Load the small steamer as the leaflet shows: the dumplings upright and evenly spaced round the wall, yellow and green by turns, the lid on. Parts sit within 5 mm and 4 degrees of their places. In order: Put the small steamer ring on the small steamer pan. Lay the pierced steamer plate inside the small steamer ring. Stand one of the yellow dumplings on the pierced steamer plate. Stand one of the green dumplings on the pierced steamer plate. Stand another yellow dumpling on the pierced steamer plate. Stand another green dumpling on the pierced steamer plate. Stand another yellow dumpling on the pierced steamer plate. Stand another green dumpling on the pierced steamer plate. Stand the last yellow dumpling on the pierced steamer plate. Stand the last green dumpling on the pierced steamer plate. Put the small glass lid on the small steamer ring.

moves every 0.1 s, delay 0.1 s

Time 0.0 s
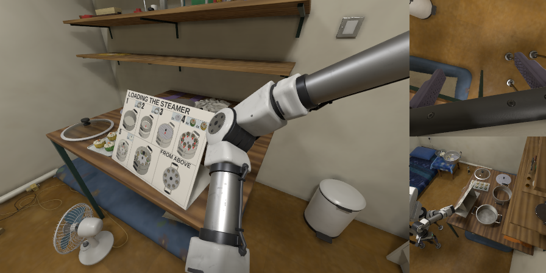C532 R590543281528596498498499400110e517542325 E506532

hold
R500499500
R500495500e500495500
R500490500e500490500
R500486500e500485500
R500482500e500482500
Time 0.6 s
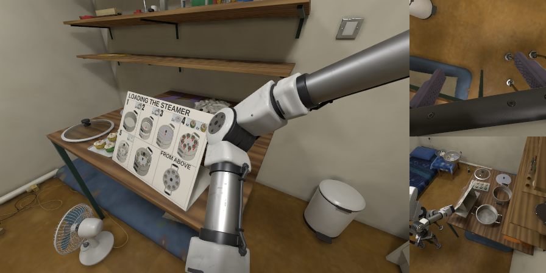C532 R590543281528596498498499400110e517542325 E506532

R500477500e500478499
R500475500e501477498
R500478500e501479499
R500480500e500480500
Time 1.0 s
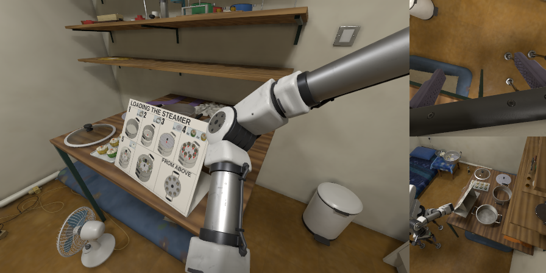C532 R590541281528596498498499400110e517541324 E506532

R500480500e500480500
R500481500e500481500
R500481500e500481500
R500481500e500480500
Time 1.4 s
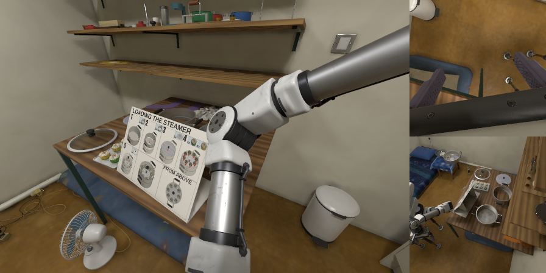C532 R590541281528596498498499400110e517541324 E506532

R500480500e500479500
R500480500e500480500
R500481500e500481500
R500482500e500481500
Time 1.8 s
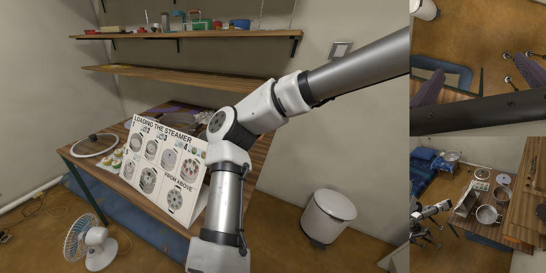C532 R590541281528596498498499400110e517541324 E506532

R500480500e500480500
R500480500e500480500
R500480500e500480500
R500480500e500480500
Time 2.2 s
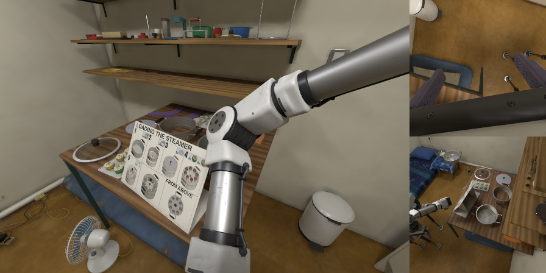C532 R590541281528596498498499400110e517541324 E506532

R500480500e500480500
R500481500e500480500
R500481500e500480500
R500481500e500480500
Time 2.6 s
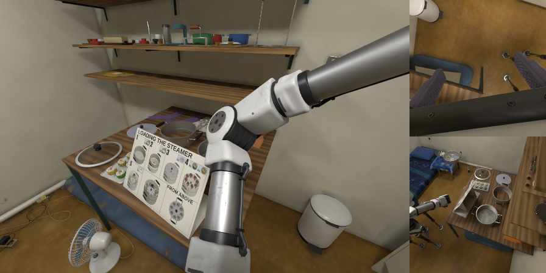C532 R590541281528596498498499400110e517541324 E506532

R500480500e500480500
R500480500e500480500
R500482500e500481501
R500485500e500483502
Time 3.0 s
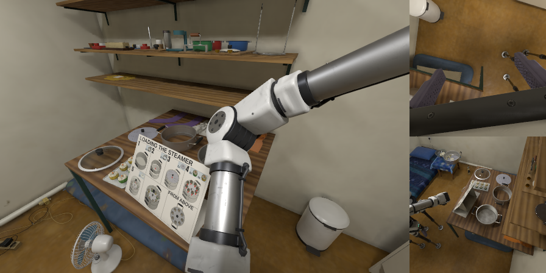C532 R590541281528596498498499400110e517541324 E506532

R500490500e500489502
R500496500e500496501
Re500499500
hold
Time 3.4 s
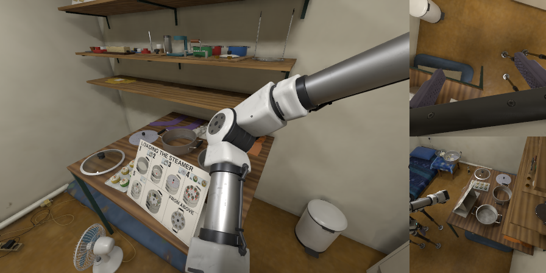C532 R590543281528596498498499400110e517542325 E506532

hold
hold
E494512
E483537
E471564
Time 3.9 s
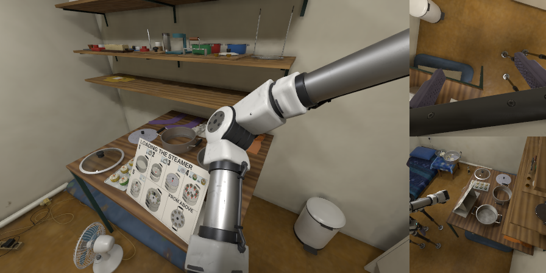C533 R590543282528596498499499400110e516542325 E506533

E465576
E470565
hold
hold
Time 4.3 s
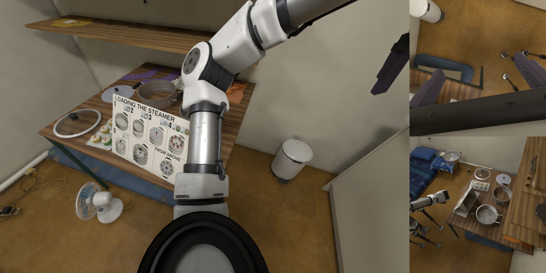C550 R582537297528596502512499401110e503536330 E498550

hold
hold
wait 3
B500501500
B502503500
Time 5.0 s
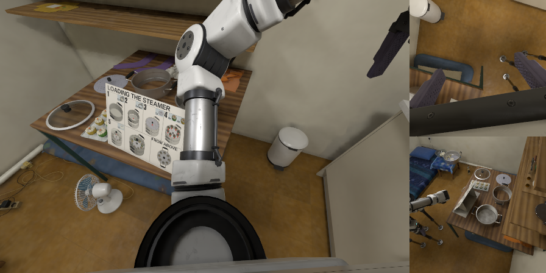C552 R580536299528596503514499401110e501535330 E497552

B505507500
B508512500
B510516500
B512520500
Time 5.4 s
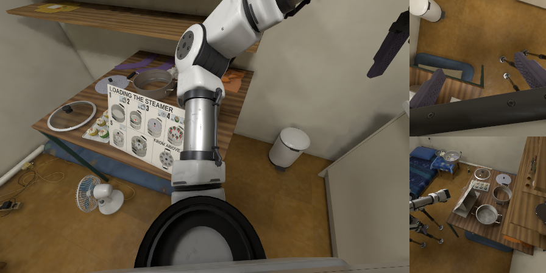C552 R580536299528596503514499401110e502535330 E497552

B515524500
B517527500
B519530501
B521533501
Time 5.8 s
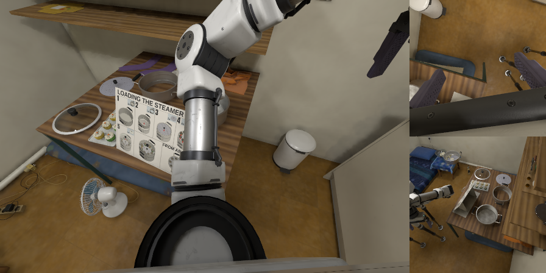C552 R580536299528596503514499401110e503535329 E497552

B523536500
B524538500
B525539500
B526541500
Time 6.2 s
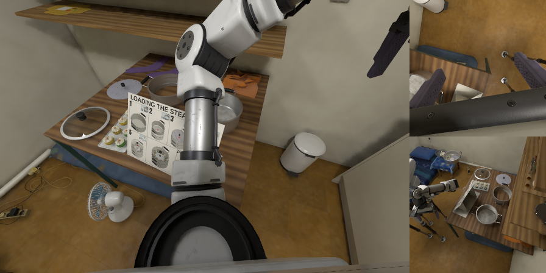C552 R580536299528596503514499401110e503535329 E497552

B527543500
B528544500
B528544501
B528544501
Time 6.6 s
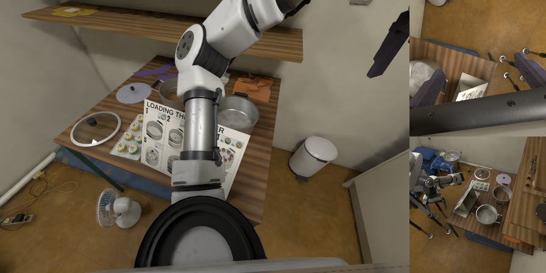C552 R581536299528596503514499401110e504535329 E497552

B527543500
B527542500
B526541500
B525540500
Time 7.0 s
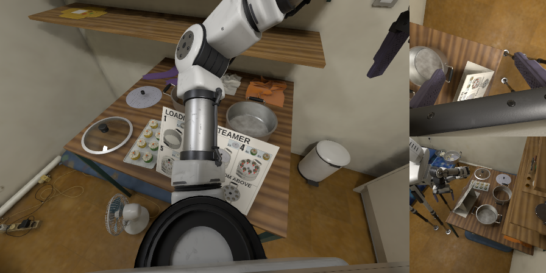C552 R580536299528596503514499401110e504535329 E497552

B524538500
B523536501
B521533501
B519530500
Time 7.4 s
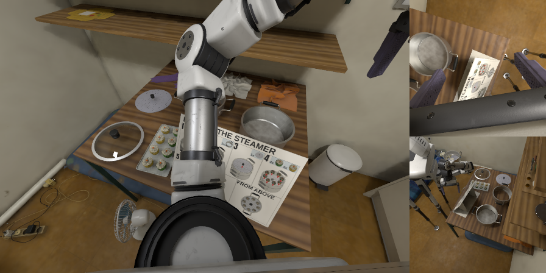C552 R581536299528596503514499401110e503535329 E497552

B517526500
B514523500
B512520500
B510516500
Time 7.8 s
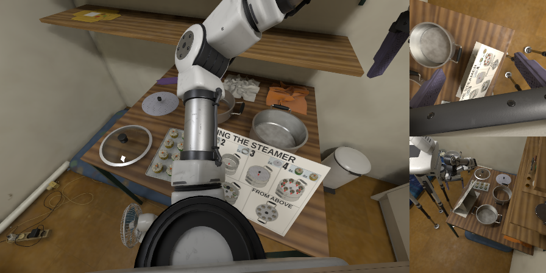C552 R581536299528596503514499401110e502535330 E497552

B508511500
B505507500
hold
hold
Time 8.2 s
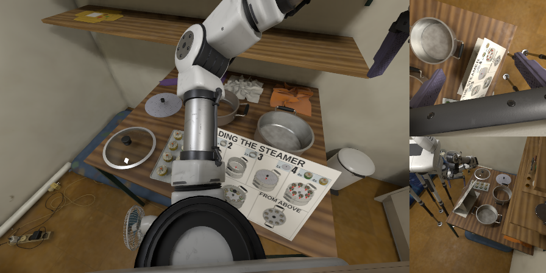C552 R580536299528596503514499401110e501535330 E497552

hold
hold
hold
hold
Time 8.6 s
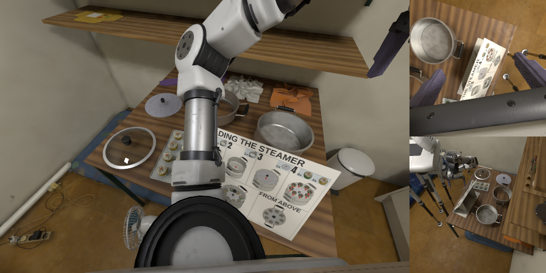C552 R581536299528596503514499401110e501535330 E497552

hold
R493509510500494500460e478497498
R485518520500488499460e462500498
R478523527500484499460
R477526530500482499500e457509496
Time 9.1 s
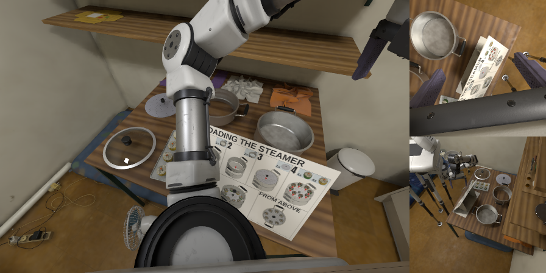C552 R577540303528596505523499403110e493535330 E497552

R477528531500481499500e453505491
R475528531500481499460e458508491
R475527531500481499463
R475528531500481500500
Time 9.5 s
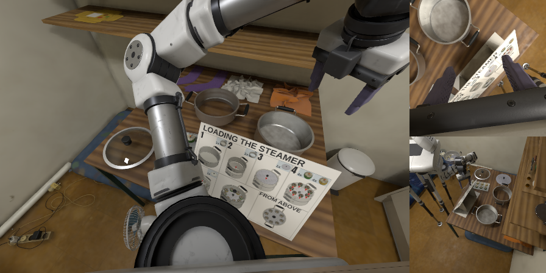C552 R567552316527595513549498413070e474539327 E497552

R475528531500482500500
R475527531500482499500
R475528531500481499500
R475528531501481499500
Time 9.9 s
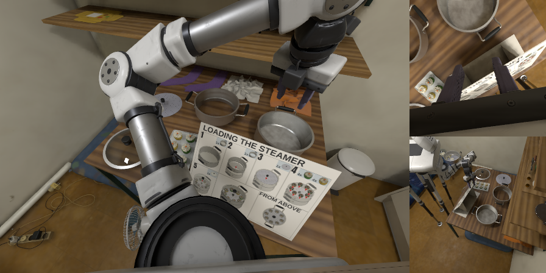C552 R556564330524595520571497430044e460545324 E497552

R475527530501481500500e479515492
R475527530501481500500
R475528531501481499500
R475528531501482499500
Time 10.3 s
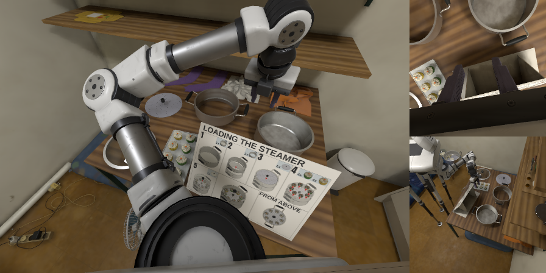C552 R545576343518595526588496453044e451552320 E497552

R474527530501482500500
R474527530501481500500
R475527530501481499500
R475528530501481499500
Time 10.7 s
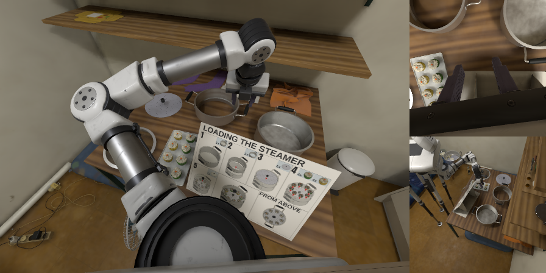C552 R534588357511594531598496480044e444557316 E497552

R474528530501481500500
R474527530501481500500
R474527530502481500500e495514498
R474527529502481500500e498514500
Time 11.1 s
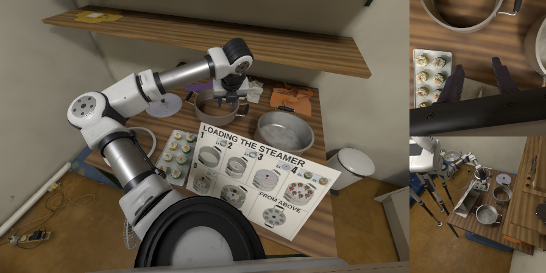C552 R523601370502594534600495508044e441562314 E497552

R474528529501481500500e499514501
R475528529501482500500
R475528529501482500500
R475528528502481500500
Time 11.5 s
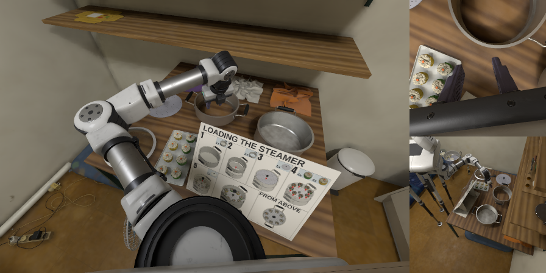C552 R512613383492594534593494536044e440569315 E497552

R476530527502481500500
R478530526501482501500
R483527521501486501500
R489522514501491500500
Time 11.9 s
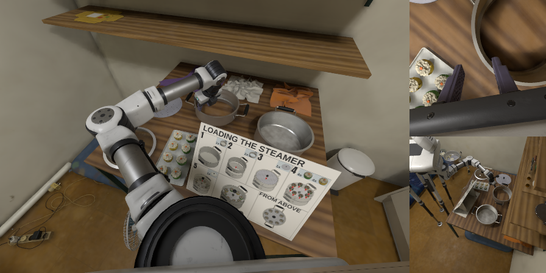C552 R501626395483593532579494561044e443574317 E497552

R495512506501496500500
R499504501
hold
R500500500500500500500
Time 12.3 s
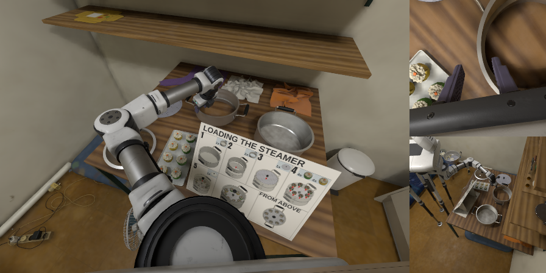C552 R498633398480593531574494567044e444577318 E497552

R500502501
R501515505
R501529509
R497534511
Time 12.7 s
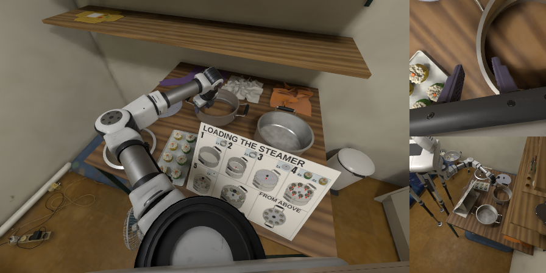C552 R499635399480593531574494567044e445578319 E497552

R494533511
R494527509
R496521507
R497512504
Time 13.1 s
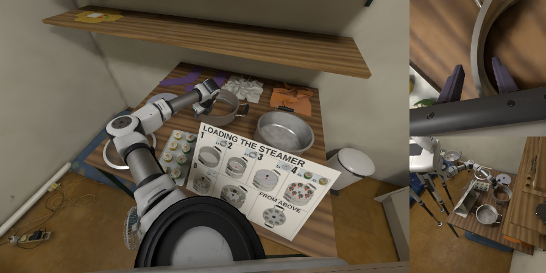C552 R497649403480593531574494567044e447585320 E497552

R499504501
hold
hold
hold
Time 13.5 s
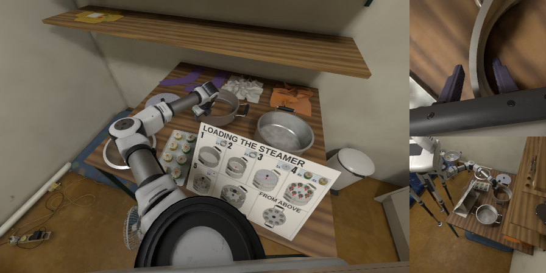C552 R496652405480593531574494567044e448587320 E497552

Re500488502
Re501474504
R500499500e503467506
Re505467506
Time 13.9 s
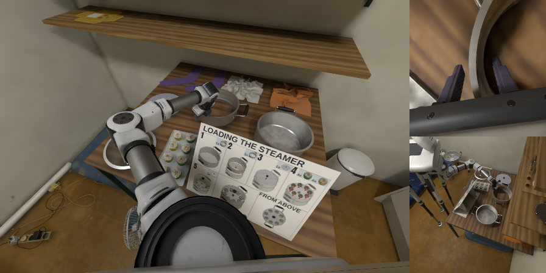C552 R496653405480593531574494567044e448582321 E497552

R501499500
Re509469505
R500502500e509471504
hold
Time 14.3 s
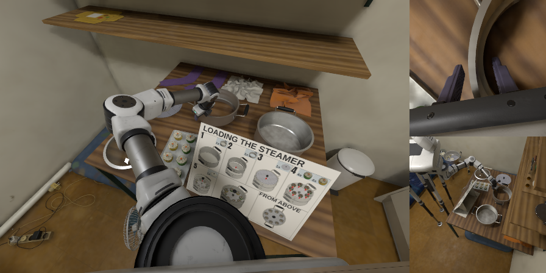C552 R496652405479593531574494567044e450569323 E497552

hold
R500500500500500500460
R500500500500500500460
R500500500500500500460
hold
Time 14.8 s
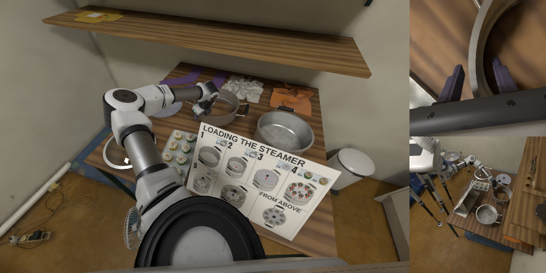C552 R496652405480593531574494567044e452565323 E497552

R500500500500500500466
hold
hold
hold
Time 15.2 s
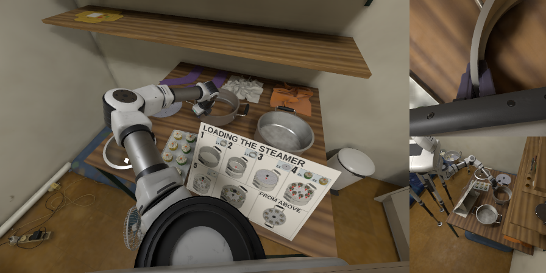C552 R496652405480593531574494567006e452565323 E497552

R501499500
R503487499
R506471498
R514459495
R524456490
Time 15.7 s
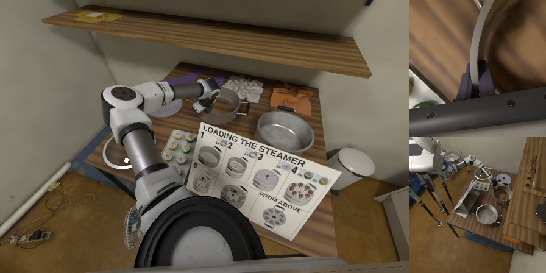C552 R497646404479593530574495567006e452562323 E497552

R534459488
R539464488
R536473490501506499500
R529482493501514499500
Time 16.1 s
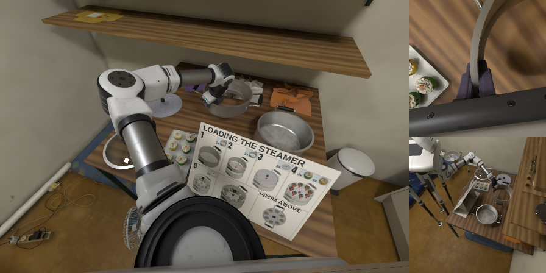C552 R510629399479593530574495567006e457552324 E497552

R525488496501517498500
R525491497500518498500
R525492498500518499500
R526492498501518499500
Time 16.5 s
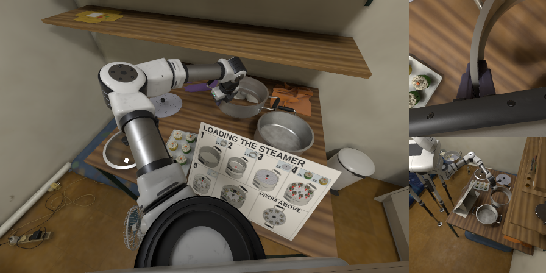C552 R522623397487593534588494548006e458549324 E497552

R526493498501518498500
R526494498501518498500
R526495498501517499500
R527495498500517498500
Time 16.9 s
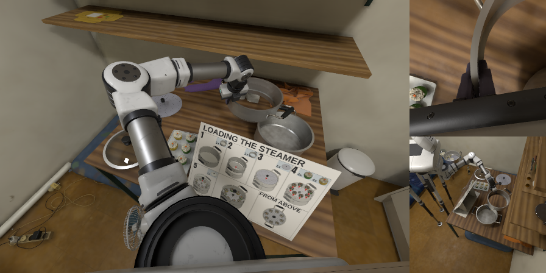C552 R533620396498593537597494521006e460550325 E497552

R527495498500518498500
R526496498500518498500
R527497498500518499500
R527497498500517499500
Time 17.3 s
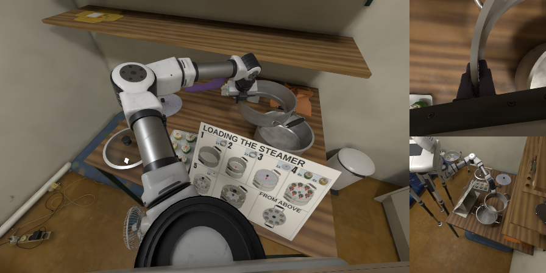C552 R545619395509593536600493494006e463551327 E497552

R527497498500517498500
R526497498500518498500
R526498498500518498500
R527497498499518499500
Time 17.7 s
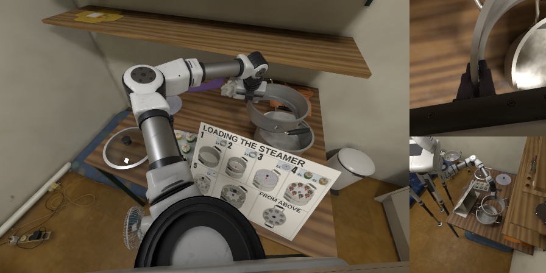C552 R556618394519593533594493467006e468554330 E497552

R527497498499518499500
R526497498500517498500
R526498497500517498500
R526497497499518499500
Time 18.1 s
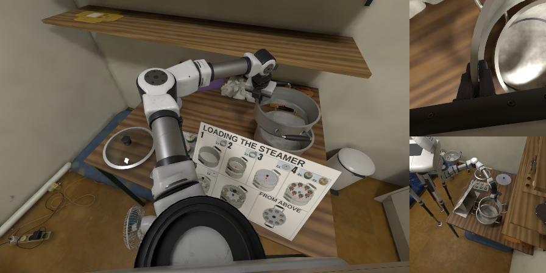C552 R568617394527593526581492442006e474558333 E497552

R523497497499514499500
R519498498499509499500
R511498499499505499500
R504498499
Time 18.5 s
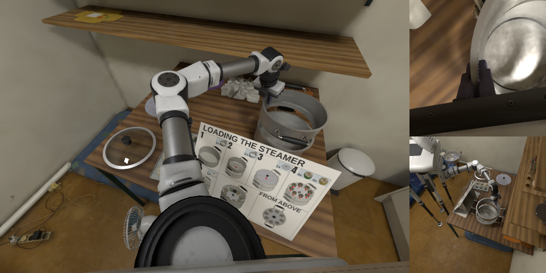C552 R578617393532593520567492426006e481561336 E497552

hold
hold
R502510498
R503521496
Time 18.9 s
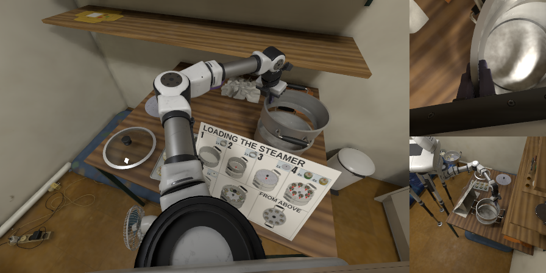C552 R579616393533593519566492425006e482561336 E497552

R503523497
R501518498
R500514499
R500512499
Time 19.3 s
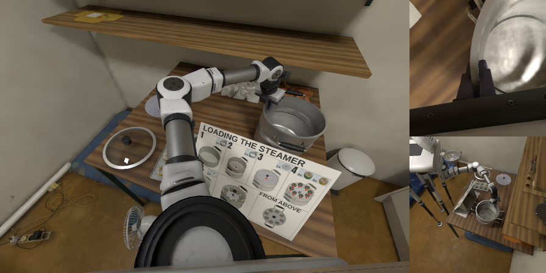C552 R580625392533592519566492425006e482565336 E497552

R500511499
R500510499
R500506500
hold
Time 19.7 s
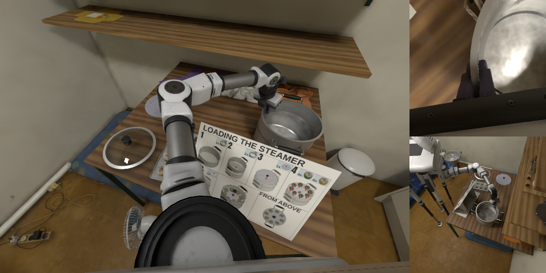C552 R580631391533592519566492425006e482568337 E497552

hold
R500500499500500501540
R500500499500500501540
R500500499499500500540
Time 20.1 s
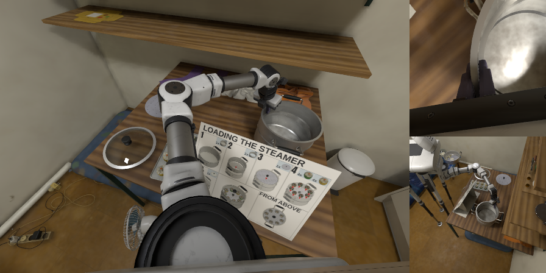C552 R580631392532593520566493425006e482568337 E497552

R500500500499500499540
R500500500499500500537
hold
R500500500500500500500
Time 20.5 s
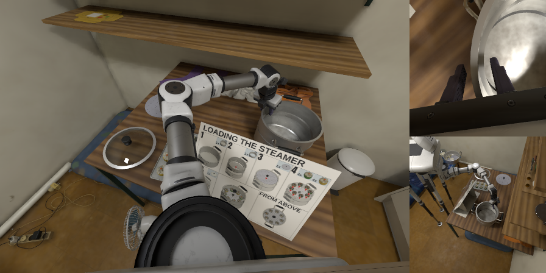C552 R580631392532593519566492425046e482568337 E497552

hold
hold
hold
R500497500
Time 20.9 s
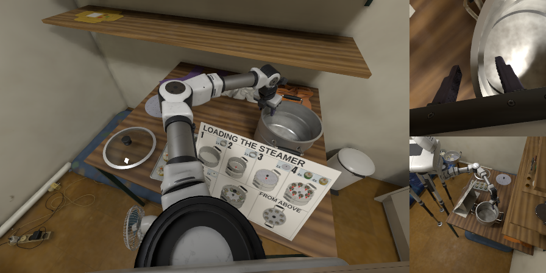C552 R580631392533593519566492425054e482568337 E497552

R500484500
R498468501500499500500
R490457503501495500500
R480456505501491500500
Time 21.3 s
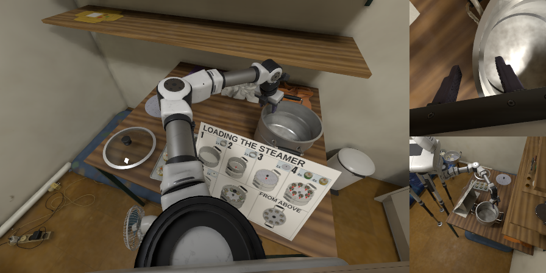C552 R580624392532593519566492426054e482564336 E497552

R467466509502489499500
R456480513502489499500
R451494515502489499500
R449504515501488500500
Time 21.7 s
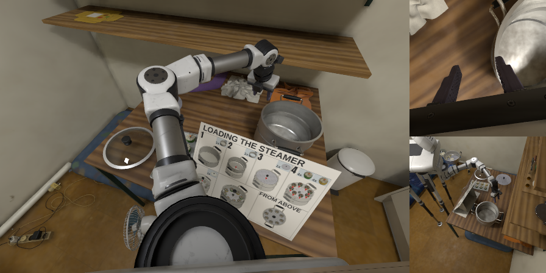C552 R566610396530592527577494436054e472556332 E497552

R449510515501488500500
R449511515502489500500
R449512515502489500500
R448513515502488500500
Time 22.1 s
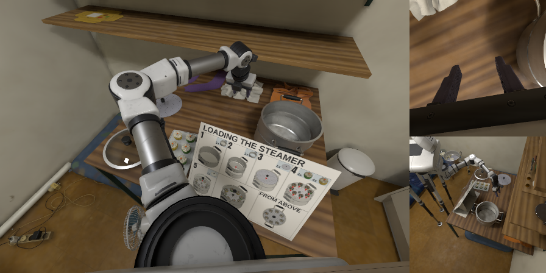C552 R544613402525591533587494451054e459556326 E497552

R449513515502488500500
R449513515502489500500
R449513514502489501500
R449513514502488501500
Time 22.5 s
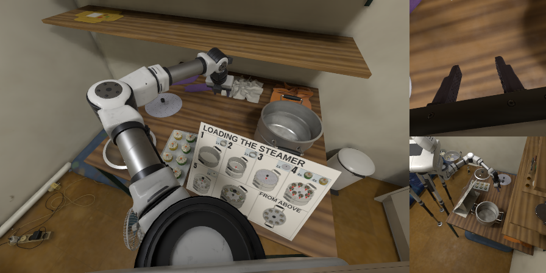C552 R522618409519590540594495466054e448558320 E497552

R449512514502488500500
R448512515502488501500
R448512514502488501500
R449512514502489501500
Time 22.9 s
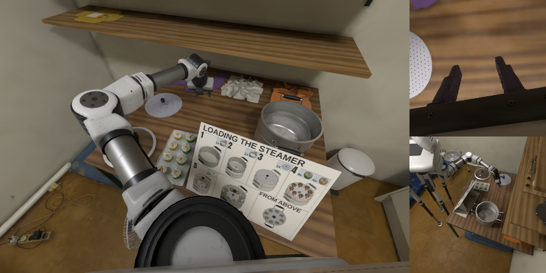C552 R499624415510589545599497484054e442561315 E497552

R448512514502489501500
R448512514502488501500
R448513513502488501500
R449513514502489501500
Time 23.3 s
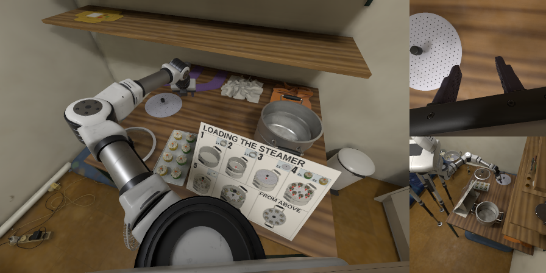C552 R477629422501587548600498501054e438564312 E497552

R449512514502488501500
R450514514502488501500
R451517515502488501500
R455518517502489501500
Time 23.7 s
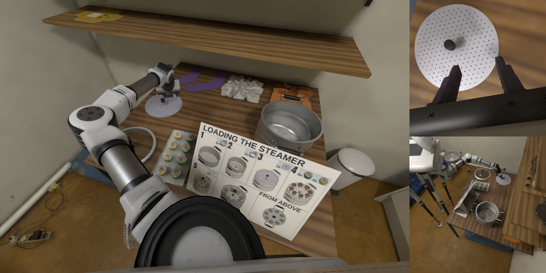C552 R454635428492586550598499518054e437569312 E497552

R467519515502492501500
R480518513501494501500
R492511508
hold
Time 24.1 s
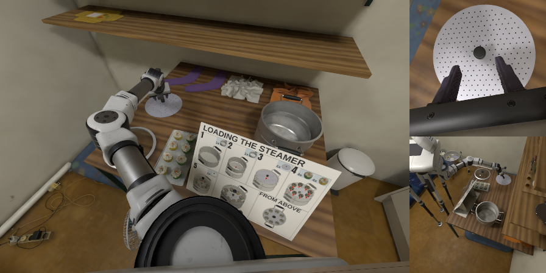C552 R439643434484585550595499531054e442576316 E497552

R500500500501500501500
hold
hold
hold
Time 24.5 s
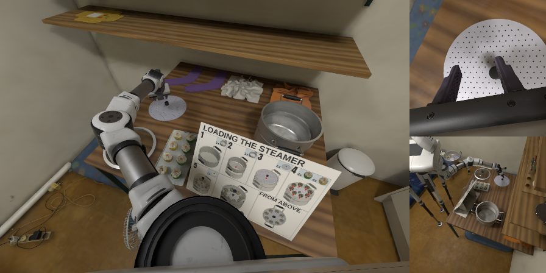C552 R439644435483585550595500532054e442576317 E497552

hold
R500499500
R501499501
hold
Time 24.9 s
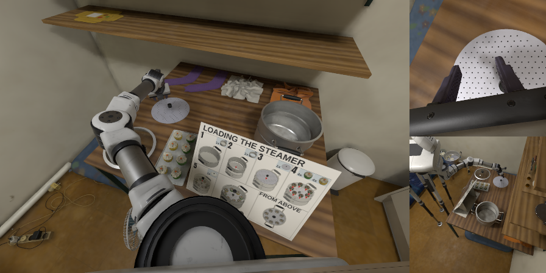C552 R439644435483585550595500532054e442576317 E497552

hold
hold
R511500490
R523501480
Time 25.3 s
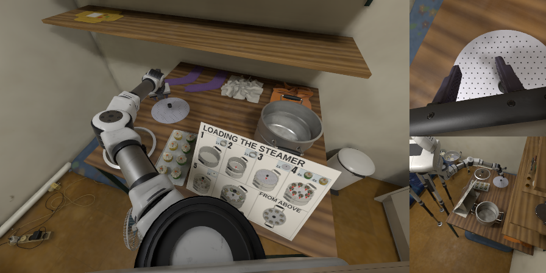C552 R439644435483585550595500532054e443576317 E497552

R530502476
R530506479
R518517492
R504524507
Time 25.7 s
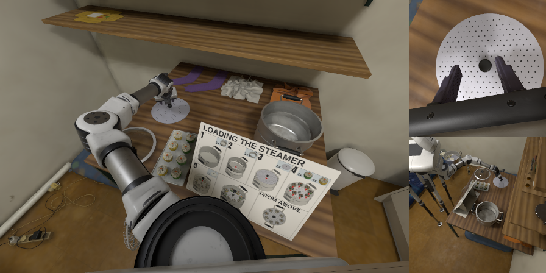C552 R451645426483585551595500532054e437573312 E497552

R498525512
R497519510
R498510506
hold
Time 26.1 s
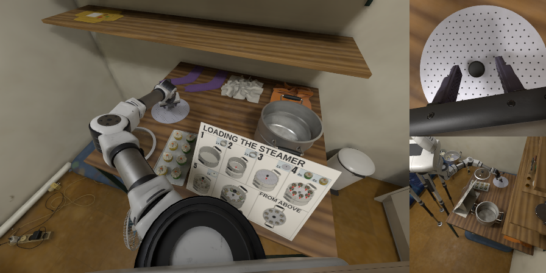C552 R451655429483585550595500532054e441579315 E497552

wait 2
R500500500500500500460
R500500500500500500460
R500500500500500500460
hold
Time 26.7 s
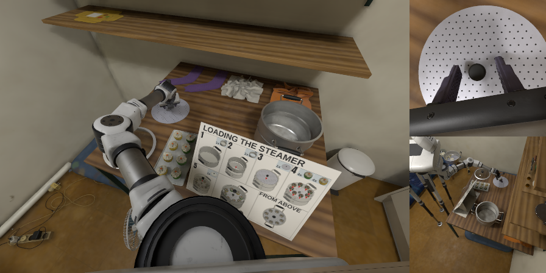C552 R451656430483585550595500532054e442579316 E497552

R500500500500500500460
R500500500500500500473
hold
hold
R503491499
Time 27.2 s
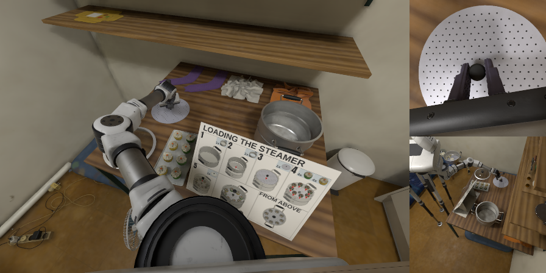C552 R451656430483585550595500532023e442579316 E497552

R507476497
R516465492500502500500
R529463487500505500500
R539466483500507500500
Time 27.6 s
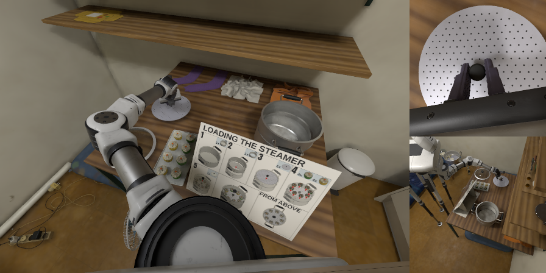C552 R455647428484585551595500531023e440574314 E497552

R543471481499507500500
R545475480499508500500
R547476479500508500500
R547477479500508500500
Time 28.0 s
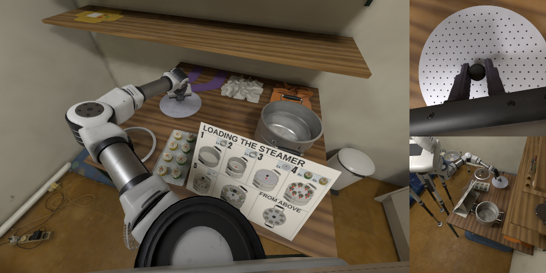C552 R472634420489585552598500520023e437564312 E497552

R547477479500508500500
R547477479499508499500
R547478479499508499500
R548479479500508500500e511481505
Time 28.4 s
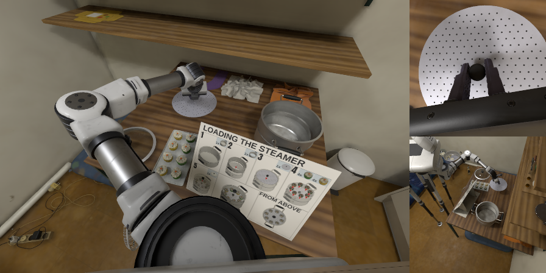C552 R492624411495585553600500508023e438557311 E497552

R548480479500508500500e512483506
R549482479500508500500
R550484479500508500500
R550486479500508500500
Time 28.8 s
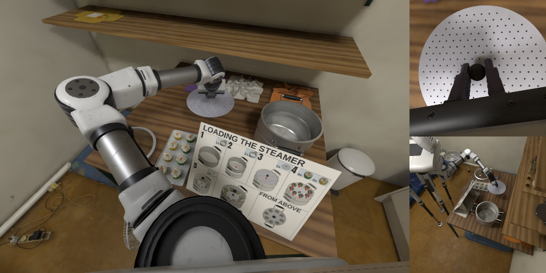C552 R513615402502585553600500496023e443550314 E497552

R551489479500508500500
R552491480500508500500
R552494480500507499500
R552496480500507499500
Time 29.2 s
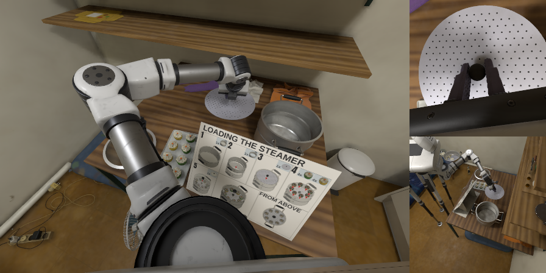C552 R536610392508585553599501485023e452547319 E497552

R552497481500508500500
R552498481500508500500
R552499481500508500500
R553499480500508500500
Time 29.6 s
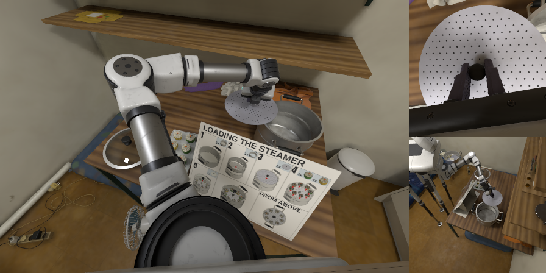C552 R558609384514585551596500474023e465546326 E497552

R553498480500508499500
R552498480500508499500
R552498480500508500500
R547499482500507500500
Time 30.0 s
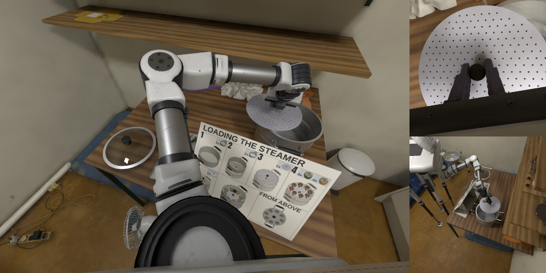C552 R581608375520585549593500462023e480547332 E497552

R537499486500505500500e530498504
R523499491500503500500
R510498496
hold
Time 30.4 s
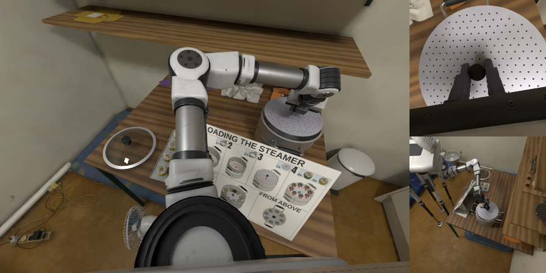C552 R597608369523585547589500455023e494547335 E497552

hold
hold
R500500500
hold
R500501499
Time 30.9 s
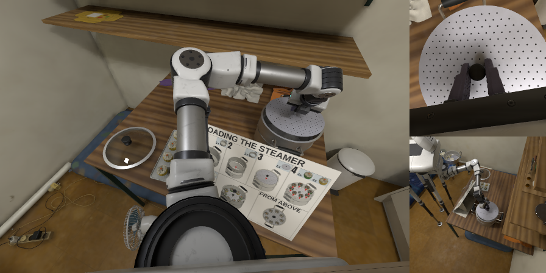C552 R598608369524585547589500455023e494547335 E497552

hold
hold
hold
R499514501
R499530501
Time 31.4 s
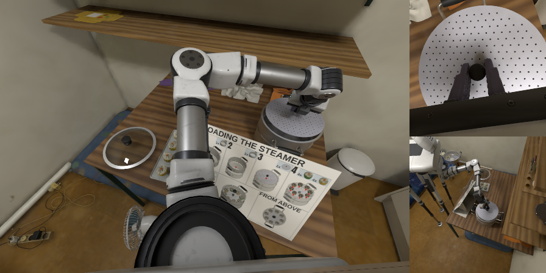C552 R598608369524585547589500455023e494547335 E497552

R500536501
R500534500
R499526500
R500518500
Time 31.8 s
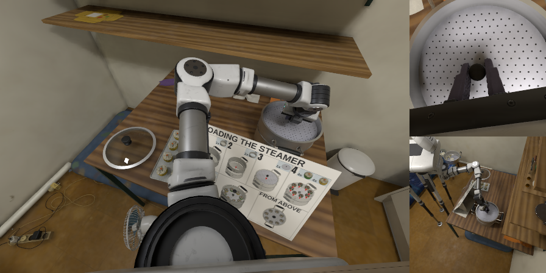C552 R598622369524585547589500455023e495554337 E497552

R500514500
R500513500
R500508500
hold
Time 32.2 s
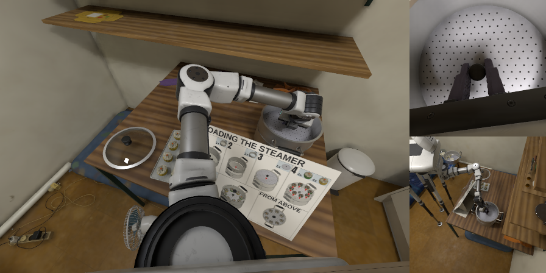C552 R598630369524585547589500455023e496558337 E497552

hold
R500500500
hold
hold
hold
R500500500500500500534
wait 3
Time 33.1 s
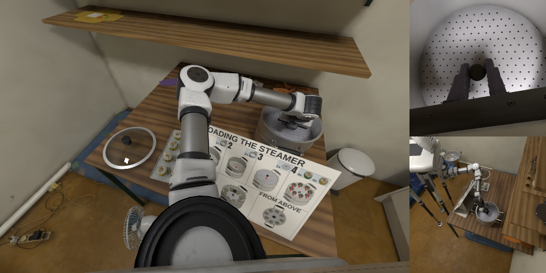C552 R598630369524585547589500455032e496558338 E497552

hold
hold
R500494500
R500478499
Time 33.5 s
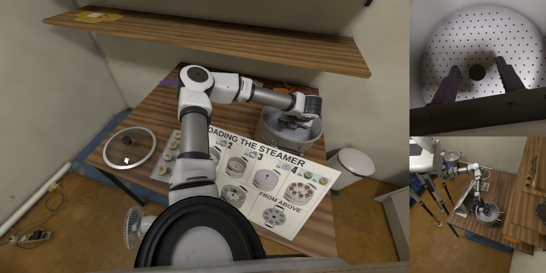C552 R598630369524585547589500455057e496558337 E497552

R498462499499498500500
R495452500499494500500
R488449501498491501500
R476453502497491501500
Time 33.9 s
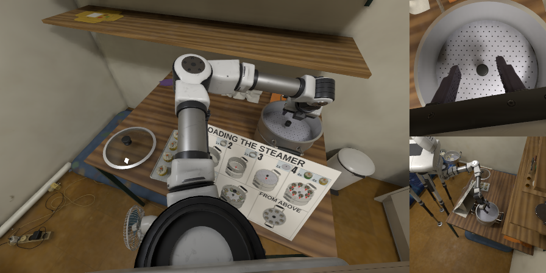C552 R596612369521585548592500460057e495551336 E497552

R464464503497491501500e475491494
R452481505497490501500e465503495
R446496506497490501500
R444507506498490501500
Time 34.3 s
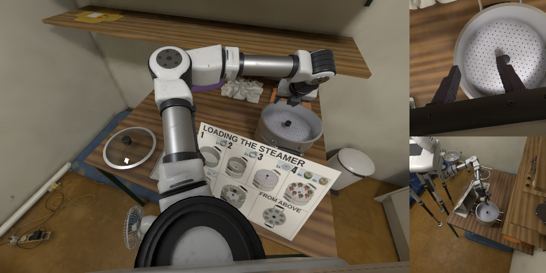C552 R579600371513588546597499474057e484545333 E497552

R444514506498490501500
R445517506497490501500
R445517506497490501500
R445516505497490501500
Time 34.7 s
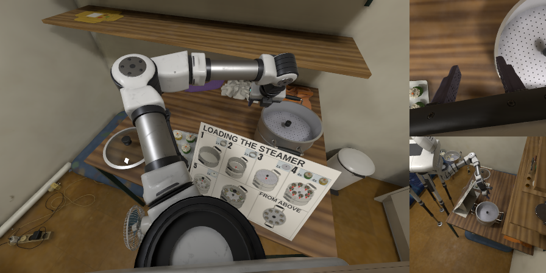C552 R555605373506589545599500488057e466547327 E497552

R445516505497490500500
R445516505497490500500
R445516505498490501500
R445517504498490501500
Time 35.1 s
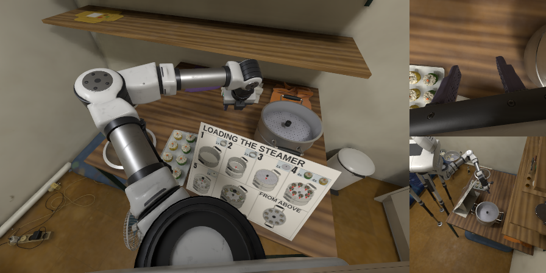C552 R531612375499591541600500503057e450550319 E497552

R445517503497490500500
R446518501497490500500
R447520498497491500500
R448522496498491500500
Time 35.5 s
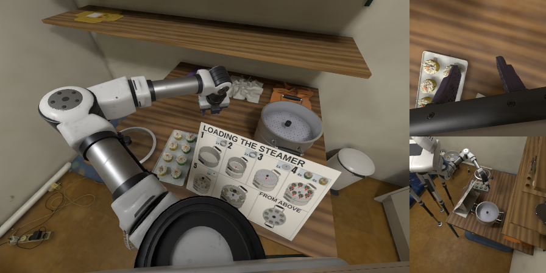C552 R507620376493593537598500518057e437554308 E497552

R448524493498490500500
R450525489498491499500
R452527487498494499500
R454530487499497500500
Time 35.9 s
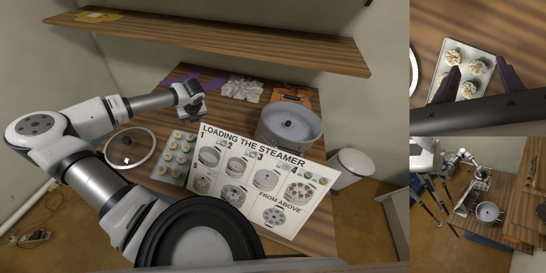C552 R485630373490594533595499531057e426559296 E497552

R460532490
R473530497
R485523502
R494512501
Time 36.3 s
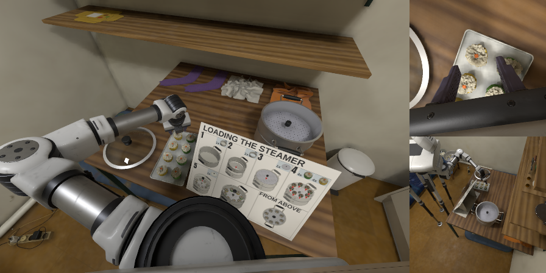C552 R471643370489594532595500532057e419565285 E497552

R498503500
hold
hold
R502506502500493500500
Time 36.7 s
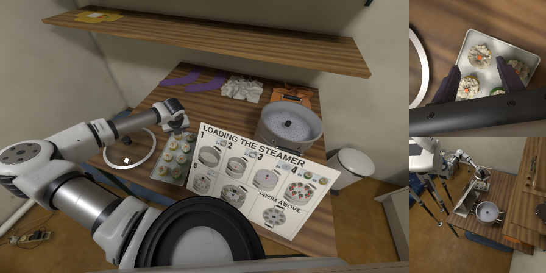C552 R469645370489594532595500532057e419567284 E497552

R503512503500487500500
R502516505500486500500
R500517505500488501500
R497519505500493501500
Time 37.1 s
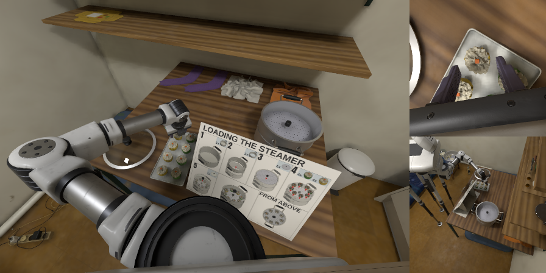C552 R470651372484594530588500548057e421570289 E497552

R497519506
R498512504
hold
hold
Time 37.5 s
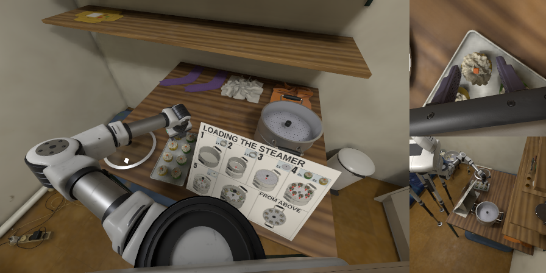C552 R469657373482594529586501551057e422575292 E497552

hold
hold
hold
R500500500500500500481
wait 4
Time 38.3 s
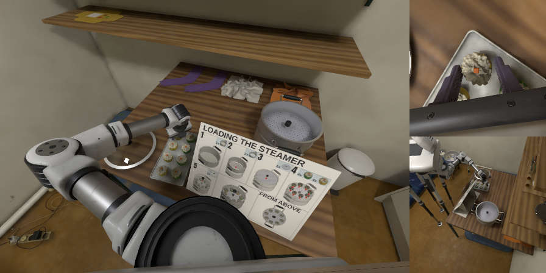C552 R469657373482594529586501551044e422575292 E497552

hold
R502491501
R507475501500500500494
R517462503500503500500
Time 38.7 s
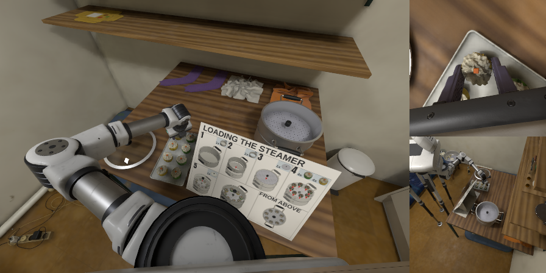C552 R470656374482594529586500551043e422574292 E497552

R529458505500507499500
R537459507500509500500
R541462509500510500500
R544464509500510500500
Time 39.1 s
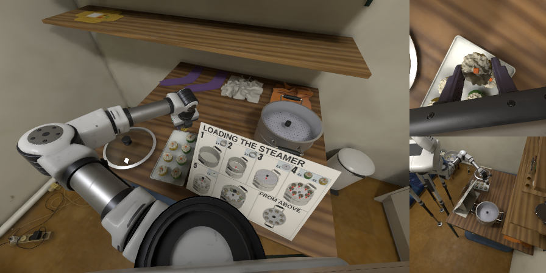C552 R481638376485594531590500544043e425565296 E497552

R546466509500510500500
R547468509500511500500
R549471508500511499500
R551475508500510499500
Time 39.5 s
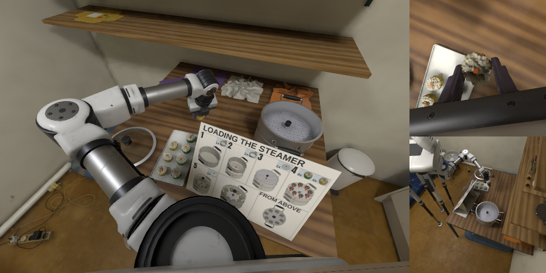C552 R500623379490594533596501529043e434558307 E497552

R553479507500510500500
R554482506500510500500
R555486505500510500500
R556491504500511500500
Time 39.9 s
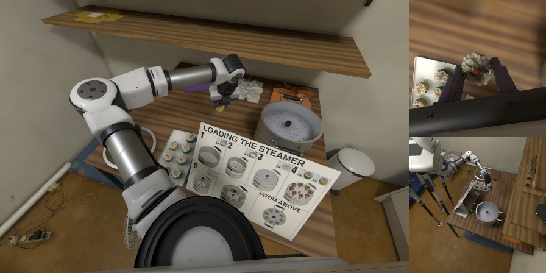C552 R523614382495594534599500514043e447554318 E497552

R557495503501511499500
R557498503501510499500
R557500503500510500500
R558501502500510500500
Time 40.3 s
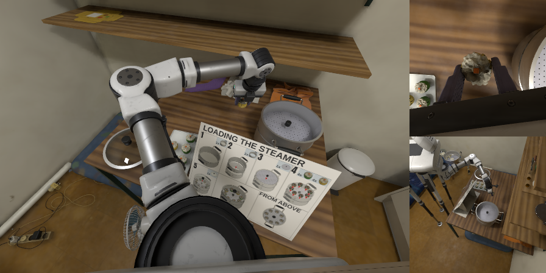C552 R548611384501594534600500498043e464553328 E497552

R558501502500510499500
R557501502500511499500
R557501502501511500500
R557501501501510500500
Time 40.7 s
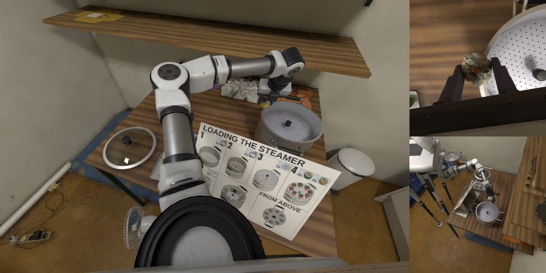C552 R573612385506594533598500483043e484555335 E497552

R557500501500510499500
R551500502500509499500
R541501502501507500500
R526500501501504500500
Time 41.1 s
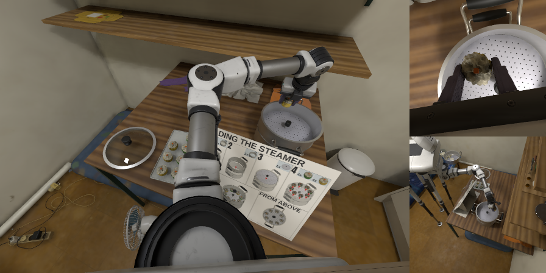C552 R597612385511594532595500468043e505557338 E497552

R511500500
hold
hold
hold
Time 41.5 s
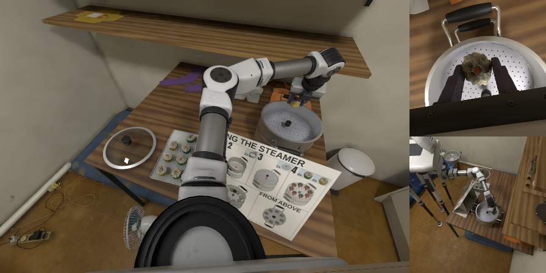C552 R604613386512594532594500465043e512558337 E497552

hold
R502509505
R503519510
R502527508
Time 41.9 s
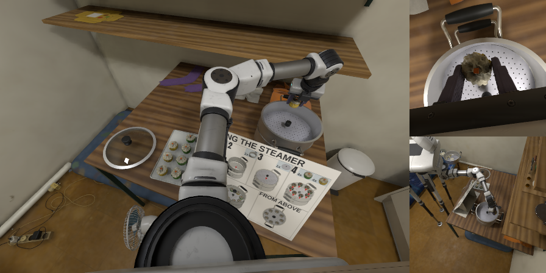C552 R604615387512594532594500465043e512559337 E497552

R501529502
R500525500
R500520500
R500516500
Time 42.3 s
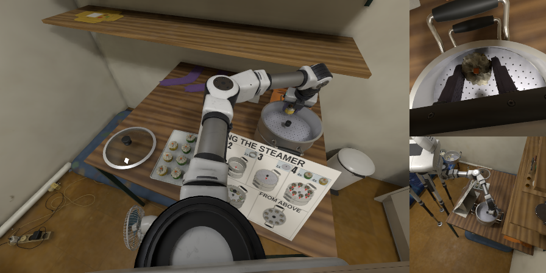C552 R605627388512594532594500465043e513565338 E497552

R500514500
R500508500
hold
hold
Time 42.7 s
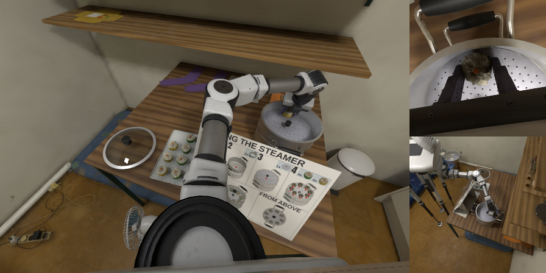C552 R605631388512594532594500465043e513568338 E497552

hold
hold
hold
R500499500
hold
hold
hold
R500500500500500500514
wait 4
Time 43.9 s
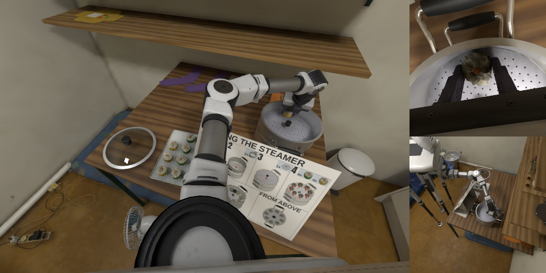C552 R605631388512594532594500465045e513568338 E497552

hold
R499491499
R496475497
R487465496
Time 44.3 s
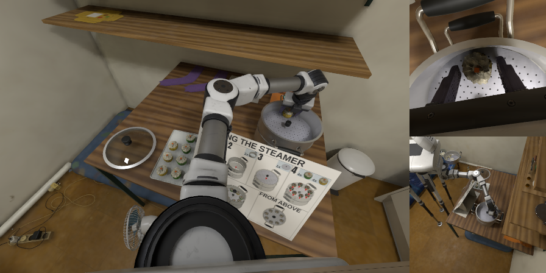C552 R605630388512594532594500465057e513567338 E497552

R473464495
R460470495
R452480495
R448489496
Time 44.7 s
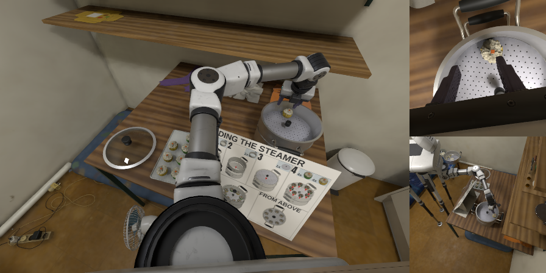C552 R594615386512594532594500465057e501558338 E497552

R447495497e450499493
R446499497
R445501497
R445500497
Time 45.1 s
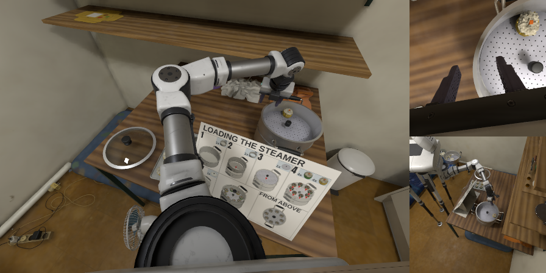C552 R571612385512594533594500465057e479556334 E497552

R446500496
R446500496
R446500497
R446500497
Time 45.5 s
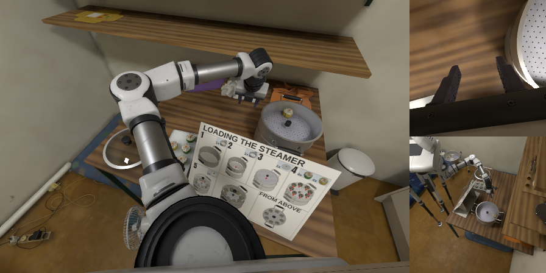C552 R547611383512594532594500465057e458556326 E497552

R447500497
R447500497
R446499497
R446499496
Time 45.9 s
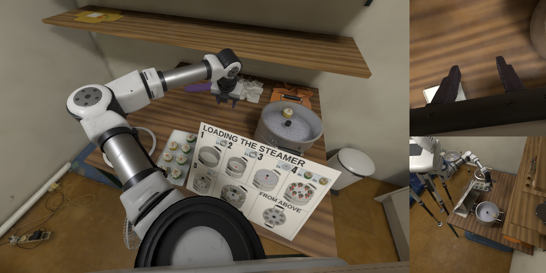C552 R524611382512594532594500465057e441558314 E497552

R446500496499500501500
R447502495
R447504494
R450511490
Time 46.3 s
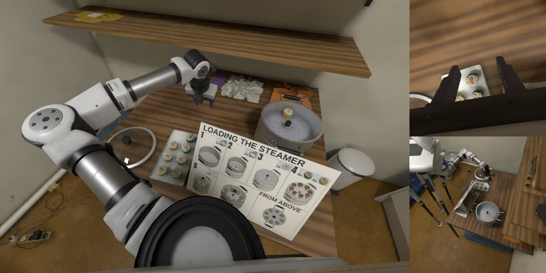C552 R501611380512594532594500465057e428559299 E497552

R455520485
R468530481
R485539477e487522475
R499545476e491526482
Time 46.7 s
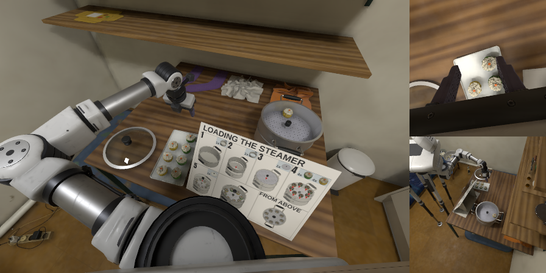C552 R482619374512594532594500465057e419565284 E497552

R506548478
R508544485
R507536493
R504524499
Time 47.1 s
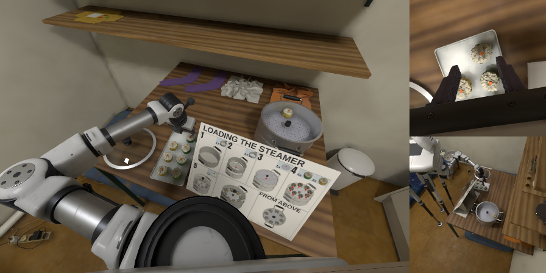C552 R483639365512594532594500465057e416576279 E497552

hold
hold
R500499500
hold
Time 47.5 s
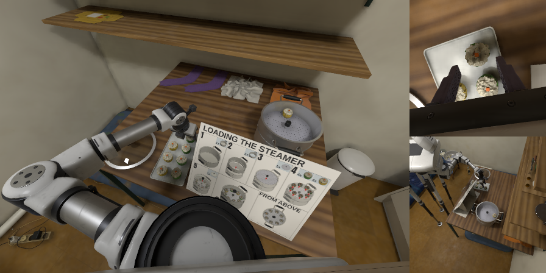C552 R484645365512594532594500465057e417579279 E497552

R501505502
R501514506
R502520508
R502520508
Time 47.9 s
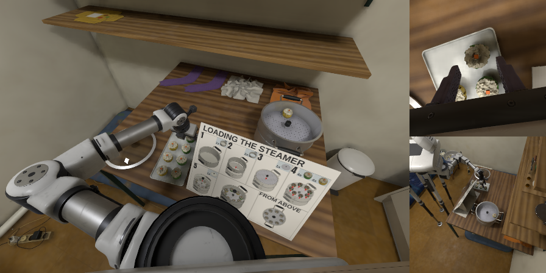C552 R485648366512594532594500465057e417581281 E497552

R502517506
R502515505
R501511504
hold
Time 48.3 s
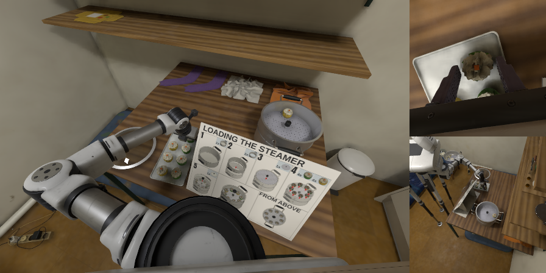C552 R486656369512594532594500465057e419585283 E497552

hold
hold
R500500500500500500481
hold
hold
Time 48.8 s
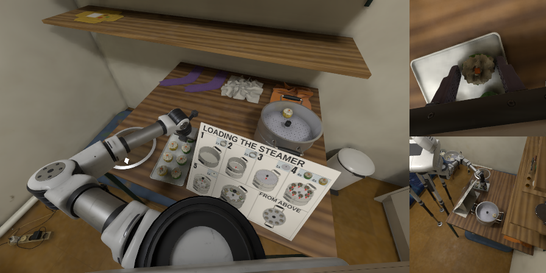C552 R486657369512594532594500465057e419586284 E497552

hold
hold
hold
R501491501500500500494
R502474502
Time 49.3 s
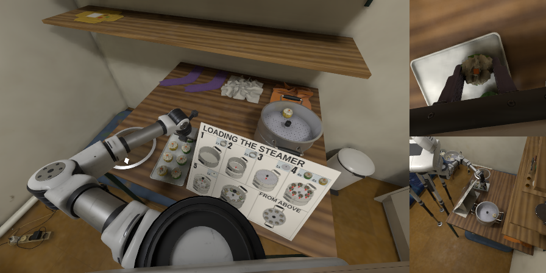C552 R486657369512594532594500465043e419586284 E497552

R504460506500498500500
R507452513500495500500
R512451518500493500500
R517453521500493500500
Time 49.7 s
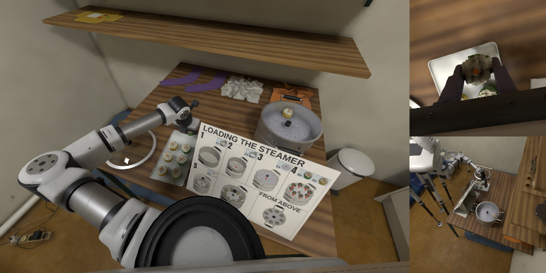C552 R488642372511594533595500468043e420578287 E497552

R525458520500493500500
R535465517500493500500
R544473513501493500500
R550480509501493500500
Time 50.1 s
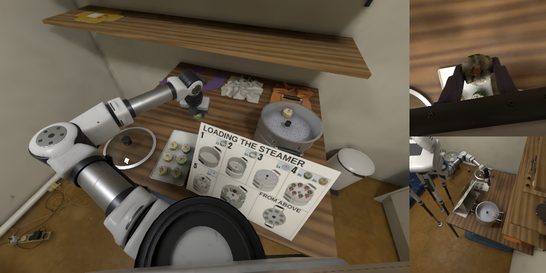C552 R498624381507594533598500478043e427568300 E497552

R552485506500493500500
R553489504500493500500
R553491503501493500500
R554491502501493500500
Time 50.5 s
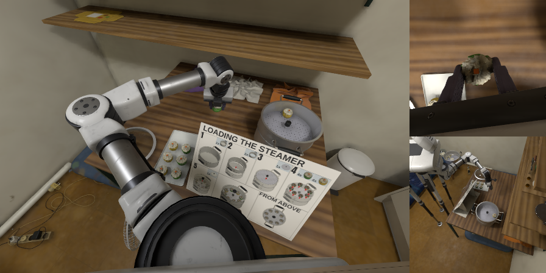C552 R520617383503594534599500489043e442562315 E497552

R554491502500493499500
R554492501500493499500
R554492501500493500500
R554491502501493500500
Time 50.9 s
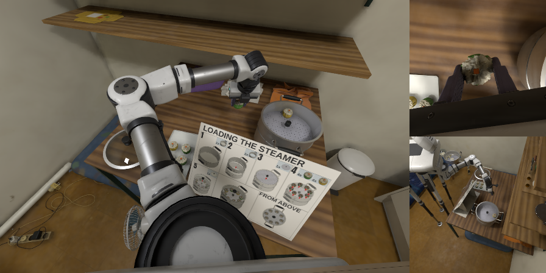C552 R544613384500594534600500500043e461558328 E497552

R554491502501493500500
R553493501500493500500
R554495501500493499500
R554497502501493499500
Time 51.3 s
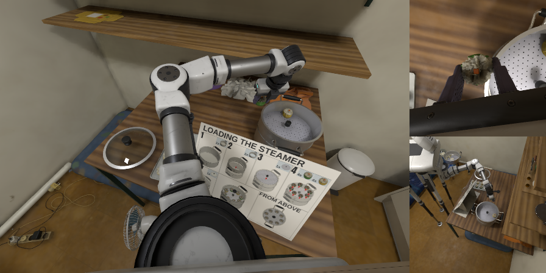C552 R567610385496594533599501511043e484556336 E497552

R546502501501494500500
R532509501501496500500
R517511501501497499500
R506506500500499499500
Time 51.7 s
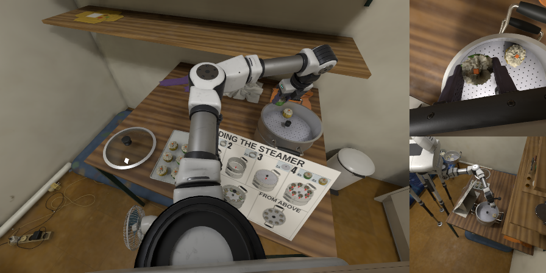C552 R586611386493594534598501520043e505557337 E497552

R501502500
R500500500
hold
R499506502
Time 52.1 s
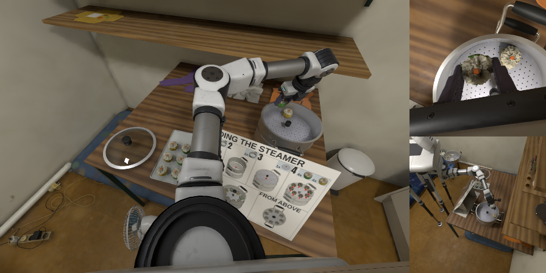C552 R588613386493594533598500521043e506558338 E497552

R498517505
R498526507e502517503
R499529505
R500526502
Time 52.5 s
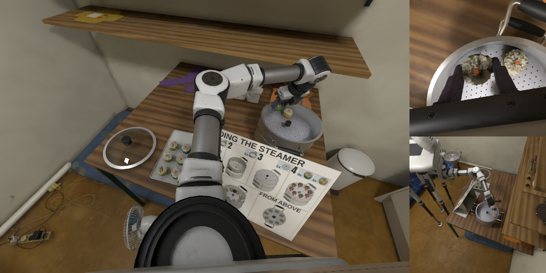C552 R588621388493594533598500521043e507561338 E497552

R499520501
R500517500
R500515500
R500511500
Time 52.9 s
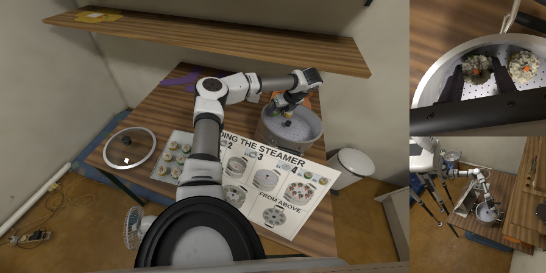C552 R588630388493594533598500521043e506567339 E497552

hold
hold
hold
R500500500500500501514
hold
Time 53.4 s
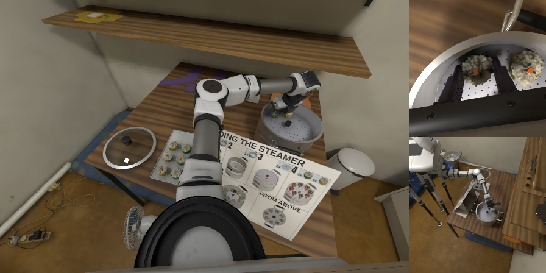C552 R588631388493594533598500521043e506568339 E497552

hold
hold
hold
hold
R500491500
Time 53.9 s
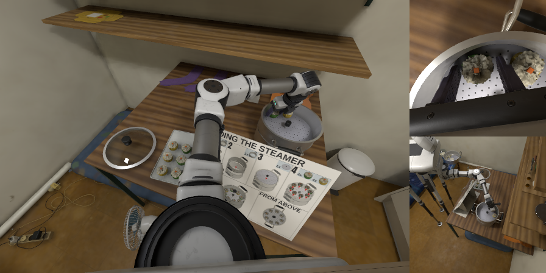C552 R588632388492594533598500521057e507568339 E497552

R501475499
R500460498500499499500
R497451496
R489450495500498500500
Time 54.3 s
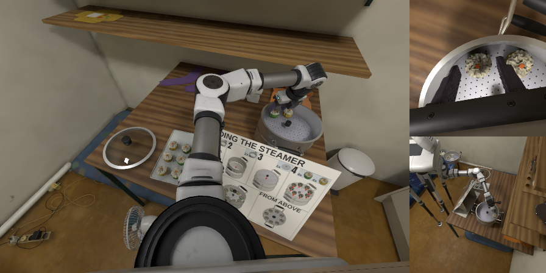C552 R588622387493594533598500521057e506563338 E497552

R479454494
R467466493500498500500
R456481493
R449497493499498501500
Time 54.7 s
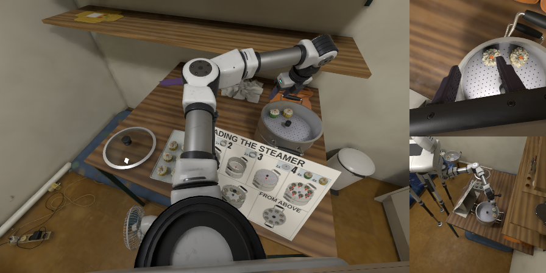C552 R579602385492594534597499524057e498553337 E497552

R447508493499498501500
R448514493499498500500
R448516493500498500500
R448517493500498501500e454510485
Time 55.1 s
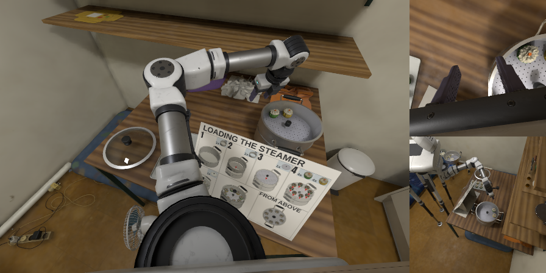C552 R557604382491594533596500526057e476552333 E497552

R448517493499498501500
R449516493499498500500
R449516493500498500500
R449516493500498500500
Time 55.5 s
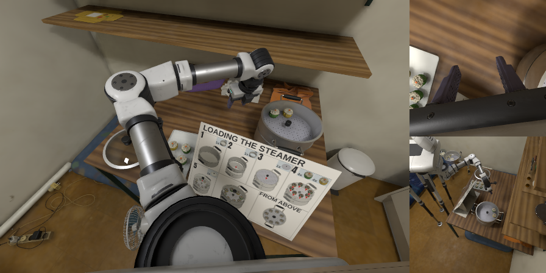C552 R534611379490594533596500529057e456556325 E497552

R449517493499498500500
R448517493499498501500
R448516493500498501500
R449516492500498500500
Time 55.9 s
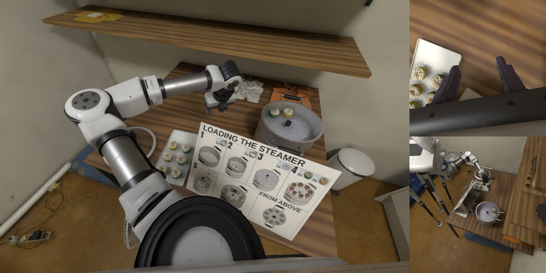C552 R512618376489594532595500532057e439559312 E497552

R449516492
R449516491500498500500
R450517488
R452519483499498501500
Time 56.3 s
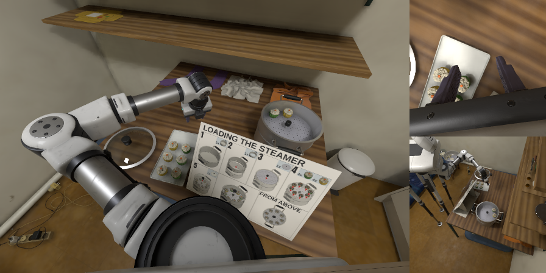C552 R490625372489594532594499534057e426563297 E497552

R456520477499498501500
R464523470500498500500
R476525462500498500500
R486527467
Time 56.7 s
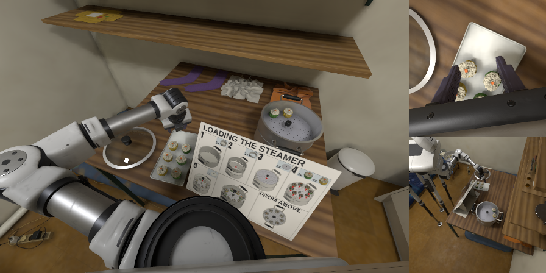C552 R471634362487594532593500537057e416568278 E497552

R492527482
R495521494500499500500
R498510498
hold
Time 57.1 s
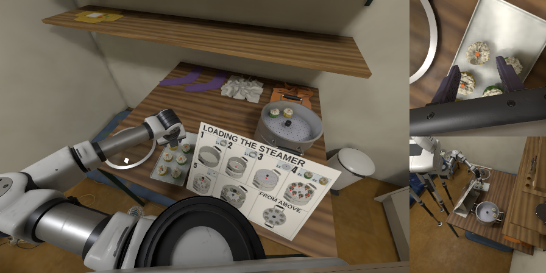C552 R467644353487594532592500538057e414573269 E497552

R500500500
hold
hold
R499509504
R498518508
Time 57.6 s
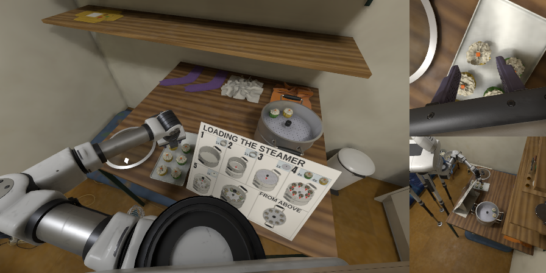C552 R466645353487594532592500539057e414573269 E497552

R498521509
R498518507
R498515506
R498513505
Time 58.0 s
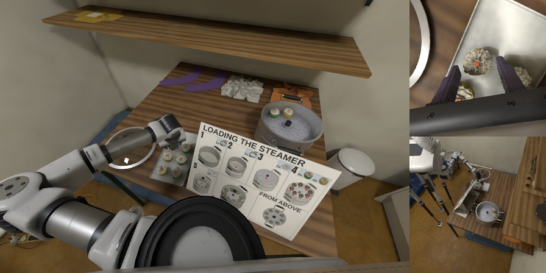C552 R466653356487594532592500539057e414578272 E497552

R498508503
hold
hold
hold
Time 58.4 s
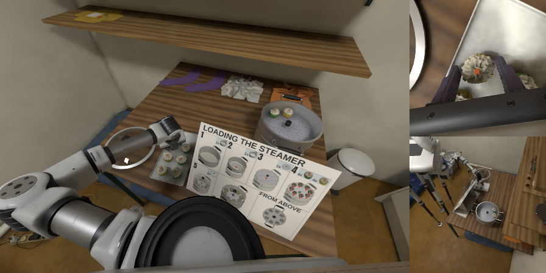C552 R465656358487594532592500539057e415580273 E497552

R500500500500500500481
hold
hold
hold
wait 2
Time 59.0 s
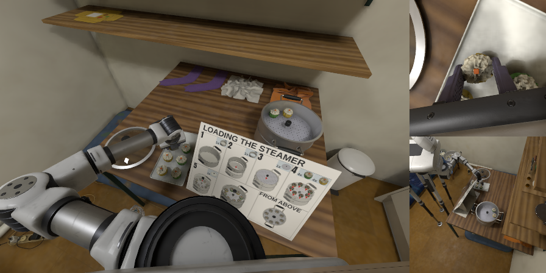C552 R465656358487594532592500539043e415580273 E497552

R503491501
R507475504500500500494
R514463510
R524459517
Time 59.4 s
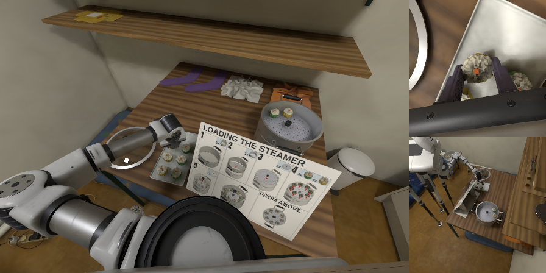C552 R466651358487594532592500539043e415577274 E497552

R531460523
R535462526500499500500
R537465526500497500500
R538466526500494500500
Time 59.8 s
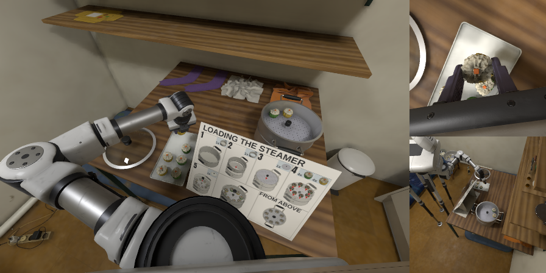C552 R478634367487594531592500539043e420569288 E497552

R539468526500492500500
R541470524501491500500
R545474520501491500500
R549477516501491500500
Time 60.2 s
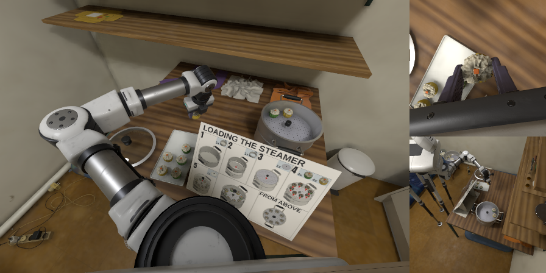C552 R495620378483594530587500549043e433562307 E497552

R551481511500491500500
R553486506500491499500
R555491501501491499500
R556495496501491500500
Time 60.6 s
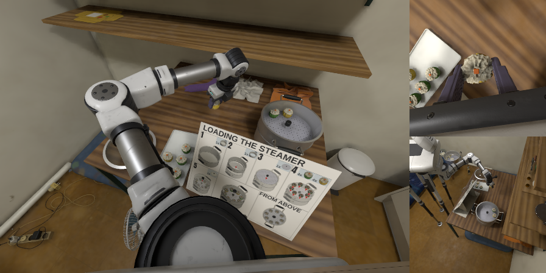C552 R517612383479594527579500561043e451558322 E497552

R555498493500491500500
R555500491500491500500e549493519
R555501491500491500500e551489515
R555501490500491500500e551493512
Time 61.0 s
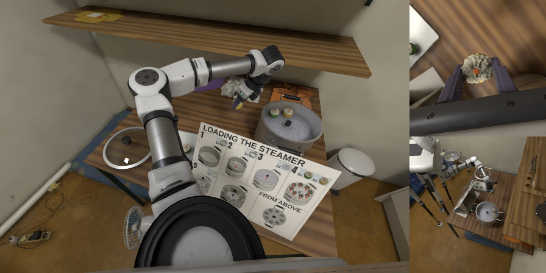C552 R541611381475594524570500571043e472555332 E497552

R556501490501491499500
R556502490501491499500
R550502491500492500500e551495502
R540501492500494500500e542491498
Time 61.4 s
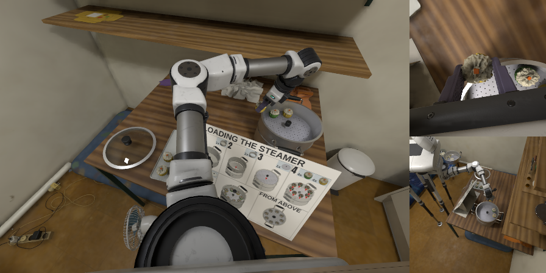C552 R566612377472594520559500581043e496554337 E497552

R526499495
R511500498500499499500
hold
hold
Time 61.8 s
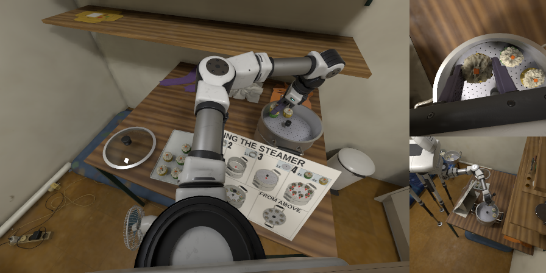C552 R578612374471594519554500584043e508552336 E497552

hold
R495510502
R491520504
R493528504
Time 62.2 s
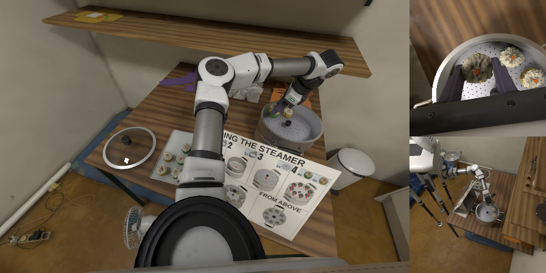C552 R577614375471594519554500584043e507553337 E497552

R498530502
R500526500
R500519500
R500516500
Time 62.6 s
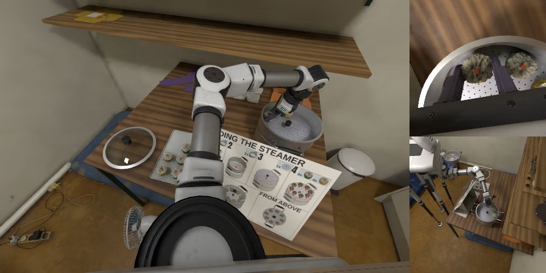C552 R575626375471594518554500584043e506559338 E497552

R500514500
R500508500
hold
hold
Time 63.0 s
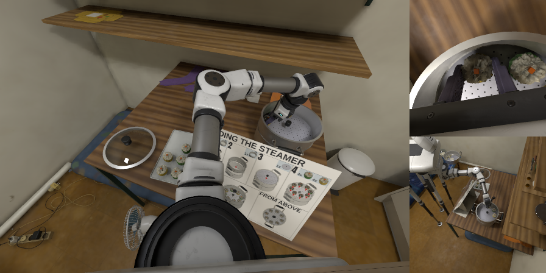C552 R575631375472594518554500584043e506561338 E497552

R500500500500500500514
hold
hold
hold
R500497500
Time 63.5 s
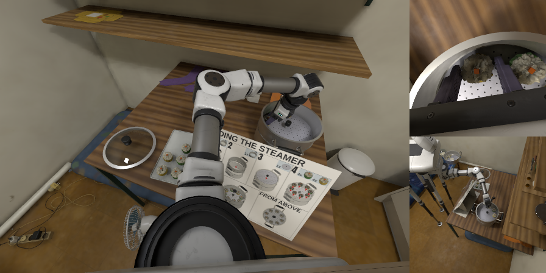C552 R575632375472594518554500584057e506561338 E497552

R501483500
R501467499
R502455499500505500500
R502449499499511499500
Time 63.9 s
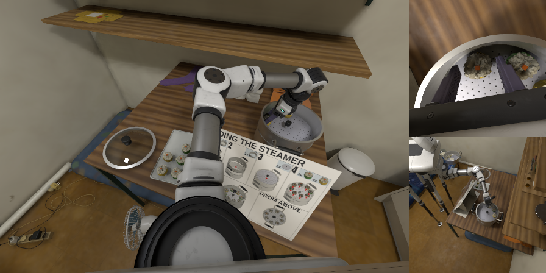C552 R575624375472594519554500584057e506558337 E497552

R499447499499514499500
R494449499499514499500
R482455498498514499500
R469465498498514499500
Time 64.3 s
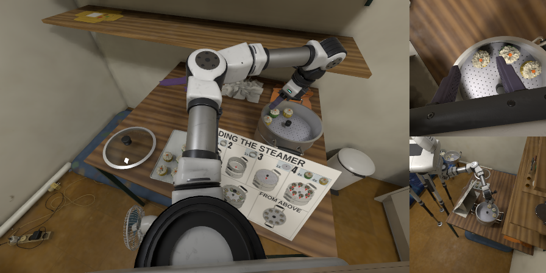C552 R575602375477595522569500572057e502546335 E497552

R458484498499514499500
R452501498499514500500
R450513498498514500500
R451519498498514500500e446514488
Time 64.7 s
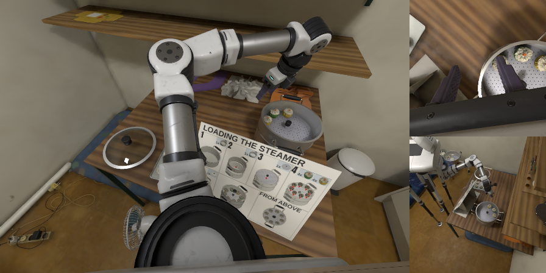C552 R558593374483595525583500556057e482541331 E497552

R452521498498514499500
R452522498498514500500
R452522498498513500500
R452522497498513500500
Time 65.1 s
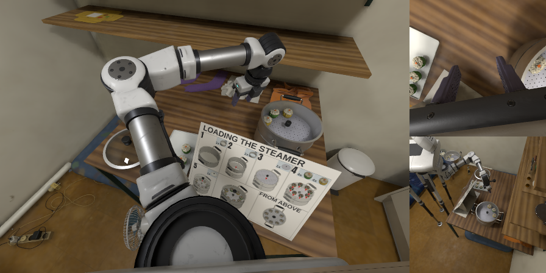C552 R537602373490596526593500536057e459548324 E497552

R451522497498514500500
R451522497498514500500
R451521497498514500500
R452521497498514500500
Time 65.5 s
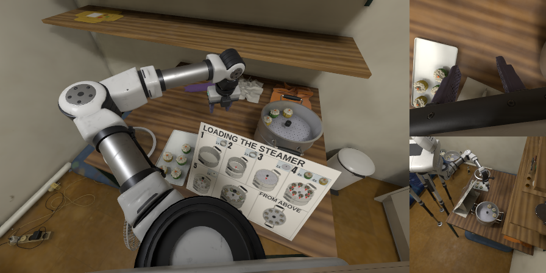C552 R516612372496597525599500516057e440555312 E497552

R452522497498514500500
R452522496498514500500
R452523494498514500500
R454524491498514500500
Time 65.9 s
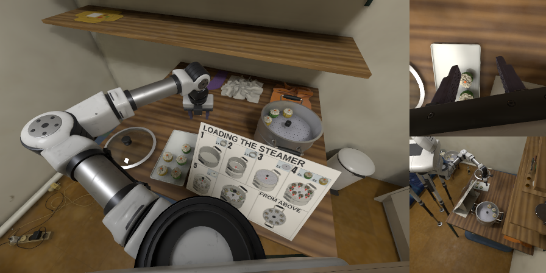C552 R495621370501597523600500495057e426563297 E497552

R459526483499514501500
R468528474499514501500
R489528465498514501500
R506526462498513501500e491514477
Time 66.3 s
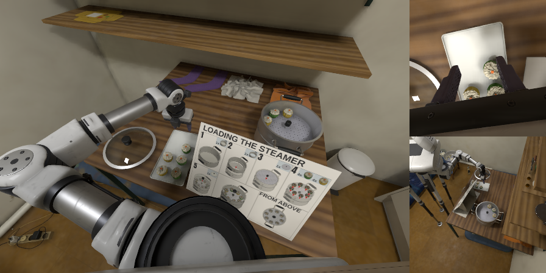C552 R478632363506598521596500473057e417570281 E497552

R511526472498510500500
R508525487499507500500
R504516496
hold
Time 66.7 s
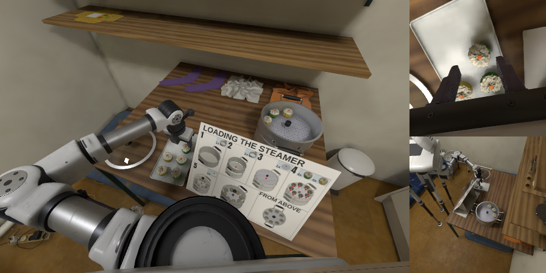C552 R480644351508598518591500459057e415576275 E497552

hold
hold
R500510503
R501519505
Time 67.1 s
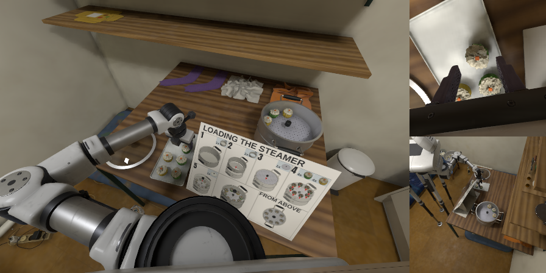C552 R481645351508598518591500458057e415577275 E497552

R502521505
R501519504
R501517503
R501514502
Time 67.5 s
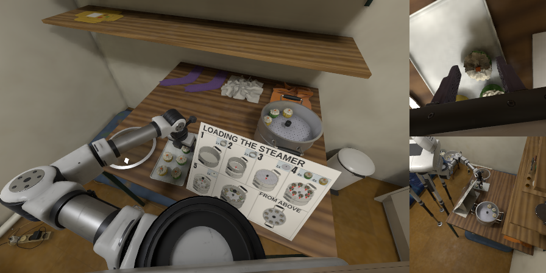C552 R482654353508598517591500458057e416581277 E497552

R501509501
hold
hold
hold
R500499500500500500481
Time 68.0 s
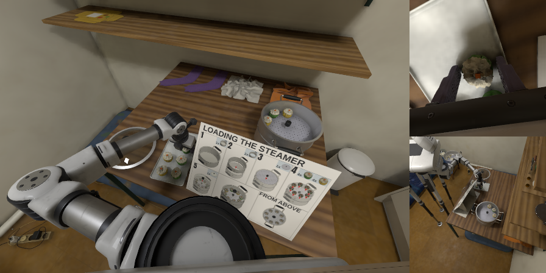C552 R482657354508598518591500458057e417583278 E497552

hold
hold
hold
hold
hold
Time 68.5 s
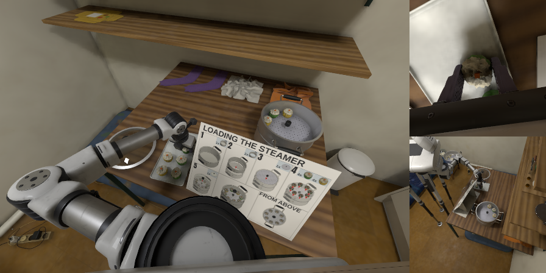C552 R482657354508598517591500458043e417583278 E497552

R501492502
R502477505500500500494
R506466513500502500500
R511463524500506500500
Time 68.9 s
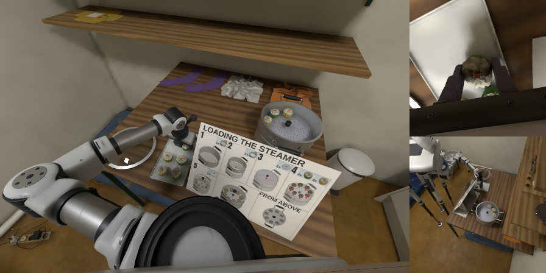C552 R482651355508598518591500458043e417580279 E497552

R516465534500508500500
R520470539500509500500
R526474536500509500500
R534475528500509500500
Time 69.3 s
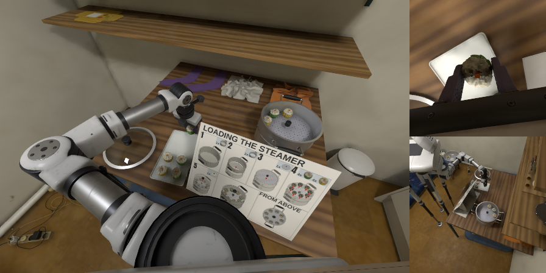C552 R490636370510598516585500447043e422573291 E497552

R542476518500509500500e523492533
R547479508501509500500e523493529
R549482500501509500500e522493526
R550484494500509500500
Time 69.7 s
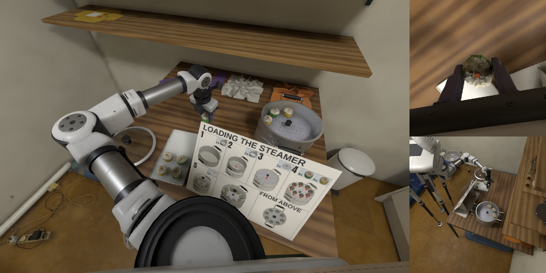C552 R508626376512598515577500436043e432568306 E497552

R551486490500509500500
R550487488500509500500
R550486488500509499500
R550486488500509499500
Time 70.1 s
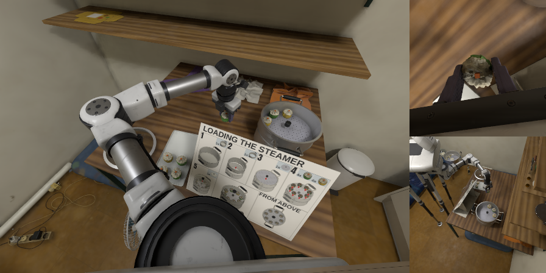C552 R530621372514598513567500426043e443566317 E497552

R550485488500509500500
R550486488500509500500
R550486488500509499500
R550487487500509499500
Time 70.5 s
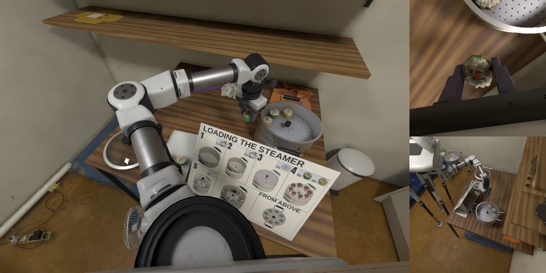C552 R552615367515598511556500417043e457562326 E497552

R550489487500509500500
R551491487500509500500
R544497490500508500500
R530506493500506499500
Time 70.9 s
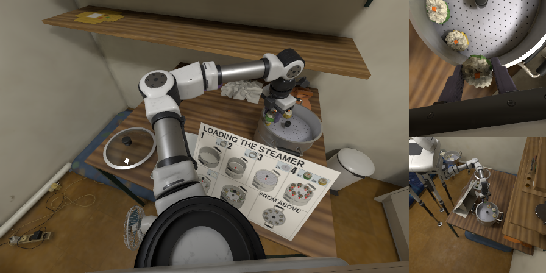C552 R574611361517598508545500411043e474559334 E497552

R516509496500503499500
R506506498
hold
hold
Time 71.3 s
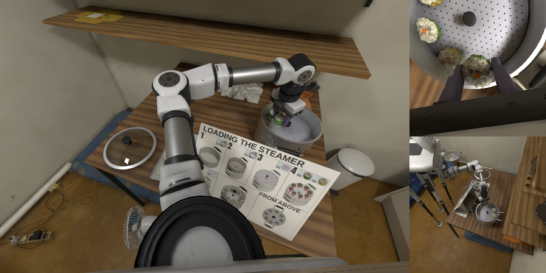C552 R580614359517598508541500409043e482560336 E497552

hold
R495509497
R491519494
R493527496e494516500
R498530499e498518501
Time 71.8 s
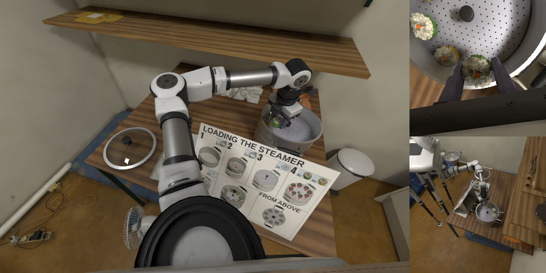C552 R578618358517598508541500409043e479562335 E497552

R500526501e499515501
R500520500
R500516500
R500514500
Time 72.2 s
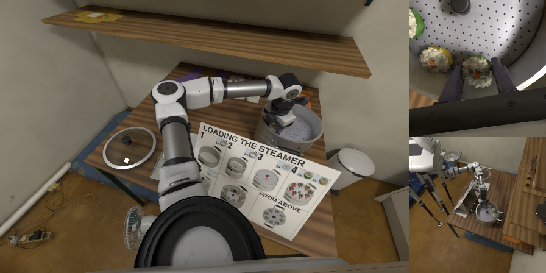C552 R577628358518598507541500409043e478568336 E497552

R500508500
R500502500
hold
hold
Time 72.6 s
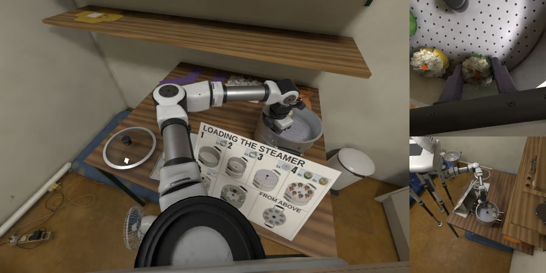C552 R578632358518598508541500409043e479570336 E497552

R500500500500500500514
hold
hold
hold
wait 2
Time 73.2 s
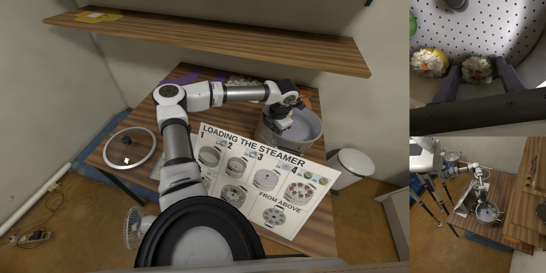C552 R578632358518598508541500409057e478570336 E497552

R500490500
R501473500
R501458501500495500500
R498449502500487500500
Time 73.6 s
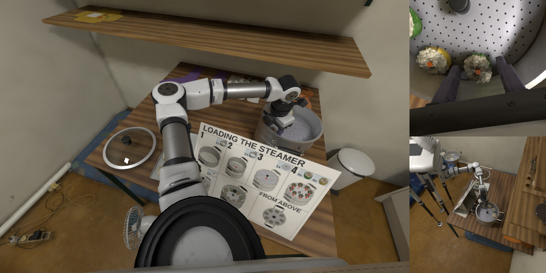C552 R578626358518598508541500409057e479567336 E497552

R489449503500482500500
R476454505500481500500
R462467507500481500500
R451484508500481500500
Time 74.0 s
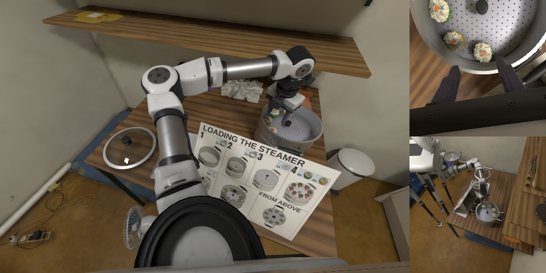C552 R572605360515598512561500421057e475555333 E497552

R446499509500481500500
R445509509500481501500
R445514508499481501500e461508480
R445516508499481500500
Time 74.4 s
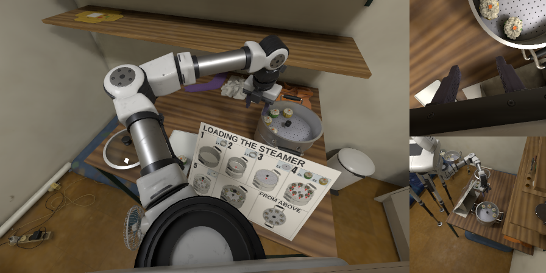C552 R550603363511598516582500442057e458552325 E497552

R445517509500481500500
R445516508500481501500
R446516507500481501500
R446516507500481500500
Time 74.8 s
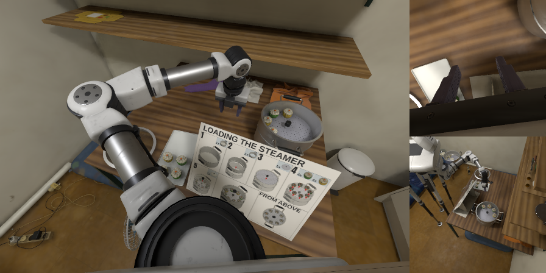C552 R526610367506598518595500468057e442556315 E497552

R445516505500481500500
R445517501500481501500
R447519496500481501500
R448520489500481500500
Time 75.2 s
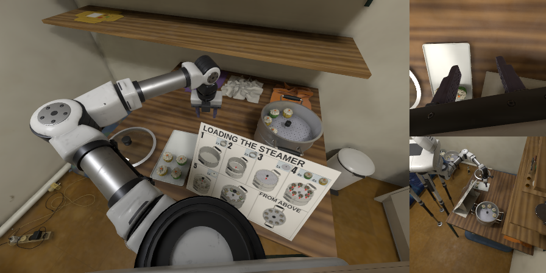C552 R502617369501598519600500497057e431559302 E497552

R450521482500481500500
R454521474500481501500e478510461
R459522468500482501500
R463523463500484500500
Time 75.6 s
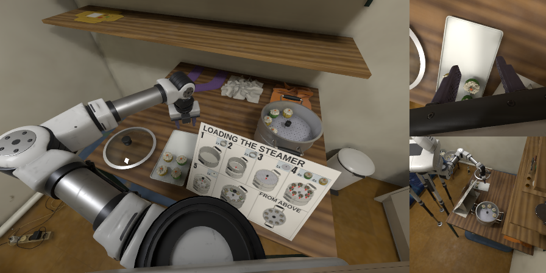C552 R481626361495598518597500525057e420562286 E497552

R466524461500489500500
R468526461
R474527469
R482527481
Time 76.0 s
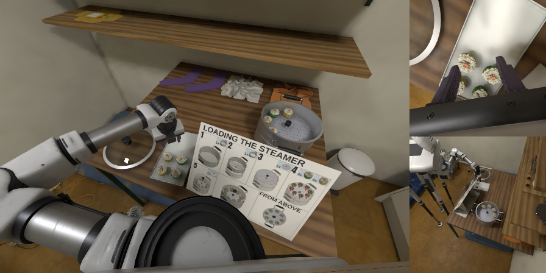C552 R466636345492598518591500541057e413566266 E497552

R490521491
R496510497
hold
hold
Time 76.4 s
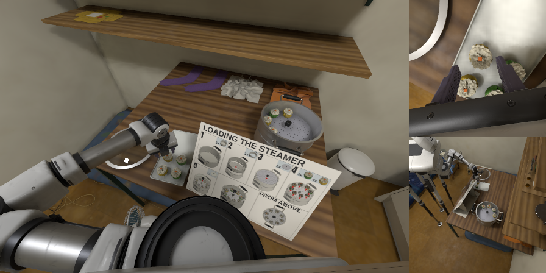C552 R461645340492598517591500541057e412570258 E497552

R501509502
R501519504
R501522505
R500519504
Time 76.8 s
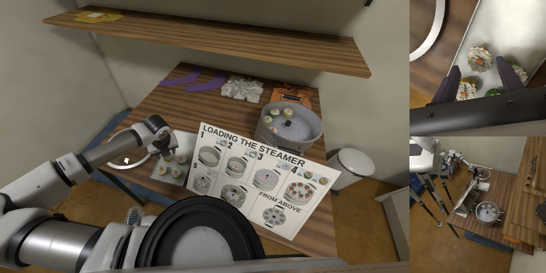C552 R461649341492598517591500541057e412572260 E497552

R499516503
R498514502
R499509501
hold
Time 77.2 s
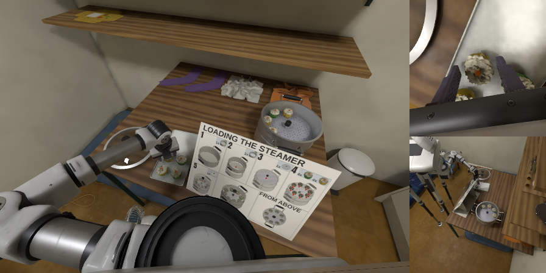C552 R461656342492598517591500541057e412577262 E497552

hold
hold
R500500500500499500481
hold
hold
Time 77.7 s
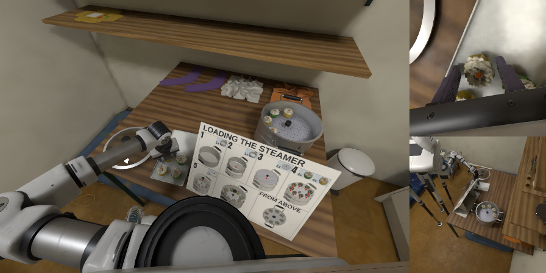C552 R461657342492598517591500541057e412577262 E497552

hold
hold
hold
R502491502500500500494
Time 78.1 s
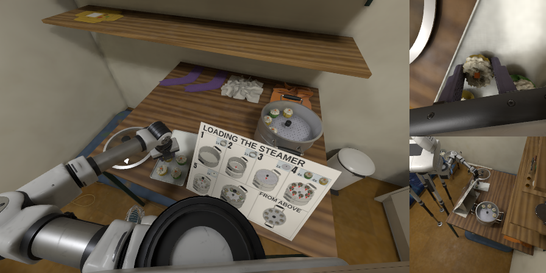C552 R461657342492598517591500541043e412577262 E497552

R505474505
R510462511500503500500
R517457518500506500500
R523457525500507500500
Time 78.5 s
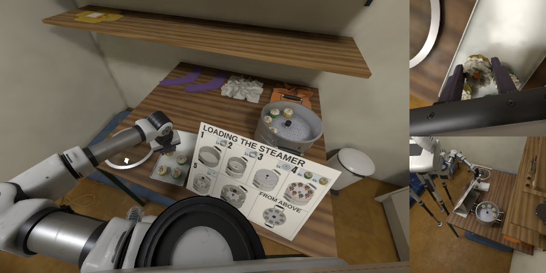C552 R464645346493598518592500539042e413572264 E497552

R526459529500508500500
R528462530500509500500
R530463529500508500500
R534466527500508500500
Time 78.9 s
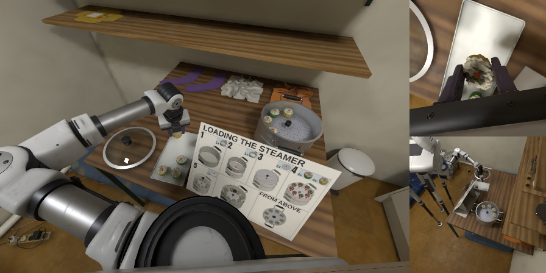C552 R475628358495598518596500527042e417563278 E497552

R539469524500508499500
R544473519500509500500
R549478513501509500500
R552484505501508500500
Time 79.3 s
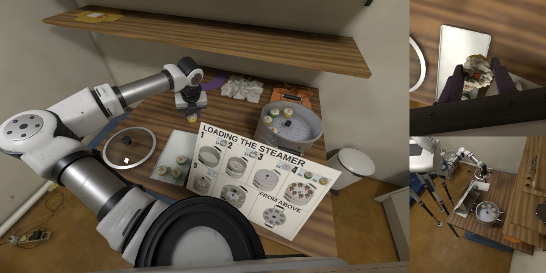C552 R493615367497598519599501514042e426557294 E497552

R554490499500508500500e524496531
R554495494500508499500
R555499491500508499500
R555500489500508500500
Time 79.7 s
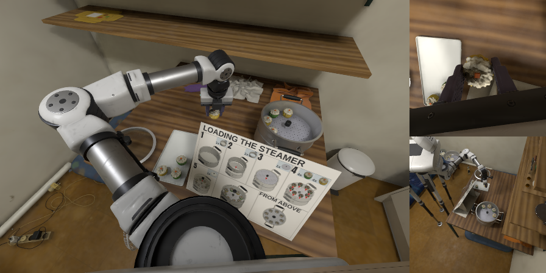C552 R516611366499598519600500503042e436554308 E497552

R555501488500508500500
R554501488500509499500
R554501488500509499500
R554501488500508500500
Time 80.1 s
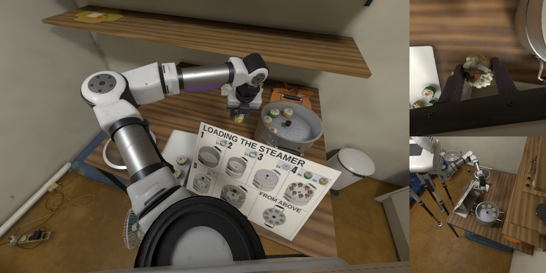C552 R540612361502598519599500489042e451552320 E497552

R555501488500508500500
R555500488500508500500
R554500488500508499500e545504518
R554501488500509499500
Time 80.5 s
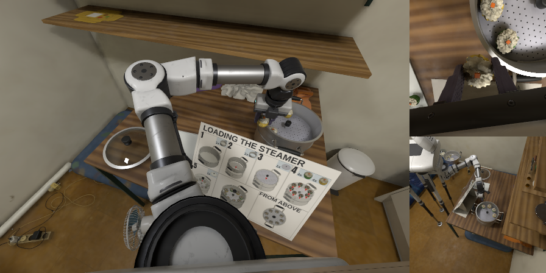C552 R564612355503598518597501478042e470551330 E497552

R554501487500509499500
R549500488501507500500
R539500491501505500500
R525500495500503499500
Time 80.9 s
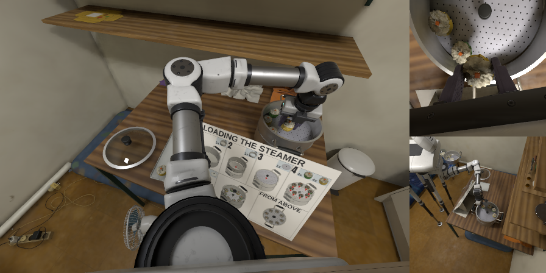C552 R586612350506598518594501467042e490552336 E497552

R510500498
hold
hold
R499511495
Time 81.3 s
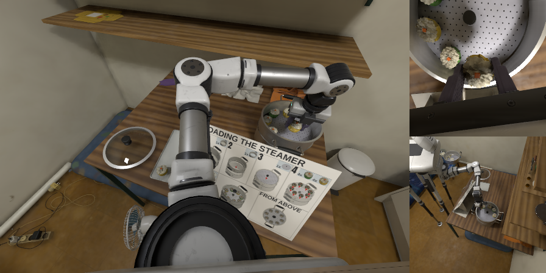C552 R590612349507598518594500465042e496553336 E497552

R498522491
R498529494
R499530498
R500526500
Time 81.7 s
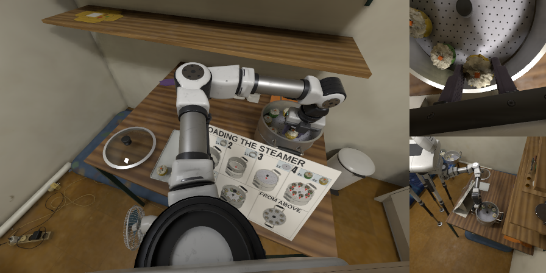C552 R589622347507598518594500465042e495556337 E497552

R500520500
R500516500
R499514500
R500508499
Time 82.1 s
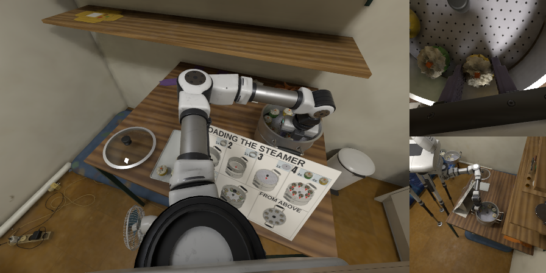C552 R589631347507598518594500465042e495561338 E497552

hold
R500500500
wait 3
R500500500500500500515
hold
hold
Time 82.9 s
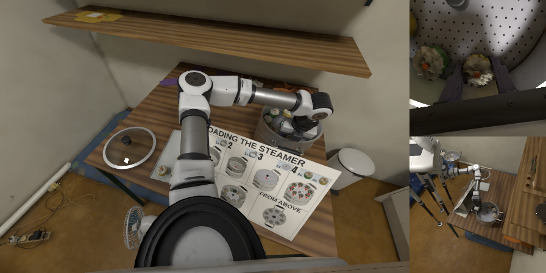C552 R589632347507598518594500465042e495562338 E497552

hold
hold
hold
R500491501
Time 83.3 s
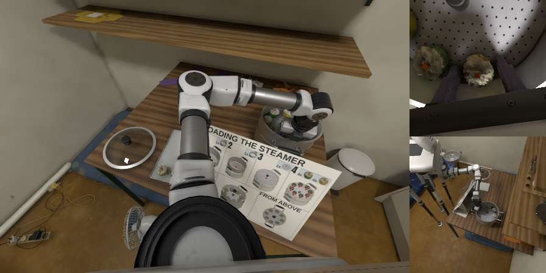C552 R589632347507598518594500465057e495562338 E497552

R500475502
R495462503500497501500
R486455505499492501500
R473460508498488500500
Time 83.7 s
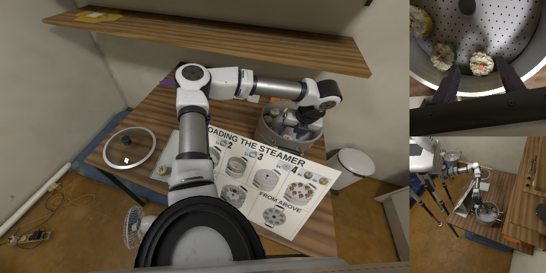C552 R588620348506598518595500468057e495557337 E497552

R460474511497487500500
R452489513497487501500e460497492
R449500513497487501500e458504491
R448508512497487501500
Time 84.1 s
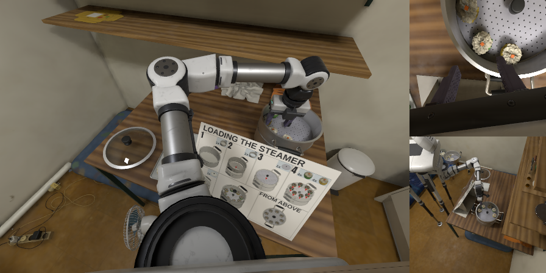C552 R570611353502599515599500487057e481551334 E497552

R448512511498487501500
R448513511498487500500
R448514511498487500500
R449514512497487500500
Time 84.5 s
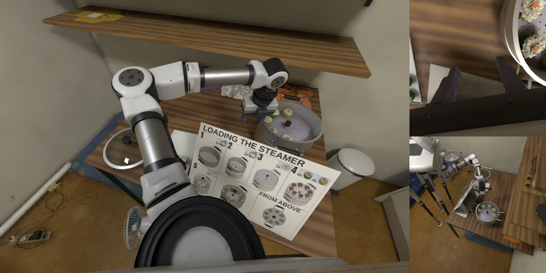C552 R547616358500599512600500507057e463554328 E497552

R449513512497487500500
R449513511498487500500
R449513511498487500500
R449513510498487500500
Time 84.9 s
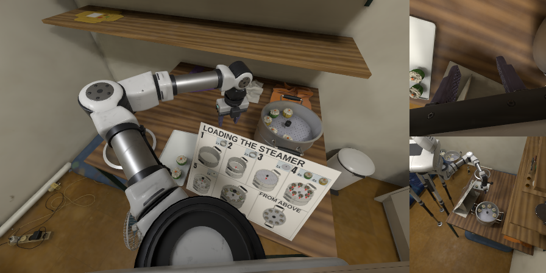C552 R525621363498600508596500526057e447557319 E497552

R448513510498487500500
R448513507498487499500
R449514502498487499500e475511474
R451516492498487499500e475511471
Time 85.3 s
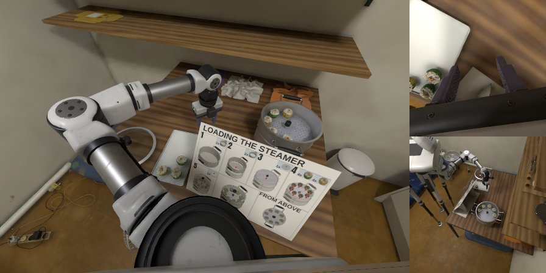C552 R503627366498600504589500545057e435560308 E497552

R454516481498487499500e474509466
R461515470498488499500
R471514460498490499500
R478515454499494500500
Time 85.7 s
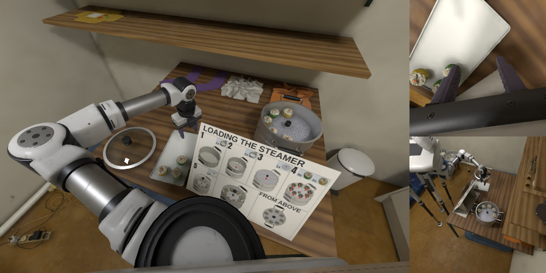C552 R484634357500600501579500561057e424564293 E497552

R482517452
R487520460499499500500
R492522474
R496518487
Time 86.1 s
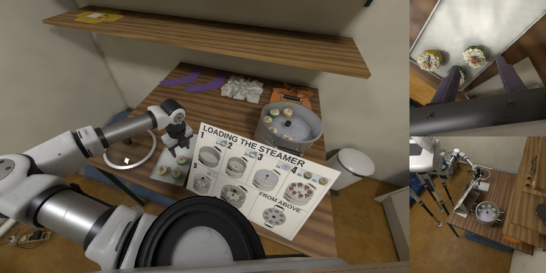C552 R478642338500600500577500564057e416566276 E497552

R499508495
R500501499
hold
hold
R501510501
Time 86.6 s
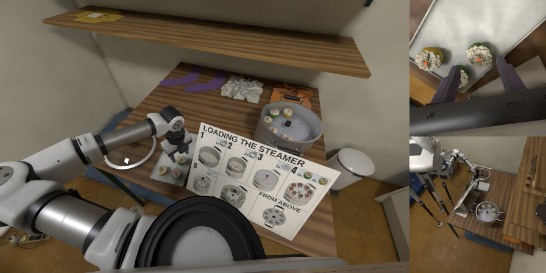C552 R477645336500600500577500564057e415568273 E497552

R502520501
R501522501
R500520501
R500517500
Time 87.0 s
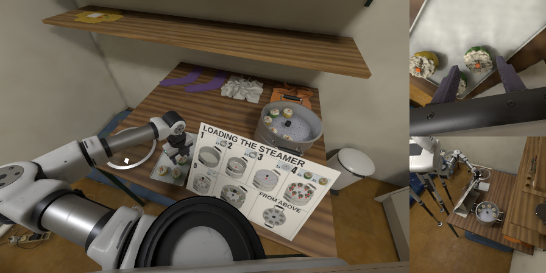C552 R478652336500600500577500564057e415572274 E497552

R500514499
R500508500
hold
R500500500
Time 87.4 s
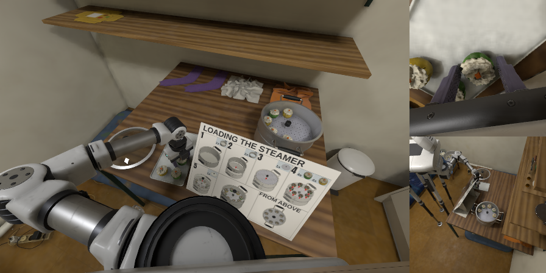C552 R478658336500600500577500564057e415575275 E497552

hold
R500500500500500501480
hold
hold
hold
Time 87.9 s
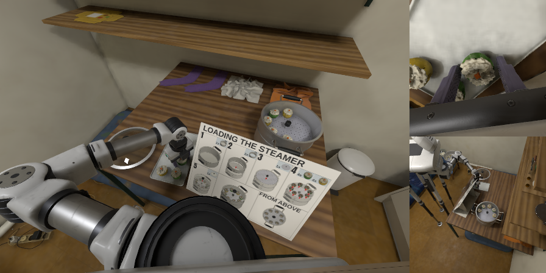C552 R478658336500600500577501564054e415575276 E497552

hold
hold
R500497501
R501483503500500499494
R503468508
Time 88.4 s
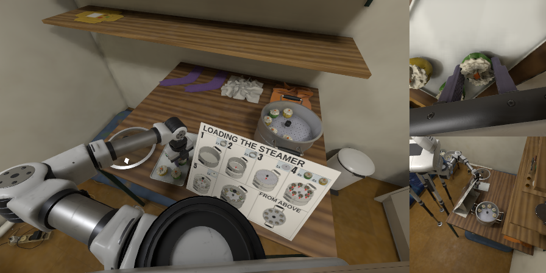C552 R478657336500600500577501564043e415574276 E497552

R506459516500502500500e503484509
R508456525500503500500
R510457531500504500500
R511459534500504500500
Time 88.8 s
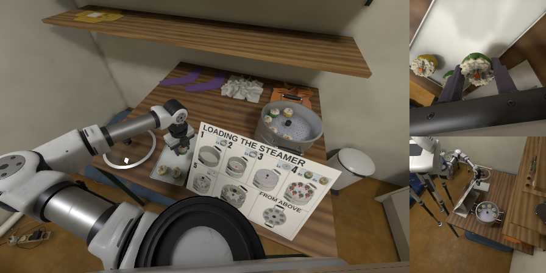C552 R480640343500600500578500562043e417567280 E497552

R514461535500504500500
R517462535500503500500
R525465532500503500500
R533469526500504500500
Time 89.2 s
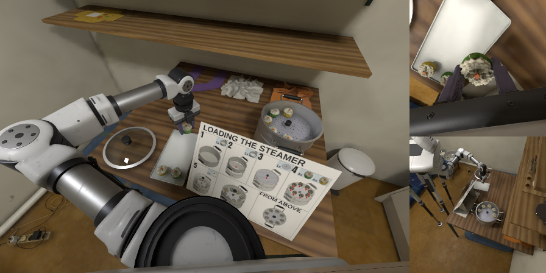C552 R485623358500600500582500558043e424559292 E497552

R542475518501504500500
R549482510501504500500
R552490502500504500500
R553496496500503500500
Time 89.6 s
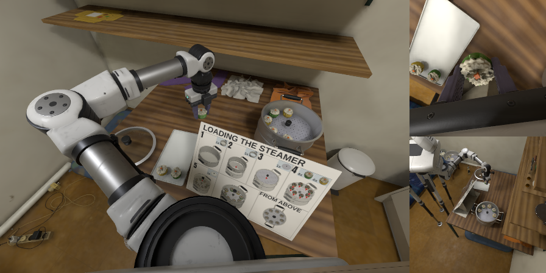C552 R503612367500600500585500553043e436553307 E497552

R554499492500503499500e528499526
R554501490500504499500e530502526
R553502490500504500500e532502525
R553501490500504500500e535499523
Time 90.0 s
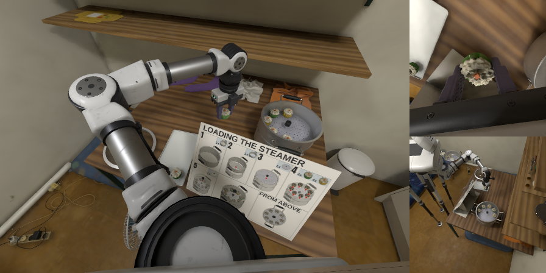C552 R526611364500600500588500548043e448552318 E497552

R554501490500503499500e538498522
R554501490501503499500e539499520
R553501490501504499500
R553500490500504500500
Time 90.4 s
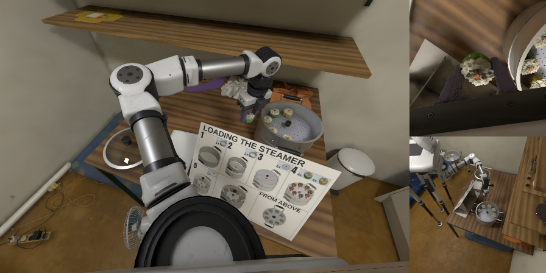C552 R550612359500600500590500544043e465552328 E497552

R554500490500504500500
R554501490500504499500
R553501490500503499500
R553501490500503500500
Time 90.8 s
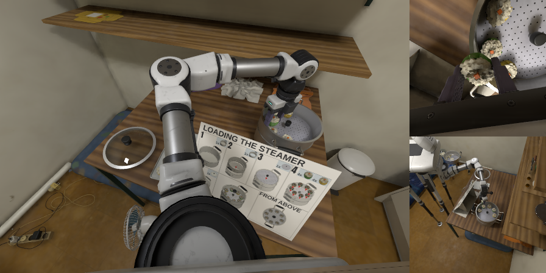C552 R573612355500600500593500538043e485552335 E497552

R553501490501504500500
R552501490501504499500
R543500491500503499500
R532500494
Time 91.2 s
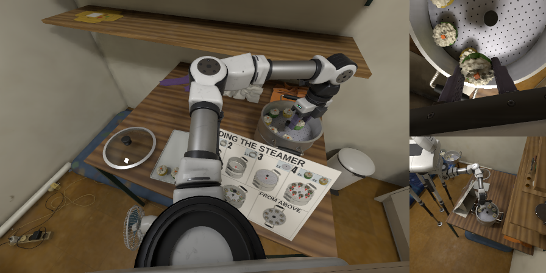C552 R596613351499600500594501533043e507552336 E497552

R517500497
hold
hold
hold
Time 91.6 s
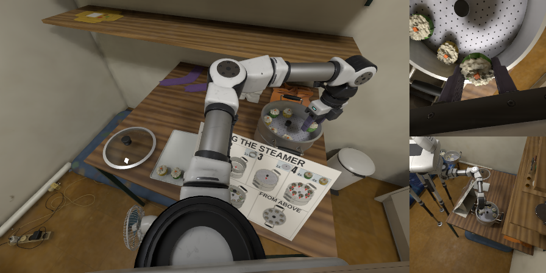C552 R605613349500600500595500532043e515553336 E497552

R503510496
R505521493
R503529494
R501531498
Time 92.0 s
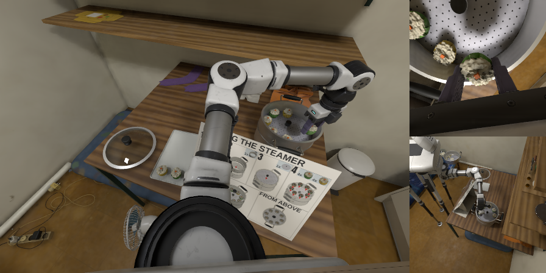C552 R606618347500600500595500532043e516555336 E497552

R500526500e500517503
R500519500
R500516500
R499514501
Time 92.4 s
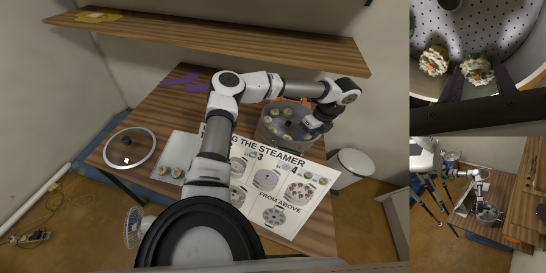C552 R606629346500600499595500532043e516562337 E497552

R500508500
R500502500
hold
hold
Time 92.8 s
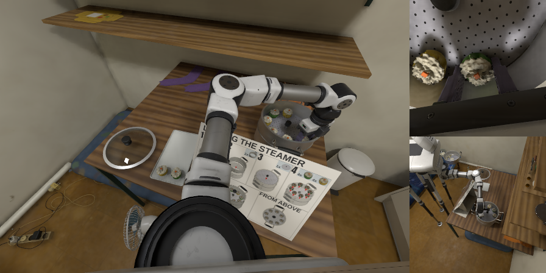C552 R606633347500600500595500532043e516564337 E497552

R500500500500500500515
R500500500500500500514
hold
hold
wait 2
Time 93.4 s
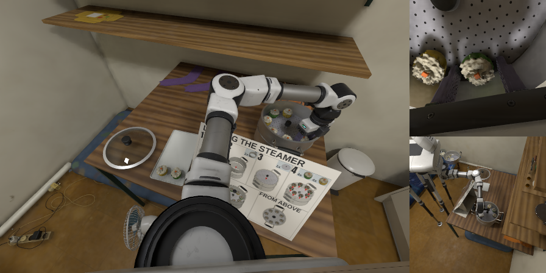C552 R606633347500600500595500532058e516564337 E497552

R499491501
R498474502
R493460503501501500500
R485453505502503501500
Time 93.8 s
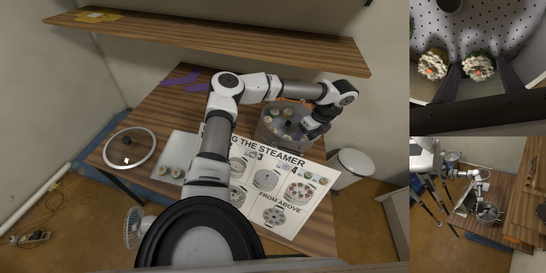C552 R605628347500600500595500532057e516561337 E497552

R475455507502504501500
R464463509502504501500
R455474510502504501500
R449484511502504501500
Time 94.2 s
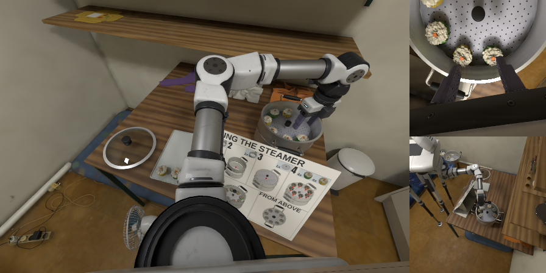C552 R595609350499600503596500527057e506550336 E497552

R447491511502504501500
R446496512502504501500
R446498511502504501500
R445498511502503501500e452502487
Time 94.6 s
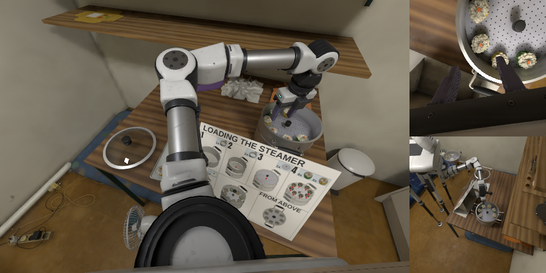C552 R572604355499600507598499521057e484546333 E497552

R445498511502503501500
R445498511502504501500
R446498511502504501500
R446498511502504501500
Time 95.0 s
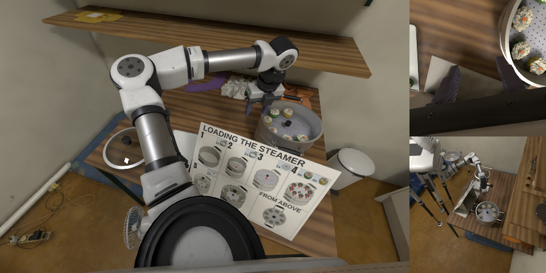C552 R548603360499599510599499516057e463547326 E497552

R446499511502504501500
R446498511502504501500
R446498511502503501500
R445499510502503501500
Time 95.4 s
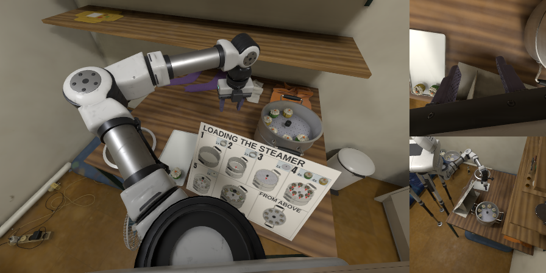C552 R525602365499599514600500509057e445548315 E497552

R445501506502504500500e469510470
R446504501502504500500e469512467
R447509494502504501500e469514463
R450514486502504501500
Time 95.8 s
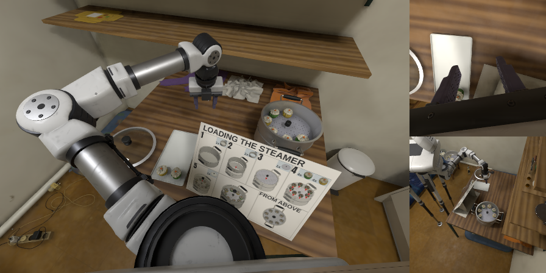C552 R501603368500598517600500504057e431552301 E497552

R455519477502503500500
R461523470502503500500
R467526465502504500500
R472527462502504500500
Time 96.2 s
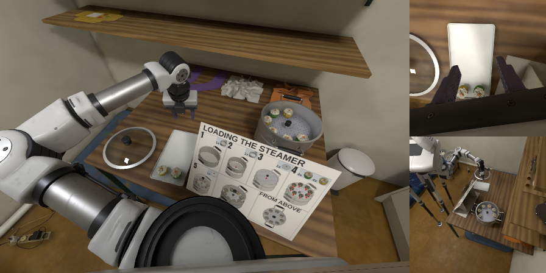C552 R481610358501598521600500498057e418560281 E497552

R475528460502504500500
R476529460502503501500
R476529460502503500500
R476529459501504500500
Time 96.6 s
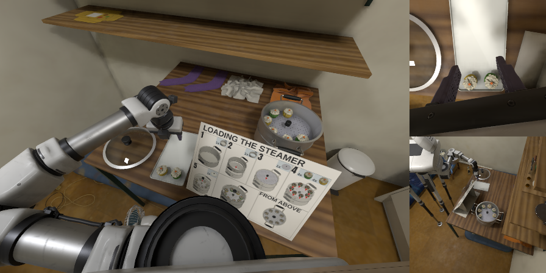C552 R470622341502597525600500492057e412568257 E497552

R476531460501504500500
R477533462502504500500
R481533470502503500500
R488530482501502500500
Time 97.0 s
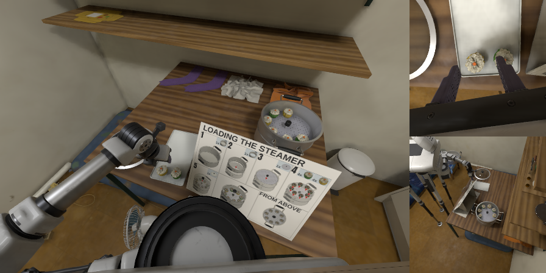C552 R460636324504596528599500486057e413577229 E497552

R494522492
hold
hold
hold
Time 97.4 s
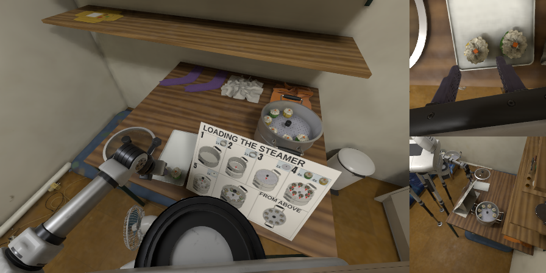C552 R457645319505596529599500484057e416582220 E497552

R500500500
R500505503
R501514508
R501520510
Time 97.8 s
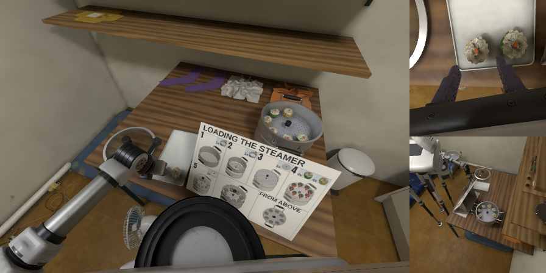C552 R456645320504596529599500484057e416582221 E497552

R500520509
R501518506
R501515504e501512505
R501511503
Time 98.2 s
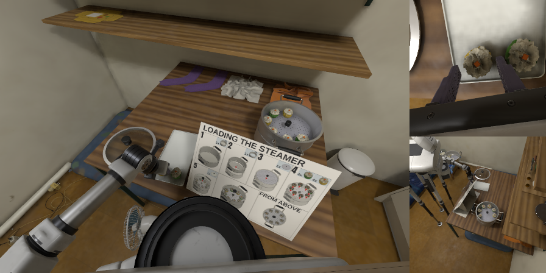C552 R457654324504596529599500484057e415587226 E497552

R500505502
hold
R500500500
hold
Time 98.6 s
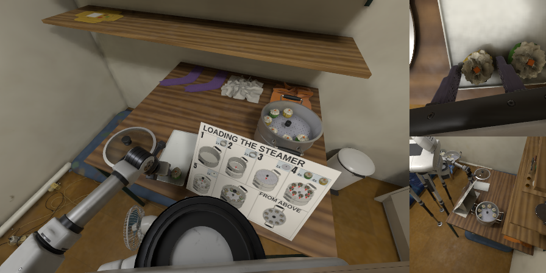C552 R457657325504596529599500484057e415590227 E497552

R500500500e498492502
Re495477506
R500499500500501500500e494467510
Re495463513
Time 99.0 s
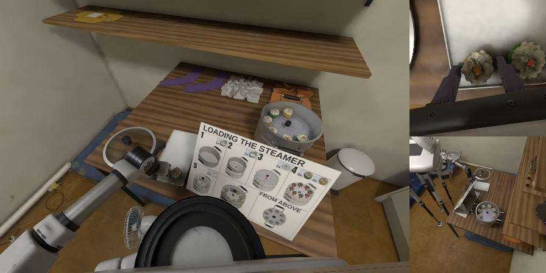C552 R457657325504596529599500484057e414585228 E497552

R500500501
Re498465515
Re498459516
R499499500
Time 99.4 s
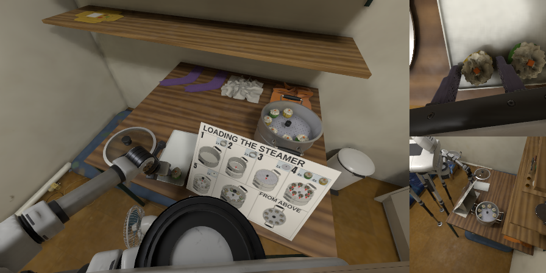C552 R457657325505596528599500484057e413571233 E497552

hold
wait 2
R500500500500500500481
hold
hold
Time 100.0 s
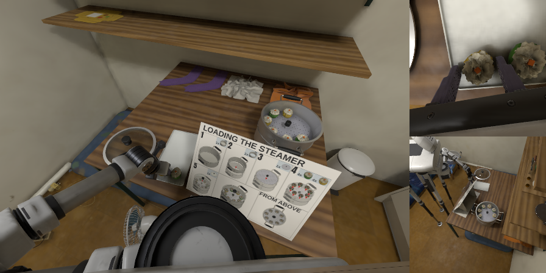C552 R457657325505596529599500484057e413565235 E497552

hold
hold
hold
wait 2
R501496501
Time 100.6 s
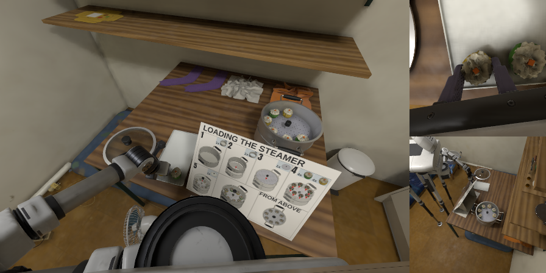C552 R457657325505596529599500484042e413565235 E497552

R503481504500500500494
R506466508500501500500
R512458516500506500500
R518456524500511500500
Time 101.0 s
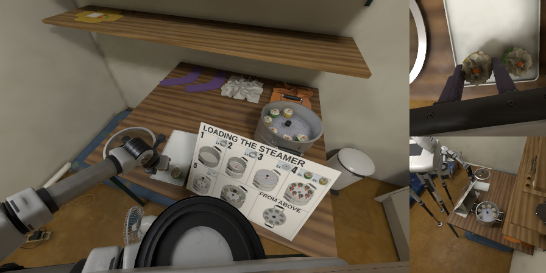C552 R459647327505596528598500482042e413560236 E497552

R521457530500512500500
R523458532500512499500
R524460533500513499500
R524461533500513500500
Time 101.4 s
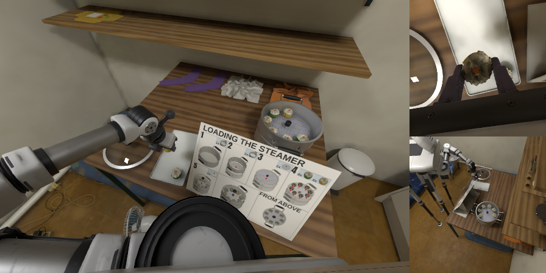C552 R468628340510596527593500464042e414551248 E497552

R526463533501512500500
R529464531501512500500
R534467529500512500500
R540471526500512499500
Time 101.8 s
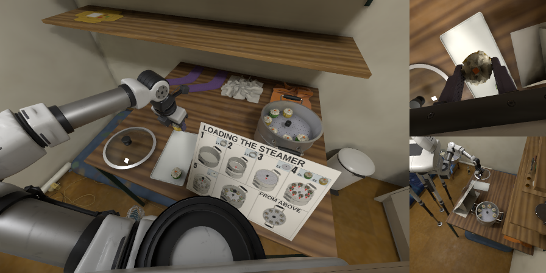C552 R480612354515596525585500447042e417545264 E497552

R546478522500512499500
R550484516500513500500e515505544
R553491510501513500500e515514544
R555497506501512500500
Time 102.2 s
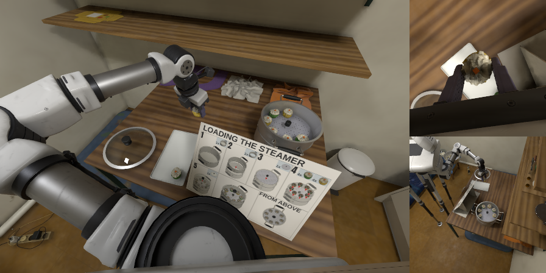C552 R500603362520596521573500432042e424544284 E497552

R556501502500512500500
R556504499500512500500
R556505499500512499500
R556505499500512499500
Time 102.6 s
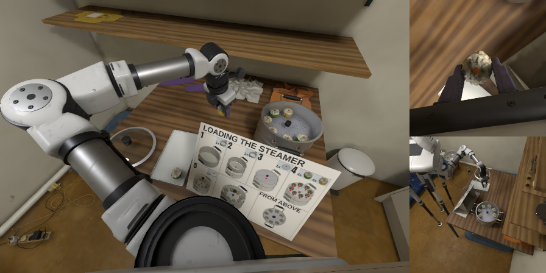C552 R524604363523596517560500420042e434546301 E497552

R556505499500512500500
R556505498501512500500
R556505498501513499500
R556504499500513499500
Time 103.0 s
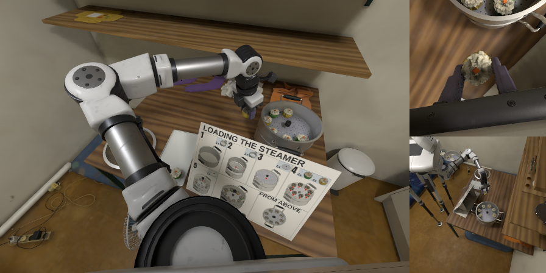C552 R549607362526596513544500410042e449546317 E497552

R556504499500512500500
R556505498500512500500
R556505498500512499500
R555505498500512499500
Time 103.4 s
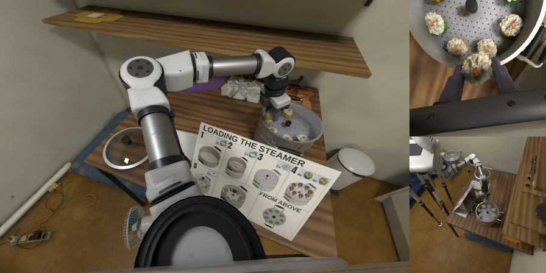C552 R574609361528596507526499403042e468549329 E497552

R555504498501512500500
R556504498501512500500
R555505498500512499500
R552505498500512499500
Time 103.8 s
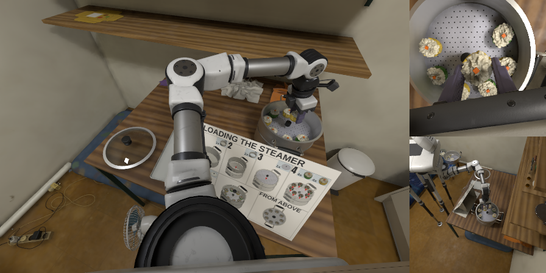C552 R598611360528596502508500400042e491553336 E497552

R544503499501509499500
R532502500501506499500
R516501500
R504500500500501500500
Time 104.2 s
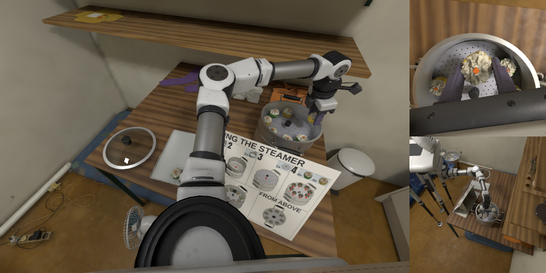C552 R615613360529596498495500400042e509557337 E497552

hold
hold
R504510499
R508521497
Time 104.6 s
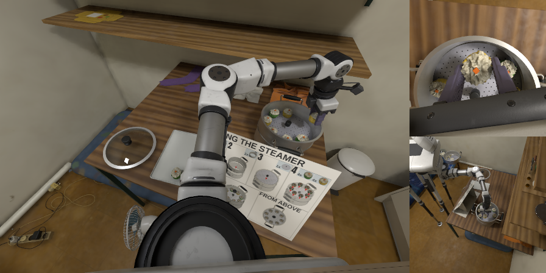C552 R615613360529596498495500400042e511557337 E497552

R506528498
R502529500
R500526500
R500520500
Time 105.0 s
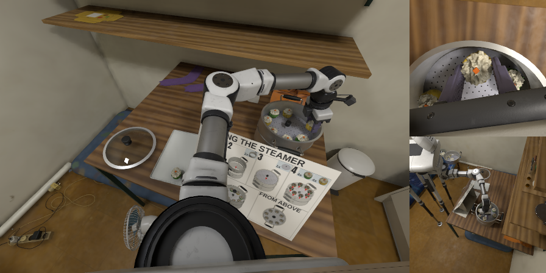C552 R617625359529596498495500400042e513562338 E497552

R500516500
R500513500
R500508500
hold
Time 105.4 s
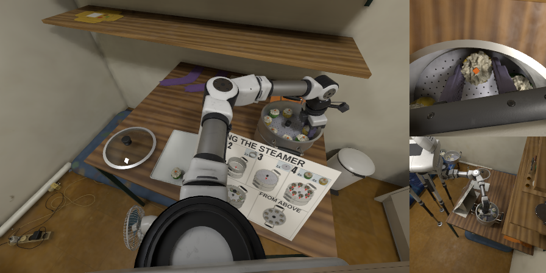C552 R617632359529596498495500400042e513566338 E497552

hold
hold
R500500500500500500515
hold
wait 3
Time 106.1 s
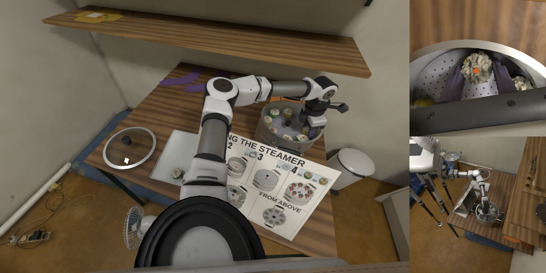C552 R617632359529596498495500400048e513566338 E497552

hold
R495492500
R488477501
R475470503500498500500
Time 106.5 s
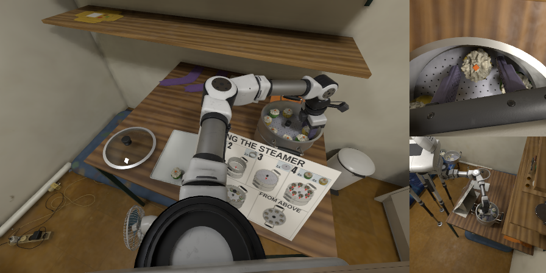C552 R616629359529596498495500400057e512566338 E497552

R460472505500496500500
R450479506500496500500
R446485506500495500500
R445488506500495500500
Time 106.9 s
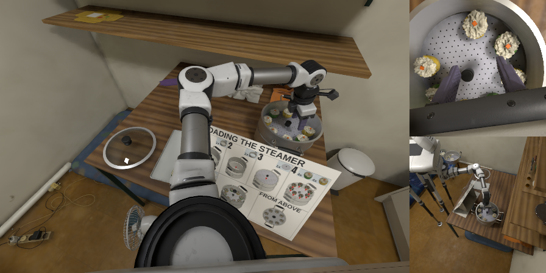C552 R598618361530596500500500400057e496559338 E497552

R444491505499495500500
R444492505499495500500
R444492506500495500500
R444491506500495500500
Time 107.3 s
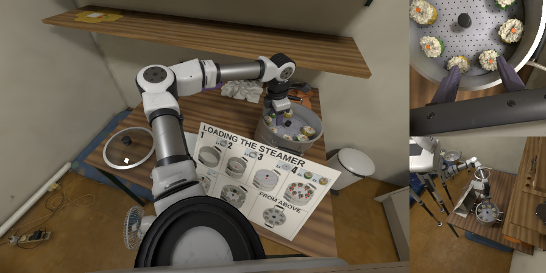C552 R574614363530595503508500400057e474555333 E497552

R444491505499495500500
R444492505499496500500
R445492505500496500500
R445492505500495500500
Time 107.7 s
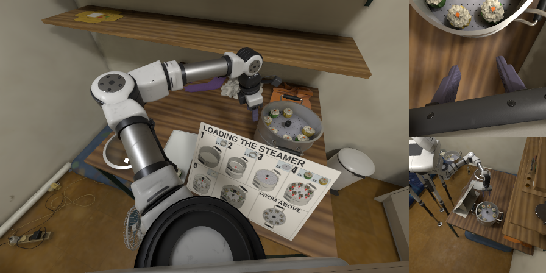C552 R550610366531595505515500401057e454554323 E497552

R444491505500495500500
R444491506499495500500
R444492506499495500500
R445493504500495500500
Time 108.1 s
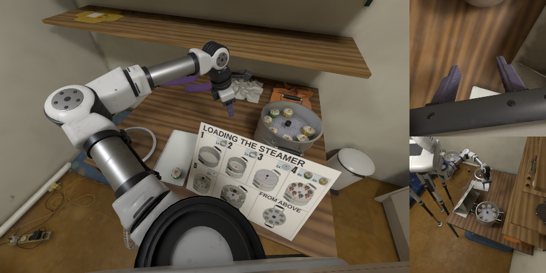C552 R525606368531595507523500403057e438554310 E497552

R444494501500495500500
R445498495500495500500
R446504488500495500500
R451511479500495500500
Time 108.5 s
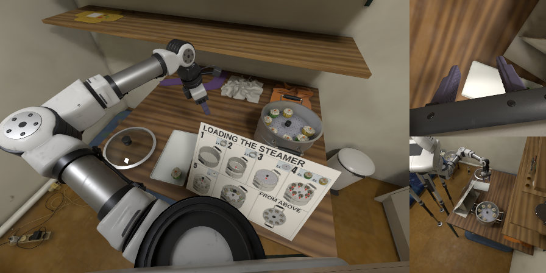C552 R501604368531595510530500405057e426556295 E497552

R457518471500495500500
R465524465500495500500
R473528460499495500500
R478530458499495500500
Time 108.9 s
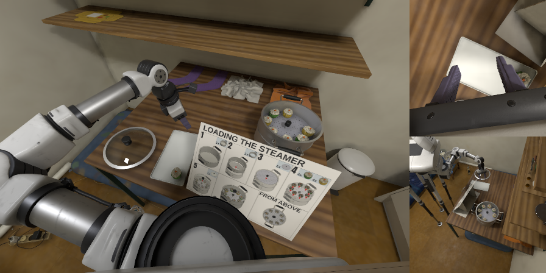C552 R484613354530594513538501407057e416561275 E497552

R481531457500495500500
R482531456500495499500
R482531456500495499500
R483533457500495500500
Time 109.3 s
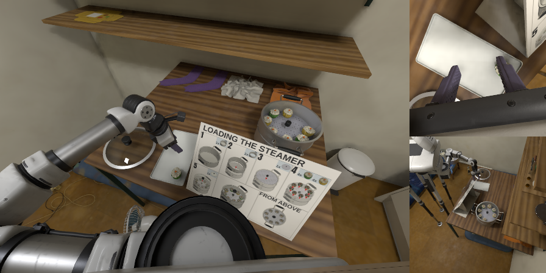C552 R476626335530594515545500411057e411568252 E497552

R484535459499496500500
R489535467499496500500
R495532479500497500500
R499522490500498500500
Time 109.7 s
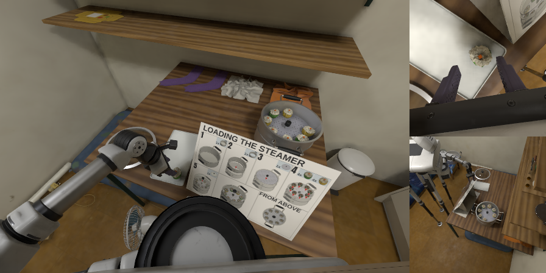C552 R470641320530594518551500414057e413575230 E497552

R500510496
hold
hold
hold
R501509504
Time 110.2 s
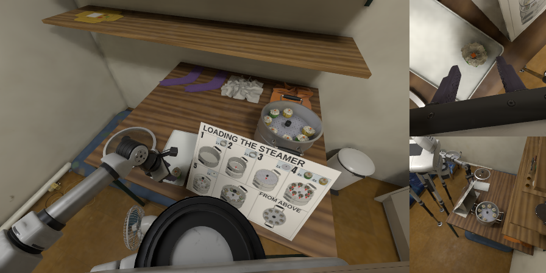C552 R470645318530594518551500414057e414578227 E497552

R502519507
R503521507e499515510
R504518505
R504516503
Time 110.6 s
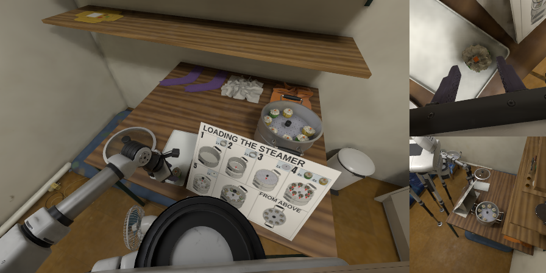C552 R471651320530594518551500414057e414581230 E497552

R504513503
R502508502
hold
hold
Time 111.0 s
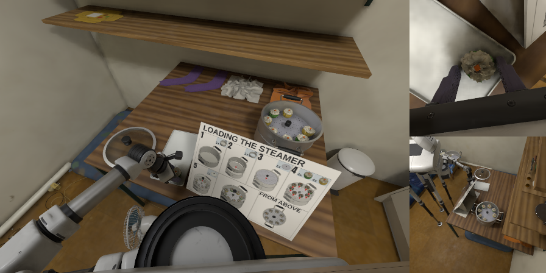C552 R473657322530594518551500414057e413585232 E497552

hold
R500500500500500500481
hold
hold
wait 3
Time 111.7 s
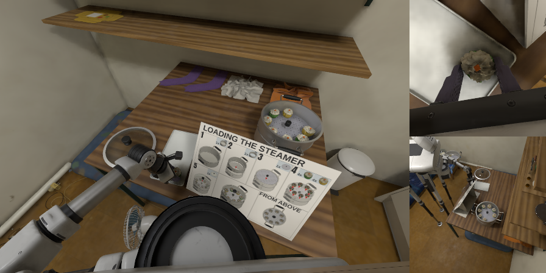C552 R472657322530594518551500414044e413585232 E497552

hold
R500500500500500500494
R501490500
R501474502
R503460507
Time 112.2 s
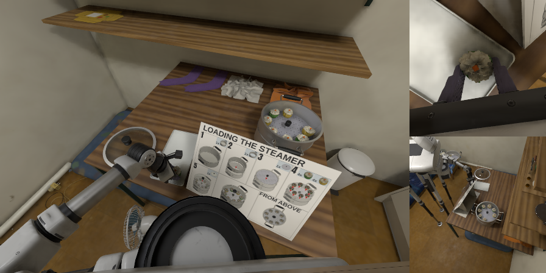C552 R473654322530594518552500414043e413584232 E497552

R505453515500499500500
R507452523500498500500e496480526
R510454530
R512457534500499500500
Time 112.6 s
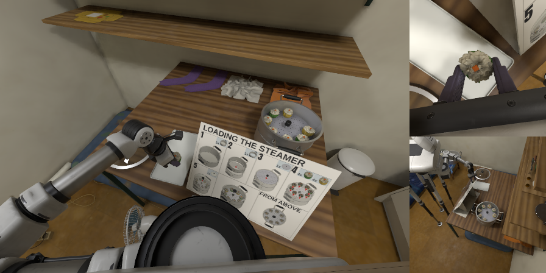C552 R475633329529594518553500415043e412574239 E497552

R512460537500498500500
R514463539
R516464540501498499500
R521467539
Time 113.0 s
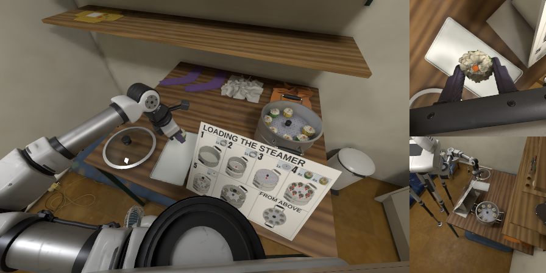C552 R480616345528594518555500416043e412565258 E497552

R528470536501498500500
R536475532
R542481528501498500500
R548489522
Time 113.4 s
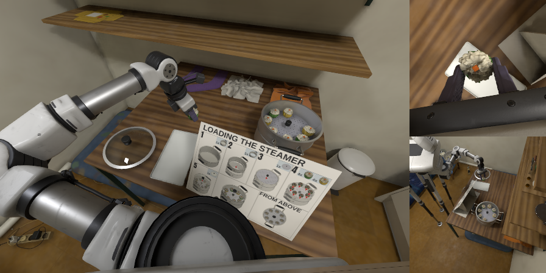C552 R494604360528594519557500418043e418557278 E497552

R552495515500498500500
R554500510500498500500
R554503507501498500500
R554504505
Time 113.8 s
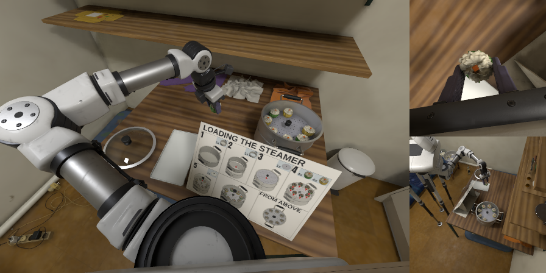C552 R516603366527594520559500420043e428551296 E497552

R554504505501499499500
R554505505500498499500
R555505505
R555504505501498500500
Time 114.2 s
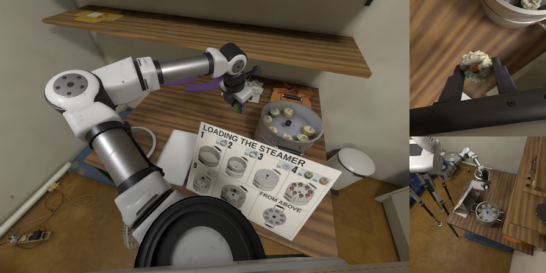C552 R540605368527594520561500421043e442547312 E497552

R554504505501498500500
R554504505
R555504505500499499500
R555504505501498499500
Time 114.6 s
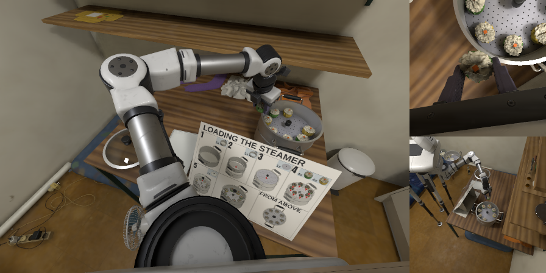C552 R564607371526594521563500422043e462546325 E497552

R554504505501498499500
R554504505500498500500
R554505505500498500500
R555505504
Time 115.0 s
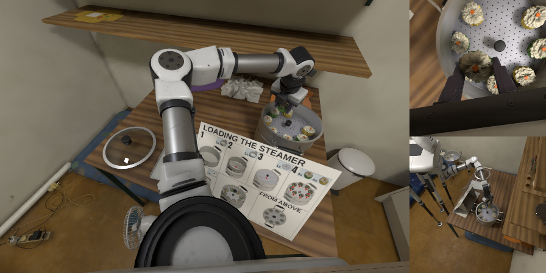C552 R588609373525594522565500424043e484547333 E497552

R554504505501498499500
R548503505
R538503504
R525502502
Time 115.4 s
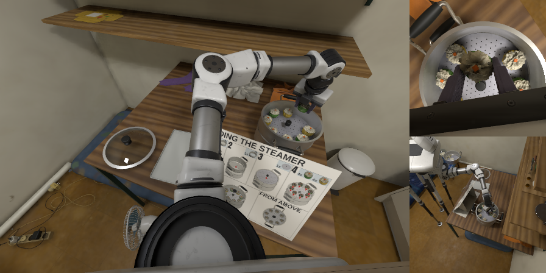C552 R610611375525594523567500426043e506550336 E497552

R510500501
hold
hold
R500500500
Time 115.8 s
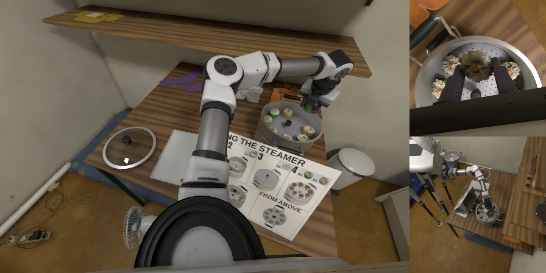C552 R614612375525594523567500426043e513551336 E497552

R503506501
R507516502
R508525502
R504531502
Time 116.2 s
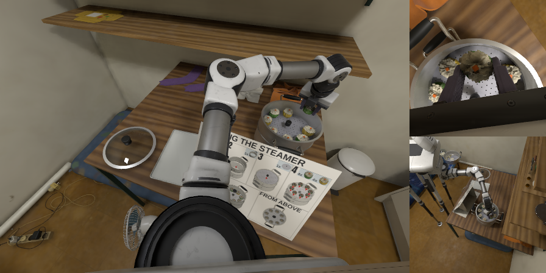C552 R616616375525594523567500426043e514553336 E497552

R501529501500499500500
R499524500
R500518500
R500516500
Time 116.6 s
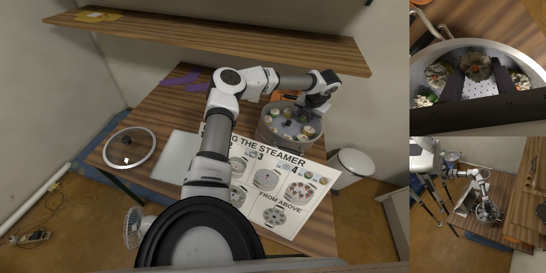C552 R617628376525594523568500426043e516559337 E497552

R500511500
hold
hold
hold
R500500500500500500514
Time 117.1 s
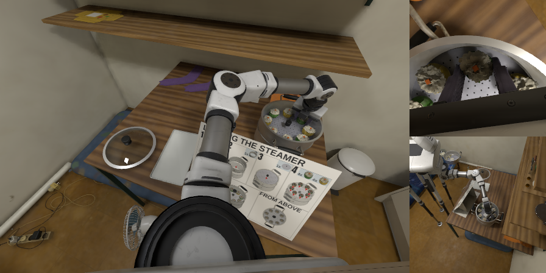C552 R617632376525594523568500426043e516561337 E497552

hold
hold
hold
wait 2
R498491500
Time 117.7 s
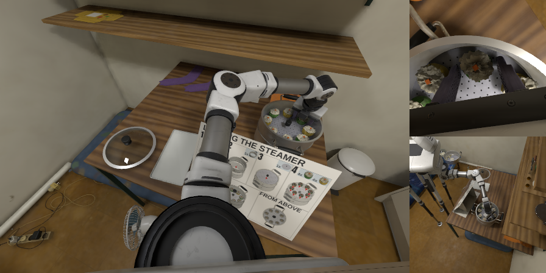C552 R617632376525594523568500426057e516561337 E497552

R494475499
R484465498500498500500
R471464497500493500500
R459470499500489500500
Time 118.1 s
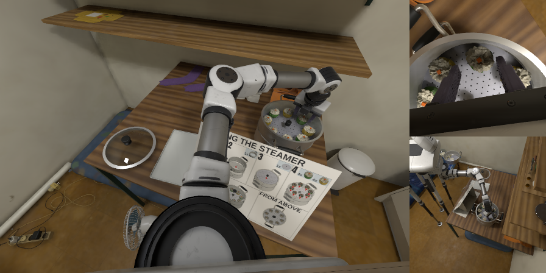C552 R613623375525594523568500427057e512556337 E497552

R451479499500488500500
R447488499500489500500
R445494498500489500500
R444497499499488500500
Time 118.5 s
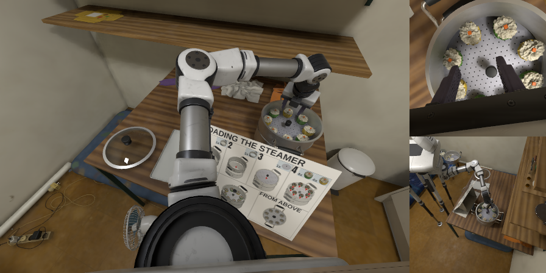C552 R593613375521594528579500439057e494547335 E497552

R444499499499488501500e455495489
R444500499500488501500e453507490
R443500499500488500500e453508487
R443499499500489500500
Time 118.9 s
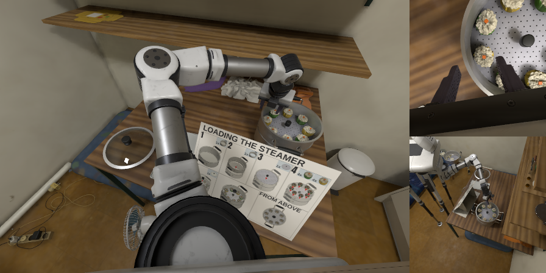C552 R569612374516594531589500454057e474545330 E497552

R444499498500489501500
R445499498500488501500
R445499499499488500500
R444500498499489500500e463499472
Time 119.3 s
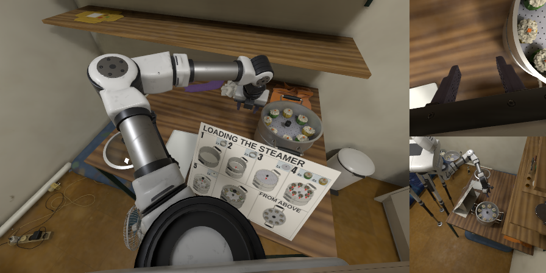C552 R545611373510594534596500470057e455544321 E497552

R444501497500489500500e462515474
R444502496500488500500e464517473
R445503496500488500500e469508470
R445505495500489501500
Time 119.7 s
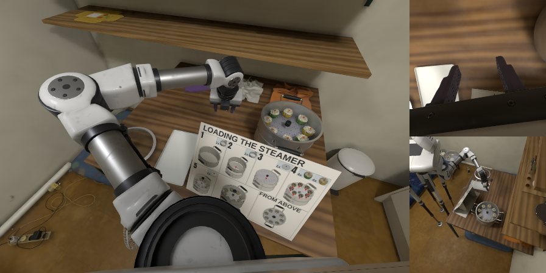C552 R521611372505594535599499487057e439548308 E497552

R445506494500489501500
R445507493500488500500
R445509492500488500500
R446510491500489501500
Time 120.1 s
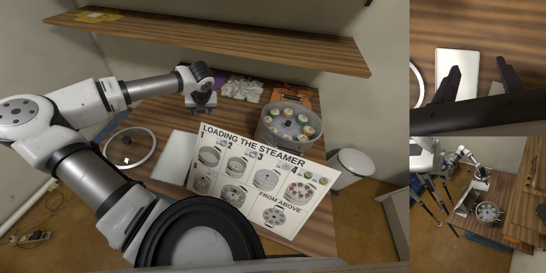C552 R497614370499593536600500505057e427549293 E497552

R446510491500489501500
R446510491500488500500
R446511491500488500500
R446511490500488500500
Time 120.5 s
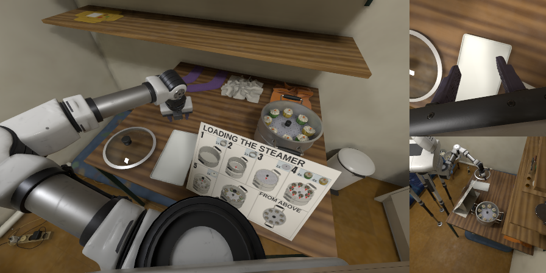C552 R473618366492593535598500522057e419551277 E497552

R446511490500488500500
R446510490500489501500
R446510490500489501500
R447511490500489500500
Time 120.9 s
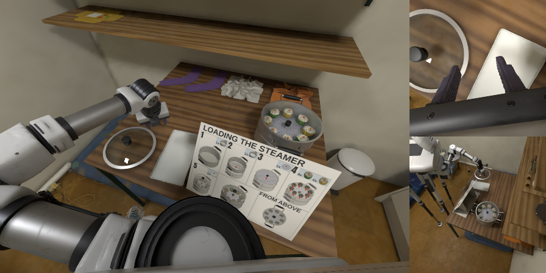C552 R449623362486593533592500539057e415554264 E497552

R447512491500488500500
R447513492500488500500
R448516493500489501500
R455518495500490501500
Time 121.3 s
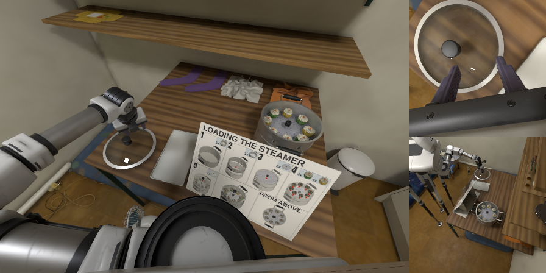C552 R426628358481593530584499554057e413557255 E497552

R469520499500492500500
R483516501
R494508501500498501500
R498501500500499501500
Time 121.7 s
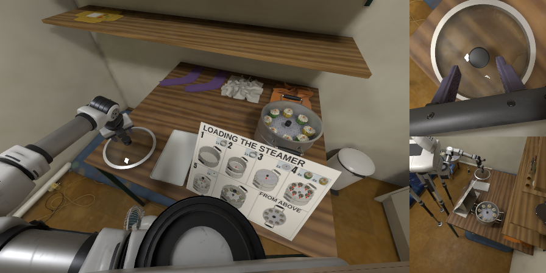C552 R412636357478594528577500563057e412562253 E497552

hold
R500499500
R501505501
R502515504
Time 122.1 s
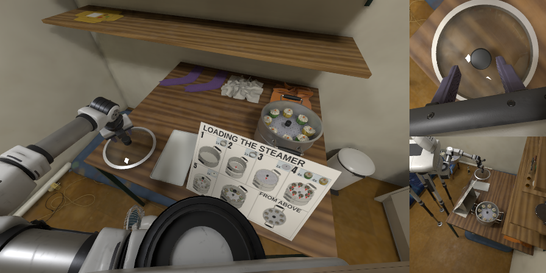C552 R411636357477593527577500564057e412562254 E497552

R500521506
R498521506
R497518505
R497516504
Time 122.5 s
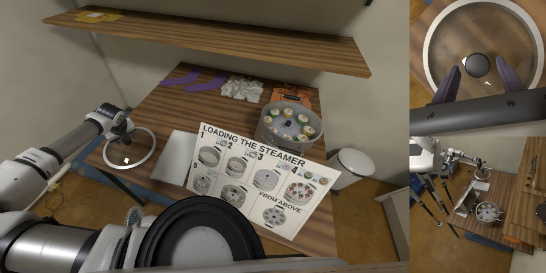C552 R411645360477593527577500564057e412567256 E497552

R497511503
R498505502
hold
hold
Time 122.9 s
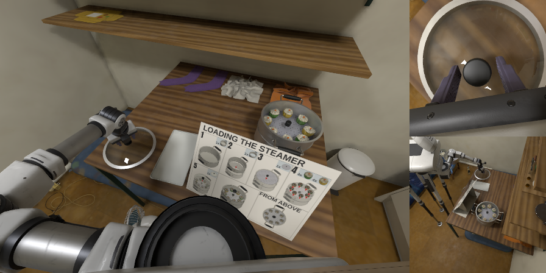C552 R410649361477593527577500564057e412570258 E497552

hold
R500500500500500500460
R500500500500500500460
R500500500500500500460
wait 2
R500500500500500500460
R500500500500500500490
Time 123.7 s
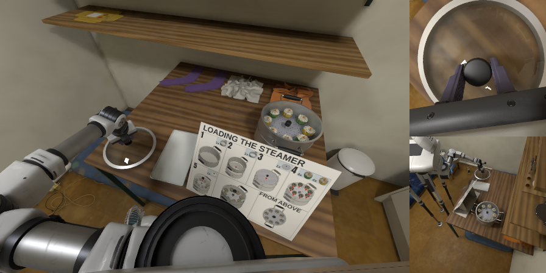C552 R410649361477593527577500564039e412570258 E497552

R500500500500500500490
R503491500500500500490
R508477502
R518465506500502500500
R532463509500506500500
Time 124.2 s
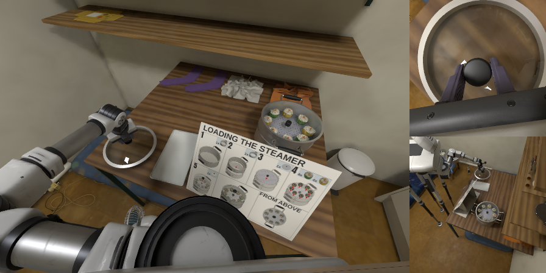C552 R412645361477593527577500564039e412567258 E497552

R542467512501509500500
R546473514501509500500
R547477514500509500500
R549479514500510500500
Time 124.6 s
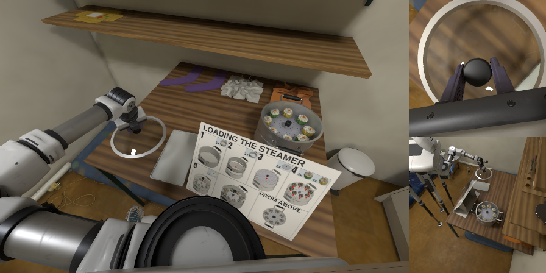C552 R428631366480593530583500555039e413560263 E497552

R549479514500510500500
R549480514500509500500
R549480514500509500500
R550480514500509500500
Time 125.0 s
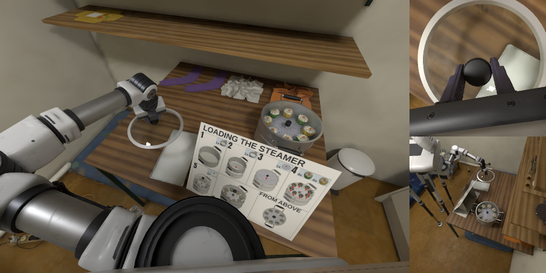C552 R449622372484593532590500543039e417555273 E497552

R550480514501509500500
R549480513500509500500
R549480513500510499500
R550480514500510499500
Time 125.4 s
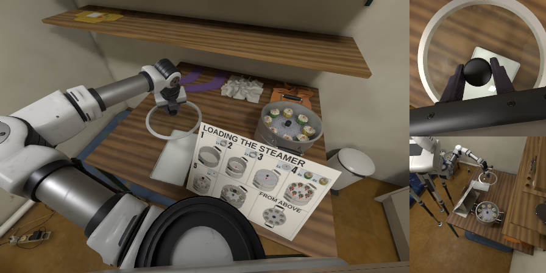C552 R471614378489593534595501530039e423551286 E497552

R550480513501509500500
R551482510501509500500
R552484508500509500500
R552485506500509500500
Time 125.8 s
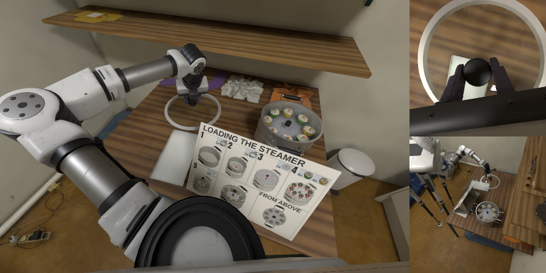C552 R493606383494593535599500516039e431547299 E497552

R553487502501510500500
R554490499501510499500
R554492496500509499500
R554494494500509500500
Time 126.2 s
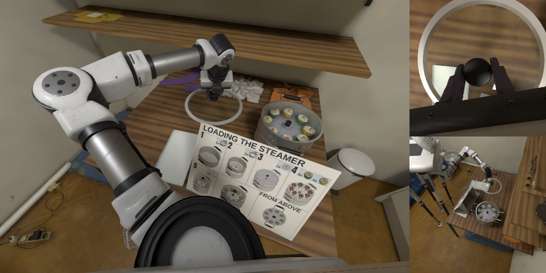C552 R516601384499593536600500501039e443544310 E497552

R554496492500509500500
R553497490500509500500
R553498488501510500500
R553499488501510500500
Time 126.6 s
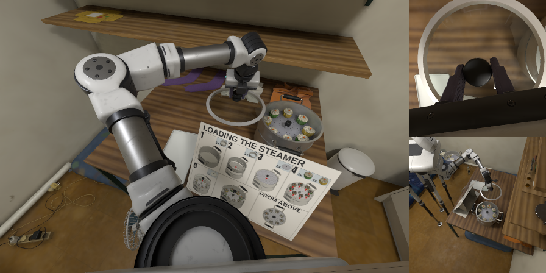C552 R539600381504594535599500488039e456543320 E497552

R553499488500509500500
R553498488500509499500
R553498488500509499500
R553498488500509500500
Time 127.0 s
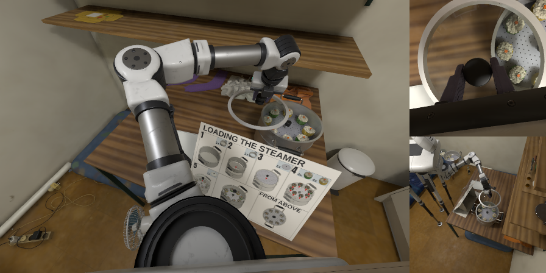C552 R563600376509593535597500474039e471543328 E497552

R553498488500510500500
R553499488500510500500
R547499489500508499500
R537498491501505499500
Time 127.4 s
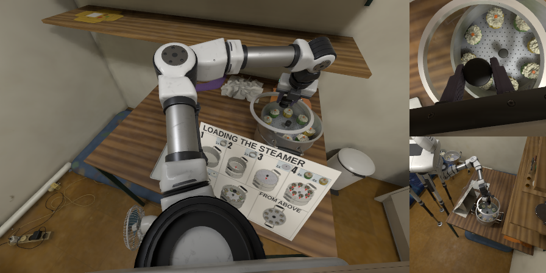C552 R586600371514594533592500460039e489544333 E497552

R523497494501503500500
R510498497500502500500
hold
hold
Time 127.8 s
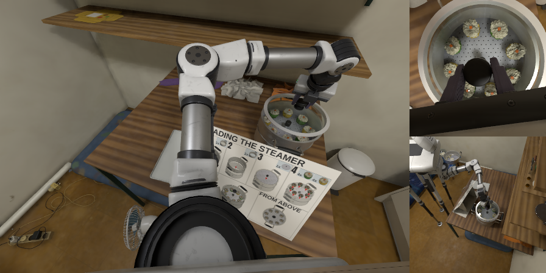C552 R597600368516593532589500455039e498544334 E497552

hold
R500506500
R499514500
R499516500
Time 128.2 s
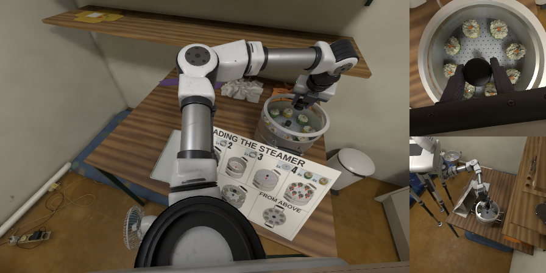C552 R597601368516593532589500455039e498545334 E497552

R499513500
R500511500
R500509500
R500505500
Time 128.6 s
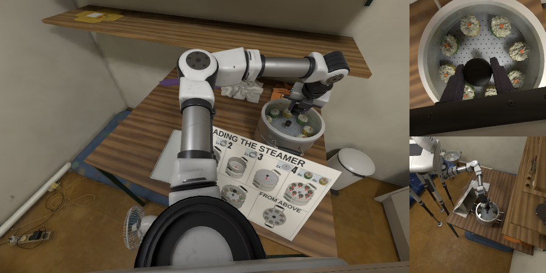C552 R597608368516593532589500455039e498548335 E497552

hold
hold
R500501500500500500531
hold
hold
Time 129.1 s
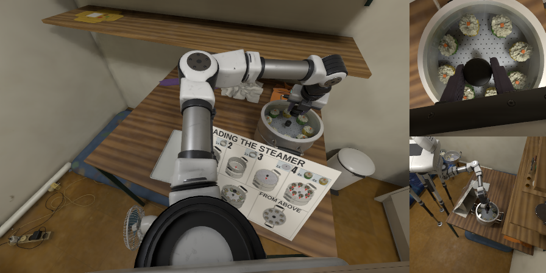C552 R597609368516593532589500455039e498549335 E497552

hold
hold
hold
R499494497
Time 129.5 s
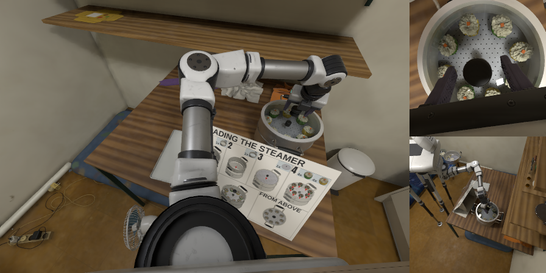C552 R597610368516593532589500455070e498549336 E497552

R497482494
R493471489
R488465484e486484494
R484465479e483493496
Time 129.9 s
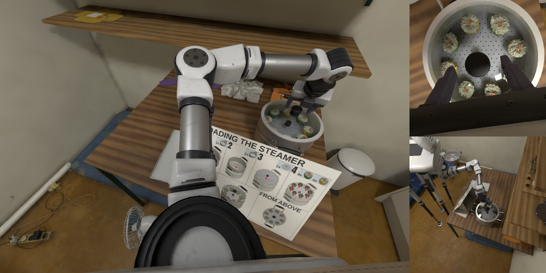C552 R595603366516593532589500455070e496545334 E497552

R481469477e480498497
R481475478e481496496
R484481482
R490489489
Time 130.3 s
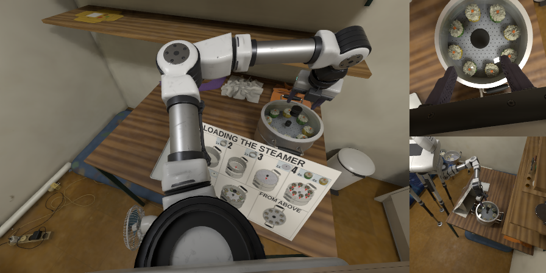C552 R588589357516593533589500455070e488542332 E497552

R496496496
hold
hold
hold
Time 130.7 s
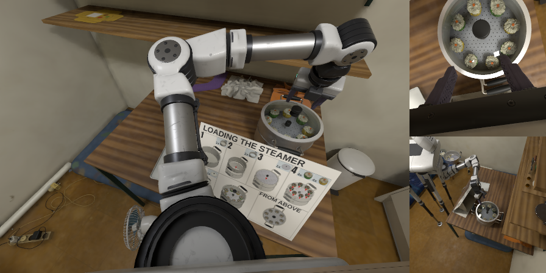C552 R585586354516593532589500455070e486540331 E497552

hold
hold
hold
hold
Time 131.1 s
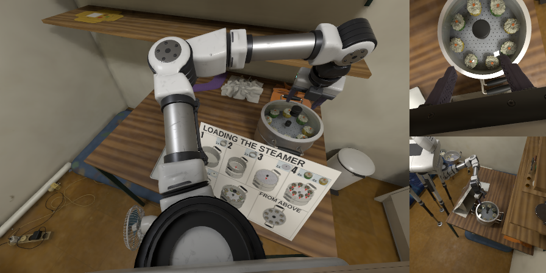C552 R585586354516593532589500455070e486540331 E497552

hold
hold
hold
hold
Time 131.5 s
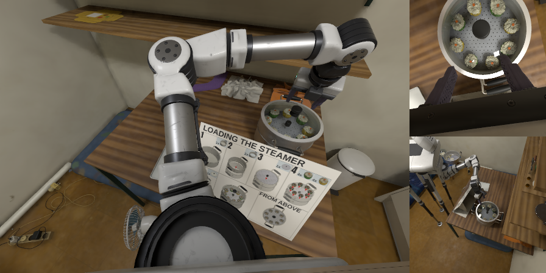C552 R585586354516593532589500455070e486540331 E497552

done
